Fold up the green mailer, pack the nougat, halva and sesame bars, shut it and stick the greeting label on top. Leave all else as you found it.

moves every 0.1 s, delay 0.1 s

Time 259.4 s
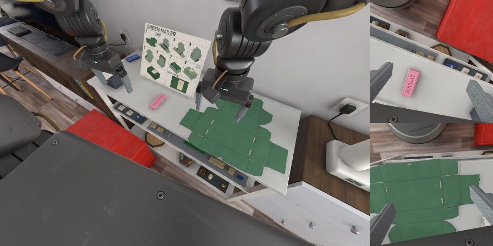C556 R522575311500600500408500539110e574484281 L432581348500600500408500539110e383491315

hold
B496500494
B486500480
L501499499 B475501463
R501498496 B470501457
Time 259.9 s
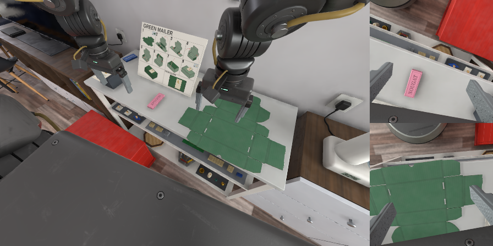C556 R522576311500600500408500539110e574484280 L432581348500600500408500539110e383491313

B475501464
B487500482
R498502504 L498503503
hold
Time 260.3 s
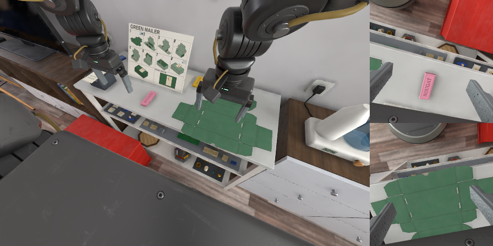C556 R523575312500600501408500539110e574484282 L432580348500600501408499539110e383491316

hold
hold
hold
hold
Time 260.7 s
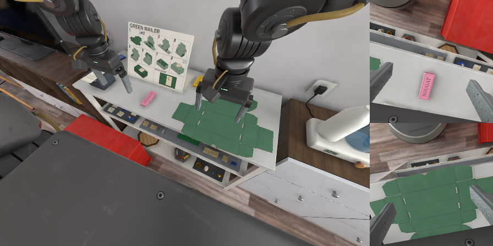C556 R522576311500600500408500539110e574484281 L432581348500600500408500539110e383491314

hold
L500501502
hold
hold
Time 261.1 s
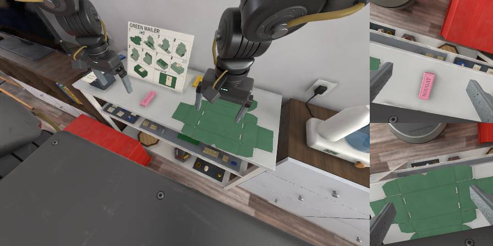C556 R522576311500600500408500539110e574484280 L432581348500600500408500539110e383491314

R503501501500504500500
R506504504500508500500
R511509508500516500500
R516513510500524501500
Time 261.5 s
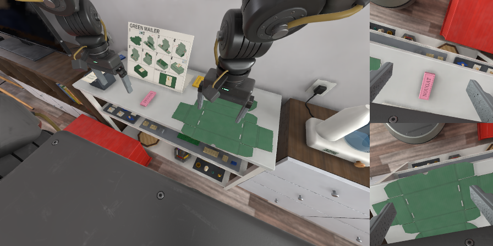C556 R524577312500600500411500546110e575485281 L432581348500600500408500539110e383491315

R522517514500533501500
R527520517500540501500
R530522520500545500500
R531523521500546500500
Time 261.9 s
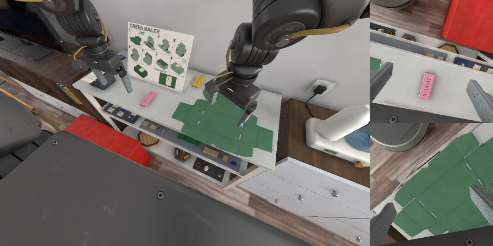C556 R533584318499600500443499582110e582491285 L432581348500600500408500539110e383491315

R531524521500547501500
R532524521500547501500
R532524520500548501500
R532524520500548500500
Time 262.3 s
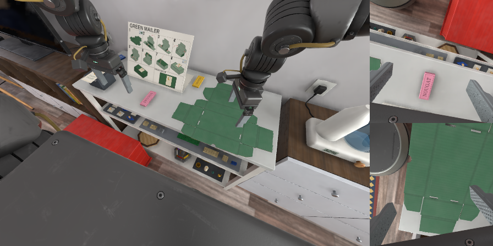C556 R546594327498600500506500600110e591502288 L432581348500600500408500539110e383491315

R531523521500547500500
R531523521499547501500e513523504
R531524521499547501500
R531524521500547501500
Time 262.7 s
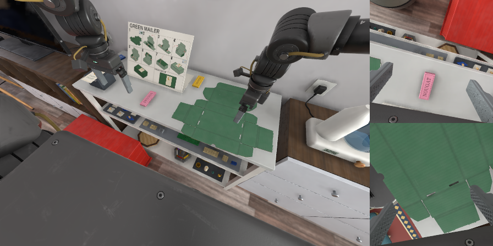C556 R558603335497600500566502575110e598513290 L432581348500600500408500539110e383491315

R531524521500547501500
R531523520499547501500
R531523520499546501500
R529522519499544501500
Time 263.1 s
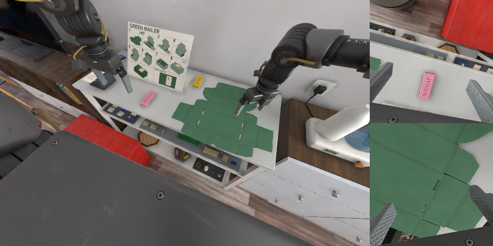C556 R571613344496600501598504518110e602524292 L432581348500600500408500539110e383491315

R525519517499538501500
R520515513499530501500
R513510509500520500500
R508506505500512500500
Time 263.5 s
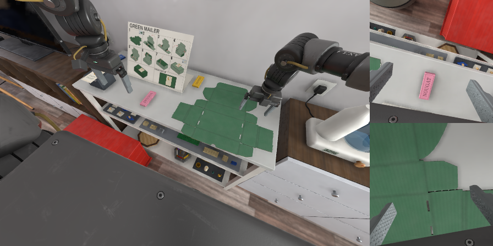C556 R581620350495600501595505468110e603533293 L432581348500600500408500539110e383491314

R503502502500506500500
hold
hold
R500500500
hold
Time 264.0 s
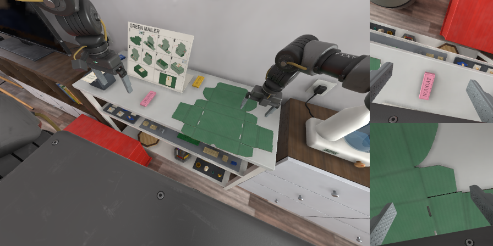C556 R582621351495600502592505461110e603535294 L432581348500600500408500539110e383491315

hold
L500500499500500499500
L499500499500500498500
L499500499500499497500e493502495
L498500499500499495500e491502492
L499500498500499493500
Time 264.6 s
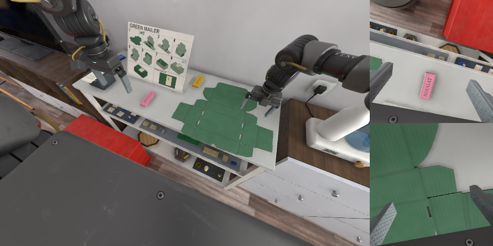C556 R582621351495600502592505461110e603535294 L432581348502600500408502538110e382492314

L499501497500499492500e483508488
L500502497499499490500e482509486
L500502497500499489500e480512485
L502502498500499488500e477517485
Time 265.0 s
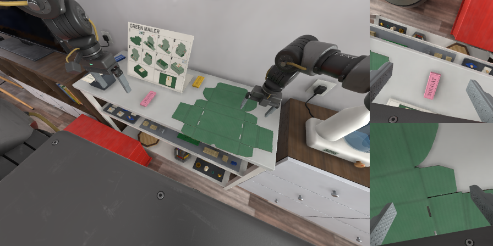C556 R582621351495600502592505461110e603535294 L432582347511599500408511537110e375495309

L503503498501500486500e476521484
L504504499501501485500e475525484
L505505499502503484500e475530485
L507507501504504484500e476535487
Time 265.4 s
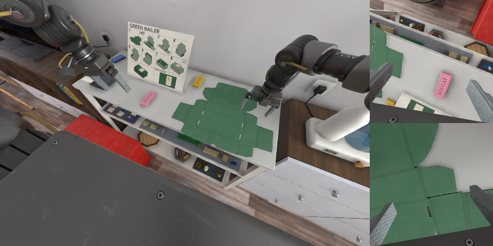C556 R582621351495600502592505461110e603535294 L432583346530596500411527537110e366503302

L510509502505506484500e478539490
L513511504507508485500e480544494
L516513505508509485500e486547499
L521515506509511486500e490551505
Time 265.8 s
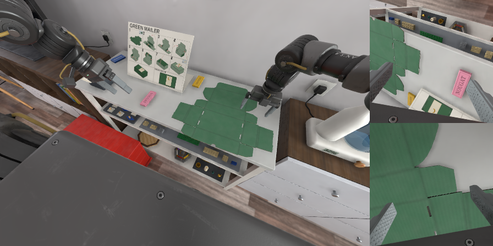C556 R582621351495600502592505461110e603535294 L436586347553585503424546547110e357519298

L527516505510513486500e496553510
L534515505512515487500e501553516
L541513504513517488500e508550521
L547511503514519489500e515546528
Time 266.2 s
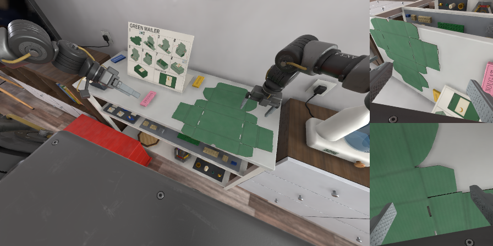C556 R582621351495600502592505461110e603535294 L447593349569572503444551565110e354540302

L553508501516520489500e521539533
L558504499517522490500e527532536
L561502495518523492500e533526540
L562499493519524493500e539518543
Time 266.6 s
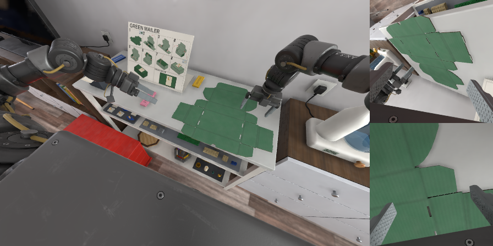C556 R582621351495600502592505461110e603535294 L468596350579561496473540588110e363557315

L562497490522525495500e543511543
L557497489524526497500e546501542
L553498488526526499500e548493540
L548500490528527501500e550484538
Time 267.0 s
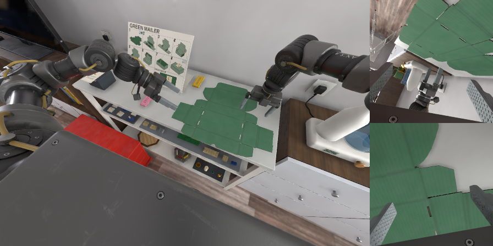C556 R582621351495600502592505461110e603535294 L493596346580558485510513599110e380562332

L541502492530527504500e550476534
L534504495532527506500e549471529
L527504500534527508500e549466525
L521504505535528510500e548460520
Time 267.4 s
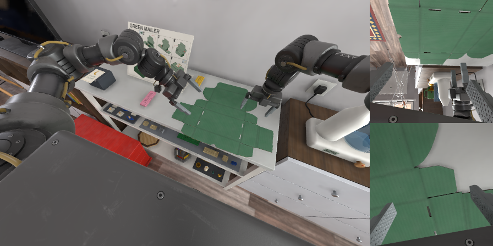C556 R582621351495600502592505461110e603535294 L510597343570569482546475585110e400553346

L515503511534527511500e544457514
L510502515534526512500e540457509
L504500520533525514500e539456504
L500496524532524515500e536457500
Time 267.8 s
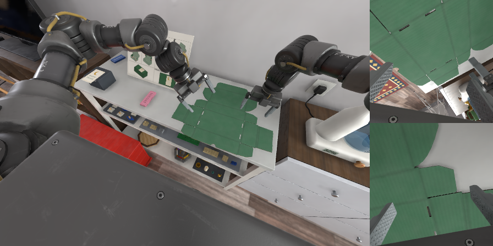C556 R582622351495600502592505461110e603535294 L517598347554584495577453542110e418537353

L497492527530522516500e532459497
L494489528528521516500e528462494
L493487527526519516500e525466493
L492485526523516515500e523468491
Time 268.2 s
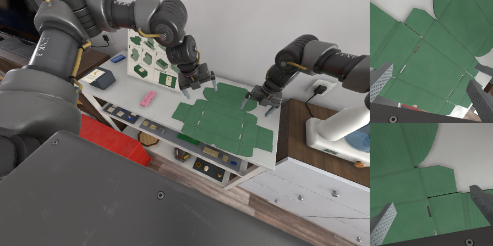C556 R582621351495600502592505461110e603535294 L516595357537591518593463495110e431521352

L492484524520513514500e519472491
L492485521517511512500e515477491
L494487517513509510500e512483493
L495489513510507508500e509486494
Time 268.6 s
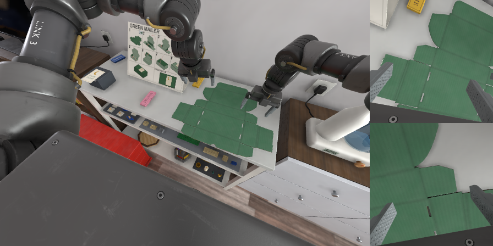C556 R582621351495600502592505461110e603535294 L513589367524589538594487469110e439509348

L496491509507505506500
L497495505504502504500
hold
L500500500501500500500
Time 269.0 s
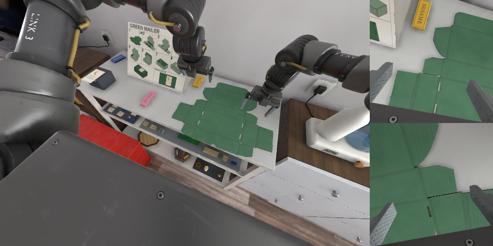C556 R582621351495600502592505461110e603535294 L511586371520587546592500461110e441505346

hold
hold
L501501500499500500500
L502505501497500501500
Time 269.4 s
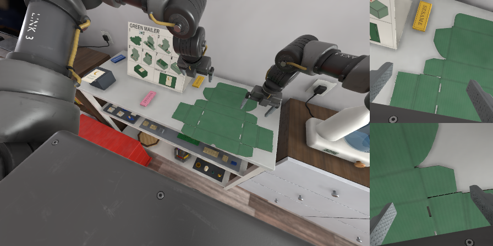C556 R582621351495600502592505461110e603535294 L511586371519586546592500461110e442505346

L504513502495500501500
L508526503490500503500
L512538505485500505500
L516549507480500506500
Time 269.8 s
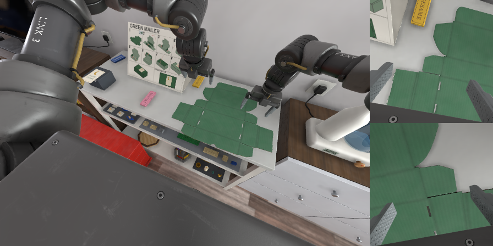C556 R582621351495600502592505461110e603535294 L513591372518590540592499461110e444509348

L519556508477501507500
L518555508478501506500
L515545506482500505500
L510531504488500504500
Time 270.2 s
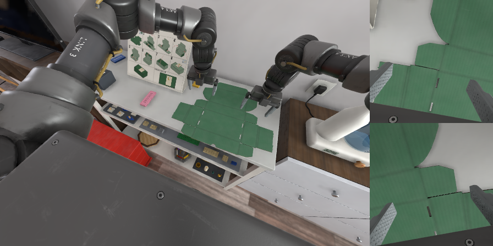C556 R582621351495600502592505461110e603535294 L520612375509599511592496461110e458524351

L506518503493500502500
L503508502497500501500
hold
hold
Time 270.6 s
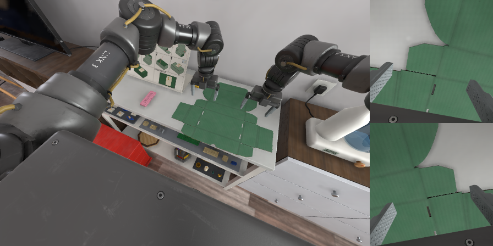C556 R582621351495600502592505461110e603535294 L523622377505600498592495461110e468532350

hold
hold
R500505500 L500505500
R500513500 L500513500
R501525500 L501524499
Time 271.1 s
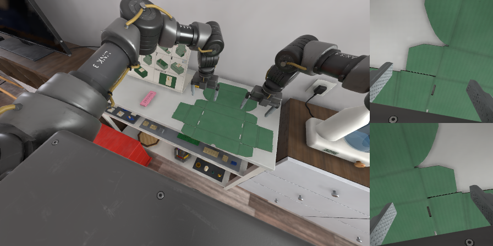C556 R582622351495600502592505461110e603535294 L523622377505600498592495461110e468532350

R501532500 L501531499
R500528500 L502528499
R498519501 L503519499
R495510502 L505509497
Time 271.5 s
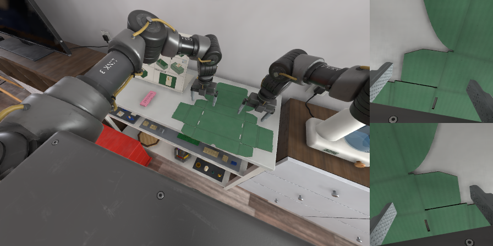C556 R582632351495600501592505461110e602542295 L523632376505600498592495461110e470540350

R493505503 L506504497
R492502503 L507502497
R492501503 L508502496
R494501502 L506501497
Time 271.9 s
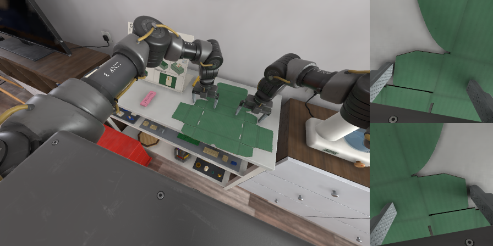C556 R580635352495600502592505461110e600545296 L525636376504600498592495462110e472542350

R496501502
hold
hold
R496498502501500501500 L505498498
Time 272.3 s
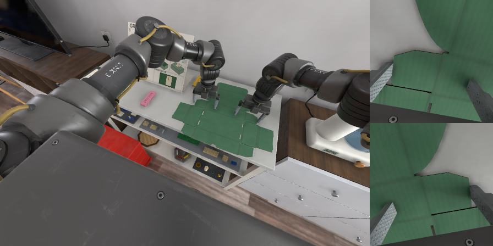C556 R580636353497600501592504461110e598545297 L526636376503600499592497462110e474542349

R496495502 L506495498499500499500
R495492502500499500500 L506492497500500500500
R494490502499499499500 L506490496500500501500e508489496
R492488502499499497500 L508489496501501503500e515488493
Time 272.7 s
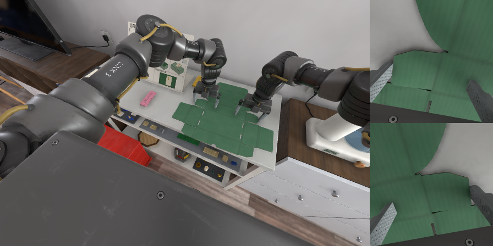C556 R580634352498600500592502461110e598544297 L526634375502600499592498462110e474541349

R490488503498500495500 L510488496502501505500e521490490
R489489504498500494500e474489509 L511489495502500505500e522494489
R489491504498500496491e477490507 L510491495502500504491
R496496502500499500500e496494501 L503496498500501500500
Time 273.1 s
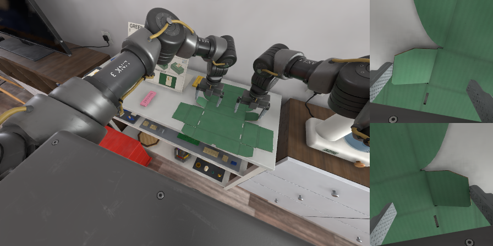C556 R578629353508600497592492461110e590540300 L528629375493600503592508462110e482537345

R505500498502499505469 L495500502498501495469
R515503494504500510500 L487503506495500490500
R520506492505500513469 L482507508494500488474
R520509492505500513500 L480510509494500488500
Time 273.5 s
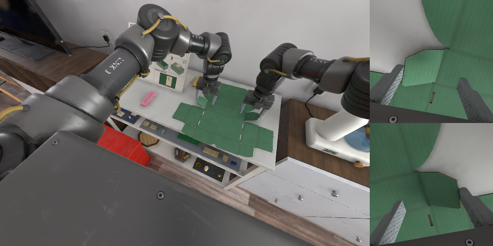C556 R582628352502600499592498461074e595538299 L524628377498600501592502462074e477535348

R517511493505500512493 L483511508495500488494
R512513494503500508500 L487513505497500492500
R506514496502500505500 L493513502498500495500
R501509499 L499509500
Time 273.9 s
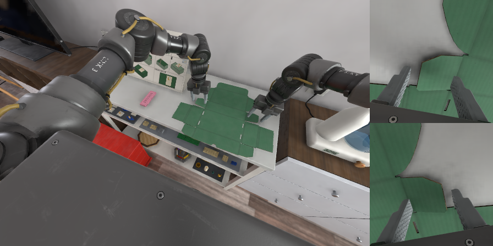C556 R588633349489599505591512461060e611542290 L518633379512599495591487462061e461539353

R501504500
hold
hold
hold
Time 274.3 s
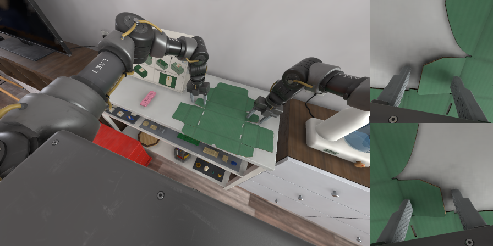C556 R588635349487599505591514461060e612543289 L517635379513599494591486462061e460541353

R496500502 L504500498
R491499503 L508499496
R489497504 L511497495
R489493504 L510493496
R490488504 L510488496
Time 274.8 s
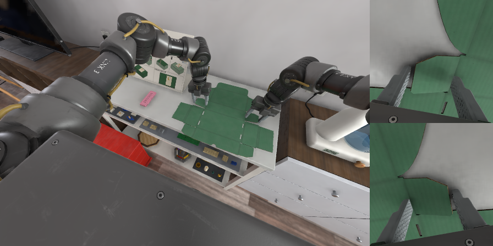C556 R585634350487599505591514461060e610543291 L520635378513599494591486462061e462541353

R489485504 L511484495
R485483506 L515483493
R480484508500499502500 L519484491499500498500
R476488511502500504500 L524488490498500496500
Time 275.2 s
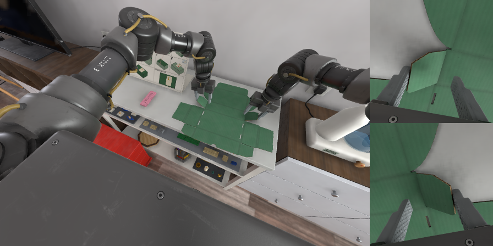C556 R582629352488599505591513461060e607540292 L524629376512599495591487462061e465537352

R472493512503500507500 L527493488497500493500
R472499511504500511500 L528499488496500490500
R475504510505500512500 L525504490495500488500
R480511509505500511500 L520511492495500489500
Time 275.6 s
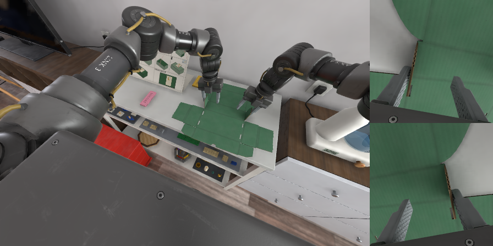C556 R571625356479598508590522462060e604540294 L534625372521597491590478462061e467538351

R485516507503500508500 L515516494497500492500
R491516504 L510516496
R495511502501500501500 L505511498
R500497500500500498500 L499497500500500502500
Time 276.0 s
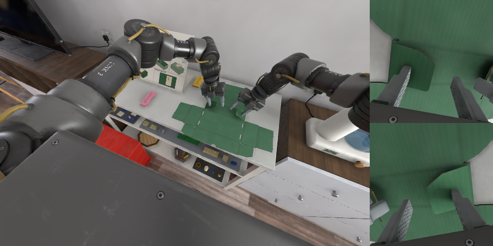C556 R565630359469594512587534463060e605547293 L541630369531594487587466464061e466544352

R505482497498500495500 L495482501501500504500
R511467494497500492500 L489467504503500507500
R515461488496500491500 L481461503504500509500
R516469472497500492500e514468489 L468469491504500509500
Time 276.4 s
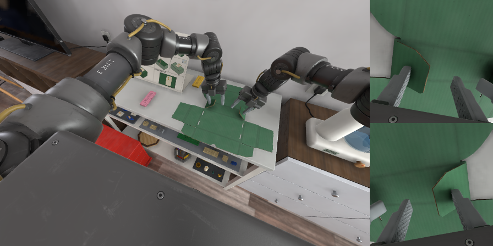C556 R567625358474596511589528463060e604542294 L539625370526596489588471463061e467539351

R513484453497500494513e530478479 L457483477503500507512
R505497441497500495500e536491475 L455497463502500505500e458487507
R497502438497500495530 L457503455502500505531
R490507438497500494500 L462508448502500506500
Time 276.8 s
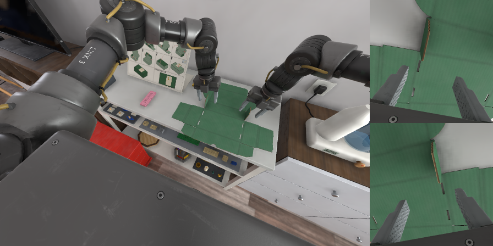C556 R572616342484598507591517461073e614532287 L524616362516598494591482462073e455530353

R486509440498500494519e509492491 L467509448502500506519
R485511445497500495500e501490497 L471510451501500506500
R486509452497500496505 L475509457501500505505
R489507465498499497500 L482507468501500504500
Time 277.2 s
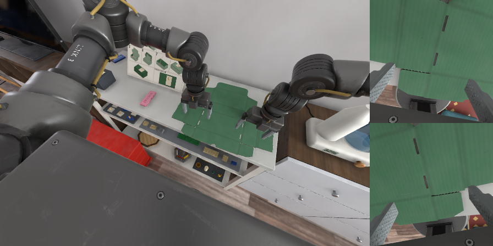C556 R567619318492600504592509461106e619530282 L510620342509600497592491462106e448529354

R494504479 L490505480
R497502490499500499500 L495502491
R499501496 L498501497
R499500499499500500500
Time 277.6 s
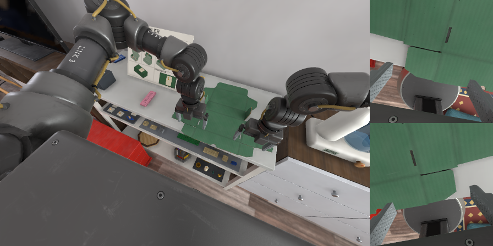C556 R564621308495600503592505461110e619530283 L505622333506600498592494462110e448530354

hold
hold
R500506500 L500505500
R500513500 L500512500
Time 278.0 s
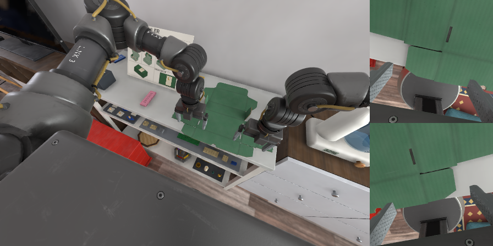C556 R564621307495600502592505461110e619530283 L505622333505600498592494462110e448530354

R500523500 L500523500
R500530501 L501530500
R499528501 L501528500
R498520501 L503520499
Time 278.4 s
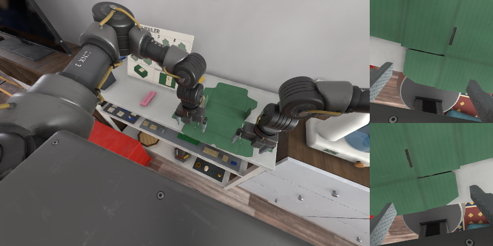C556 R564630307495600502592505461110e618537284 L505630333505600498592494462110e450537355

R495510502 L505510498
R493505502 L506505497e509499499
R492501503 L508501497e511497498
R493500503 L509501496e510499498
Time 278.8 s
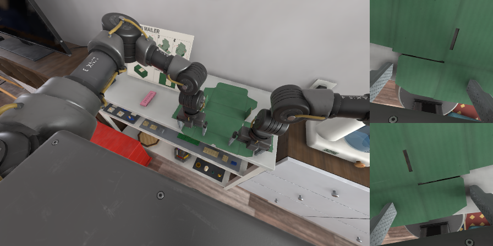C556 R563635308495600502592505461110e617541286 L506635332505600498592495462110e452540355

R496498502 L507499497500500500500e506501499
R496495502500500500500 L506496497
R495492502500500499500 L506492498500500500500
R493489503499500498500 L506489497501500501500
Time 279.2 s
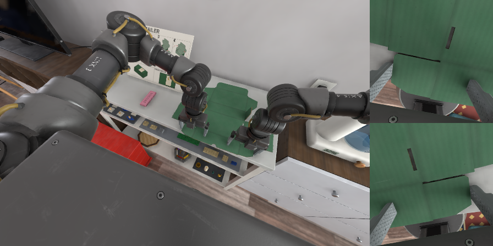C556 R561635309497600501592503461110e614541287 L507635332503600499592497462110e455540354

R491488503499500497500e483483509 L508488496501501503500e517486496
R490488504498500496500e478479512 L510488496502501504500e524481492
R489489504498500496500e475480512 L511488495502500505500e528480490
R490491504499500496491e478484510 L510491495502500503491e522484491
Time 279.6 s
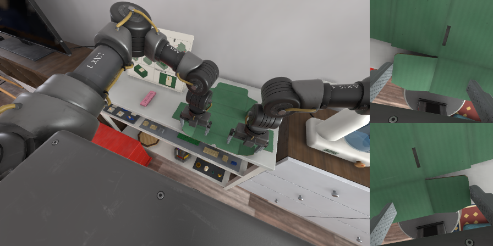C556 R560630309504600498592495461110e608534291 L509631331496600502592504461110e462534352

R497496502500499500500e496492501 L504496498500500499500e503492498
R505500498502499505469e518500490 L495500502497500495469
R514503495504500511500e540505477 L487503506495500490500
R518506493506500514472 L482506508494500487474
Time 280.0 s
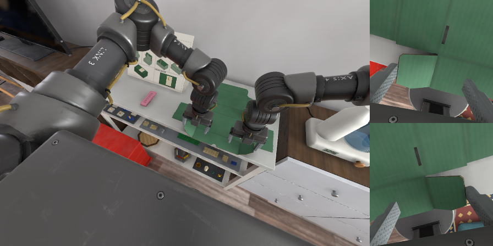C556 R560628309509599496592490461098e605530293 L509628331492600504592509462097e466529351

R520510492506500514500 L480509509494500486500
R517511493505500512494 L483511507495500488494
R513513494503500508500 L487513505496500492500
R506513497502500505500 L494513502498500495500
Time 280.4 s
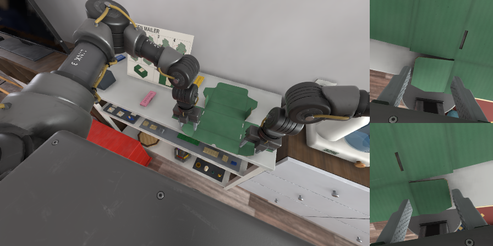C556 R568631306492600503592509461061e623535279 L501631335509600496592491462060e443534355

R502509499 L498509501
R500504500
hold
hold
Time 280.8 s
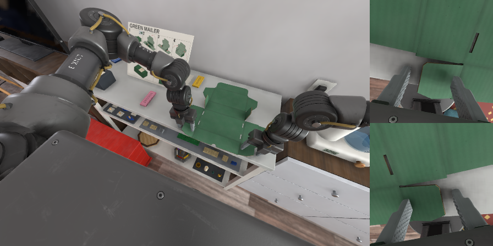C556 R570635305487599505591514461061e627539276 L499635335513599495591486462060e438539355

hold
R496500502 L505500498
R492499504 L509500496
R489497504 L511497495
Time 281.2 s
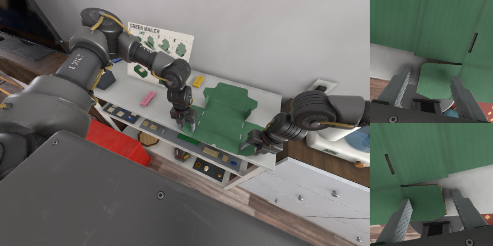C556 R569635306487599505591514461061e627539277 L500635335513599495591486462060e439539355

R490493504 L511493495
R491488504 L510488496
R490484504 L510484495
R485483506 L515483493
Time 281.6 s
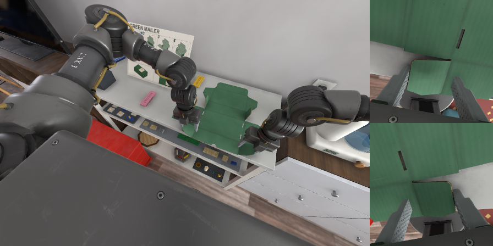C556 R566631307488599505591513461062e624537280 L503632334512599495592487462062e443537355

R481484508 L519484492
R476488511502500504500 L525487490498500496500e513491498
R472492512503500508500 L528492488496500492500
R472498511505500511500 L528498488495500489500
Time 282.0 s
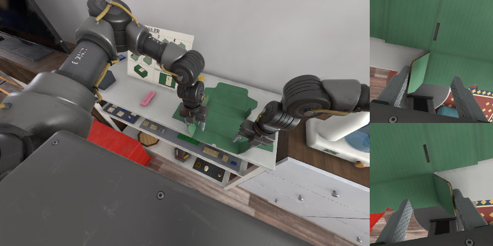C556 R557625310485599506591517462061e620533283 L512625330515599493591483462061e448532354

R475504511505500512500e507515497 L525504490495500488500
R480511509504500510500 L520511492496500490500
R485516507503500507500 L515516493497500492500
R490516503502500504500 L509516496
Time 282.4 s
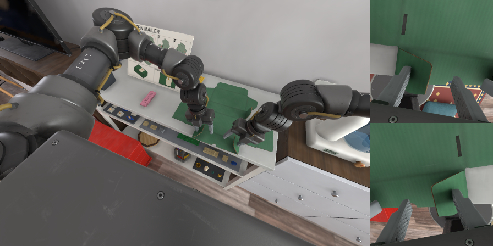C556 R549627314472595511588530463061e620539283 L520627327528595488588469463060e447538355

R495512501 L505511498
R500499499500500499500 L500498500501500502500
R504485498498500496500 L496485501502500504500
R510471496497500493500 L491472504503500507500
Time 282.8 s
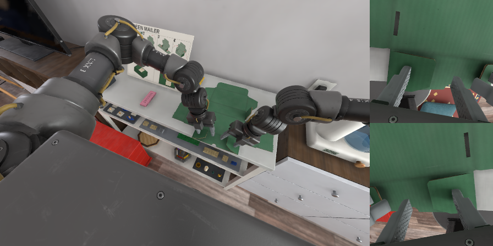C556 R546631315470594513587533463060e620543283 L522631325531594487587467464060e448542355

R515464496496500491500 L487465508503500508500
R526468504497500492500 L485468521503500508500
R536479514497500493508 L484479535503500507508
R546492520497500495500e509486489 L483492547502500506500e487485498
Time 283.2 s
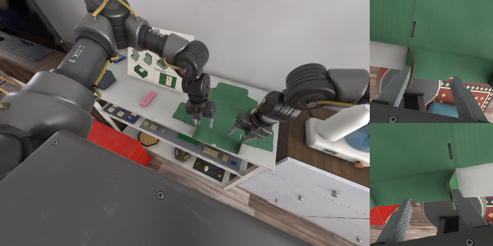C556 R555618316481598508590521462061e619530283 L517618332520598492590478462060e449530354

R550500521497500495529e509492490 L480501550502500505529
R554507513498500494500e511497489 L472506548502500506500
R553510505498500493525 L466509541503500506523
R549510500498500494500 L466510535503500506500
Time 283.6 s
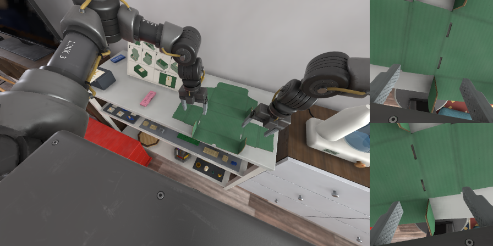C556 R572617322487599505591514462090e622526278 L509618348513599494591485462089e443526353

R541509499498500495507 L471510529503500505507
R530507499499500496500 L479507521502500504500
R519504500499500497500 L487504513
R509501500 L494501506501500501500
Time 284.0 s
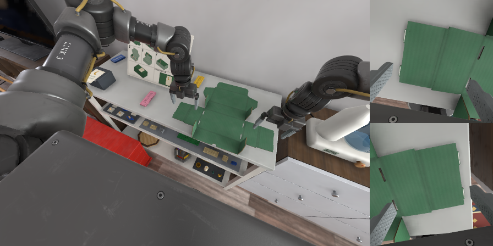C556 R590621322494600502592506461110e627527275 L497621361506600497592493461110e438527354

hold
hold
hold
R500506500 L501506500
R500513500 L501513500
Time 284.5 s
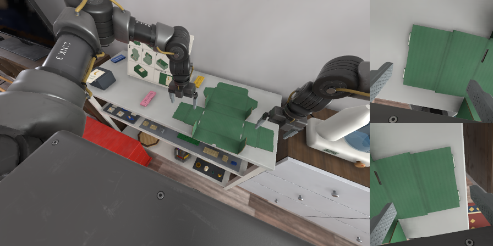C556 R592621322495600502592505461110e627527275 L496622362505600498592494461110e437527354

R501523500 L501523500
R502529501 L502529500
R501528501 L503528499
R499521501 L504520499
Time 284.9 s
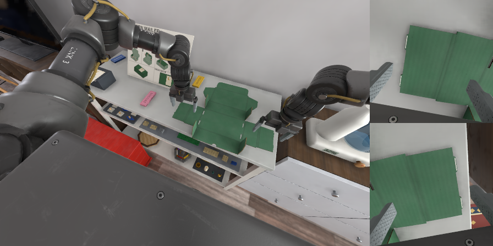C556 R592629322495600502592505461110e627533276 L496630362505600498592494462110e439533355

R495511502 L505510498
R493504502 L506505497
R492501503 L507501496e510498499
R493500503e493497506 L509501496
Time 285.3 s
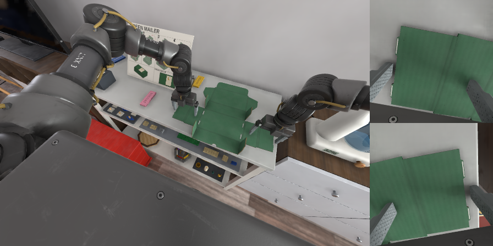C556 R591635323495600502592505461110e626537278 L498635362505600498592495462110e442537355

R495497502 L507498497500500500500
R495493502500500500500 L507494497500500500500
R494489502500500499500 L507489497500500501500
R492486503499500497500 L508486496501500502500
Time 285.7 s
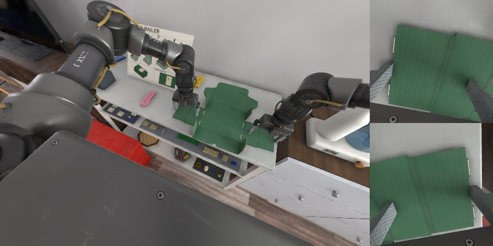C556 R590635323497600501592503461110e623535279 L499635361502600499592497462110e445535355

R489485504498500495500 L511484495502500504500
R487484506497499493500 L513484494503501507500
R485486507497499492500 L515486494503500507500
R486489506498499494497 L515489494503500506497
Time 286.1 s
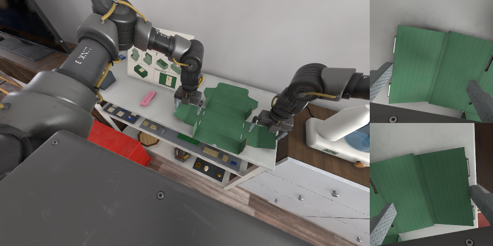C556 R588629324507600497592493461110e617531284 L501629361493600502592507462110e453530354

R494496503500500500500 L507496497500500500500
R503501499503500507489 L498501501497501494489
R513505495505500513500 L487505506494500487500
R517508493507499516496 L484508508493500483496
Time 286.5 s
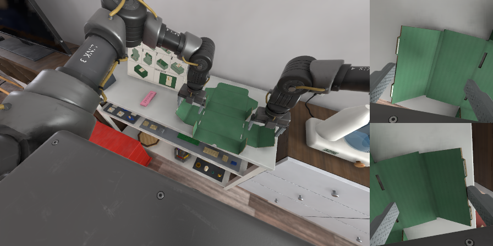C556 R587626325511599495591488461100e614528287 L502626360489599504592512462101e457528353

R518512493507500515500 L482512508493500484500
R514515494505500512500 L486514506495500488500
R508516496503500508500 L492515503497500492500
R503514498502500505500 L497514501
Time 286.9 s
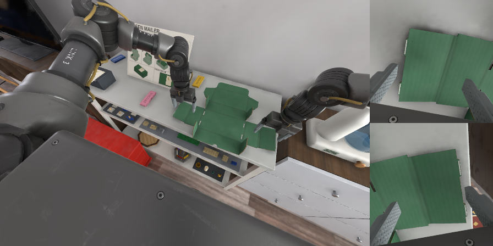C556 R592629322493600503592507461096e629534273 L497629362507600496592492462097e436533355

R501509500 L500509500499500498500
hold
L500500500
hold
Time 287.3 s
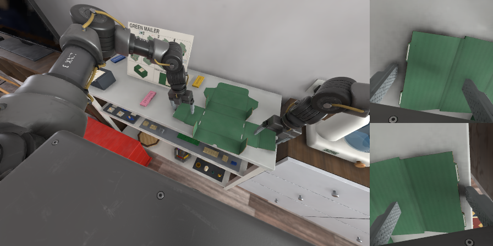C556 R594634321487599505591514462096e632537271 L495634363513599494591486462097e433537355

hold
R495500502 L504500498
R491499504 L509499496
R489496504 L511496495
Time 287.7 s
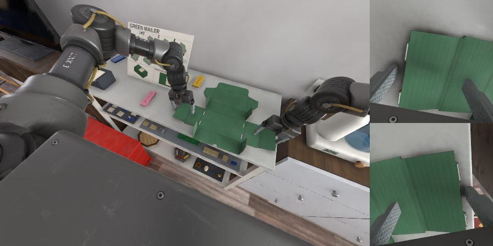C556 R593634322487599505591514462096e631538272 L496634363513599494591486462097e434537355

R490491504 L509491496
R490486504 L509486496
R488482505 L512482495
R484481507 L516481493
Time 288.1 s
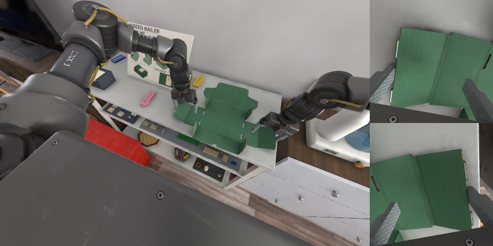C556 R590630323488599505591513461098e629536274 L499630361512599495592487462098e437535355

R479482508500500501492e489486509 L520482491500501498492
R476484510500500501500 L524484490500500499500
R473485511501500501473 L527486489499500499473
R475484511 L526485489
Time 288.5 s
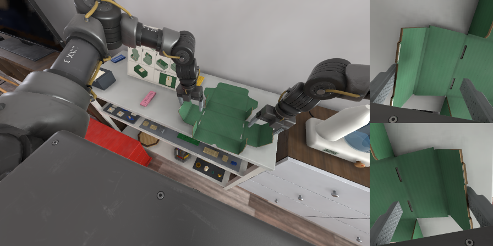C556 R583624326488599505591513461092e625531277 L506624359512599495591487462090e441531354

R478482509500500501471 L523482490500500499472e518486496
R478481509501499503500 L522481490499500497500
R477483509502499504478 L523483490498500495478
R474489511503500507500 L525488489497500493500
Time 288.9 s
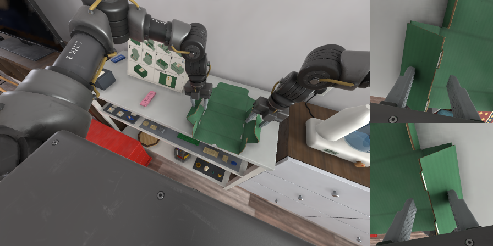C556 R573616330486599506591515462042e620527281 L516616354515599494591484462042e449526353

R471495513503500509500 L528495488497500492500
R472503512504500509500 L529503488496500491500
R474507511504500508500 L527507489496500492500
R479509509503500506500 L521509492497500494500
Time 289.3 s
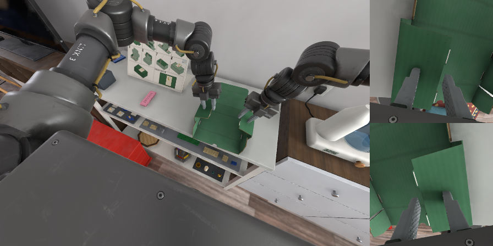C556 R562614335475596511589527463034e618529283 L528614349525596489589473463035e451528353

R485508506501500504500 L514508495499500496500
R494499503 L506499498
R500487500499500499500e498487499 L500486501500500501500
R505468498499500497500e495471497 L495467503501500504500
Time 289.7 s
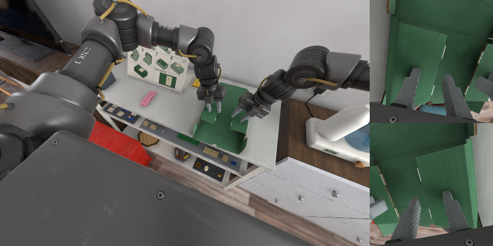C556 R556615337471595512588531463034e616532285 L532615347530595488587468464035e453532353

R507455496498502495508 L493454503502499506503
R507458493496509496500 L494459501501490506500
R506472490495518497520 L496475499498480506505
R506487489495527499500 L498491499495472505500e503494498
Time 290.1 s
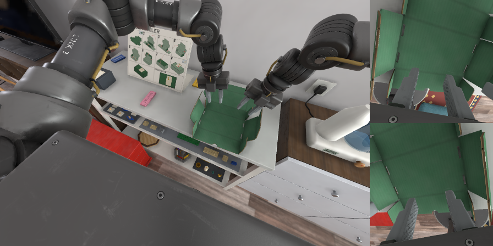C556 R559599335477597510586525455049e615520283 L530600348523597491593475472042e454520351

R505497488494533501512 L499499500494467504505e502500500
R504500487494535502500 L500503499493465504500
R503500486494535502513 L500503497493464504505
R504500486495535501500 L500503497493464504500
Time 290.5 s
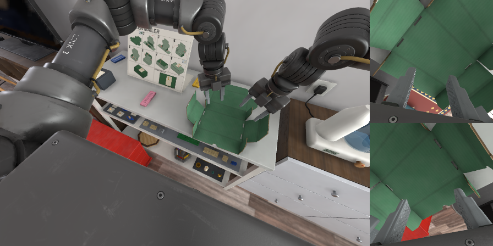C556 R561598331481597512561521424067e617519280 L530599348521597493597480512047e454520351

R504500486495536501512e504499496 L500503497494464504504
R504500486494536502500e501489494 L499503498494464505500e505499499
R504500486494536502512e501488495 L500503498493464504505e507494496
R504500485494536502500e501494496 L500503497493464504500
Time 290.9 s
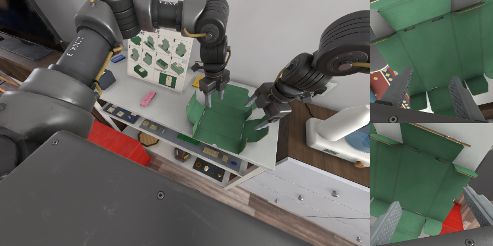C556 R562598324485598513510515402098e619518278 L530600347518598494576490564061e456522351

R503502485495534501506 L502506496494467504500
R502512484495528500500e500502501 L509516494495474503500
R499524482496520499500e495502505 L518527492497482502500
R497536481497511497500e493509510 L526539489498491501500
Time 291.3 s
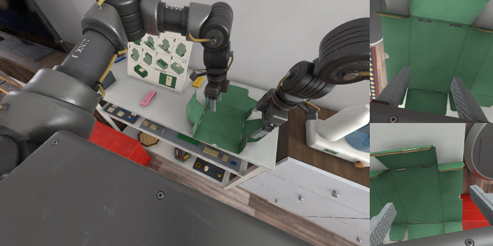C556 R564601318490599512467508406110e620517278 L532605345517598493543499590061e460524351

R497541481497505496500e492518514 L532547486
R497534486498501497500 L535550485
R498523491499500498500 L534550486
R499511495 L524541490
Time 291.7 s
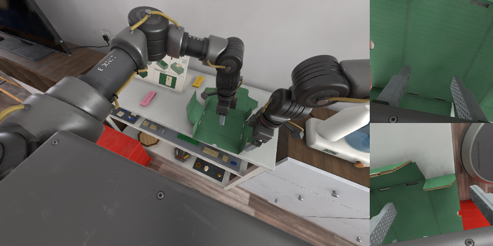C556 R562614312495599509461507408110e617523282 L543621340516598493539500592061e473536349

L513531494
L504520498
L501514499
L500509500
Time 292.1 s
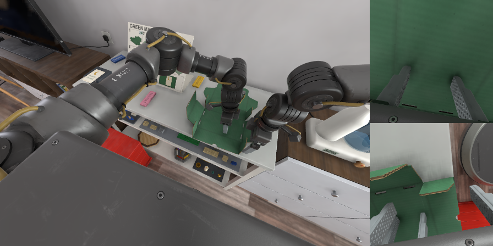C556 R562617311496599509461507408110e617525283 L550635337516598493539500592061e481546346

L500510500
hold
hold
hold
hold
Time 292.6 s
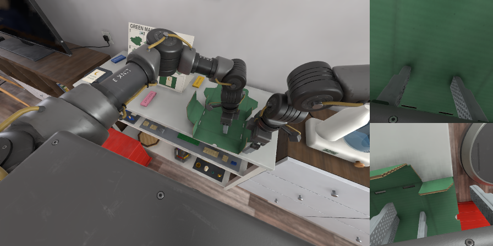C556 R562617311496599509461507408110e617525283 L550636338516598493539500592061e482547346

R501501502
hold
R501501502
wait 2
R502510503
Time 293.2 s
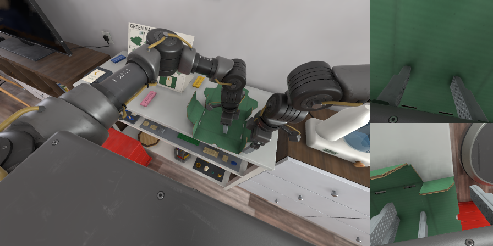C556 R562617311496599509461507408110e617525284 L550635338516598493539500592061e482547346

R502520505
R502526506
R503525507
R504517508
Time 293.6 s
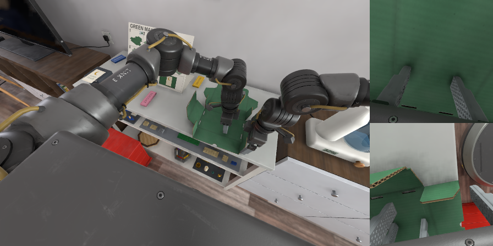C556 R563624313496600509461507408110e617530285 L550635338516598493539500592061e482547346

R505507511
R505497512
R505492511
R507488514501501499500
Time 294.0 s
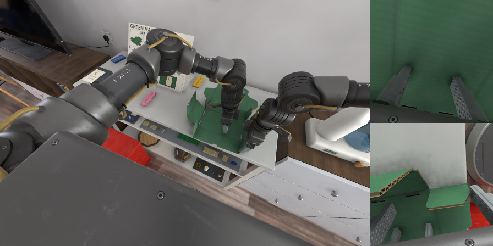C556 R564626316495600508462506408110e617533286 L550635338516598493539500592061e482547346

R508487517502501499500
R508486520503501499500e497486499 L500510500500500500503
R509486522504500499500 L499510500500500500503
R510489525504500498500
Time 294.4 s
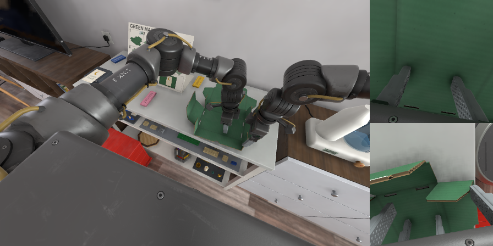C556 R566621320496600509461506408110e617529285 L550635338516598493538500592061e482547346

R511492528504500498500
R511497529504501498500 L499510499
R510501528505501498500
R510506527
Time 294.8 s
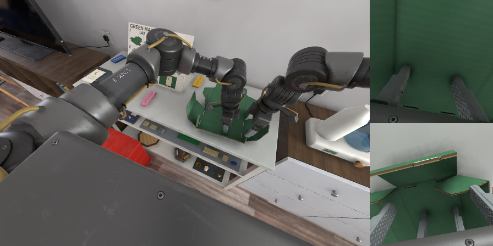C556 R569617329497599511461510408110e615526286 L551635338517598494538500592062e482547346

R509509525504500498500
R508511521
R506509516503500499500
R504501509502500500500
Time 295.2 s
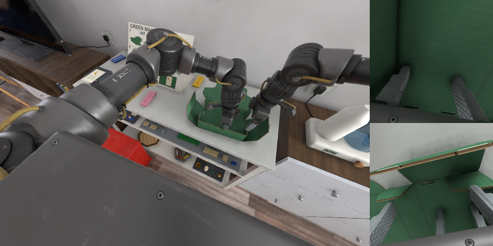C556 R573618339499599514461512409110e613527287 L551635338517598493538500592062e482547346

R503492505499500501500
R508488513496500502500
R512493524493500503500e483496510
R515505529493500503500e477503515
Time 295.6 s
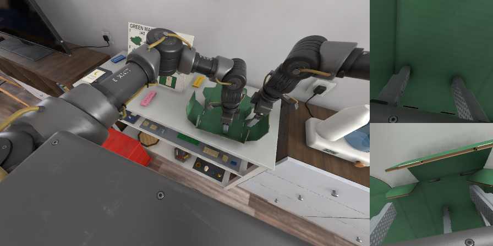C556 R575615343496599510461508408110e611527288 L550635338517598494538500592062e482547346

R514516527494500503500
R509529517496500502500
R504536507
R499529497
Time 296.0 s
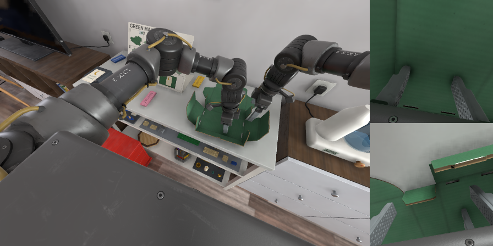C556 R579622351493600502461499408110e603531294 L551635338517598493538500592062e482547346

R497514491
R495500489
R494494487
R494490485497500501500
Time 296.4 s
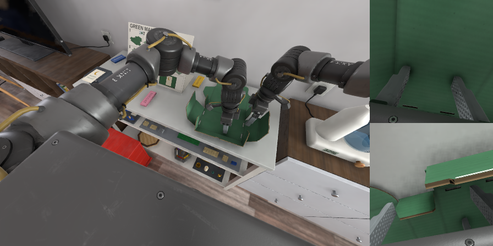C556 R578626349494600504461501408110e605535294 L550635338516598493539500592063e482547346

R493488483496500501500
R492486481494499502500
R490487478493499503500
R489489475491499504500
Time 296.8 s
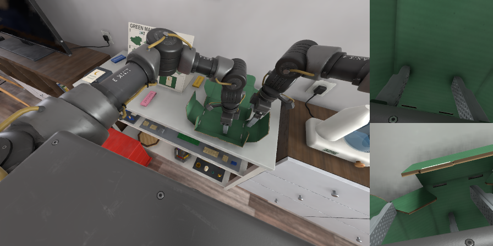C556 R576620343492600501461498408110e607531291 L550635338516598493539500592063e482547346

R488492472489498504500
R487496472489497504500
R487501472490497504500e501498499
R489505475492498503500
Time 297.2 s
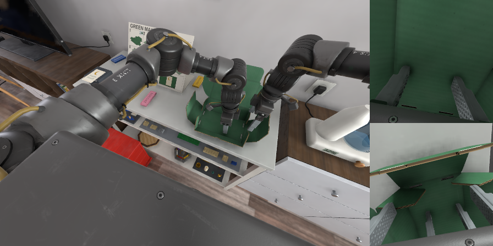C556 R571616333489599491463487408110e609528290 L550635338516598493539500592063e482547346

R492509480
R494511485500498500500
R496511489503498499500
R498509496504499499500
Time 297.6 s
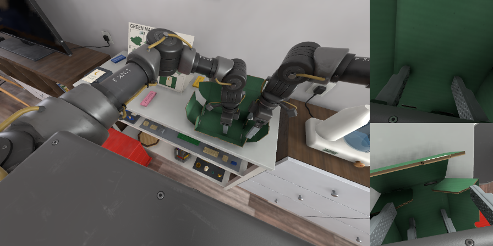C556 R568618326489599489465486407110e611529289 L550635338516598493539500592063e482547346

R500508501503499499495
R501506505499500500500
R503504508496500502484
R504505510496501502500
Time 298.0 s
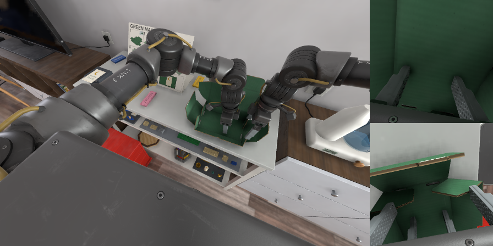C556 R568619327490599495465491407108e613529288 L550635338516598493539500592063e482547347

R504506511498502500486
R505508512502503499500
R504510511506503497483
R504511510509502496500
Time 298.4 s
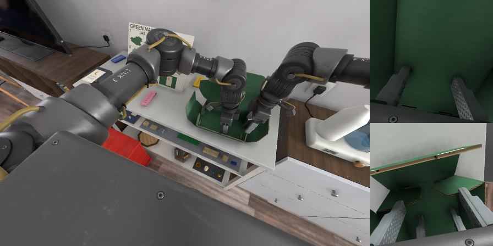C556 R569619331490599493463490408079e611530289 L551635338516598493539500592063e482547347

R503511507508501496485 L500509500
R502510503505501498500 L500503500
R501508501502501499497 L500495500
R501508500501500500500 L500479500e497483501
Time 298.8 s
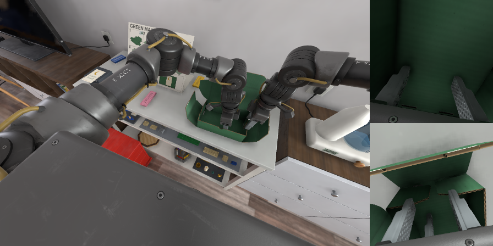C556 R570620333494600504461501408047e612530288 L550635338516598493539500592063e482547346

L498462501501500500500e494469502
L491452502504500498500
L484449502508500497500
L477449504510501496500
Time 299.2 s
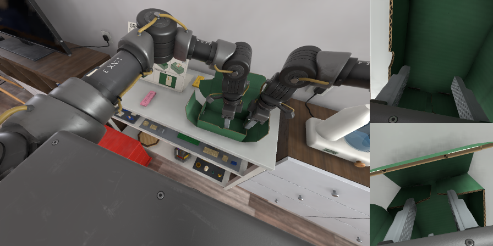C556 R570620333494600505461503408047e613530288 L549622338517598496539497592063e479537347

L475453505511504497500
L476467510512510499500
L478482516513516502500e484470497
L478494520514520505500e488471495
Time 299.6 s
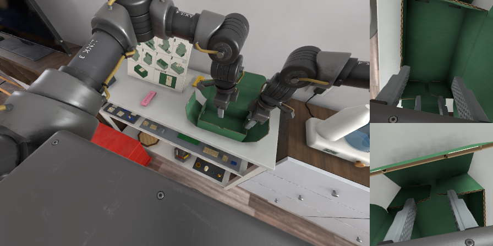C556 R570620333494600506461503408047e613530288 L539604340522597510544481588063e468523349

L479498522514522506500e489478496
L479500522514523506500
L479500522514523506500
L478500522515523506500
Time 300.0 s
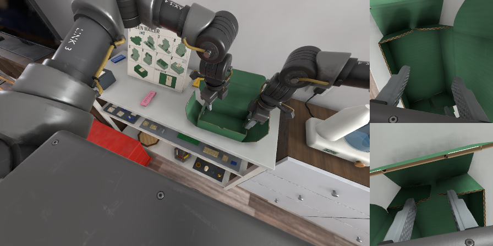C556 R570620333494600506461503408047e613530288 L529602349520595524572469562063e462514348

L479500522514522506500
L480500522514522506500
L480500522514523506500
L480500522515523506500
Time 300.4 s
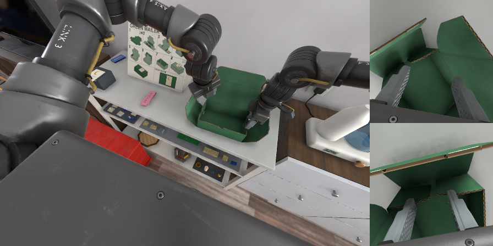C556 R570620333494600506461503408047e613530287 L521601356522591535588466534063e454513349

L480499522515523506500e473500503
L481499521514523506500e469502503
L481499521514523506500e466505503
L481500520514522506500e462509503
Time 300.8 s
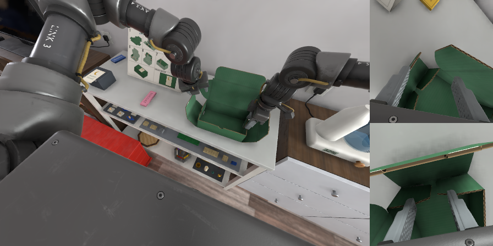C556 R570620333494600506461503408047e613530288 L512601366529584546596471492063e443513350

L483499519513520505500e464509501
L487500515510515504500
L492500510507510503500
L496500505503505501500
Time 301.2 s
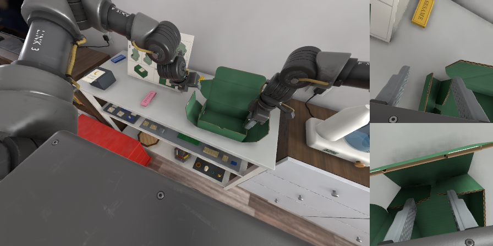C556 R570620333494600506461503408047e613530287 L506600372535579551592480467063e430517351

L499500502501502500500
hold
hold
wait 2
L502502501
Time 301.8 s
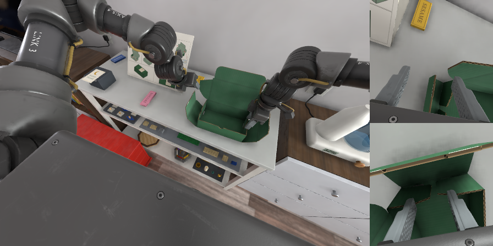C556 R570620333494600506461503408047e613530287 L505600373537577552591482462063e426518351

hold
hold
hold
L489501505499500499500
L479503509498500498500
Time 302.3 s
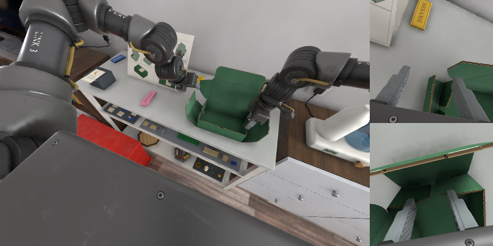C556 R570620333494600506461503408047e613530287 L505601373537577552591482462063e427518351

L478514509
L487525505499500498500
L500529501499500496500
L510525497498500494500
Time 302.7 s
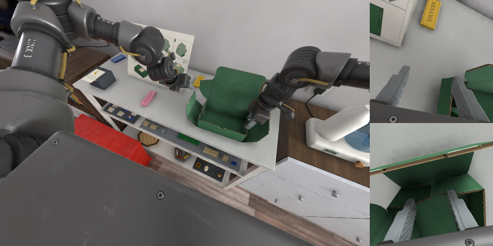C556 R570620333494600506461503408047e614530287 L499604376538577550590480462063e416525350

L519513493496500491500e501515503
L526502490495500489500e505510503
L531498488495500488500
L532501487495500487500
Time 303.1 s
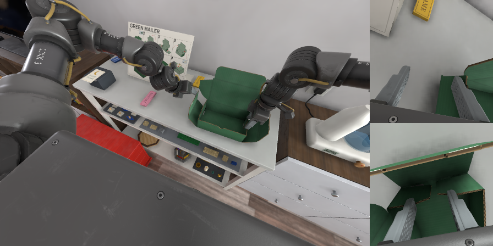C556 R570620333494600506461503408047e613530287 L504611373547575547587468464063e416532352

L531505488495500488500
L529509488495500489500
L527512489496500491500
L525514490497500493493e513519502
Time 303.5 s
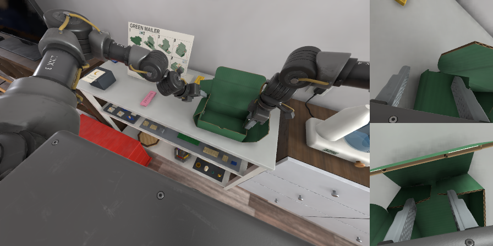C556 R570620333494600506461503408047e613530287 L517613368559569542581451467063e418540353

L522514492498501496500
L519513493499501498500
L514513495502500504500
L508512497504500511500
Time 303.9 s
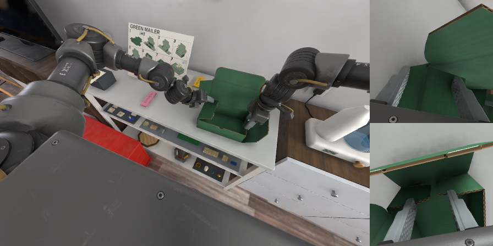C556 R570621333494600506461503408047e613531288 L525618365564566540577445468063e424547355

L504511498506500516500
L502511500507500518493
L501511501508500519500
L501511501508500519493e557481494
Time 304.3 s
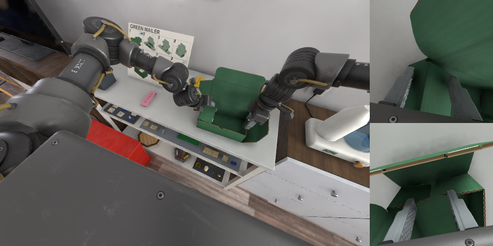C556 R570621333494600506461503408047e613530288 L528622363554572544584459465051e440542356

L499511502508500519500
L499512502507500518493
L495512504506499517500
R500507499 L494512504506500515493
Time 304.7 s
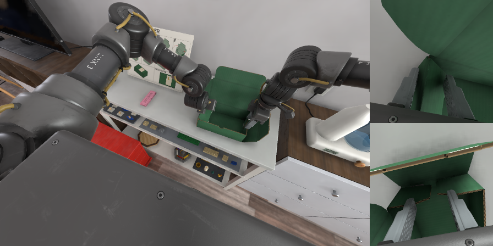C556 R570620333494600506461503408047e613530288 L527625364534578553591486462038e461536353

L493509504503500508500
L493506504500500500493
L493508504
L494509504500500499493
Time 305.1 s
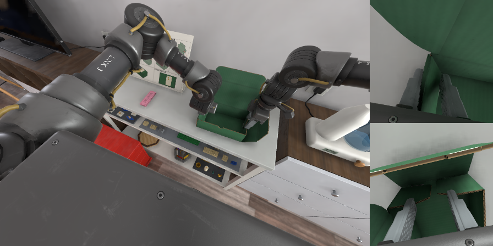C556 R570620334494600506461503408047e612530288 L525628364523579557592502461026e467536352

L495511504
L497512503501500499493
L497512503501501499500
hold
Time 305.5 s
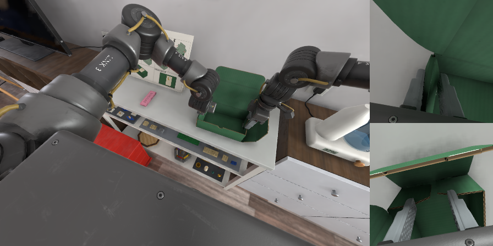C556 R570620334494600506461503408047e613530288 L525629365523580556593500463020e466536352

L498511503502501500493
L498511502502501499493
L499511502502502499500
hold
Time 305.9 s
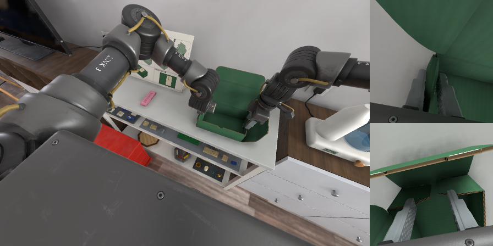C556 R570620334494600506461503408047e613530288 L524629365522580556593500463017e466537352

L499510502502501499494
L500510502502501499500
L500510502502501499492
hold
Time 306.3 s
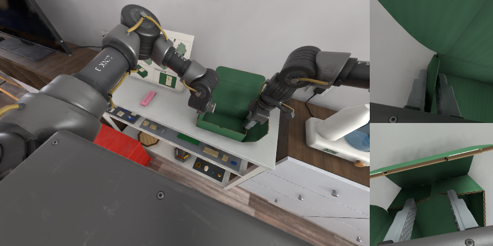C556 R570620334494600506461503408047e613530288 L524629365523580555593500463015e466537352

hold
hold
L502509501503501499496
hold
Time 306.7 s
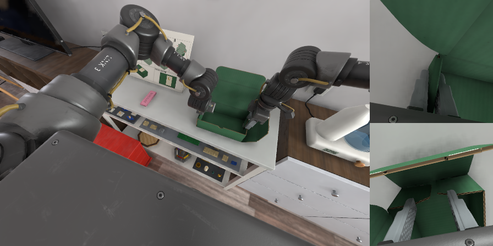C556 R570620334494600506461503408047e613530288 L524629365523580555593500462010e466537352

hold
R500507500499500500500
L502509501502501499497
hold
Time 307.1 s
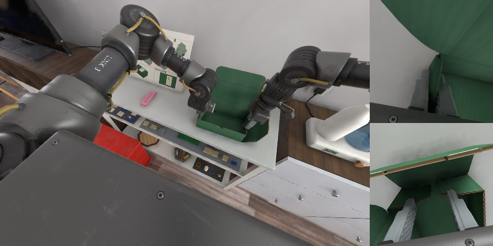C556 R570620334494600506461503408047e613530288 L524629365523580555593500462009e466537352

L502509501502501499497
hold
hold
hold
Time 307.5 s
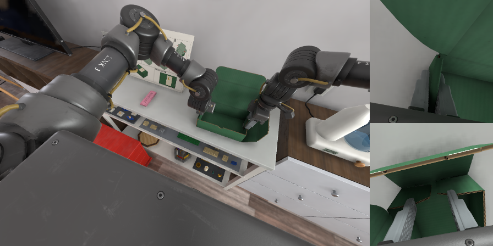C556 R570620334494600505461503408047e613530288 L524629365523580555592500462009e466537352

hold
R500499500
R501490500
R503474501 L502508501
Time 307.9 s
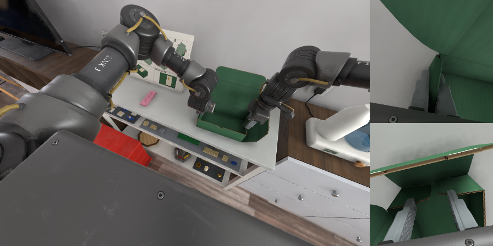C556 R570620333494600505461503408047e613530288 L524629365523580555592500462009e466537352

R506461503500499500500e499470493
R510461504501495498500
R515470504503489495503
R516484503505483492500
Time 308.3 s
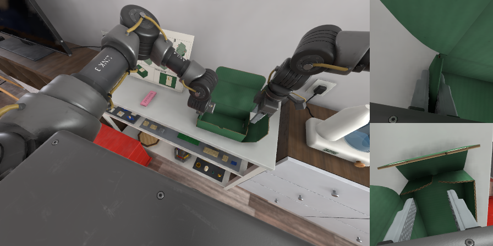C556 R572607334495600506463503407047e613520285 L524630365523580555592500462009e466537352

R516495503507478489505
R515500502507476488500
R514501502507476488500
R514500502507476489500
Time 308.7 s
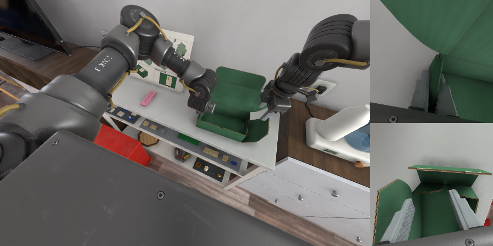C556 R578602334505599513487514402052e613514283 L524630365523580555592500462009e465537352

R514501502508476489503
R514500502508476488500
R513500502508476488500e507494491
R512499503507476488500
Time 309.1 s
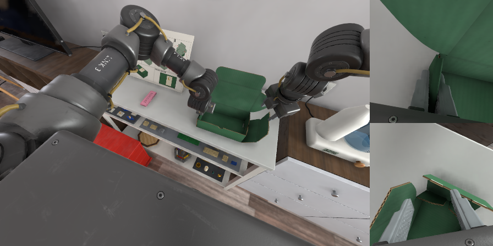C556 R584602335515595529528524407055e616512279 L524630365523580555592500462009e465537352

R513499503507476489504
R513499503508476489500
R512500502508476489500
R511500501507476488500
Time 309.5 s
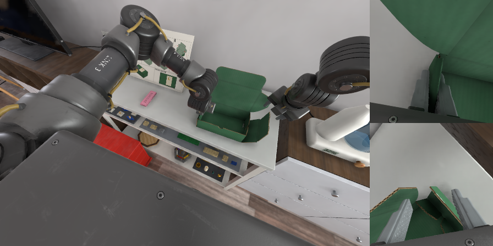C556 R589601335517588544561526425059e621512274 L524630365523580555592500462009e466537352

R512500501507476488503
R516500500507478490500e527511474
R520502497506482493500e530514468
R526507493504489497500e532519464
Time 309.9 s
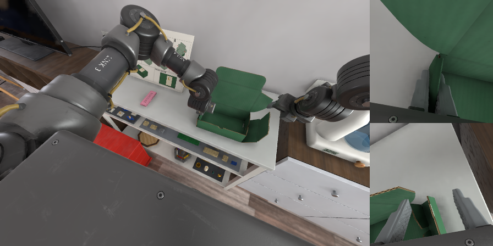C556 R593600335515581557584521449062e630515267 L524630365523580555592500462009e466537352

R529514490503495501500e530524464
R519524494
R506531499
R491525505501500503500
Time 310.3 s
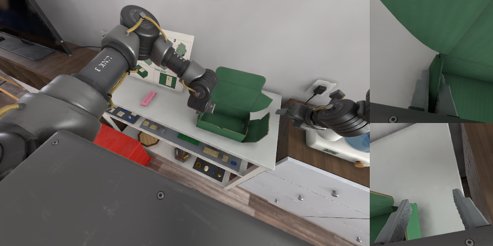C556 R603606332509577563590521462062e641524254 L524630365523580555592500461009e465537352

R482514509502500506500
R475502512504500509500
R471496513505500512500
R469497514505500513500e499509504
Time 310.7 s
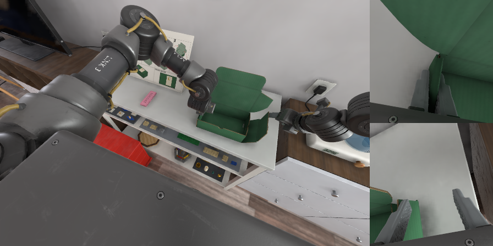C556 R597612334503576565588528463062e641531257 L524630365523580555592500461009e465537352

R470501514505500513500e498513507
R471507513505500512500e498517507
R472511512504500511503e498523508
R475514511503499508503e496523510
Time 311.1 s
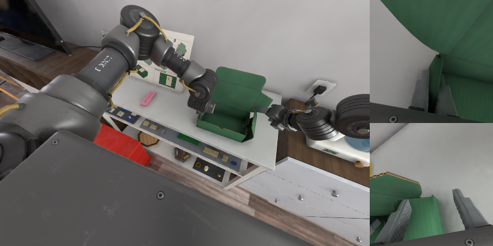C556 R586611339492571570583544465062e641536259 L524630365523580555592500461009e465537352

R477514511503499506493e494520511
R479514510502500504493e492518513
R482513509500500502493e490512515
R488513506498500495493e484501521
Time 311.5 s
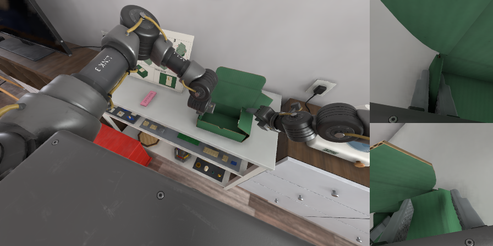C556 R575617344484566574577555468056e638544264 L524630365523580555592500461009e465537352

R494512503495499489500
R497511502493500484497
R499511502492500482493
R500512503492500482495
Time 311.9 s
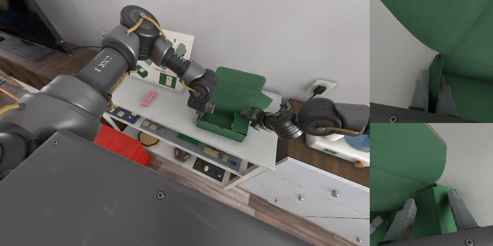C556 R572620345490570571582546466047e630541274 L524630365523580555592500461009e465537352

R500513502492500482493
R501513502492500482500
R501513501492500483493
R505513500492500484500e462496523
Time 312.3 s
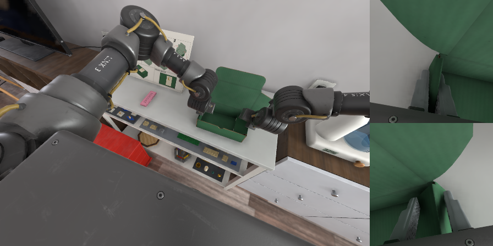C556 R572624345510577563590520462037e614535288 L524630365523580555592500461009e465537352

R506513499493500486493e468500518
R508510499497500494500e490503506
R508508499500500501493e508503496
R508509499e512505494
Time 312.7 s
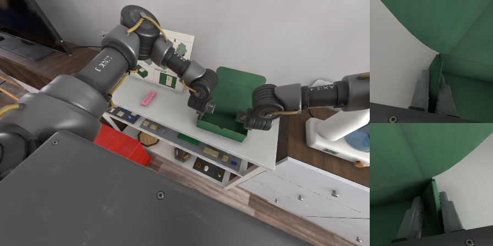C556 R574628344526578556592497462025e603534295 L524630365523580555592500461009e466537352

R507509499500500501493
R506511500
R505511500500499499493
R504511500500499499500
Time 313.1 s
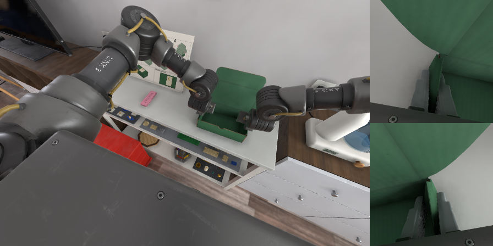C556 R574629344524579556592501461018e605535294 L524630365523580555592500461009e466537352

hold
R503510501501499500494
R503510501501499500494
hold
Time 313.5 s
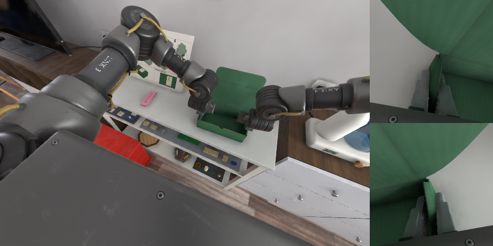C556 R575629344524580556592500460013e605535294 L524630365523580555592500461009e466537352

hold
R502509501501499499496
hold
R501509501501499499496
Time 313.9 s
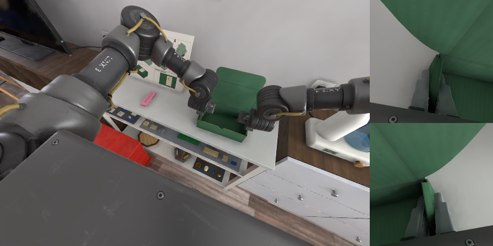C556 R575629344524580555592500460011e606536294 L524630365523580555592500461009e466537352

hold
R501509502501499499495
R501510502 L501510502
R501512502 L501511502
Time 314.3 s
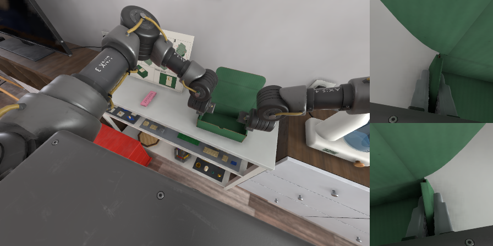C556 R575629344524580555592500460009e606536294 L524630365523580555592500461009e466537353

R501513502 L501513502
R501515502 L501515502
R501517502 L501517502
R501519502 L501518502
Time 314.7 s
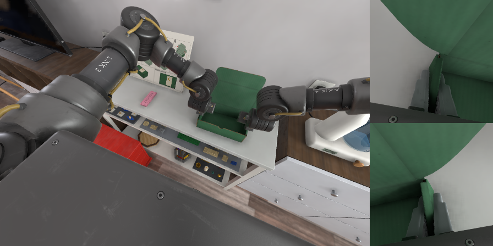C556 R575630344524580555592500461008e606536294 L524630366523580555592500461009e466538353

R501520502 L501520502
R501522502 L501521502
L501521502
hold
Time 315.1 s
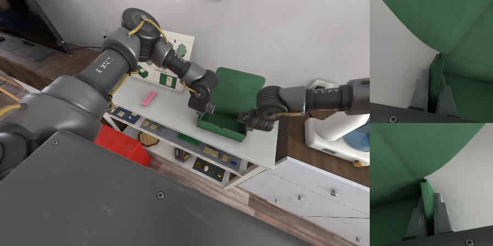C556 R575630345524580556592500460009e606537295 L525631366523580555592500462010e466539354

hold
R501522502501499500505 L501519502502500498505
hold
hold
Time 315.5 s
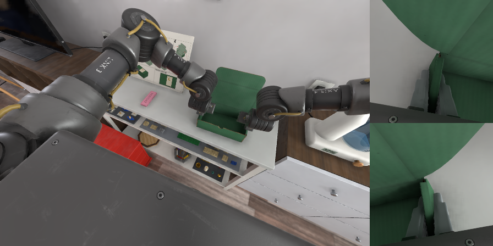C556 R576630345524580556592500460009e606537295 L525631366523580555592500462009e466539354

R501519502502498499505
hold
hold
hold
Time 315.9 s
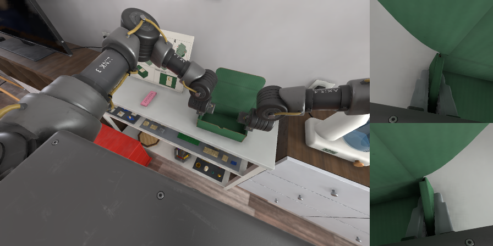C556 R575631344523581554592500460009e606537294 L524631366523581554592500462010e466539353

hold
R501517503504499499507 L501518503504500498507
hold
R501517503504499499507
L501517503504500498507
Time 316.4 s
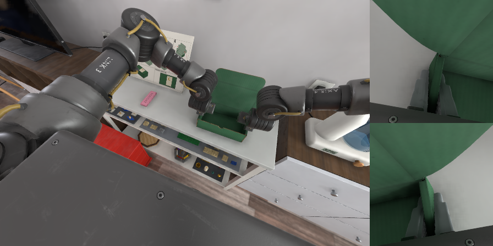C556 R575631344523581554592500460010e606537294 L524631366522581554592500462010e466539353

hold
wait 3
R502516503505499498509 L501517503504500497509
hold
hold
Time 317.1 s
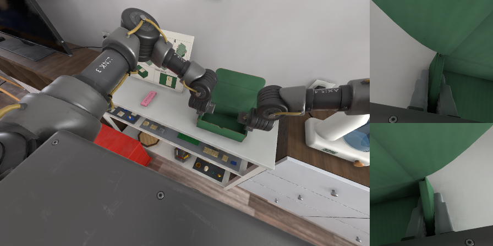C556 R575631344523582553592500460010e606537294 L524631365522582553592500462010e465539353

hold
L502516504506500498500
hold
hold
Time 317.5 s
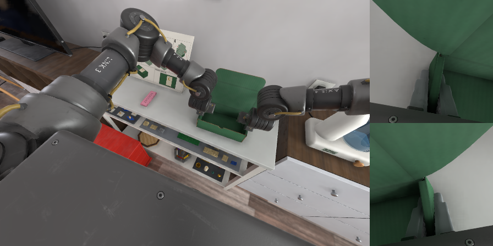C556 R575631344523582553592500460010e607537294 L524632365522582553592500462010e465539353

R502511503 L501511504
R502506503505499498510 L501506504506500497511
R502501503505499498508 L501500504e505500499
R501495503506499497525 L501493503506500497525e506494498
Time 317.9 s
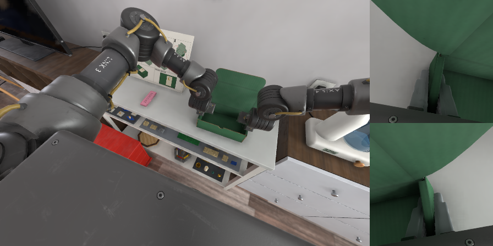C556 R575631343523582552592500460010e606536293 L524631364522582552592500462012e465538352

R500487500 L499484498
R497479494504499499526 L497475490503500498509
R494469486e496474498 L494464482
R492463480e491465498 L491457478e508455488
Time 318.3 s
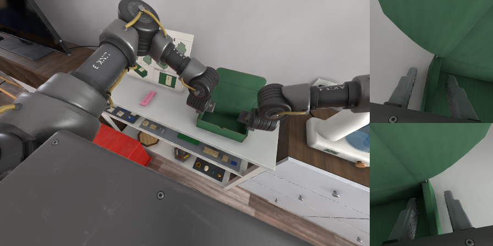C556 R574627342524580555592500461039e605532292 L523626363523580556592500462043e466532350

R491457477e487456496 L487454478500500500500e506444483
R493456476499500500500e484448491 L481458483498500501503
R503462475495500501500e500452481 L467474499494500503500
R515472474491501503500e523465471 L453491518489500505503
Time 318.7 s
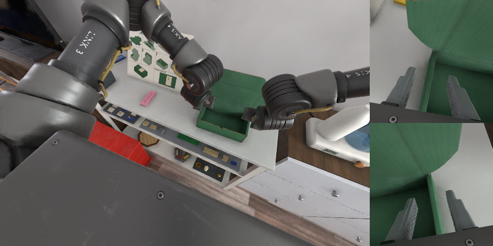C556 R571609333523579557592500462044e601515290 L518608355524579556592499461047e466513346

R527483473487501505500e544481462 L443505531486500506500
R534489473484500507500e551490456 L441508535485500506500
R536492473484500507500 L440509534485500506500
R533492475486500506500 L441507533485500506505
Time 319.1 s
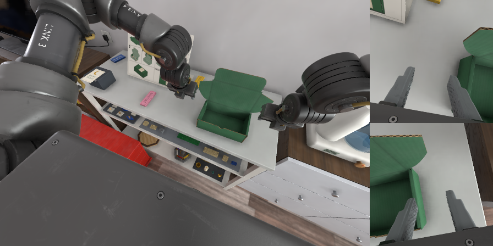C556 R581600322519588543592500461044e615505275 L497606364517589541592500462050e435513349

R524495481489500505500 L439507534485500507500
R514497488493500503500 L438508535485500506503e462508492
R507499495 L440508534486500506500e475506494
R503500498 L441507533486500506500
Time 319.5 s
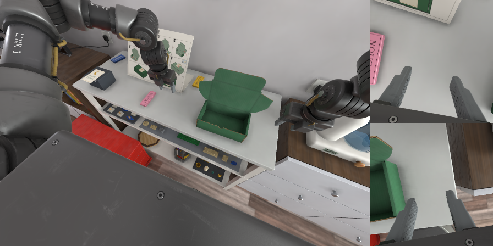C556 R590598315512595529592500462044e627505264 L473609378509597521592499462058e412518347

L448505529488500506500e493512501
L456505524490500505500
L470504517493501504500
L482502511496501503503
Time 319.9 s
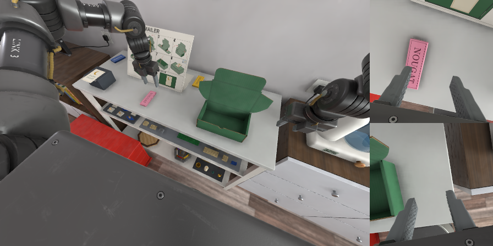C556 R591598314512595529592500462044e627505263 L453611389503600505592499462058e408522347

L492500505
hold
L499500500500499500500
hold
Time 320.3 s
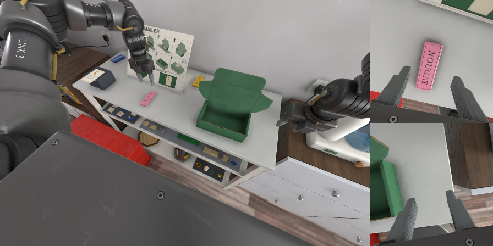C556 R591598314512595529592500461044e627505263 L446612393500600500592500461061e409522348

L500501500500500500500
hold
hold
hold
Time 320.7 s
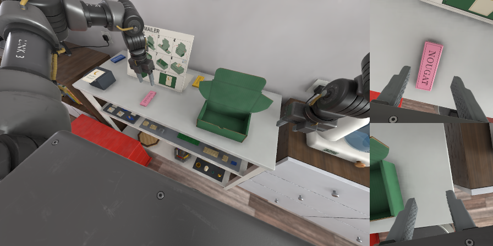C556 R591598314512595529592500461044e627505263 L446612393500600500592500461061e410522348

hold
hold
R500500499 L499499499
hold
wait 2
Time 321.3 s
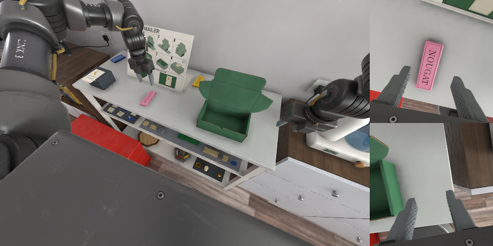C556 R591598314512595529592500462044e627505263 L446612393500600500592500461061e409522348

L499506498
L498512495
L496523490
L495531487
L495535487
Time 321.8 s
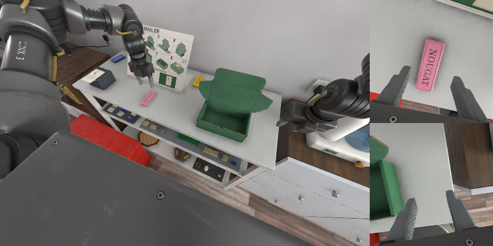C556 R591598314512595529592500461044e627505263 L445616391500600500592500461061e407525348

L496533490e491524501
L498528494e496523502
L499523498
L500518500
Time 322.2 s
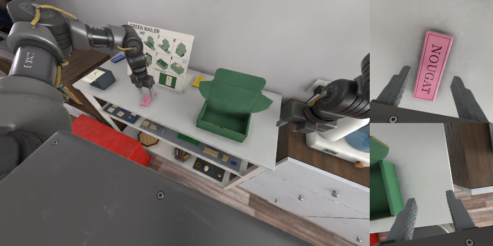C556 R591598314512595529592500461044e627505263 L443630386500600500592500461061e404534348

L500513500
L500507499
hold
L500500500
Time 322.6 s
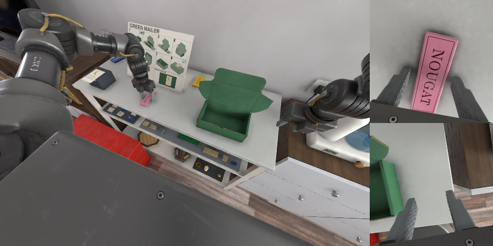C556 R591598314512595529592500461044e627505263 L443636386500600500592500461061e405537348

L500500500500500500497
hold
hold
L500499500500500500497
L500499500500500500497
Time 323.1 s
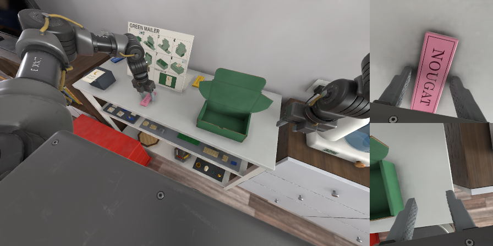C556 R591598314512595529592500461044e627505263 L443636386500600500592500461058e405537349

hold
L500500500500500500497
hold
L500500500500500500497
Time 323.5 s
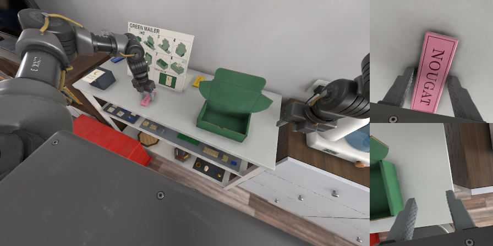C556 R591598314512595529592500461044e627505263 L443636386500600500592500461052e405537349

hold
L500500499500500500497
hold
L500500500500500500497
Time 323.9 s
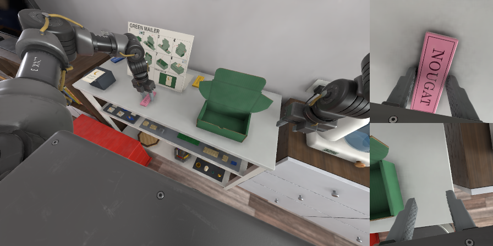C556 R591598314512595529592500461044e627505263 L443636386500600500592500461046e405537349

hold
L500500500500500500497
hold
L500500500500500500497
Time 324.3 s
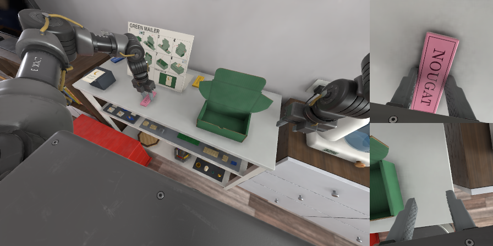C556 R591598314512595529592500461044e627505263 L443636386500600500592500461040e405537349

hold
L500500500500500500497
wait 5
L500499500
L500495500
L500489500
L500480499
L501474499
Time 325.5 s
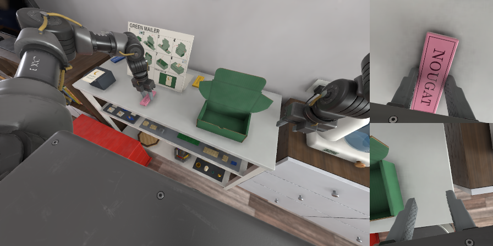C556 R591598314512595529592500461044e627505263 L443635386500600500592500461039e404536348

L501476500
L500483500
L500492500
hold
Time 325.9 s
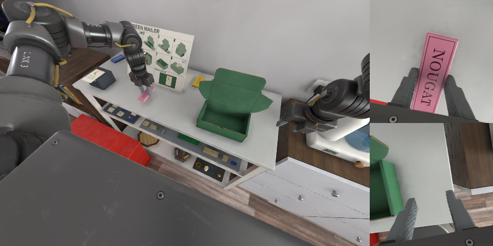C556 R591598314512595529592500461044e627505263 L443625386500600500592500461039e403532347

hold
L505497496500503500500
L511494491500507500500
L522488482500514500500
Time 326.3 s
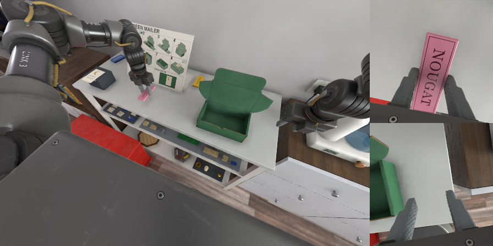C556 R591598314512595529592500461044e627505263 L444624386500600500592500460039e403531347

L532484475500520500500
L540480469500526500500e517482503
L543478466500529500500e521479503
L545477464500530500500
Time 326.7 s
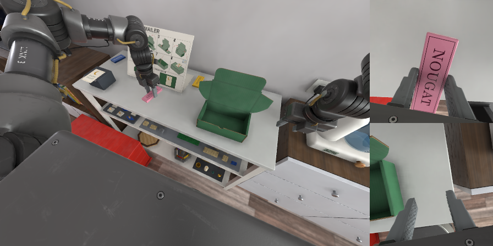C556 R591598314512595529592500461044e627505263 L456619377500600500578500438039e407527348

L545478464500529500500
L545478465500529500500
L546479465500529500500
L548482467500528500500e541481501
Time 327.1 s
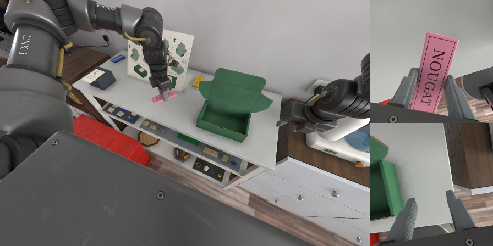C556 R591598314512595529592500461044e627505263 L474609363500600501546501411039e419519349

L550486469499526500500e546483500
L553491473499525500500e551489500
L557497477499523500500e555495499
L560503481500521499500e561500496
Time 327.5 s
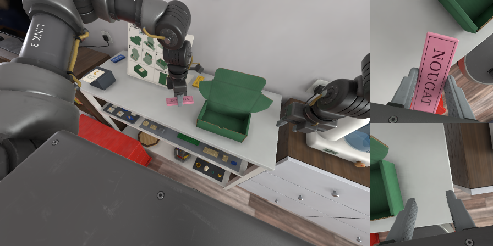C556 R591598314512595529592500461044e627505263 L491604351500600500514500401039e437512350

L564509484500520499500e564505493
L567513488500519500500e568509489
L567516490499517500500
L562516492500515500500
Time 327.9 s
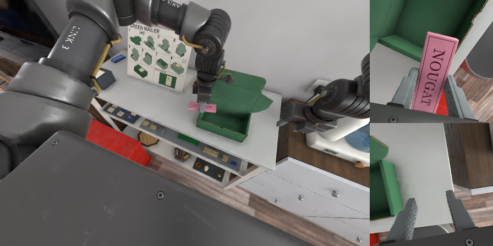C556 R591598314512595529592500461044e627505263 L520606344500600500481500402039e463514347

L552514493500512499500
L536510496500509499500
L521505498500505499500
L510502500
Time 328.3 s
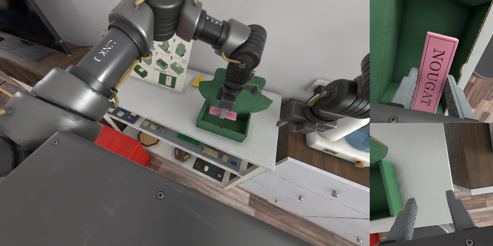C556 R591598314512595529592500461044e627505263 L541612341499600499464499407039e484519340

hold
L500500500501500500500
hold
hold
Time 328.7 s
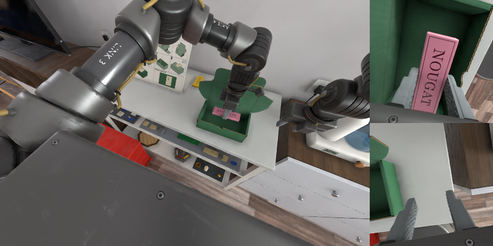C556 R591598314512595529592500461044e627505263 L544613340500600499462499407039e487520339

hold
hold
L499499501
hold
hold
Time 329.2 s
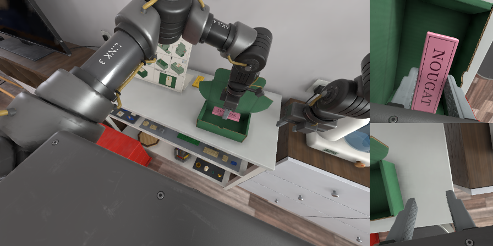C556 R591598314512595529592500461044e627505263 L543613341500600500462500408039e486520339

hold
L500504500
L500510500
L500520499
L500528500
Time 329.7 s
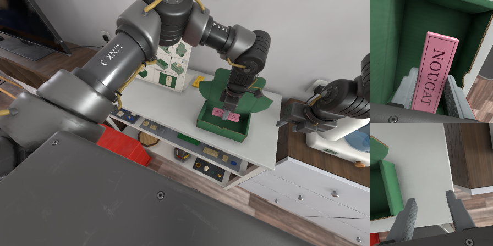C556 R591598314512595529592500461044e627505263 L543615341500600500462500408039e487521339

L500533500
L500533500
L499528500
L500522500
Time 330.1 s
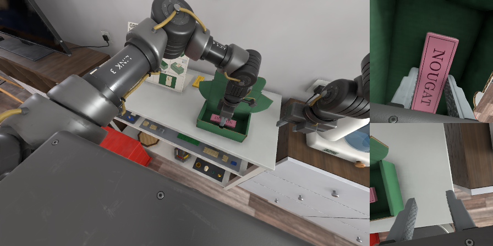C556 R591598314512595529592500461044e627505263 L543629341499600500462500408039e489530340

L500515499
L500511499500500500511
hold
hold
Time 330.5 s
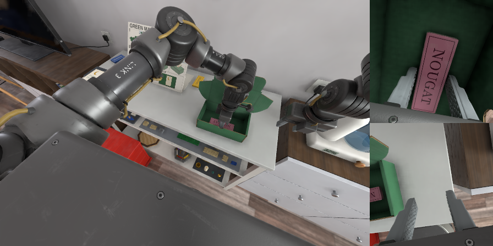C556 R591598314512595529592500461044e627505263 L543635340499600500462500408050e490535340

hold
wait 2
R502494499 L500494500
R505486497499499500500 L499485500
R509472495500497500500 L499471500
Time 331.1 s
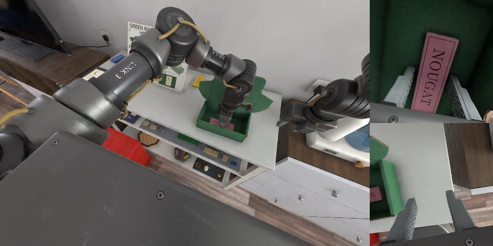C556 R591598314512595529592500461044e627504262 L543635340500600500462500408050e490535340

R513459492500496500500e507478468 L499460499
R517445490500494500500e508473458 L499452500
R520439489500494500500e507473454 L494452501500499500503
R519443489500494500500e504478459 L476461506501496499500
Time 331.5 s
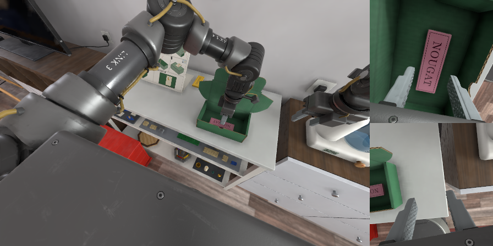C556 R596582311510595529594500467044e630496250 L543619341500600500462500407050e487524340

R516451491500495500500 L456473511502493498507
R510465495499497500500 L440483515502491498500e438482520
R505478498499498500500 L433487517503490498504e432484517
R503490499 L430489517503489498500e428487513
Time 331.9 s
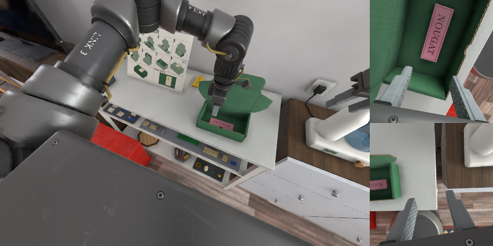C556 R603562307508595530596500473044e631489236 L528607344502600503470503405057e470515345

L431489517503489497504
L432488516503489498500
L431488517503489498504
L430488517503489498500
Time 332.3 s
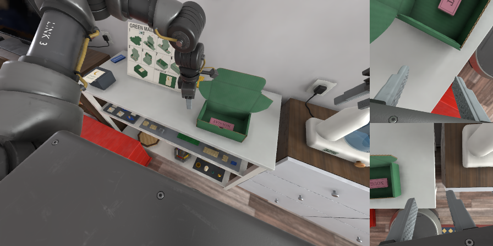C556 R604559307507595529597500474044e631488235 L504603350505600507483508402065e440511349

L431488517503489497504e426498485
L431488517503489498500
L431488517503489498504
L431489516503489498500
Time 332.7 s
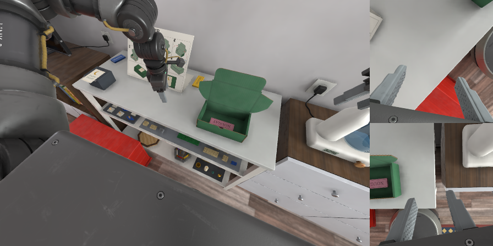C556 R604559307508595529597500474044e631488235 L476598357508599513499513401073e409510343

L432488517503489498504
L431488517503489498500e441516465
L432488517503490498500e447517463
L439489515503491498500e458515466
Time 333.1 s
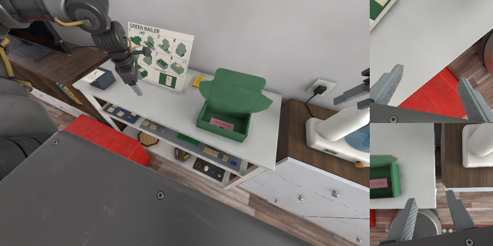C556 R604560307508595529597500474044e631489235 L444593365509598519517517403081e382517331

L449491512503492499503e469513472
L465493509502494500500
L478495506501496500500
L490497504
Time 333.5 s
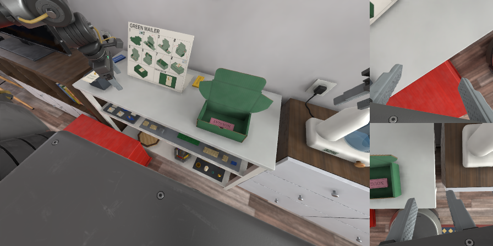C556 R604559307508595529597500474044e631489235 L425590369510597523527519406084e368523319

hold
hold
hold
hold
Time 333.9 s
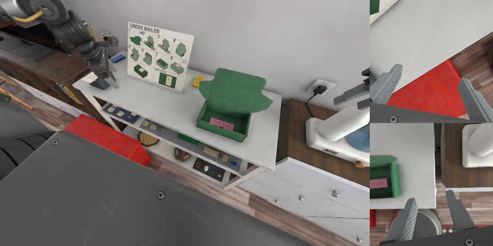C556 R604559307508595529597500474044e631488235 L421589370509597523529520406084e367524318

hold
hold
L501500499
hold
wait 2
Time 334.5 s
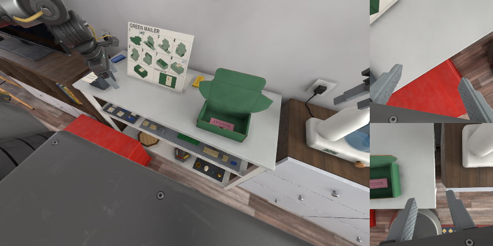C556 R604559307508595529597500474044e631488235 L421589370509597523529520406084e367523318

B500500501
B500500505
B500500512
B500500522
L499500500 B500500532
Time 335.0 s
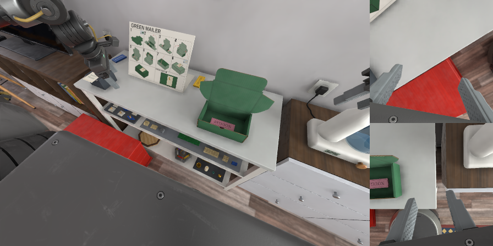C556 R604559307508595529597500474044e631489236 L421589370509597524529520406084e367523317

R499499501 L498500500 B501500541
B501500550
R499500501 L499500500 B501500557
B501500563
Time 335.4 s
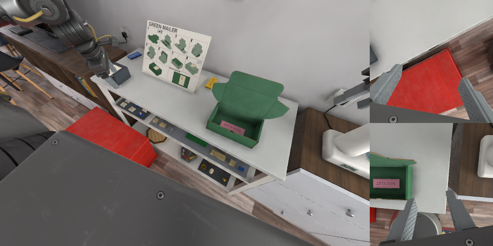C556 R604559307508595529597500474044e631489235 L421589370509597523529520406084e367524318

R498500496 B501500569
L497497492 B501500575
B500500577
L497500496 B500500579
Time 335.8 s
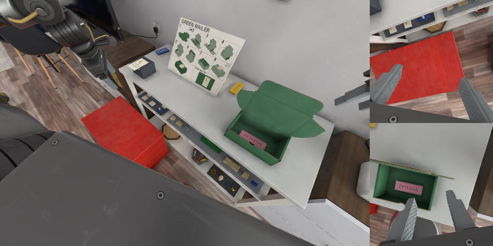C557 R602560305507595529597500474044e630488230 L419589367509597523529520406084e364525313

B500500582
B501500583
B500500583
B500500582
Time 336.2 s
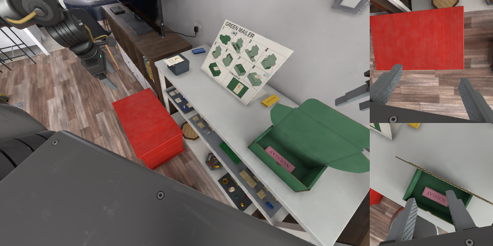C557 R602560305508595529597500474044e630488230 L419589367509597523529520406084e364525312

B500500581
B500500580
B500500575
B500500570
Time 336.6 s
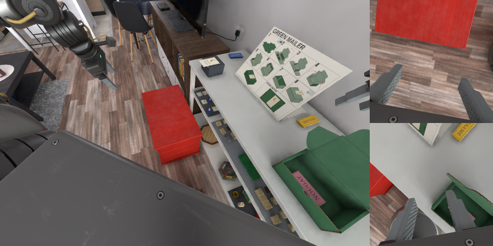C557 R603559305508595529597500474044e630488230 L419589367509597523529520406084e364525313

B500500564
L501500498 B500500559
B500500551
B500500543
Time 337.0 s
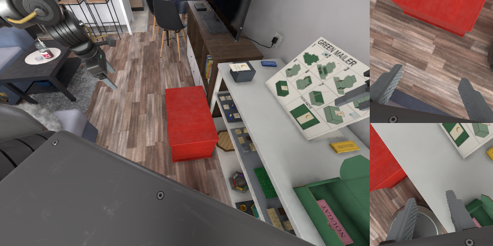C557 R603559305508595529597500474044e630488235 L420589368509597524529520406084e363525312

L504503506 B500500535
R504503503 B501500527
B500500518
L500498497 B500500509
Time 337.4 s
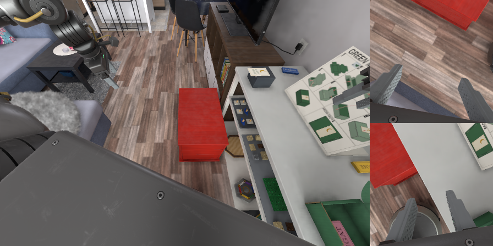C556 R603560307508595529597500474044e630488236 L421589370509597523529520406084e366524316

B504500502
B516500499
R502502503500500500500 L502501503 B530500499
B542500500
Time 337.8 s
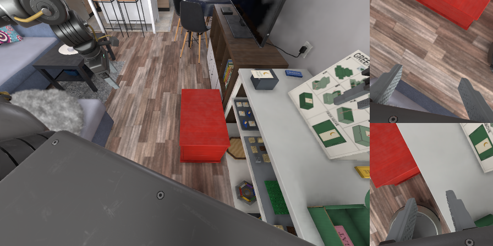C556 R604559307508595530597500474044e632489236 L421588371509597524529520407084e368524319

B552500500
R501501501 B559500500
B562500500
B560500500
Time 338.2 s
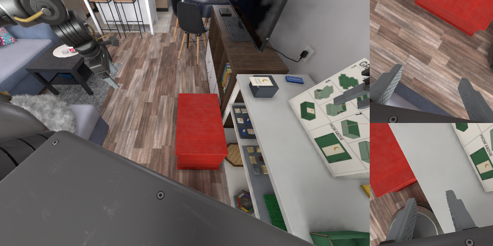C556 R604559307508595530597500474044e631488235 L421589370509597524529520406084e367523318

B557500500
B551500500
B539500500
B527500500
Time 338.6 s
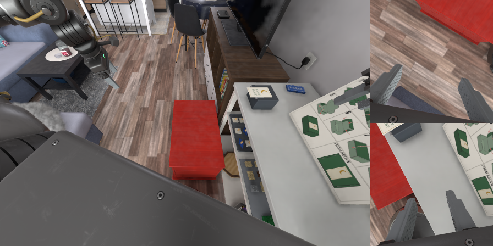C556 R604560307508595529597500474044e631488234 L421589370509597523529520406084e367523317

B513500499
B503500497
B499500491
B499500482
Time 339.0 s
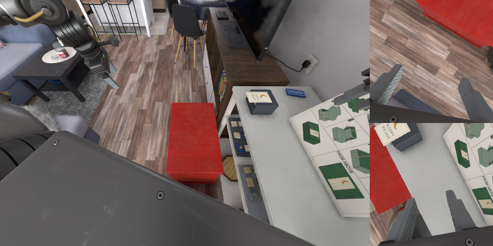C556 R604560307508595529597500474044e631488234 L421589370509597523529520406084e367523317

B500500474
L502500502 B500500467
L502500501 B500500459
R501499498 B500500452
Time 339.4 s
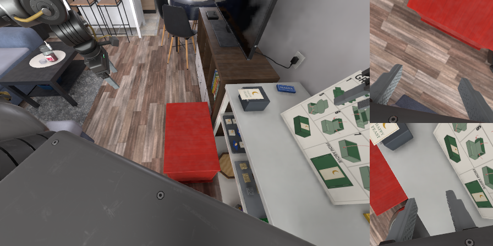C556 R604559307508595529597500474044e631488235 L421589370509597523529520406084e367523318

L501499499 B500500447
R501500499 B500500441
B500500435
B500500430
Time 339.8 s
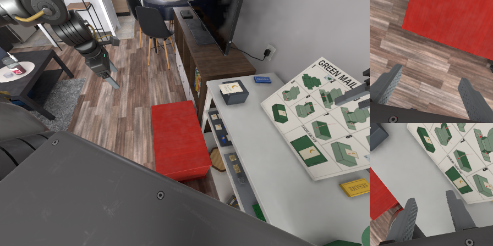C556 R604559307508595530597500474044e632489235 L422589370509597524529520406084e368523318

B500500426
R500500499 B500500422
L501500500 B500500419
B500500417
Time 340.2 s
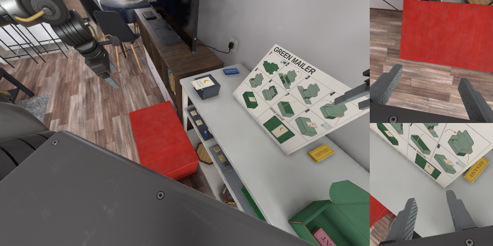C556 R604559307508595530597500474044e632489234 L422589370509597523529520406084e368523318

B500500415
B500500415
B500500414
B500500416
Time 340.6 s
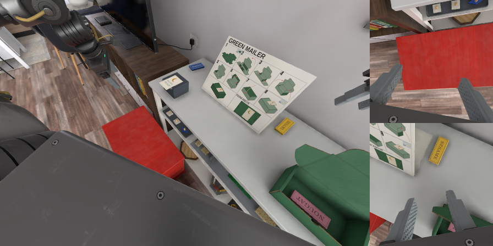C556 R604559307508595530597500474044e632489230 L422589370509597523529520406084e371523322

B500500417
B500500419
B500500424
B500500427
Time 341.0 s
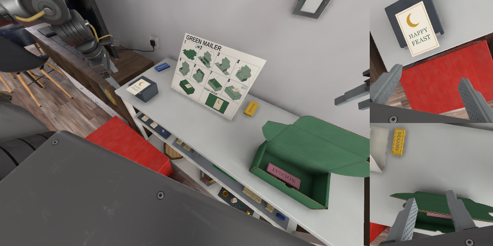C556 R604559307508595530597500474044e631489234 L422589371509597523529520406084e368523318

B500500431
B500500436
B500500442
L499499499 B500500449
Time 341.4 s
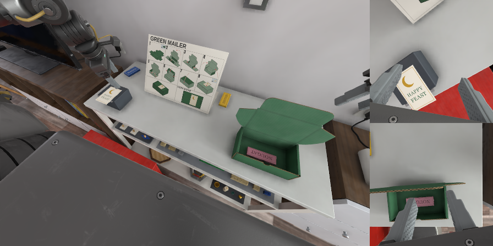C556 R604559307508595530597500474044e631489234 L422589371509597523529520406084e368523318

B500500454
B500500461
L499500500 B500500470
R499500501 B500500477
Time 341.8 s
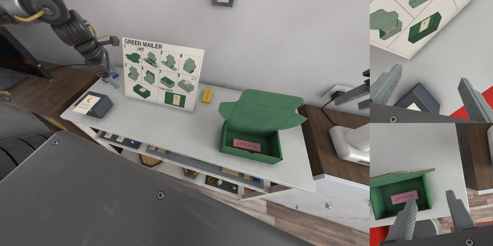C556 R604559307508595530597500474044e631489234 L422588370509597523529520406084e367523318

B500500485
R498499501 L498500499 B500500492
hold
hold
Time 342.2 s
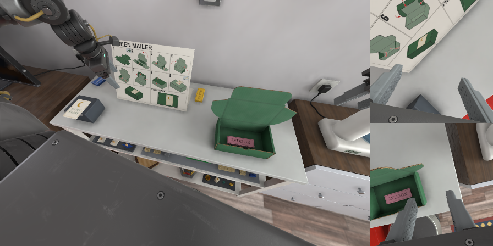C556 R604559307508595530597500474044e631489235 L421589370509597523529520406084e367523318

R500500500 L500500500
hold
hold
hold
L495502503501498499500
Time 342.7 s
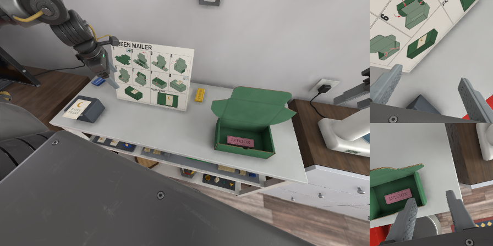C556 R604559307508595530597500474044e631489235 L421589370509597524529520406084e367523318

L489504508501495498500
L478508517502491496500
L468511525504487494500
L458515532505482492500
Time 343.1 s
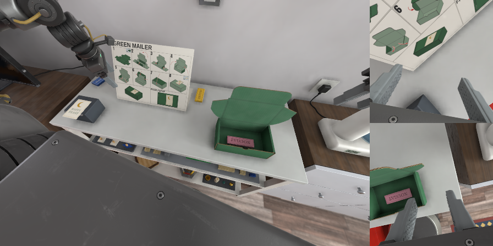C556 R604559307508595530597500474044e631489235 L417590374510596526536520409084e365527317

L451517537506479490500
L446519541507477489500
L445519541507476490500
L445519541507476490500
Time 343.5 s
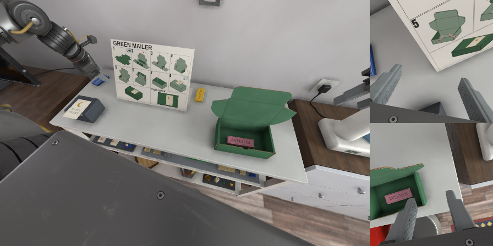C556 R604559307508595530597500474044e631489235 L395598390515592537565520427084e359537311

L445519542507476490500
L444519542508476490500
L446518541508477490500
L452516536507480492500
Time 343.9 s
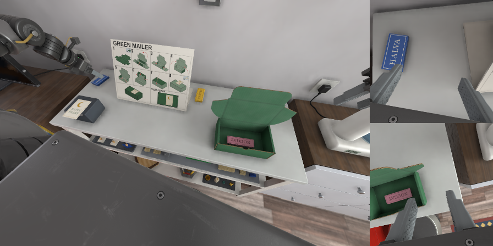C556 R604559307508595530597500474044e631489235 L373606406513586550588514454084e359541310

L460513531506483493500
L473508522504488495500
L483505514503492497500
L493501507
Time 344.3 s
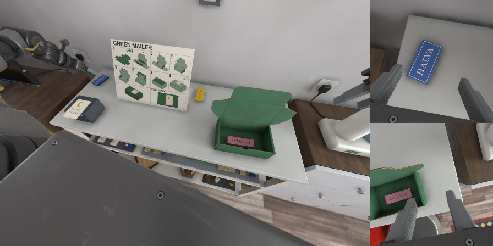C556 R604559307508595530597500474044e631489235 L358611417509581557596507474084e363541316

hold
L500499501
hold
hold
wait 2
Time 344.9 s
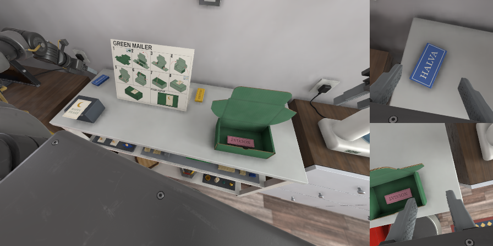C556 R604559307508595530597500474044e631489235 L357611418508581559597507476084e364541317

L501500500
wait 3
L500504502500500499500
L500511504500501499500
L499522507499503498500
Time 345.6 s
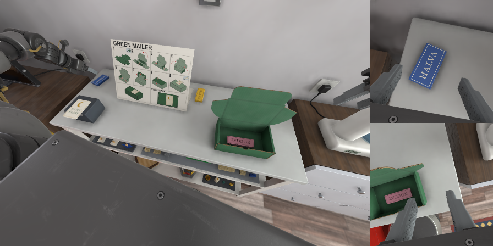C556 R604559307508595530597500474044e631489235 L357612419509580559597507476084e364542318

L498531511499504497500e518517521
L498536512499503497500e520524524
L499535512499503497500
L500527510
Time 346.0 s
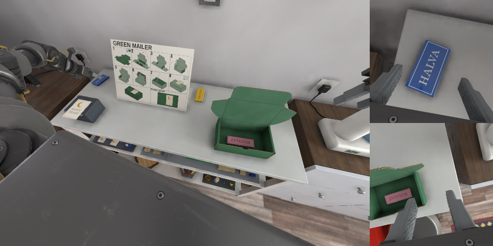C556 R604559307508595530597500474044e631489235 L357623423514581557596503472084e370548325

L501520507
L502515505
L501512505
L500507503
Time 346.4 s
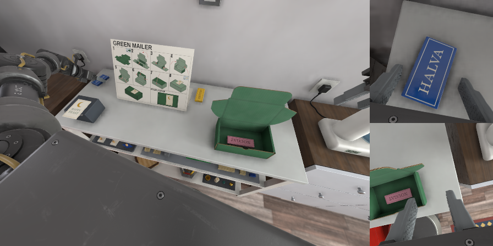C556 R604559307508595530597500474044e631488235 L357633426517581556595501470084e377556332

L500503501
hold
L500499499500500500497
hold
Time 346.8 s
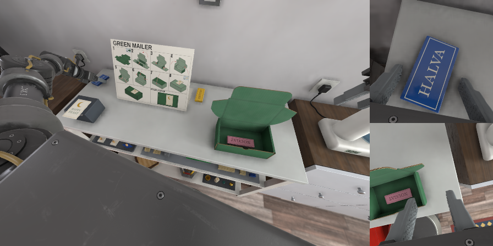C556 R604559307508595530597500474044e631488235 L357634427516581556595502470084e379558333

hold
hold
L500500500500500500497
hold
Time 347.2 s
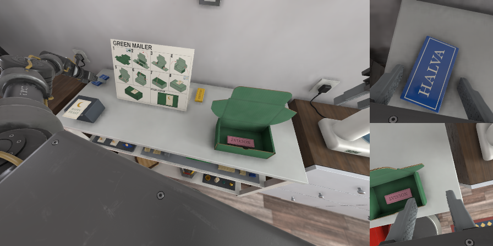C556 R604559307508595530597500474044e631488235 L357634427516581556595501470078e379558333

L500500500500500500497
hold
L500500500500500500497
hold
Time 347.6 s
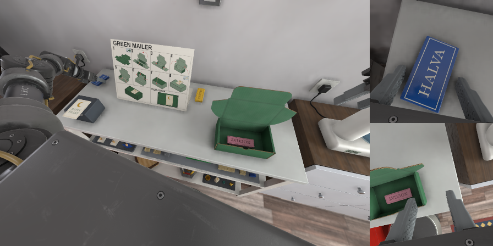C556 R604559307508595530597500474044e631488235 L357634427516581556595501470072e379558333

L500499500500500500497
hold
L500500500500500500497
hold
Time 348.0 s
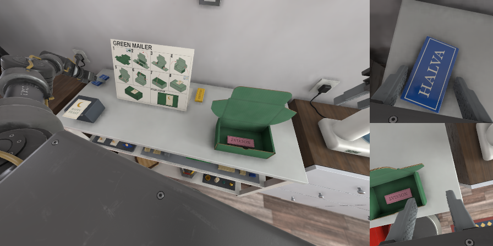C556 R604559307508595530597500474044e631488235 L357634427516581556595501470069e380558333

L500500500501500500497
hold
L500499499500500500497
hold
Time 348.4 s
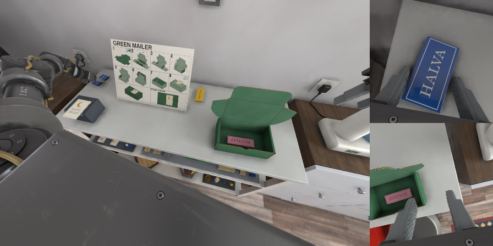C556 R604559307508595530597500474044e631488235 L357634427516581557595502470060e379558333

L501500500500500500497
L500500500
L500500500500500500497
hold
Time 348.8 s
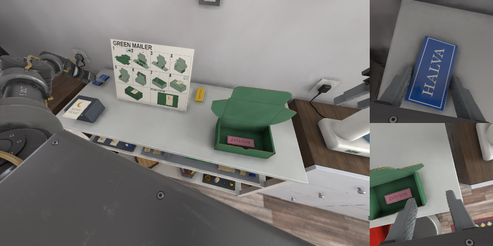C556 R604559307508595530597500474044e631488235 L357634427517581557595502470055e379558333

L500500500500500500497
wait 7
L500499500
L500496499
L500491498
L499482496
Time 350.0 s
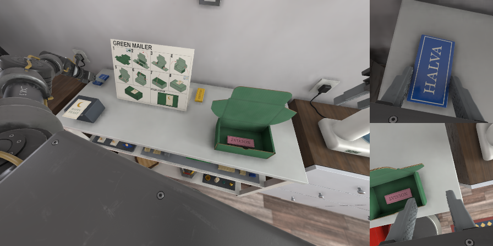C556 R604559307508595530597500474044e631488235 L357634427517581557595501470055e379558332

L499475494
L498472493
L498473494
L499479495
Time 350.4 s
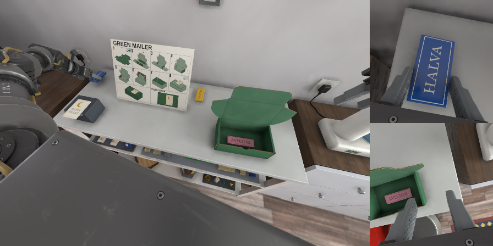C556 R604559307508595530597500474044e631488235 L356625425516581557595502470055e374550329

L499487496
L500493498
hold
hold
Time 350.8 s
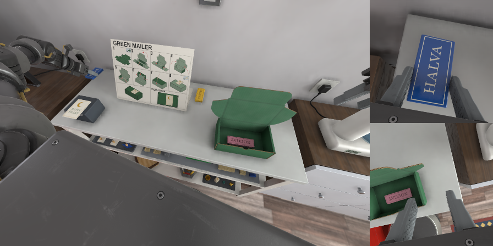C556 R604559307508595530597500474044e631488235 L356619423516581557595502470055e371546326

hold
L504498495500502501500
L507494487499504501500
L513488474498507501500
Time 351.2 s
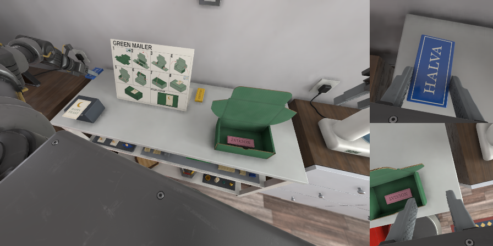C556 R604559307508595529597500474044e631488235 L357619422517581556595502468055e370546325

L519483461498511502500
L526479450497515502500
L530476443497518502500
L535476443497520502500
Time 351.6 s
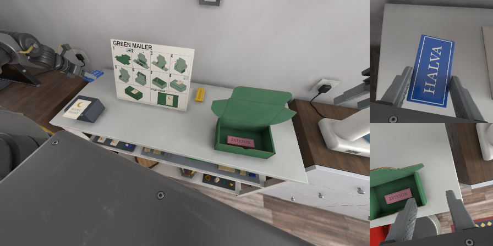C556 R604559307508595530597500474044e631489235 L365612406523583550588503454055e360543312

L539478445497521502500
L545481450497522501500
L552484455497523500500
L560488462498525499500
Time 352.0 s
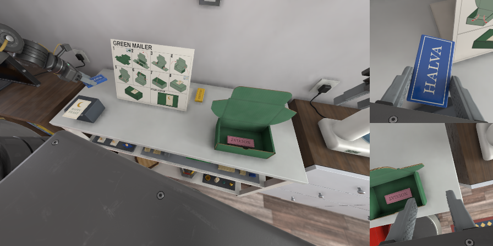C556 R604559307508595529597500474044e631488235 L379604387532585541574504433055e352548298

L567491467499527498500
L570493470499528496500
L572493471499528496500
L572494472499528496500
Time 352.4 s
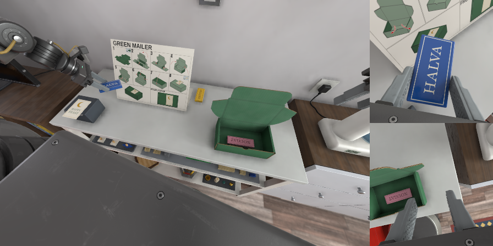C556 R604559307508595530597500474044e631488235 L404600373546585526546502411055e352548298

L571494472499527496500
L572494471499526496500e516484529
L571495471499524496500e519480531
L570496471500520497500
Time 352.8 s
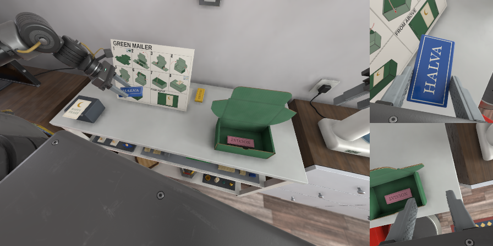C556 R604560307508595530597500474044e631489235 L436598360556583504506500400055e357543308

L570497471500516498500
L570499470499512498500
L570501470499509498500e537482539
L569502471499505498500e542483539
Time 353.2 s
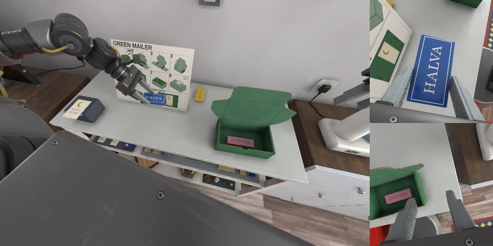C556 R604559307508595530597500474044e631489235 L464597348557582492485500401055e368535322

L568502471e551486540
L569502470500501499500e558488541
L570503469e566488540
L569504469e572491536
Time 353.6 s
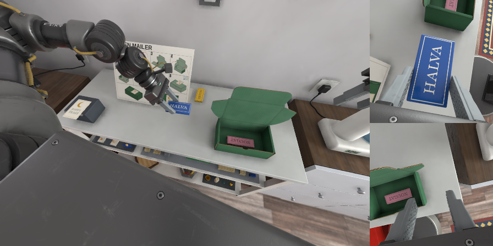C556 R604559307508595530597500474044e631489235 L491599337557581490482501402055e388529338

L569503469499500499500e578491530
L569503469e583493524
L568504471e585495516
L567507474e582500510
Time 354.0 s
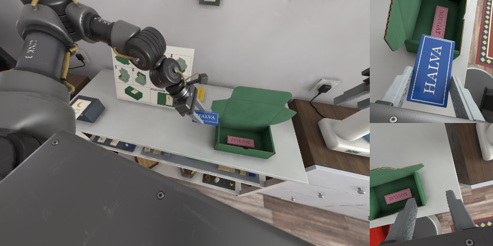C556 R604559307508595529597500474044e631489235 L518600325557581490482501402055e418524351

L565510479e576505504
L562514484e569511500
L558517489e562515496
L554519493e554518494
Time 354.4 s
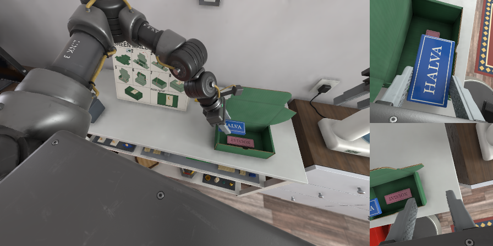C556 R604559307508595530597500474044e631488235 L540604319557581490482501402055e449525353

L549518495e545517493
L537513496
L524509497
L511504498
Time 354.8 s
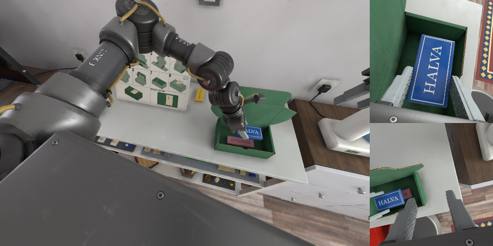C556 R604559307508595530597500474044e631488235 L560611316557581490482500402055e467531350

hold
hold
hold
hold
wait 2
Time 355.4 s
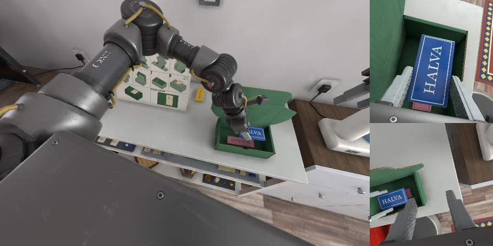C556 R604559307508595530597500474044e631488235 L562611316558581490482500402055e470532350

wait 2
L500506499
L500513499
L499524500
L500532501
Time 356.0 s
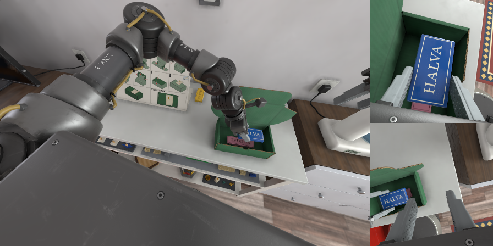C556 R604559307508595530597500474044e631489235 L562614316558581489482500402055e470535350

L499534500
L500529499
L500521500
L500514499500500500510
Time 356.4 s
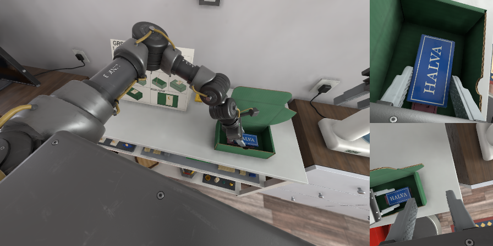C556 R604559307508595530597500474044e631488235 L562628316558581489482500402055e471545350

L500506500
hold
hold
hold
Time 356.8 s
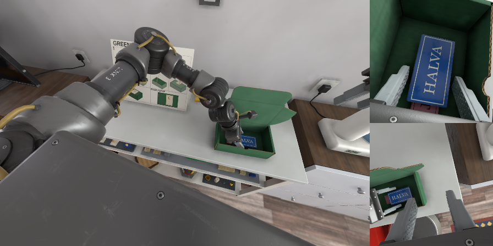C556 R604559307508595530597500474044e631488235 L562630316558581489482500402065e471548350

hold
L499494500
L499486500
L500473500e499476500
L500461500e499466499
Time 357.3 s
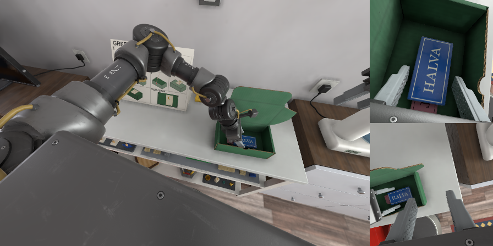C556 R604559307508595530597500474044e631488235 L562627316558581489482500402065e471546350

L498452499500499500500e494460499
L494448499499497501500e491459498
L482446497498493503500e486453496
L471444495497490505503e480446494
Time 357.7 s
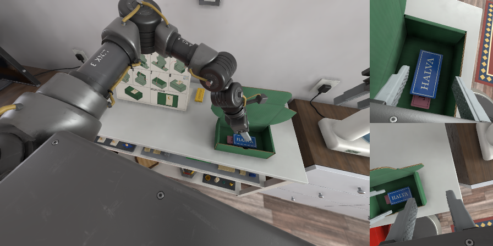C556 R604559307508595530597500474044e631489235 L560607316558581491485499401065e469531350

L464443494496487506500e476444490
L463443494495486506500e473444486
L465446498495485506500
L469451505496484506500
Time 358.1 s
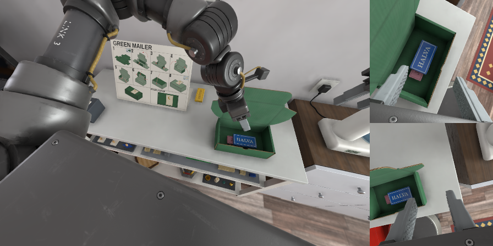C556 R604559307508595530597500474044e631489235 L546584314553585496503493400068e460509346

L474459514496484507500
L480466523496484507503
L487474534496484507500
L493482544497483507500
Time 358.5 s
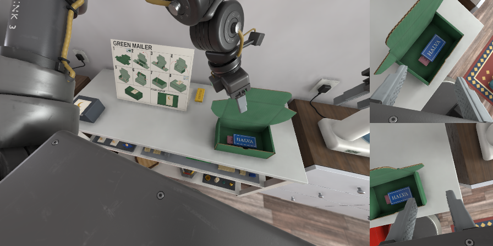C556 R604559307508595530597500474044e631489235 L537570319546589502523490403071e449495340

L499491554497482508500e504494496
L504497561497482508500e514498497
L507502567497482508500e522502498
L508505568498481507503
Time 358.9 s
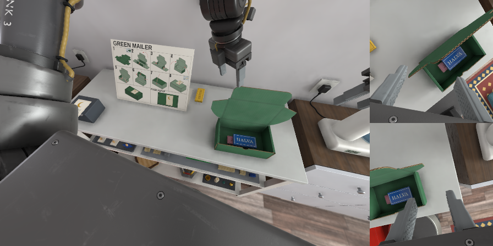C556 R604559307508595530597500474044e631489235 L536564339536593507547489413071e449492339

L506510567498480507500
L503516562499480507504
L499525556500480507500
L496532549501479507500
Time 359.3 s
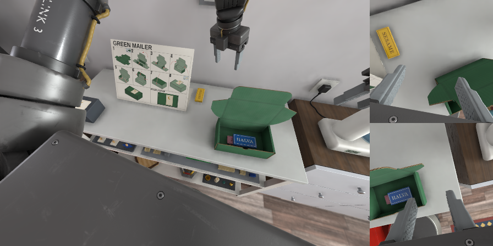C556 R604559307508595530597500474044e631488235 L538568366524597511570491429075e462496338

L491542543501478507500
L486550537502477506503
L482558531503476506500
L480560526503477506500
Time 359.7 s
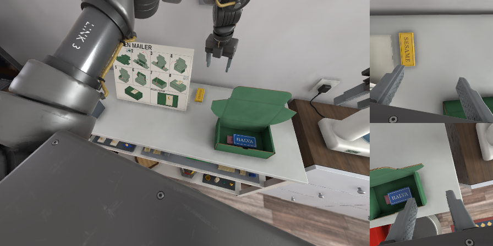C556 R604559307508595530597500474044e631488235 L534583384510598517588499453078e474507340

L481556521503479506500
L485547517503482505500
L490532512502488503500
L493520507501493502500
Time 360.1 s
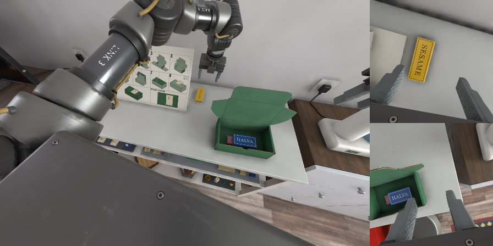C556 R604559307508595530597500474044e631488235 L527607393496598521598508484078e480523343

L496509503501497501500
hold
hold
hold
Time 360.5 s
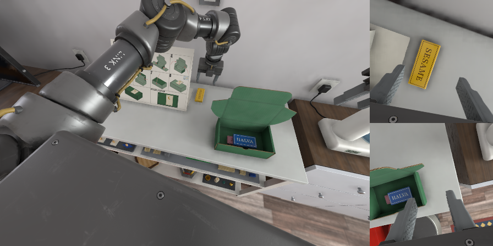C556 R604559307508595530597500474044e631488235 L525611394494597522599509488078e482527343

L499505500
L497512499
L495524498
L493533497500500500497
L492537498
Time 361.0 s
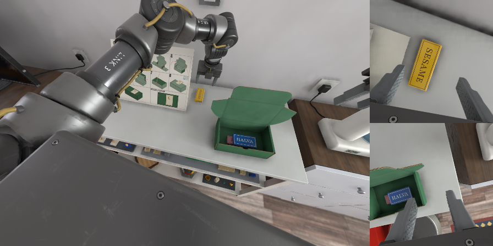C556 R604559307508595530597500474044e631489235 L524615394494597522599509488078e481530345

L493534499
L496528500
L498523501
L499517502
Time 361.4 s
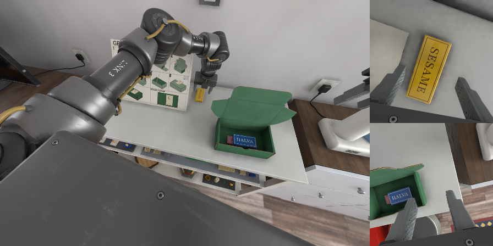C556 R604559307508595530597500474044e631488235 L522629394494597522599509488075e479538347

L500513502
L500508501
hold
L499500500500500500497
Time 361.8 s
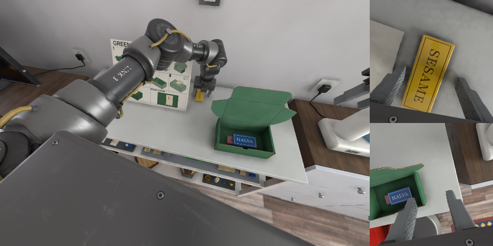C556 R604559307508595530597500474044e631488235 L522635394494597522599509488075e480542346

hold
hold
L500500500500500500497
hold
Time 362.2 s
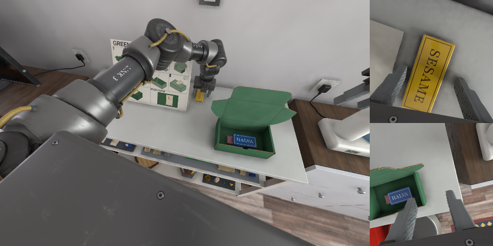C556 R604559307508595530597500474044e631488235 L521635394494597522599509488072e480542347

L500500500500500500497
hold
L500500500500500500497
hold
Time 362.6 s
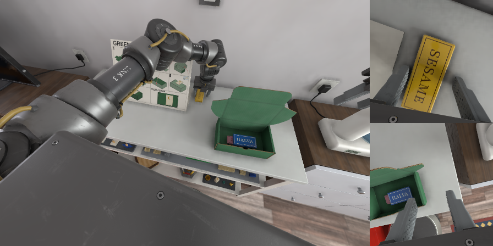C556 R604559307508595530597500474044e631488235 L521635394494597522599509488066e480542347

L500500500500500500497
hold
L500500500500500500497
hold
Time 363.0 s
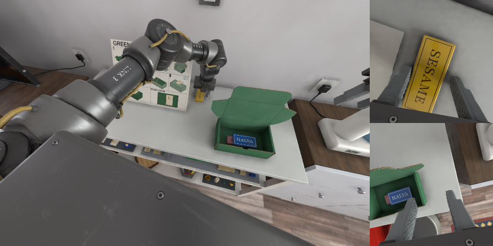C556 R604559307508595530597500474044e631488235 L522635394494597522599509488060e480543346

L500500500500500500497
hold
L500500500500500500497
hold
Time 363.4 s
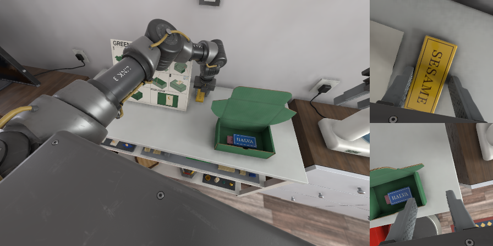C556 R604559307508595530597500474044e631488235 L522635394494597522599509488054e480543346

L499500500500500500497
hold
L500499500500500500497
hold
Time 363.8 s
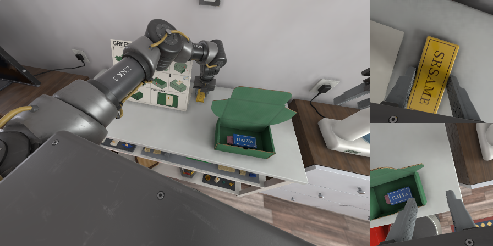C556 R604559307508595530597500474044e631488235 L521635394494597522599509488048e480543347

L500500500500500500497
hold
L500500500500500500497
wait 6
L500499499
L500496499
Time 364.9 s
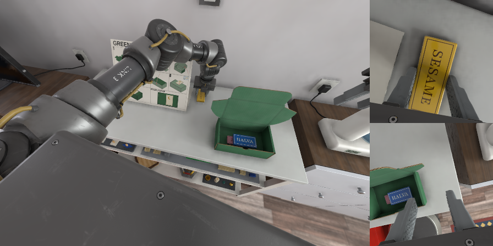C556 R604559307508595530597500474044e631488235 L522635394494597522599509488045e480543346

L500491498
L500482496
L501477495
L502479495
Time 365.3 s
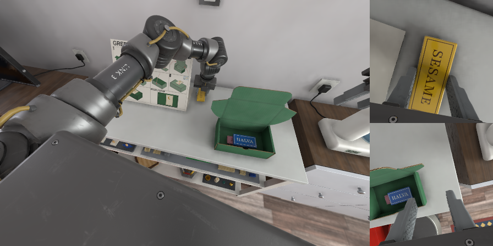C556 R604559307508595530597500474044e631488235 L522631393494597522599509488045e479540347

L501486497
L500493498
hold
hold
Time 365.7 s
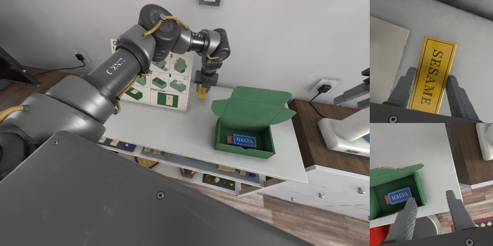C556 R604559307508595530597500474044e631488235 L522625392494597522599509488045e478535347

hold
L502493498500501500500
L504485495500502500500
L507471490499505500500
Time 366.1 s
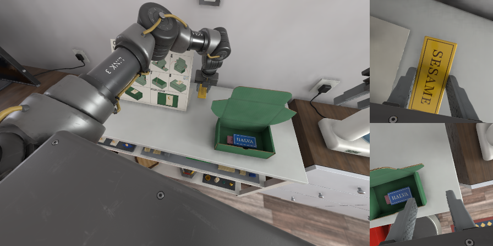C556 R604559307508595530597500474044e631488235 L522624392494597522599509487045e478535347

L509459484498507500500
L513444480498509500500
L515437477498510501500e504454485
L517433475497511501500e508447478
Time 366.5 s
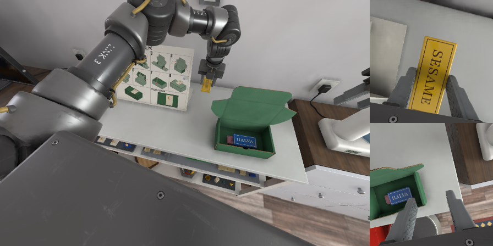C556 R604559307508595529597500474044e631488235 L526609386496598521597508478045e477523345

L517432474497511501500e509448474
L516436471497512501500e507452472
L515442468498514500500e504456472
L513451464498516500500e499461475
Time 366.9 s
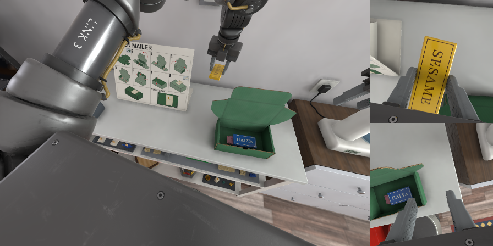C556 R604560307508595529597500474044e631489235 L533579374498598517592508461045e480503336

L512460460498518500500
L511469454497521499500
L510477449497524499500
L509486443497526498500
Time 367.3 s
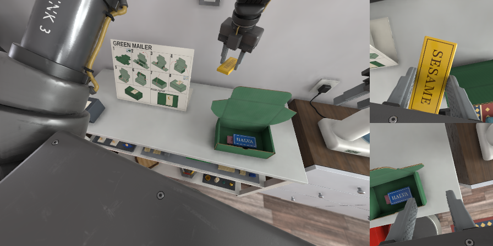C556 R604559307508595530597500474044e631489235 L538564357503599514578506437045e478489327

L508493439498528498500
L508498438498529498500
L508503439498529498500
L509509445497527497500
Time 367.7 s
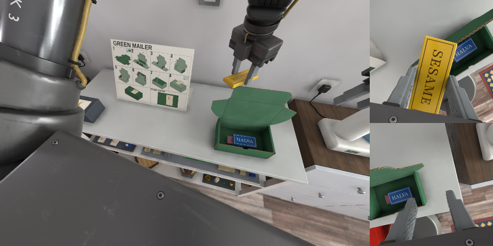C556 R604559307508595530597500474044e631489235 L541561336510599510552504415045e473483324

L511516453497525497500
L513526465498523498500
L516536474499521498500
L518547484499518498500
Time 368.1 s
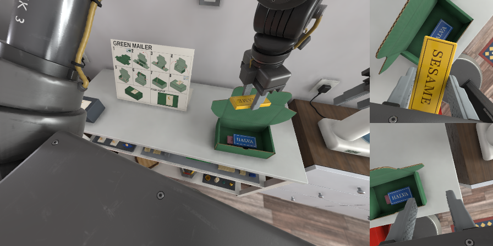C556 R604559307508595530597500474044e631489235 L547569316515599503515500401045e474485325

L520555493499515497500
L521562502499513497500
L521565507500512497500
L520560508500511498500
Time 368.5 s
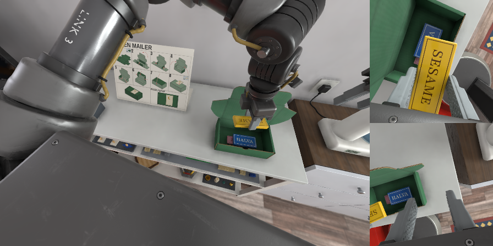C556 R604559307508595530597500474044e631489235 L555592313519598498494499400045e484499330

L517551507500509498500
L512536506501506498500
L507523504501503499500
L503510503
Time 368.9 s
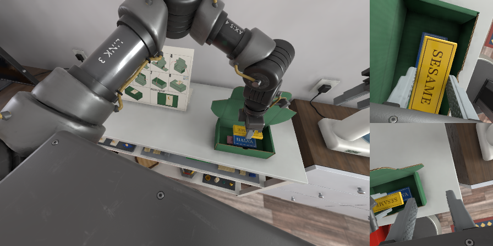C556 R604559307508595530597500474044e631488235 L561611316520598496482500402045e492514333

hold
hold
hold
L500504500
L500511500
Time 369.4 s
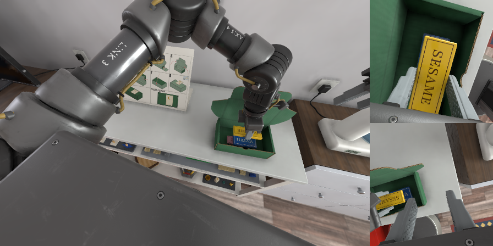C556 R604559307508595530597500474044e631489235 L561612316520598497482500402045e493516333

L500521499
L500527500
L499527500
L499523501
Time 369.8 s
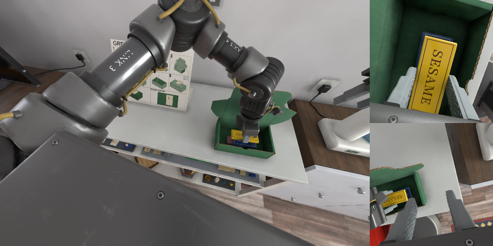C556 R604559307508595530597500474044e631489235 L561621316520598496482500402045e495522334

L500516500500501499500e503509500
L500511500500501499510
L500505499500500500500
hold
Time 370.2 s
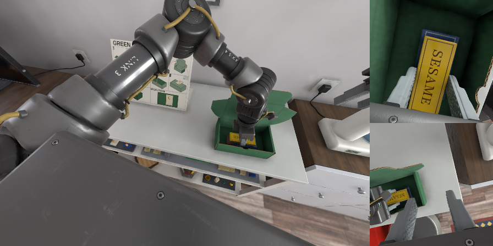C556 R604559307508595530597500474044e631488235 L561627316521598496482500402045e496526334

hold
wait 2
L500495500
L500488500
L500477500
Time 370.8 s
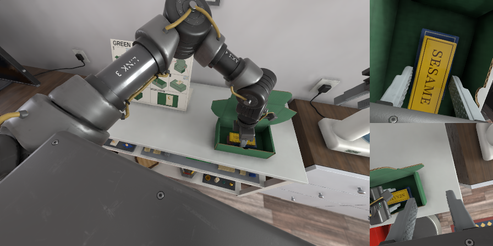C556 R604559307508595530597500474044e631488235 L561627316520598496482500402055e497526334

L499467500500500500497
L497458499
L492454497500501501500
L483453494500502502497
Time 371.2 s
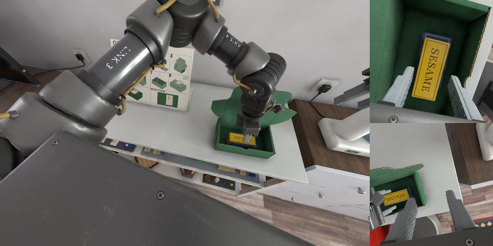C556 R604559307508595530597500474044e631488235 L561617316521598496482500402052e494517333

L475455490501502503500
L476464491501502503497
L483476493
L491489496500501502497
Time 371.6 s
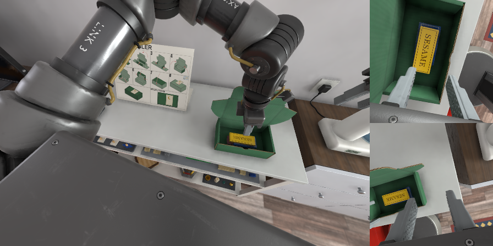C556 R604559307508595530597500474044e631488235 L553597313518598497480501402046e486504332

hold
L500500500499500501497
hold
L500500500500500500497
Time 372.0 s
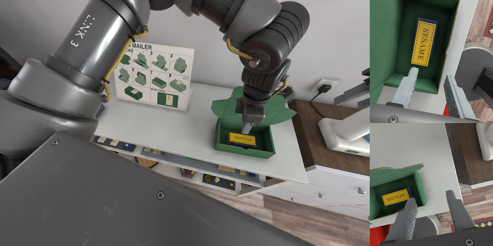C556 R604559307508595530597500474044e631488235 L551594312516599497479500402040e484501332

R499499500
R500494500e500494500 L500495500500500500497e500492499
R500486500e500486500 L500486500e500483499
R500477500e500478500 L500477500500500500497e499476499
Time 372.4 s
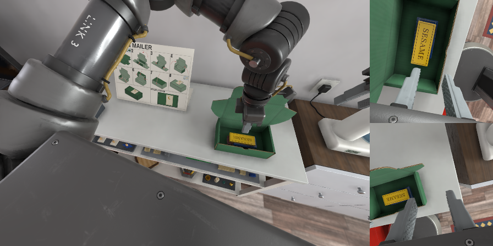C556 R604559307508595529597500474044e631488235 L551594312516599497479500402034e485501331

R499473499e499475499 L499472499e498474499
R499473499e499476499 L499473500e498475500
R500476500e500477500 L500476500e499477500
R500479501e500478501 L500479500e500479501
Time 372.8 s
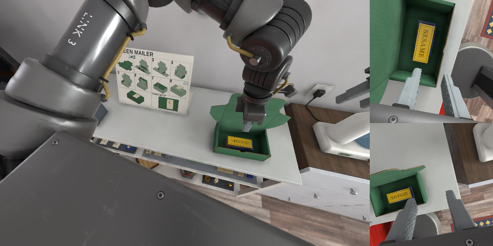C556 R604558307508595530597500474044e631488235 L551593312516599497479500402031e484500331

R500484501e501480501 L500484500e501481501
R500491500e502488501 L500491500e501489501
hold
L500500500
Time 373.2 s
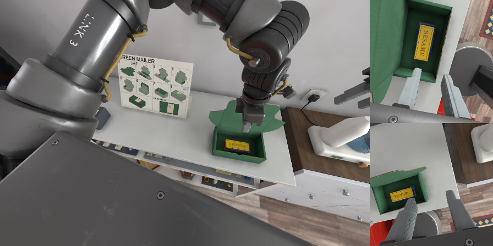C556 R604559307508595530597500474044e631488235 L551595312516599496479500402031e485501331

R500500500
hold
hold
B500500501
B500500507
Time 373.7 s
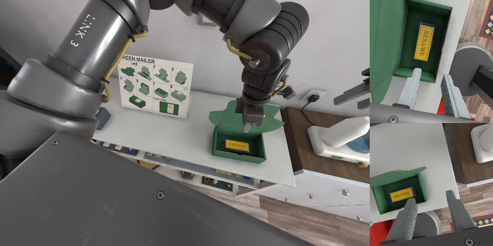C556 R604559307508595530597500474044e631488235 L551595312516599497479500402031e485501331

B500500517
B500500527
L498500501 B500500536
R498499501 B500500544
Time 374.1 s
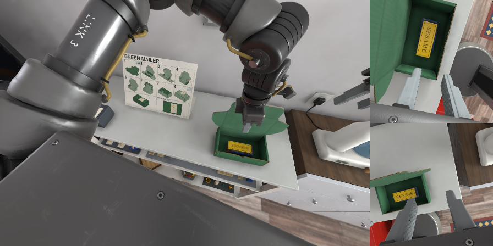C556 R604559307508595530597500474044e631489235 L551595312516599497479500402031e484501331

R498499501 B500500553
B500500559
R499500501 L499500501 B500500565
B500500572
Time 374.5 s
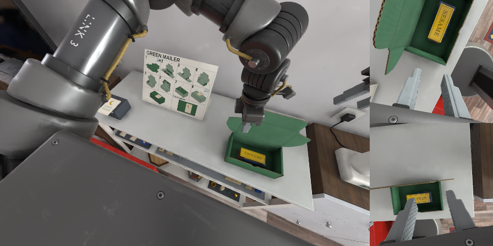C556 R603559307508595530597500474044e631488235 L551595312516599497479500402031e484501331

B500500575
B500500579
B500500582
R499499500 B500500583
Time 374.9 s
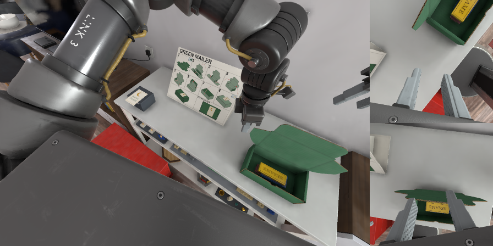C556 R603559307508595529597500474044e630488239 L551595312516599496479500402031e481501331

L499499500 B500500583
B500500583
B500500581
B500500576
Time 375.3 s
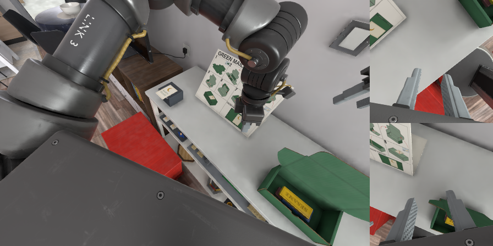C556 R603559307508595529597500474044e631488235 L550595312516599496479500402031e484501331

R500500499 B500500573
L500500499 B500500567
B500500562
B500500554
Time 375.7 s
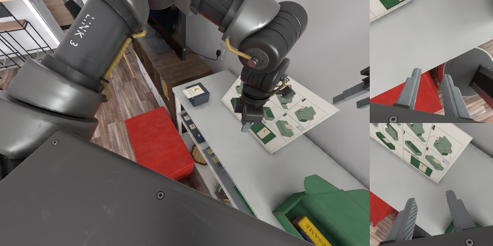C556 R603559307508595529597500474044e630488239 L551595312516599496479500402031e482501331

B500500547
B500500538
R501500498 L501500499 B500500530
B500500520
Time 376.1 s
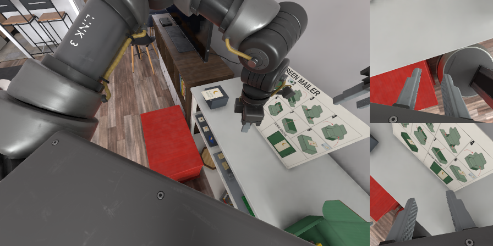C556 R603559307508595529597500474044e631488235 L551595312516599496479500402031e484501331

L501499499 B500500511
R501499499 L501499499 B499500501
B498500490
B495500479
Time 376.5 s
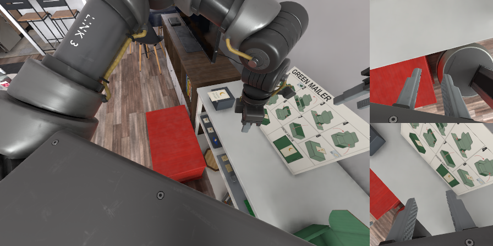C556 R604559307508595529597500474044e631488235 L551594312516599496479500402031e485501331

R501500498 L501500498 B492500468
B488500459
B486501450
R500499498 B484501441
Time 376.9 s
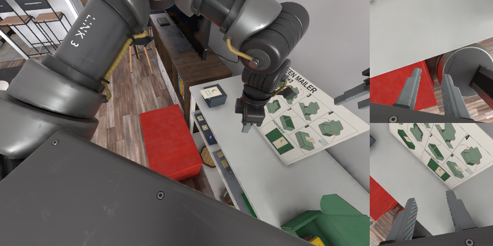C556 R604559307508595529597500474044e631489231 L551595312516599496479500402031e486501330

R500499498 L500499499 B482501435
B480501430
B479502424
B479502420
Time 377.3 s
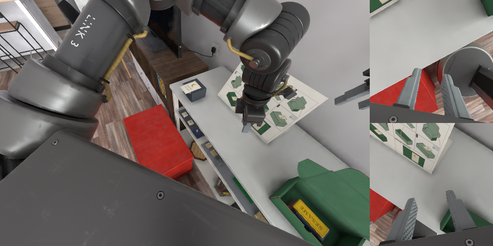C556 R604559307508595529597500474044e631489229 L551595312516599496479500402031e487501330

R500499498 B478502420
L500500500 B477502420
B477502420
B479502423
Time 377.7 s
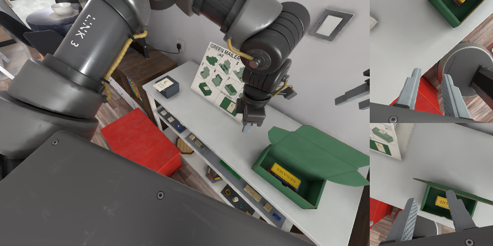C556 R604559306508595530597500474044e631489234 L551595312516599496479500402031e485501331

R499500500 B480502426
B481502430
B482501437
B485501446
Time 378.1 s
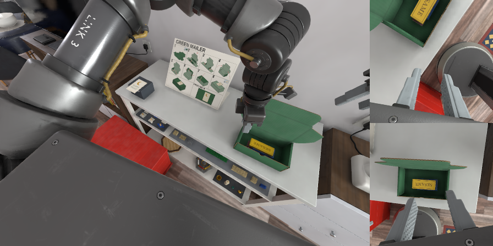C556 R604559307508595530597500474044e631489230 L551595312516599497479500402031e487501330

B487501453
R498500502 B489501461
L499500502 B492501472
B496501482
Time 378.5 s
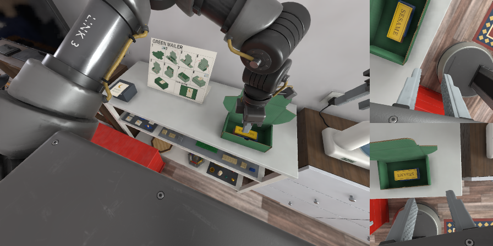C556 R604559307508595530597500474044e631489235 L551595312516599497479500402031e485501331

R499500502 L498500502
R499500503
R499500502
hold
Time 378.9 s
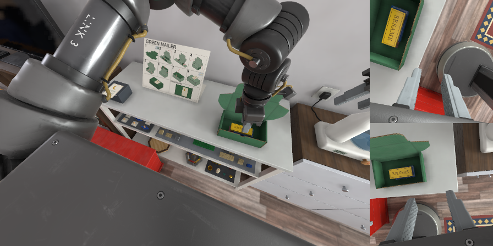C556 R604559307508595530597500474044e631489235 L551594312516599497479500402031e485501331

hold
R501503502499496500500 L500496517502501497500 B500500500
R502508508498492499497 L498494538504502496500
R502515516497485498500 L493497557504502498500
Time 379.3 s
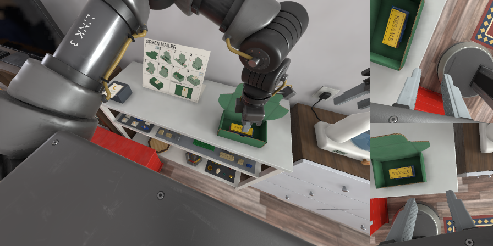C556 R604559307508595530597500475044e631489236 L551594312516599497479500402031e483501332

R503520522496479498500 L488502564502502502500
R505524525495474498500 L486505567500503505500
R507526525494472498500 L486506566499503507500
R507527525494472497500 L486507567500503507500
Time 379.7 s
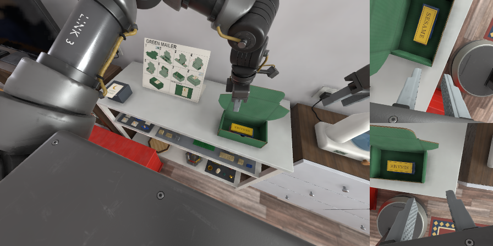C556 R606567315503597525600497503044e632493243 L547594338516599500475504403031e477502336

R506526525495472497497e490509529 L489507565500503507500
R505526525495471497500 L497510557500505509500
R506525525495472497497 L505511542500506510500
R508525525495472497500 L509506522
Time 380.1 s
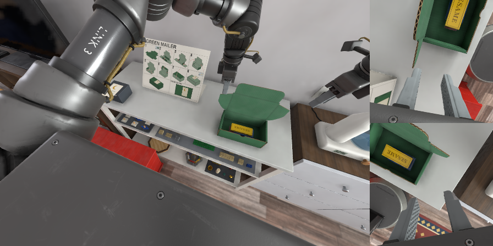C556 R608578325498599517591495542038e628497255 L543597364505600498470499405031e485509335

R508525524495472497497e484518536 L506502507
R506525524494472497500
R504525525494472497500
R506524525495473497500e474521536 L499500500
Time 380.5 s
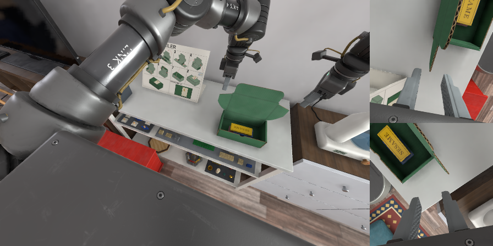C556 R611589335497600507567497574032e620504270 L544599370500600498467498406031e493514332

R507523523495474497497e475525533
R507518517496481498496e479521526
R504511511498487499500
R501504505
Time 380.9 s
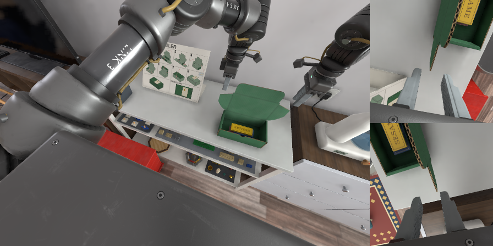C556 R613598344499600499538501592028e610513283 L545599370500600498467498406031e493514332

R499501501
hold
R501500499500500500500
R501500500500500500503
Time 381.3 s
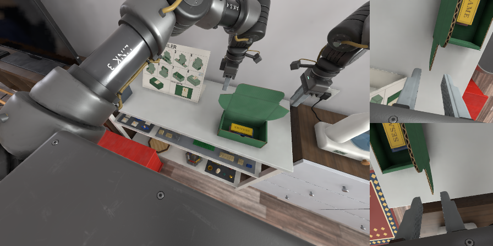C556 R614599346499600498534502594028e609514285 L545599370500600498467498406031e494514332

hold
R499502500 L500502500e502506501
R498507500 L501507499e503510502
R498516500 L501516498500500501497e503514503
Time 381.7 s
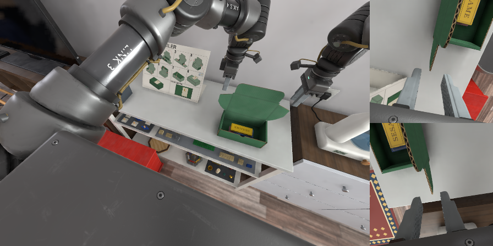C556 R614599346499600498534502594028e609514285 L545599370500600498467498406031e494514332

R497524501 L502524499e505520504
R497528500500500500496 L503529499e502524506
R498528500 L502528499500500500496e501523506
R498524500e504519504 L501524499500500500496e501519504
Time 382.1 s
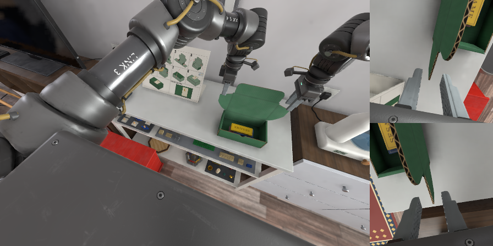C556 R613608346499600498534502594031e610519286 L546608370499600498467498406028e495522334

R498518500500500500496e503517503 L501518499500500500496e501514503
R499511500e502511502 L501511499501500500496
R500505499500500500496e501505501 L500505499500500500496
L499501500500500500496
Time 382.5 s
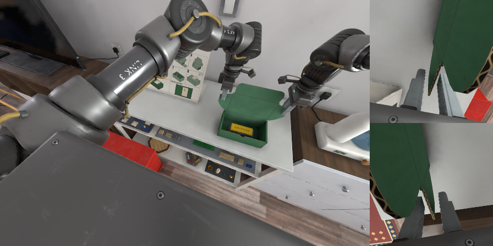C556 R612615346499600498534502594023e611526287 L546615369499600498467498406020e496528335

R500500500500500500496 L499499500500500500496
R500500500 L500499500500500500496
R500500500500500500496 L500499500500500500496
L500500500500500500497
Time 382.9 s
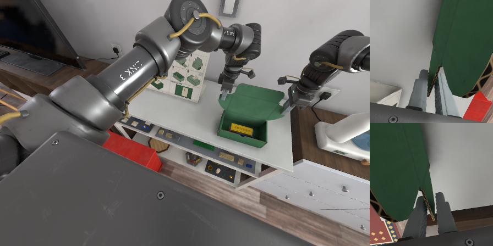C556 R612616346499600498534502594015e611526288 L546616369499600498467498406012e496528335

R500499500500500500497 L500500500500500500497
hold
R499500500500500500497 L500500500500500500497
hold
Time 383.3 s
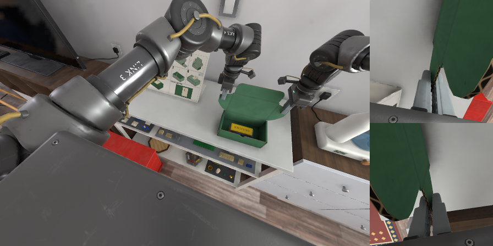C556 R612616346499600498534502594005e611526288 L546616369499600498467498406004e496528335

hold
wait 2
R499500499500502500506 L499500499500498500506
R499500498500505499500 L499500498500495500500
R498500497500511499500 L499500496500489500500
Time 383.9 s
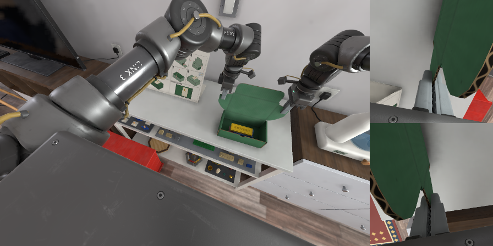C556 R612616346499600498534502594002e611526287 L546616369499600498467498406002e496528335

R497500495500517499500 L499500494500482500500
R496500494500522500500 L499500492500478500500
R495500494500523500500 L500500492499477500500
R494500494500524500500 L500500492499477500500
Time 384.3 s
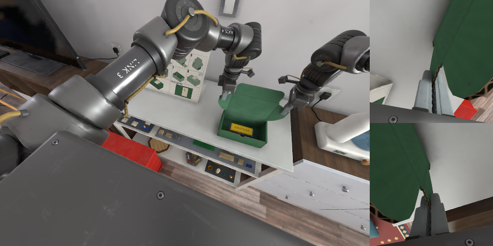C556 R611616344500600498553501584003e613527286 L546616367499600499488499401003e494528336

R494500494500523500500 L501500492500477500500
R493500494500524500500 L501500491500476500500
R493500495501524500500 L502500491500476500500
R493501495501523500500 L503500491501476499500
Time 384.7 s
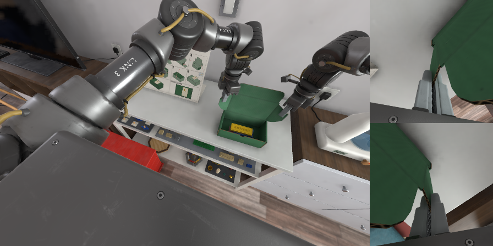C556 R610616342500600499575501566003e616528284 L546616365499600499517499401003e493530338

R492501495502523500500e506497494 L503500491502476499500e495498503
R492501495503523499500e506496494 L503501491502477499500e496498502
R491501495503523499500 L504501491502477498500e497499502
R491501496503523500500 L504501491502477498500e497496501
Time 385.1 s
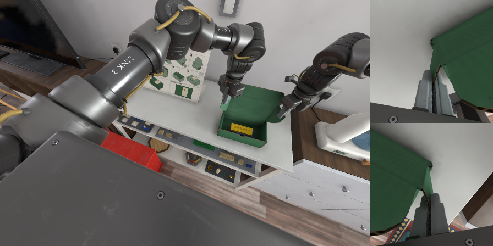C556 R607616340500600501593499538003e619527282 L546616361500600501548501412003e491529339

R491502497504523500500 L504501491503477498500
R491502497505523500500e506498494 L505502491503478497500
R491502496506523500500e506497494 L505502491504478496500
R491503496507522500500e508500493 L505502491505478495500e497501502
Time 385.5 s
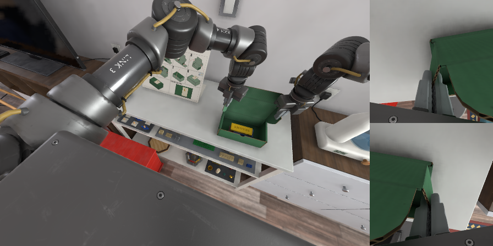C556 R603616338502600506600497506003e622528279 L548616358502600506574503433003e490529339

R491504496508522500500e509505492 L505503491506478495500e498498501
R491505495510520500500 L504504490508480493500e498498501
R491507493514517499500 L503506489511483492500
R492509492516512498500 L500508489514487491500
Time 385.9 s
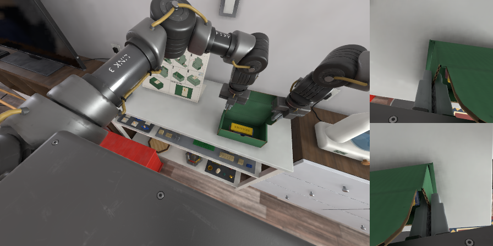C556 R600618337506599515597498475003e626529276 L550618354505599515591502458003e489529340

R494511490517507496500 L498510489516493492500
R496512490518503495500e513519489 L497511490517497493500
R497513490518501494500 L497512491517500494500
R498513492517499493500 L497513492517501494500
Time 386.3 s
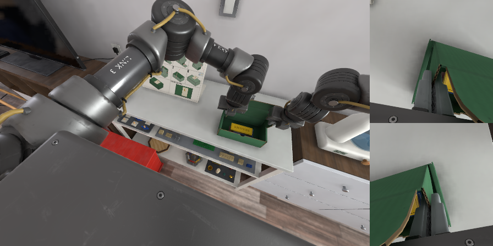C556 R597622333514591540592503461003e631535271 L550622350514591540596497473003e490531340

R498514492517498493500 L497514492518501495500
R499513493515498493500 L497513493516502496500
R499511495511498494500 L498510495512502497500e521506484
R500506497507499496500 L498506497508501498500e515500487
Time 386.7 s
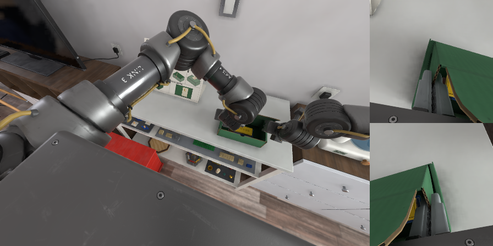C556 R596627330521576561593504463003e634544269 L549627347521577561595497470003e498536335

hold
R500501500
hold
hold
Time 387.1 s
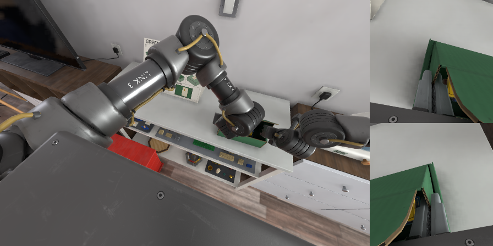C556 R596628329523572566593503464003e634547268 L548628346523572566595498469003e502536332

L499498498500500500512
L498494495500500500515
L496484487e507479490
L492477481500500499517e510468484
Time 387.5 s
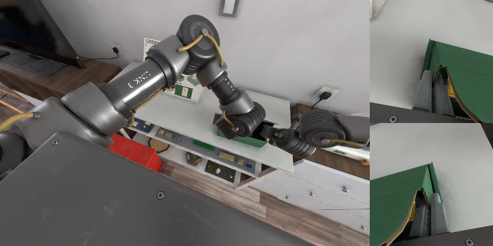C556 R596628329523572566593503465003e635547268 L548628345523572566595498469004e502536331

L480479487e505463486
L468486498499500500500e493471498
L465492507496500497500e475480517
L471496509491500494500e459489531
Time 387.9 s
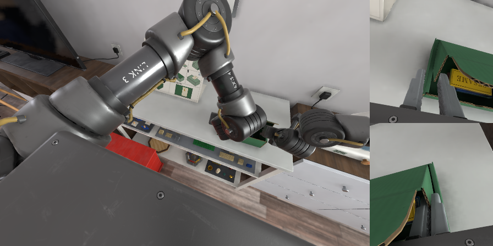C556 R596628329523572566593502464003e634547269 L540620341524572565595497469021e503523327

L485499505484500489500e442496541
L497500501479500486503e427503546
L503500499476500484500
L504498499476500483500
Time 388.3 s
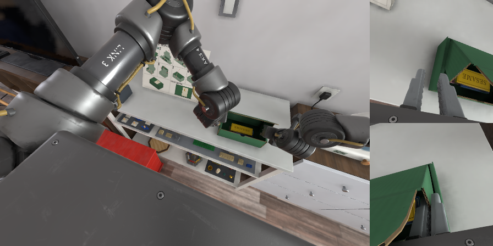C556 R596628329523572566593503464003e634547268 L533619342533579551593479471021e483520341

L504497500476500482500
L504496500476500482500
L505496500476501482500e431534513
L505495499476501482500e440532506
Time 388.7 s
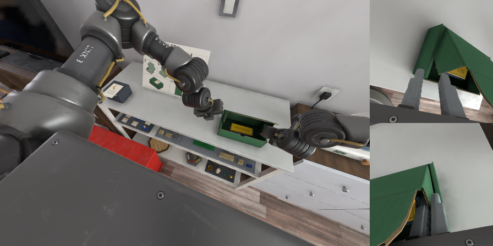C556 R596628329523572566593502464003e635547268 L535618342552582524585450484024e451531354

L504495500476500482500
L504495499476500482503
L504494501476500482500
L504494500476501482500
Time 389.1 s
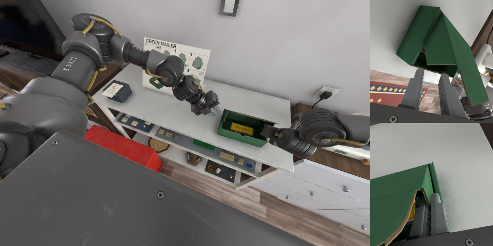C556 R596627329523572566593502464003e634547269 L536615341569572502572431502024e430543355

L503493501476501482500
L502493501476500483500
L502493501476500483500e486532492
L502492501476500483500
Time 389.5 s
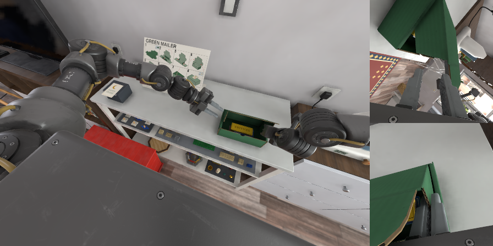C556 R596627329523572566593502464003e634547269 L537612342586547478552420530027e419557352

L502492502477500483500
L502492503477500483500
L505493502480500485500
L509494499483500487500
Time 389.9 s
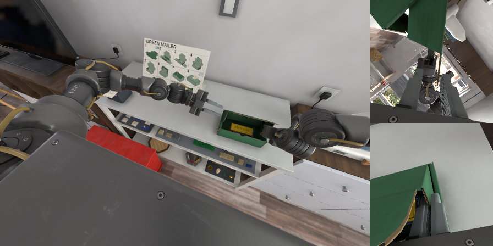C556 R596628329523572566593502464003e634547268 L538610342593517468533424556027e416572349

L518496494490500492500
L524499491496500497497
L524499492
L518500494500499500496
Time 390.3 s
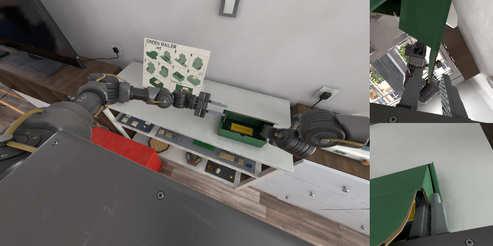C556 R596628329523572565593502464003e634547269 L544608341594500466524430568026e421582346

L510500496500499500496
L504500498500500500496
L500500500500500500496
L500500500500500500496
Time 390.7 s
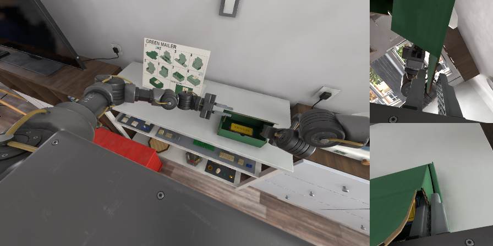C556 R596628329523572566593502464003e634547269 L549608339594500467524430568018e425583347

L500500500500500500496
L500500500500500500496
L500500500500500500497
L500500500500500500497
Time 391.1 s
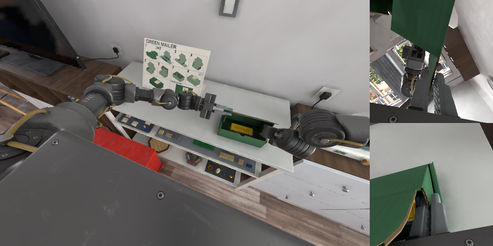C556 R596628329523572566593502464003e634547269 L549608339594500467524430568009e425583347

hold
L500500500500500500497
hold
hold
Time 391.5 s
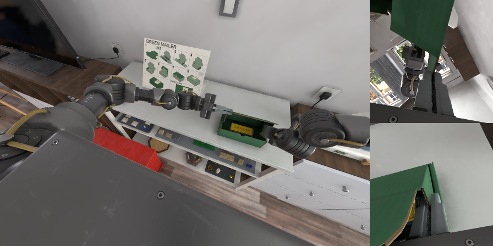C556 R596628329523572566593502464003e634547269 L549608339594500467524430568002e425583347

L500500500500500500506
hold
hold
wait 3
R499498498500500500512
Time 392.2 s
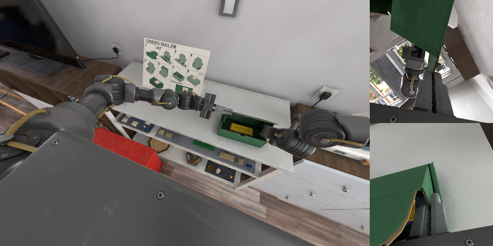C556 R596628329523572566593502464003e634547269 L549608339594500467524430568002e425583347

R498494495500500500515
R495486488
R495479481500500500505
R507480478
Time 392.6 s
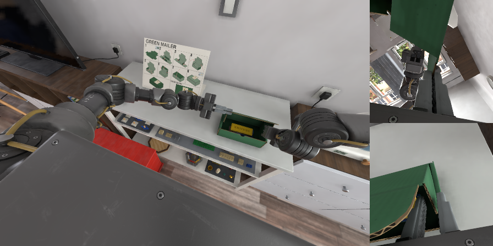C556 R595625327523572566593502464018e633545270 L549608339594499466524430568002e425583347

R522485479499500500509
R533490485496500501500
R535492493492500503519e528492453
R528492507485499505500
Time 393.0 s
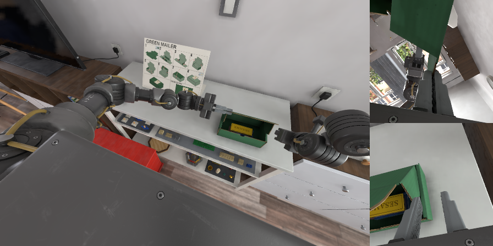C556 R604619318523574563593502464036e640540260 L549608339594500467524430568002e425583347

R518491517479499507523
R513490522475499508500
R513489522474499508522
R513489521475499509500
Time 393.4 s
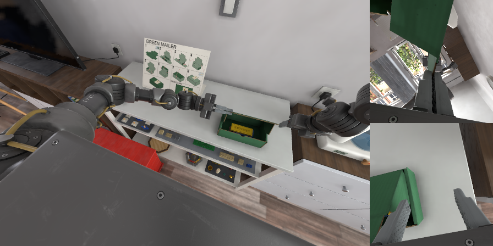C556 R611616324515589543594501465066e642533255 L549608339594500467524430568002e425583347

R509490521477499508512e472482536
R492495525485499506500e468487539
R475501530493499502506e466496540
R461507533499500500500e467504537
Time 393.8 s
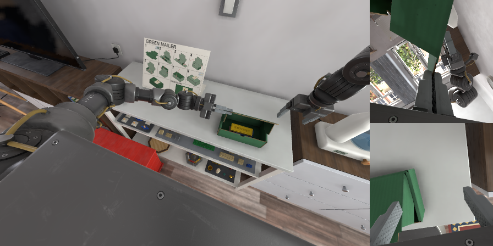C556 R613612333505599515594500467092e632526269 L549608339594500467524430568002e425583347

R454509534503500499505e466507535
R451510535505500498500
R451511535505500498506
R451512536505500498500
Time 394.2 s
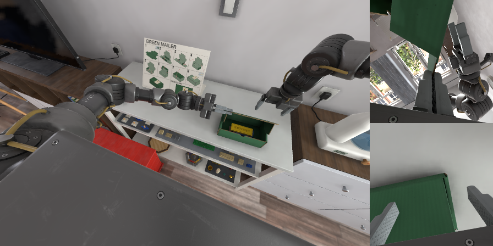C556 R594616348506598517594500467109e618528283 L549608339594500467524430568002e425583347

R454512535505500498500
R465518527504500499500
R479526519
R493535512 L500501500
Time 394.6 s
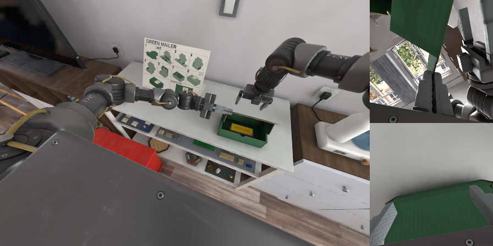C556 R577622361508597522594500467109e602534295 L550608339594499467524430568002e425583347

R500537508501500500500
R502532503502500499500
R501523500
R500516498503500500500 L500502500503500500500
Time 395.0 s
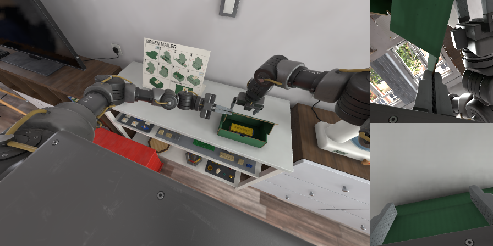C556 R576635363508597523594500467109e597544297 L549608339594499467524430568002e425583347

R500511497 L500502499507500498500e502496502
R500506498502500500500 L499504499513500496500
L499505498519500494500
L499506498523500492500
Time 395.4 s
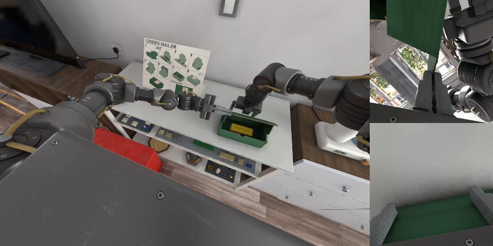C556 R576639363508596526594501467109e598547297 L549608339594500466522424561002e425582347

L499506498525499491500
L499507498526499491500
L500507499526499491500
L500507499526500491500e505496502
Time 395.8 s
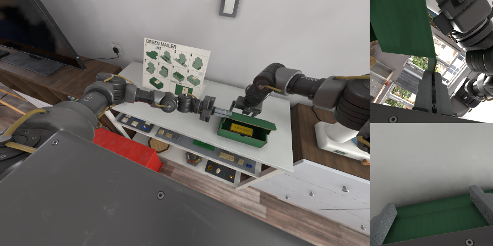C556 R576639363509596526594501467109e599547297 L549611337594500466511406533003e426582347

L500507500527500491500e505495503
L500507500526499491500e505497502
L500507500526499491500
L500507501526499491500
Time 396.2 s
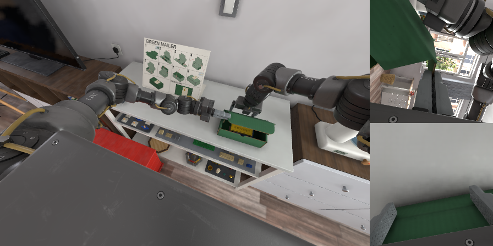C556 R576639363509596526594501467109e599547297 L548614337594500466497400494003e427581348

L500507501526500491500
L500507501525500491500
L501508501524499492510
L501507502521498497509
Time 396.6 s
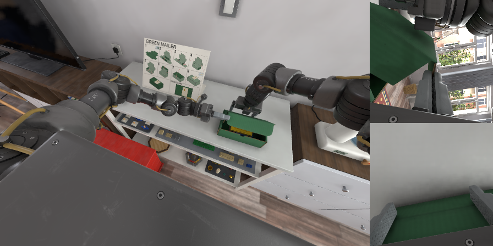C556 R576639363509596526594501467109e599547297 L548617337594500466485409460003e429581348

L501506503515496501500
L500504503508497503500
L500504502503498502500
hold
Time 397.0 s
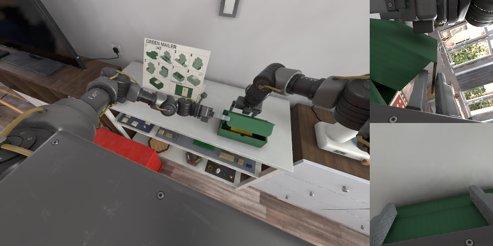C556 R576639363509596526594501467109e599547297 L549618338595505470487418444012e430579349

L500502501
hold
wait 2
R500500500501500499500 L500501501501498504500
L500501501502495507500
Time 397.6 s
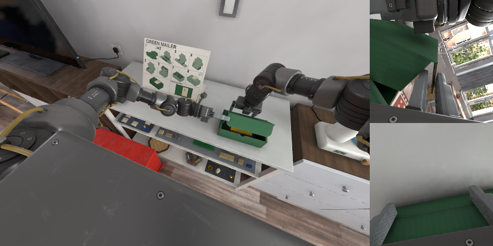C556 R576639363509596526594501467109e599547297 L549619338595505470487419443012e429579349

L500501501504491512500
L500501501505488516500e498470509
L500501501506486519500
L500501501506486520500
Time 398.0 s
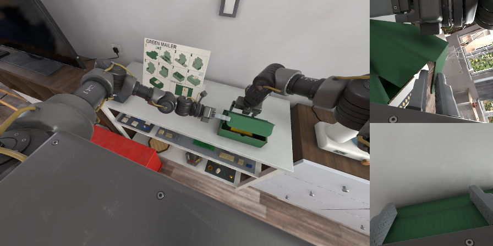C556 R576639363510596527594500466109e599547297 L549619338596520481504421439012e428571351

L499502501506486519500
L499502501507486519507
R500501500501499500500 L498503502507486519500
L498502502508486518513
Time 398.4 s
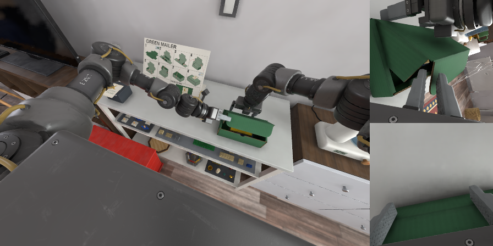C556 R576639363510596527594500466109e599547297 L548619338588548504539434436020e432559354

R500500499502500499500 L497504503511486516500
R500500499503500498500 L496505503513487513507
R500500500504500498500 L496507506517490506500e527497500
R500500500504499498500 L498508506519495499507e508523498
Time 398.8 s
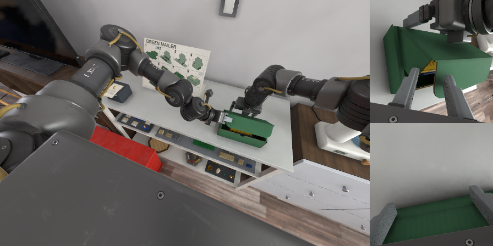C556 R576639363511594531594500466109e600547296 L546620339575561527561454436037e445548356

R500500500504499499500 L498509506519498495500e492542497
R499501500503499499500 L498508506517499494500e488555493
R499501500503499498500 L498507507517498494500e486564488
R500501500504499498500 L499506507518498494500e489571481
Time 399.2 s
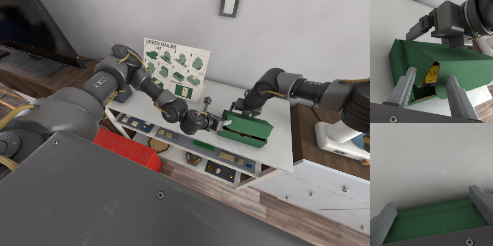C556 R576639363512592536594501466109e602548295 L546623340577547542560467427045e445562354

R500501500505499498500 L499506507519498493500e496569477
R500501500506500497500e502498499 L499505508520498492500
R500501500506500497500 L500505507522498492500e502554473
R500501500507499497500 L500507506523498492500e496555469
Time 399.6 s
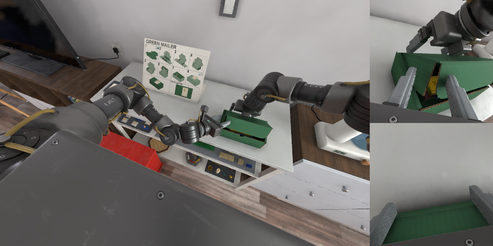C556 R576639363515589544594501466109e603548294 L546625342581527552558481421045e443587346

R499501499509499496500 L499510504523498491500e492554466
R500500500512499494500 L498512502522499492500e492546466
R500500500515499493500 L498515499520499493500e494539467
R500501499514499494500 L498515497515499495500e497530473
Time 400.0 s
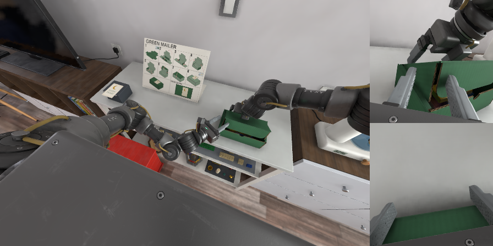C556 R577638364520580557594501466109e605548293 L546628342582501557557500418045e440606334

R500501499512499495500 L498514497509499496500e498521480
R500502499507499496500 L499508499e499511489
hold
L500500502
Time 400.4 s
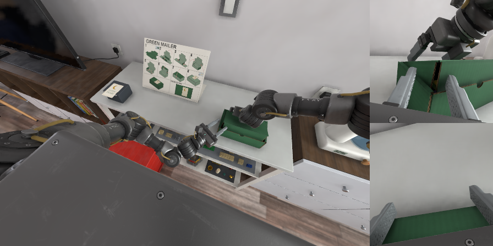C556 R577637364524569568594501466109e607550293 L545633341582491557558506418045e439615326

hold
hold
L498500497
L496501492e494508491
L493501487498500502500e487508490
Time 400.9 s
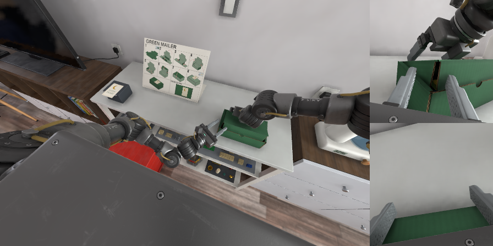C556 R577637364524570568594501466109e607550293 L544633340582491557558507419044e439615326

R500503499500499499500 L491499486496501506500e484502497
R500502499503499498500 L489495493493503512500
R500502500506499496500 L488492500489505517500
R500501500510499495500 L486491504487506520500
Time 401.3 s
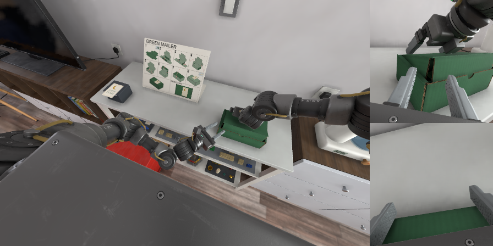C556 R577637364524568570594501466109e607551293 L541632336583505555555507417044e433615325

R501500500512500494500 L485490503487507521500
R501500501513500494500 L486491502488507521500
R501500501512500495500 L486490501488507520500
R500499501512500495500 L487492501489506519500e503411542
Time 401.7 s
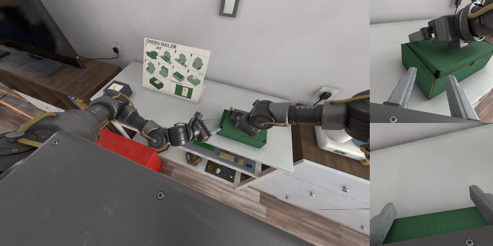C556 R577636364528556578594500466109e606553292 L536629336582534546546507412044e425596340

R501499501511500495500 L486492502490505518500e515402537
R501499500511500495500 L485493503490505518500
R501499500510500496500 L483493503488505519500
R500499500508500497500 L483493504488504520500
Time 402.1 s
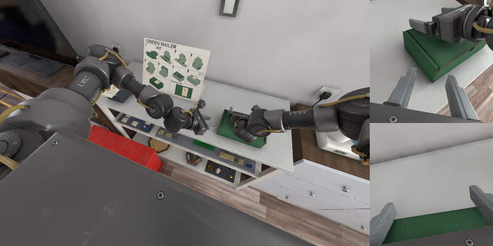C556 R577635364531540586594500467109e603554294 L529624337573561531537504407044e428561354

R500500500505500498500 L486494504491503516500
L491497503494502511500
hold
L499501501499500503500
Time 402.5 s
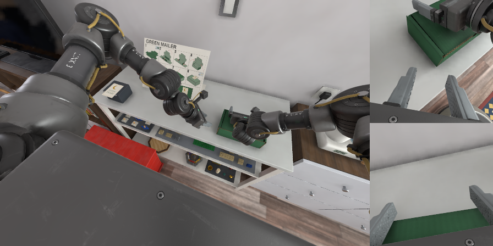C556 R576634364531535588594500467109e601554296 L525622338562575522533500405044e435536355

hold
hold
hold
hold
hold
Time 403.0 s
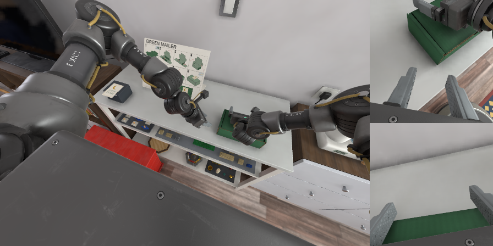C556 R577634364531536588594500467109e601554295 L524622338560577521533500405044e437535355

L501500501
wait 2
R501500502498500500500 L497505515498498499500
R502495504494501502500 L491510529497495497500
R504488506489501504500 L476511540496491495500
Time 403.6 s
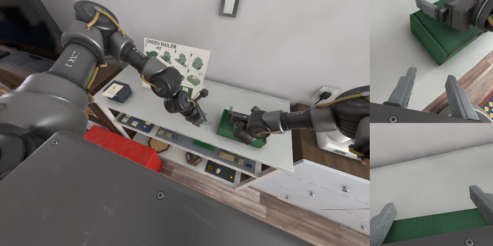C556 R577634364531539587594499467109e601554295 L524623342560577521534499406044e436535355

R504482505485501506496e522495487 L461508541495490493497e433525491
R506479500480501508500e519488490 L446503536494489492500e418522481
R507480495476501509500e512480493 L436499529494490491500e415518472
R509481492474500509496 L431497525495490490500e416512462
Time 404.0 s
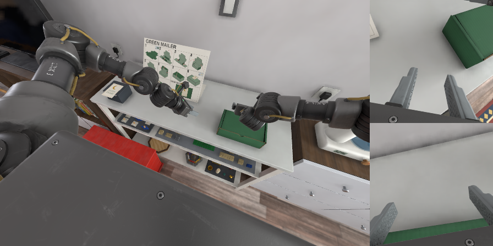C556 R579628365527561575594500465105e610552290 L507626357564573524547488412041e411544351

R508482490473500510496 L431496524495489490500e424507457
R508481489473501510496 L431496525494489491500
R508480489473501510496 L431496525494490491497
R507481489474500510496 L431497525494490490500
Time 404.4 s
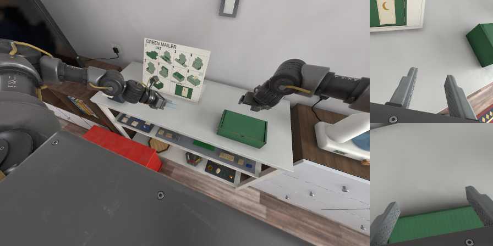C556 R582620361518586547594500465097e612541289 L479624367570566529556475421041e380548335

R505482490476500509496e484478507 L431497525494489490496
R503487492481500507496e482481508 L430497526494489491500
R503490495488500505496e486485506 L431496525495490491500
R502496497494500502496 L431496525495490491500
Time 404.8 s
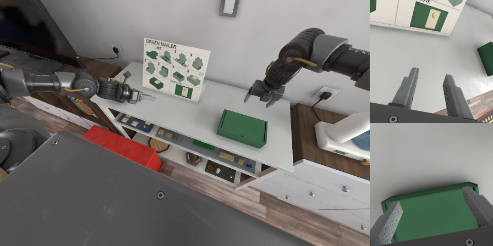C556 R584614358507598519594500465089e607533292 L451623377573559534563460433037e363549316

R501499499498500501496 L431497525494489491500
R500500500500500500496 L431497525494489491500
R500500500500500500496 L431496526494489490496
R500500500500500500496 L432497525494490490500
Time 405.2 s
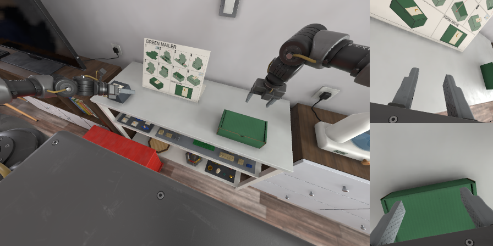C556 R585613357506598516594500465081e605531292 L422622387575552541566447446037e356550306

R500500500500500500496 L432497525495490491495
R500500500500500500496 L436497524495490492500
R500500500500500500496 L440497523495490492500
R500500500500500500496 L450498517496492493500
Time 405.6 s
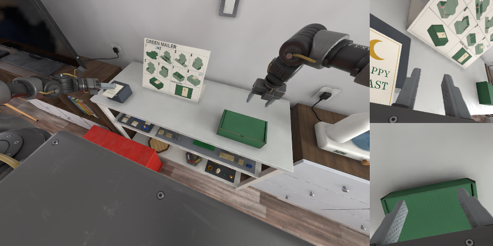C556 R584613357506599516594500465073e605531292 L395620397575546547564435460032e357551306

R500500500500500500496 L463500508498495495500
R501500500500500500496 L472501502500496496500
R501500499500500500496 L475501500500496497500
R501500499500500500496 L475502498500496497500
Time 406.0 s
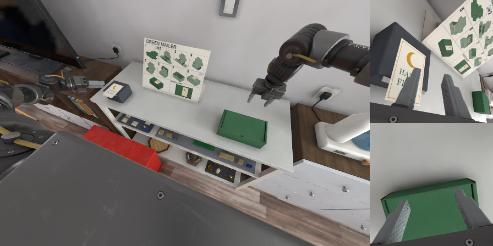C556 R584613357506599516594500465067e605531292 L381620400575542551563430466032e361559311

R500500500500500500495 L475505488501496497500
L477509478503496498500
L485506482
L494502492
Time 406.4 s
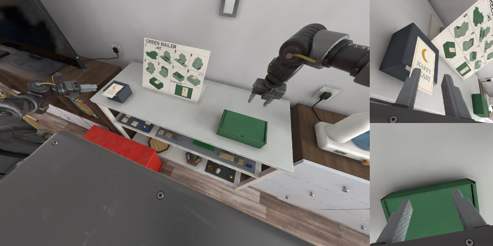C556 R585613357506599516594500465060e605531292 L370622394573539556562428469032e361569308

hold
R501501500
hold
hold
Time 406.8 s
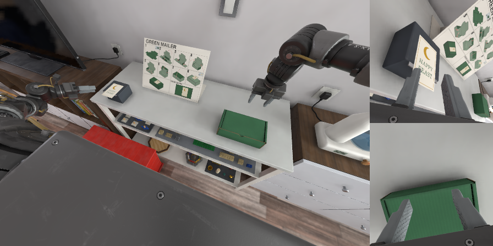C556 R585613357506599516594500465060e605531292 L369622394573538556562428468032e360570307

hold
R500499499 L500499498
hold
hold
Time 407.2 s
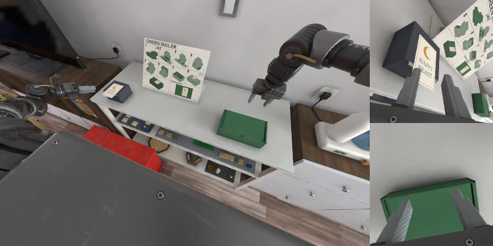C556 R584613357506599516594500465060e605531292 L369622393573538556562428468032e361570307

hold
L501502499498499497500
L502504498495497493497
L503508496491495488500
L503509494488494484500
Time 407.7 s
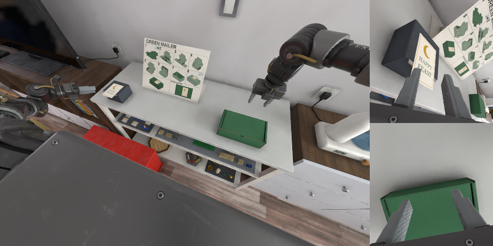C556 R585613357506599516594500465060e605531292 L369623393574537556559425472032e361571307

L503512492486494482500
L504512492485493480500
L504512493485493480500
L504512494485493480500
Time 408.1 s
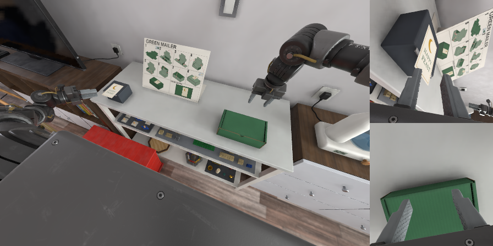C556 R585613357506599516594500465060e605531292 L371628390577529557541409492029e363581304

L504512495485493481500
L506511496487494483500
L509508500491496488500
L512506505495498493500
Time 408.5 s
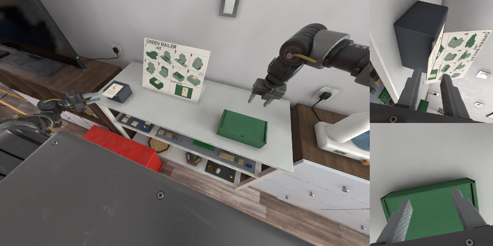C556 R585613357506599516594500465060e605531292 L372632388578520559515402514029e365588301

L515503510497499497500
R500500500 L516502512499499499500
L514501511
L512501509500500500471
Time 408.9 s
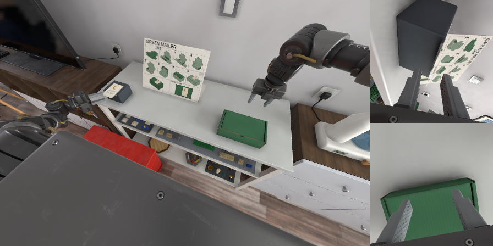C556 R584613357506599516594500465060e605531292 L378634391578518560508402519029e366588302

L507501505
hold
hold
hold
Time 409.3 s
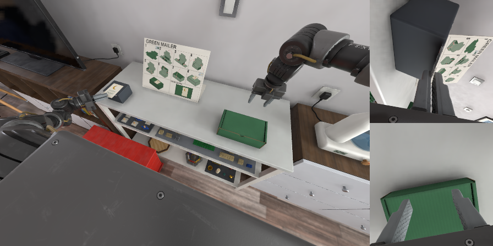C556 R584613357506599516594500465060e605531292 L381634394578518560507402519003e367588304

hold
hold
hold
hold
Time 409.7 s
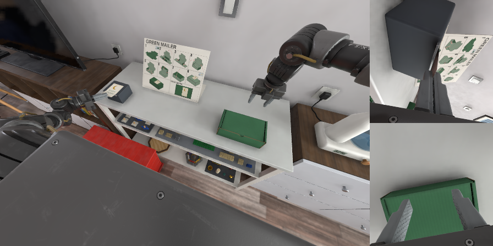C556 R584613357506598516594500465060e605531293 L381634394578517560507402518000e367588304

hold
L500504499
L499500498
L499495497
L498488495
L497481492
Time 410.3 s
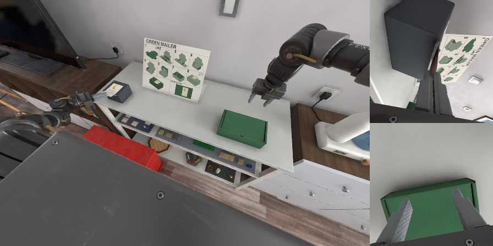C556 R584613357506599516594500465060e605531292 L381632393578517560507402519000e365586303

L495473489
L495467487
L495465487
L496466488
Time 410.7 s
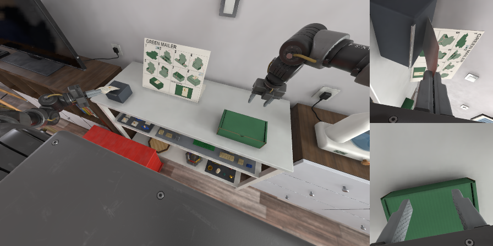C556 R584613357506599516594500465060e605531292 L379623390578518560508402519000e358575300

L497473491
L498483494
L499492497
hold
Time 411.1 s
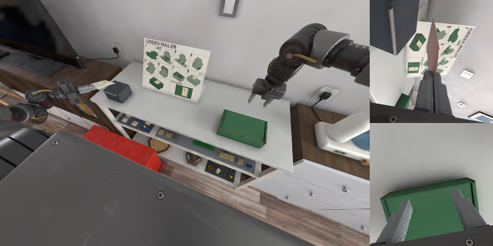C556 R584613357506599516594500465060e605531292 L378612386578518560508402520000e354563299

hold
hold
L507500497501500500500
L515500494501500499500
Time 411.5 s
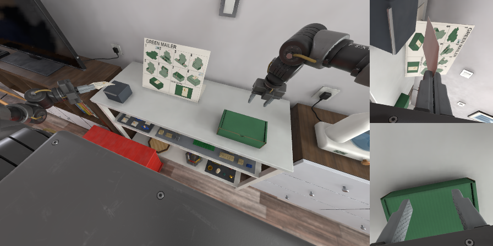C556 R584613357506599516594500465060e605531292 L378612386578518560507402519000e354563299

L529501489502500498500
L542501484503501497500
L556501479504501496500
L564502475504501495500
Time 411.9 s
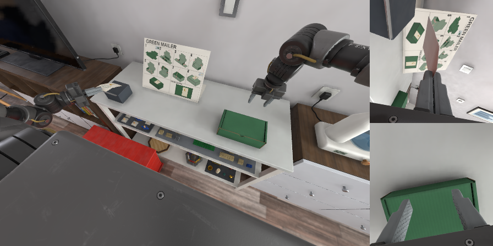C556 R584613357506599516594500465060e605531292 L391612381579513560504401516000e354557299

L569502473504501495500
L569502473505501495500
L570502474505501495500
L571502474505501495500
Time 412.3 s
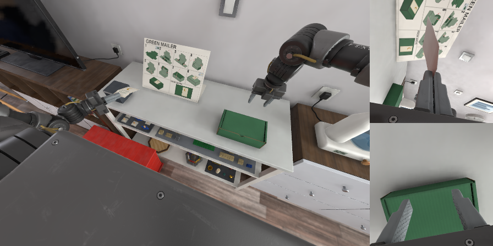C556 R584613357506599516594500465060e605531292 L419613371580504561497400510000e353554300

L570502474505501495500
L569502473505502495500e508544495
L569502473505502495500e513550496
L570502474505501495500
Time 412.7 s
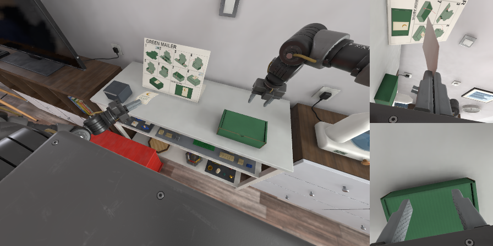C556 R584613357506599516594500465060e605531292 L447614360580494560490401503000e355569297

L570502474504501494500
L570502474504502495500
L571502474504502496500
L571502476503501497500
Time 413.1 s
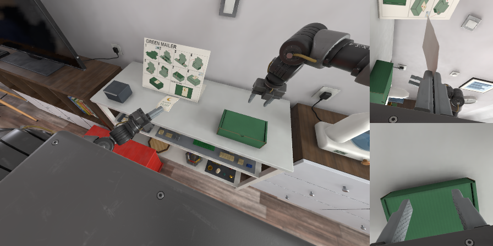C556 R584613357506599516594500465060e605531292 L475615350580485558483401497000e364592294

L572500479500501498500e550554499
L573499482497501501500e554548503
L573498487493501504500e558541507
L574498489490501507500e564538508
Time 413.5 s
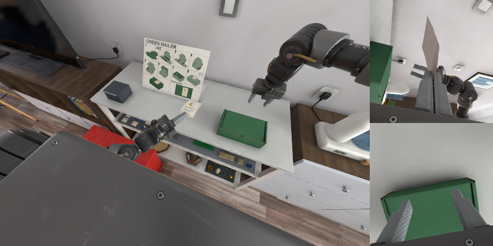C556 R584613357506599516594500465060e605531292 L499615343580483558482402497000e383615293

L574496493487501509500e571532513
L573495496485500511500e578525517
L574493498483500513500
L573493498481501514500
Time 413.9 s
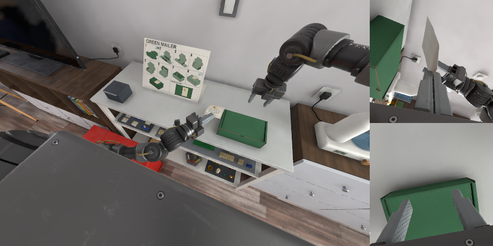C556 R584613357506599516594500465060e605531292 L533613339581506559495402517000e411628298

L572494497481501514500
L570494497481500514500
L563494497483500513500
L552494498485500511500
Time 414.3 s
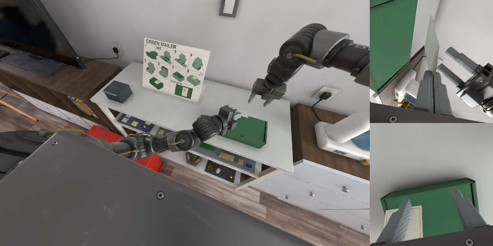C556 R584613357506599516594500465060e605531292 L562611338577535553513410541000e447628307

L536497498489500508500
L522499498493500505500
L510499499
hold
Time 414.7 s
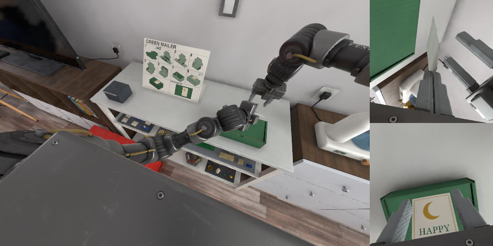C556 R584613357506599516594500465060e605531292 L576609338573549547521418553000e470625304

hold
hold
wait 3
L500500501
hold
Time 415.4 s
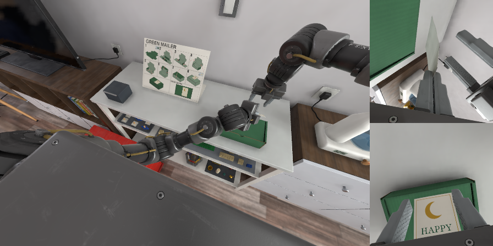C556 R584613357506599516594500465060e605531292 L576609338573549547521418553000e471624303

L500500501
hold
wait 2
L500506498
R500501499500500500496 L500513497
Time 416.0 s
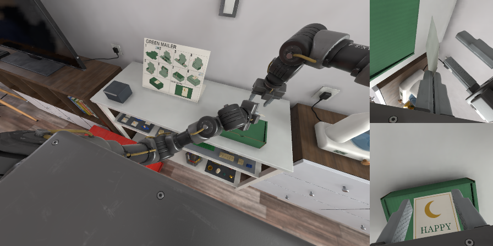C556 R584613357506599516594500465060e605531292 L576609338573549547521418553000e471624303

R499505498 L500522495
R499511497500501500500e501503500 L500527493
R498519495500501500496e502507500 L497527490
R498526493500502500500 L495524487
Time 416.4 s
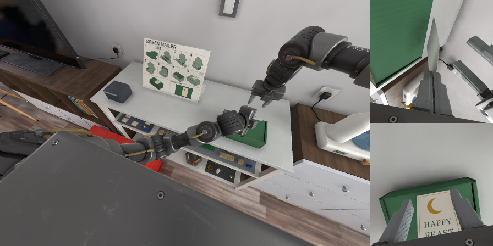C556 R584615356506599516593500464056e605532292 L576617336573549547521418553000e467625305

R497529490500502500496 L495520488
R497528489 L497519490
R496525488500500500496 L498517492
R495523488 L498516494
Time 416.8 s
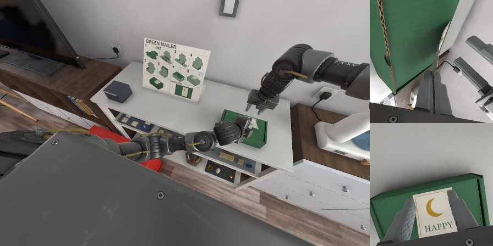C556 R583626353506598516593500462048e607538292 L574626332573549547521418553000e462626306

R496519491500500500496 L498513496e496504494
R498515495 L498511497500500500513
R500512498500500500496 L499506499
R500510500 L500501500
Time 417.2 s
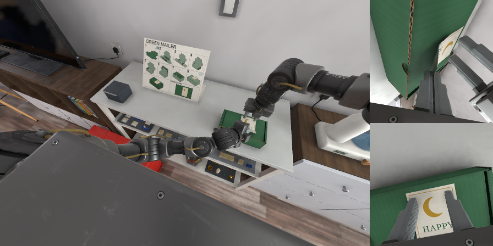C556 R582633349507598516593500462040e608543292 L574631330573549547521418553000e460628304

R500505500500500500496 L500498500
L500498500
R500504500500500500496
hold
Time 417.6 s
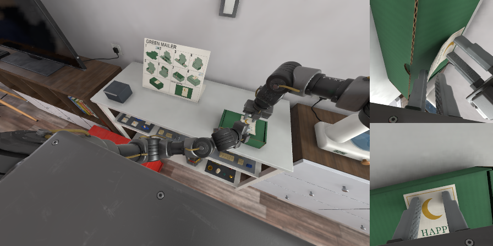C556 R582636349507598516593500462032e608544292 L574632330573549547521418553013e460628304

hold
R500503500 L500500500
L496500498
L491500494
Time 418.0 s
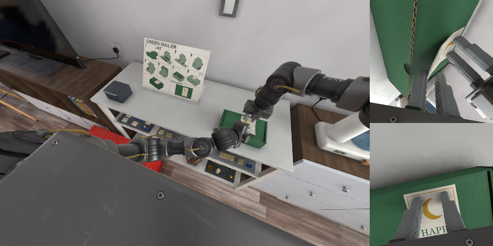C556 R582636349507598516593500462029e608544292 L574632330573549547521418553013e460628304

L485500491
L481499489500500500516
L475492493
R500502500 L471484498500500500538
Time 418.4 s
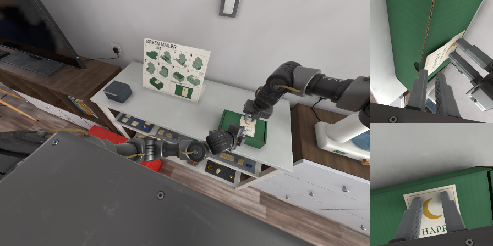C556 R582636349507598516593500462029e608544292 L568631327573549547521418553013e455628305

R498497497497500501500 L467477503
R497492493495500502500 L465474506500500501539
R494493488496500502500 L467474506
R493500483 L472473504500501499517e483512479
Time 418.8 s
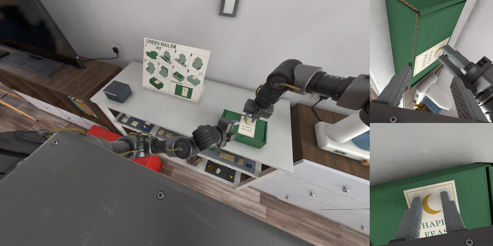C556 R581634347505599512593500462028e608543292 L553622327573550547522418553068e446627308

R495507486 L484474500500502498500e507526444
R498508493 L486487502500500500500e529531415
R499501495498500501500 L487500504e528521430
R498493493495500502500 L491504504500499502500e513509466
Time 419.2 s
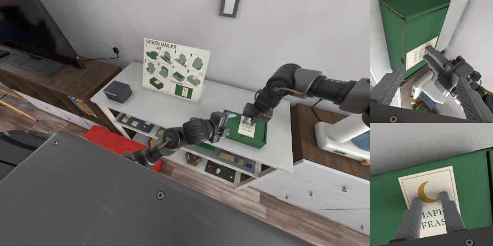C556 R579636343504599511593500462028e610544291 L546614328574549546521418553077e448636289

R495493489 Le503501495
R492499484498500501500 L499500501
R494506485
R497510491499500500500
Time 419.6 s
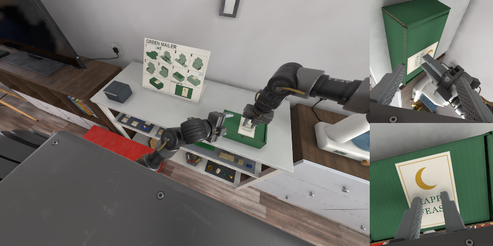C556 R577635338503600507593500462028e611543290 L545615328573550547522418553077e451638280

R498503495497500501500e496496501
R497493494494500503500e493485502
R494492489494500503500e498486501 Le498501503
R493499483
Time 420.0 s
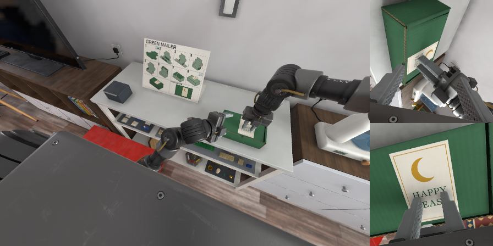C556 R576635335500600502593500462028e610542290 L545615328573550547522418553077e452638279

R495507485499500500500
R497510492
R499504498
R500494500500500500505
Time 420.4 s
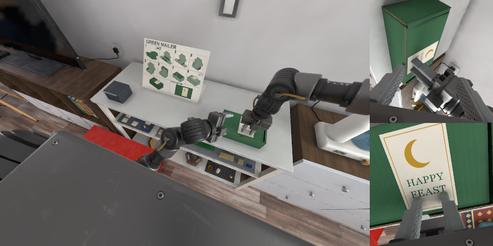C556 R574637330500600500593500462028e611542290 L545615328573550547522418553077e451638281

R501482504
R503471509500500500521e496477499
R507464516e493470501 Le499501501
R509461522500500500518 Le493500508
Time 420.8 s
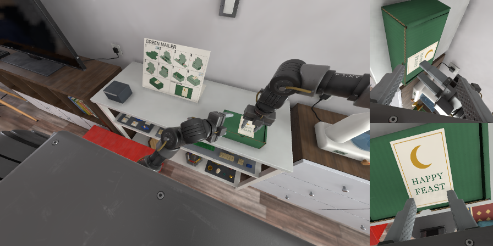C556 R575631332500600500593500462046e611538289 L545615328573550547522418553077e453638279

R510459526 Le488499515
R510459528500500500513e481467503 Le490499512
R510463525e480470504 Le490499512
R509467521500500500504 Le490499512
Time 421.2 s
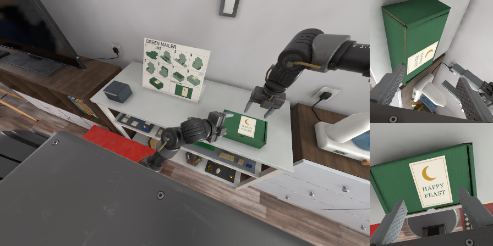C556 R578615342500600500593500462076e606525290 L545615328573550547522418553077e453638278

R506476515 Le490499512
R505484510 Le490499512
R503493505 Le490499512
R501497502 Le490499512
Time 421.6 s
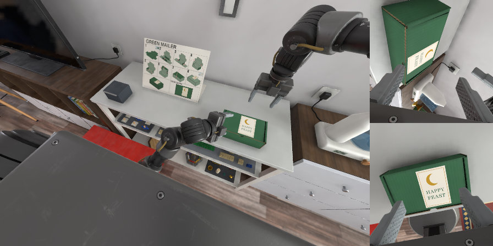C556 R581604349499600500593500462080e600518292 L545615328573550547522418553077e453638278

Le490499512
Le490499512
Le490499512
Le490499512
Le490499512
R500501500 L500500500e490499512
R501501501 Le490499512
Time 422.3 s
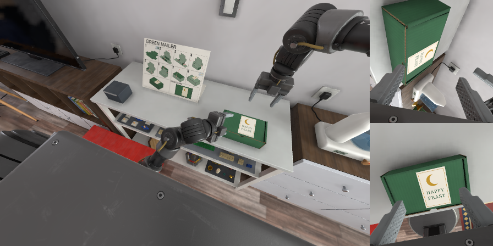C556 R581603349500600500593500462080e599518292 L545615328573550547522418553077e453638278

hold
hold
hold
hold
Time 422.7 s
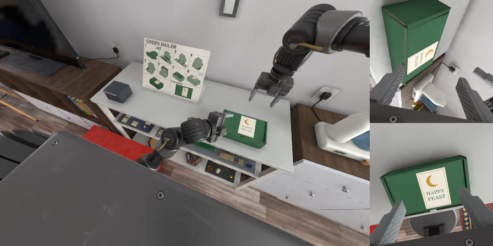C556 R582604349500600500593500462080e599518292 L545615328573550547522418553077e451637281

hold
hold
hold
hold
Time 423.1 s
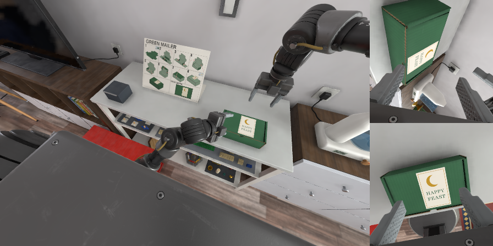C556 R582604349500600500593500462080e599518292 L545615328573550547522418553077e451637281

hold
hold
hold
hold
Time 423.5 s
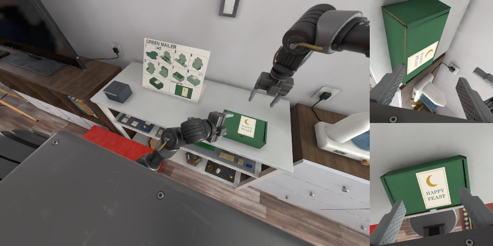C556 R582604349500600500593500462080e599518292 L545615328573550547522418553077e451637281

done
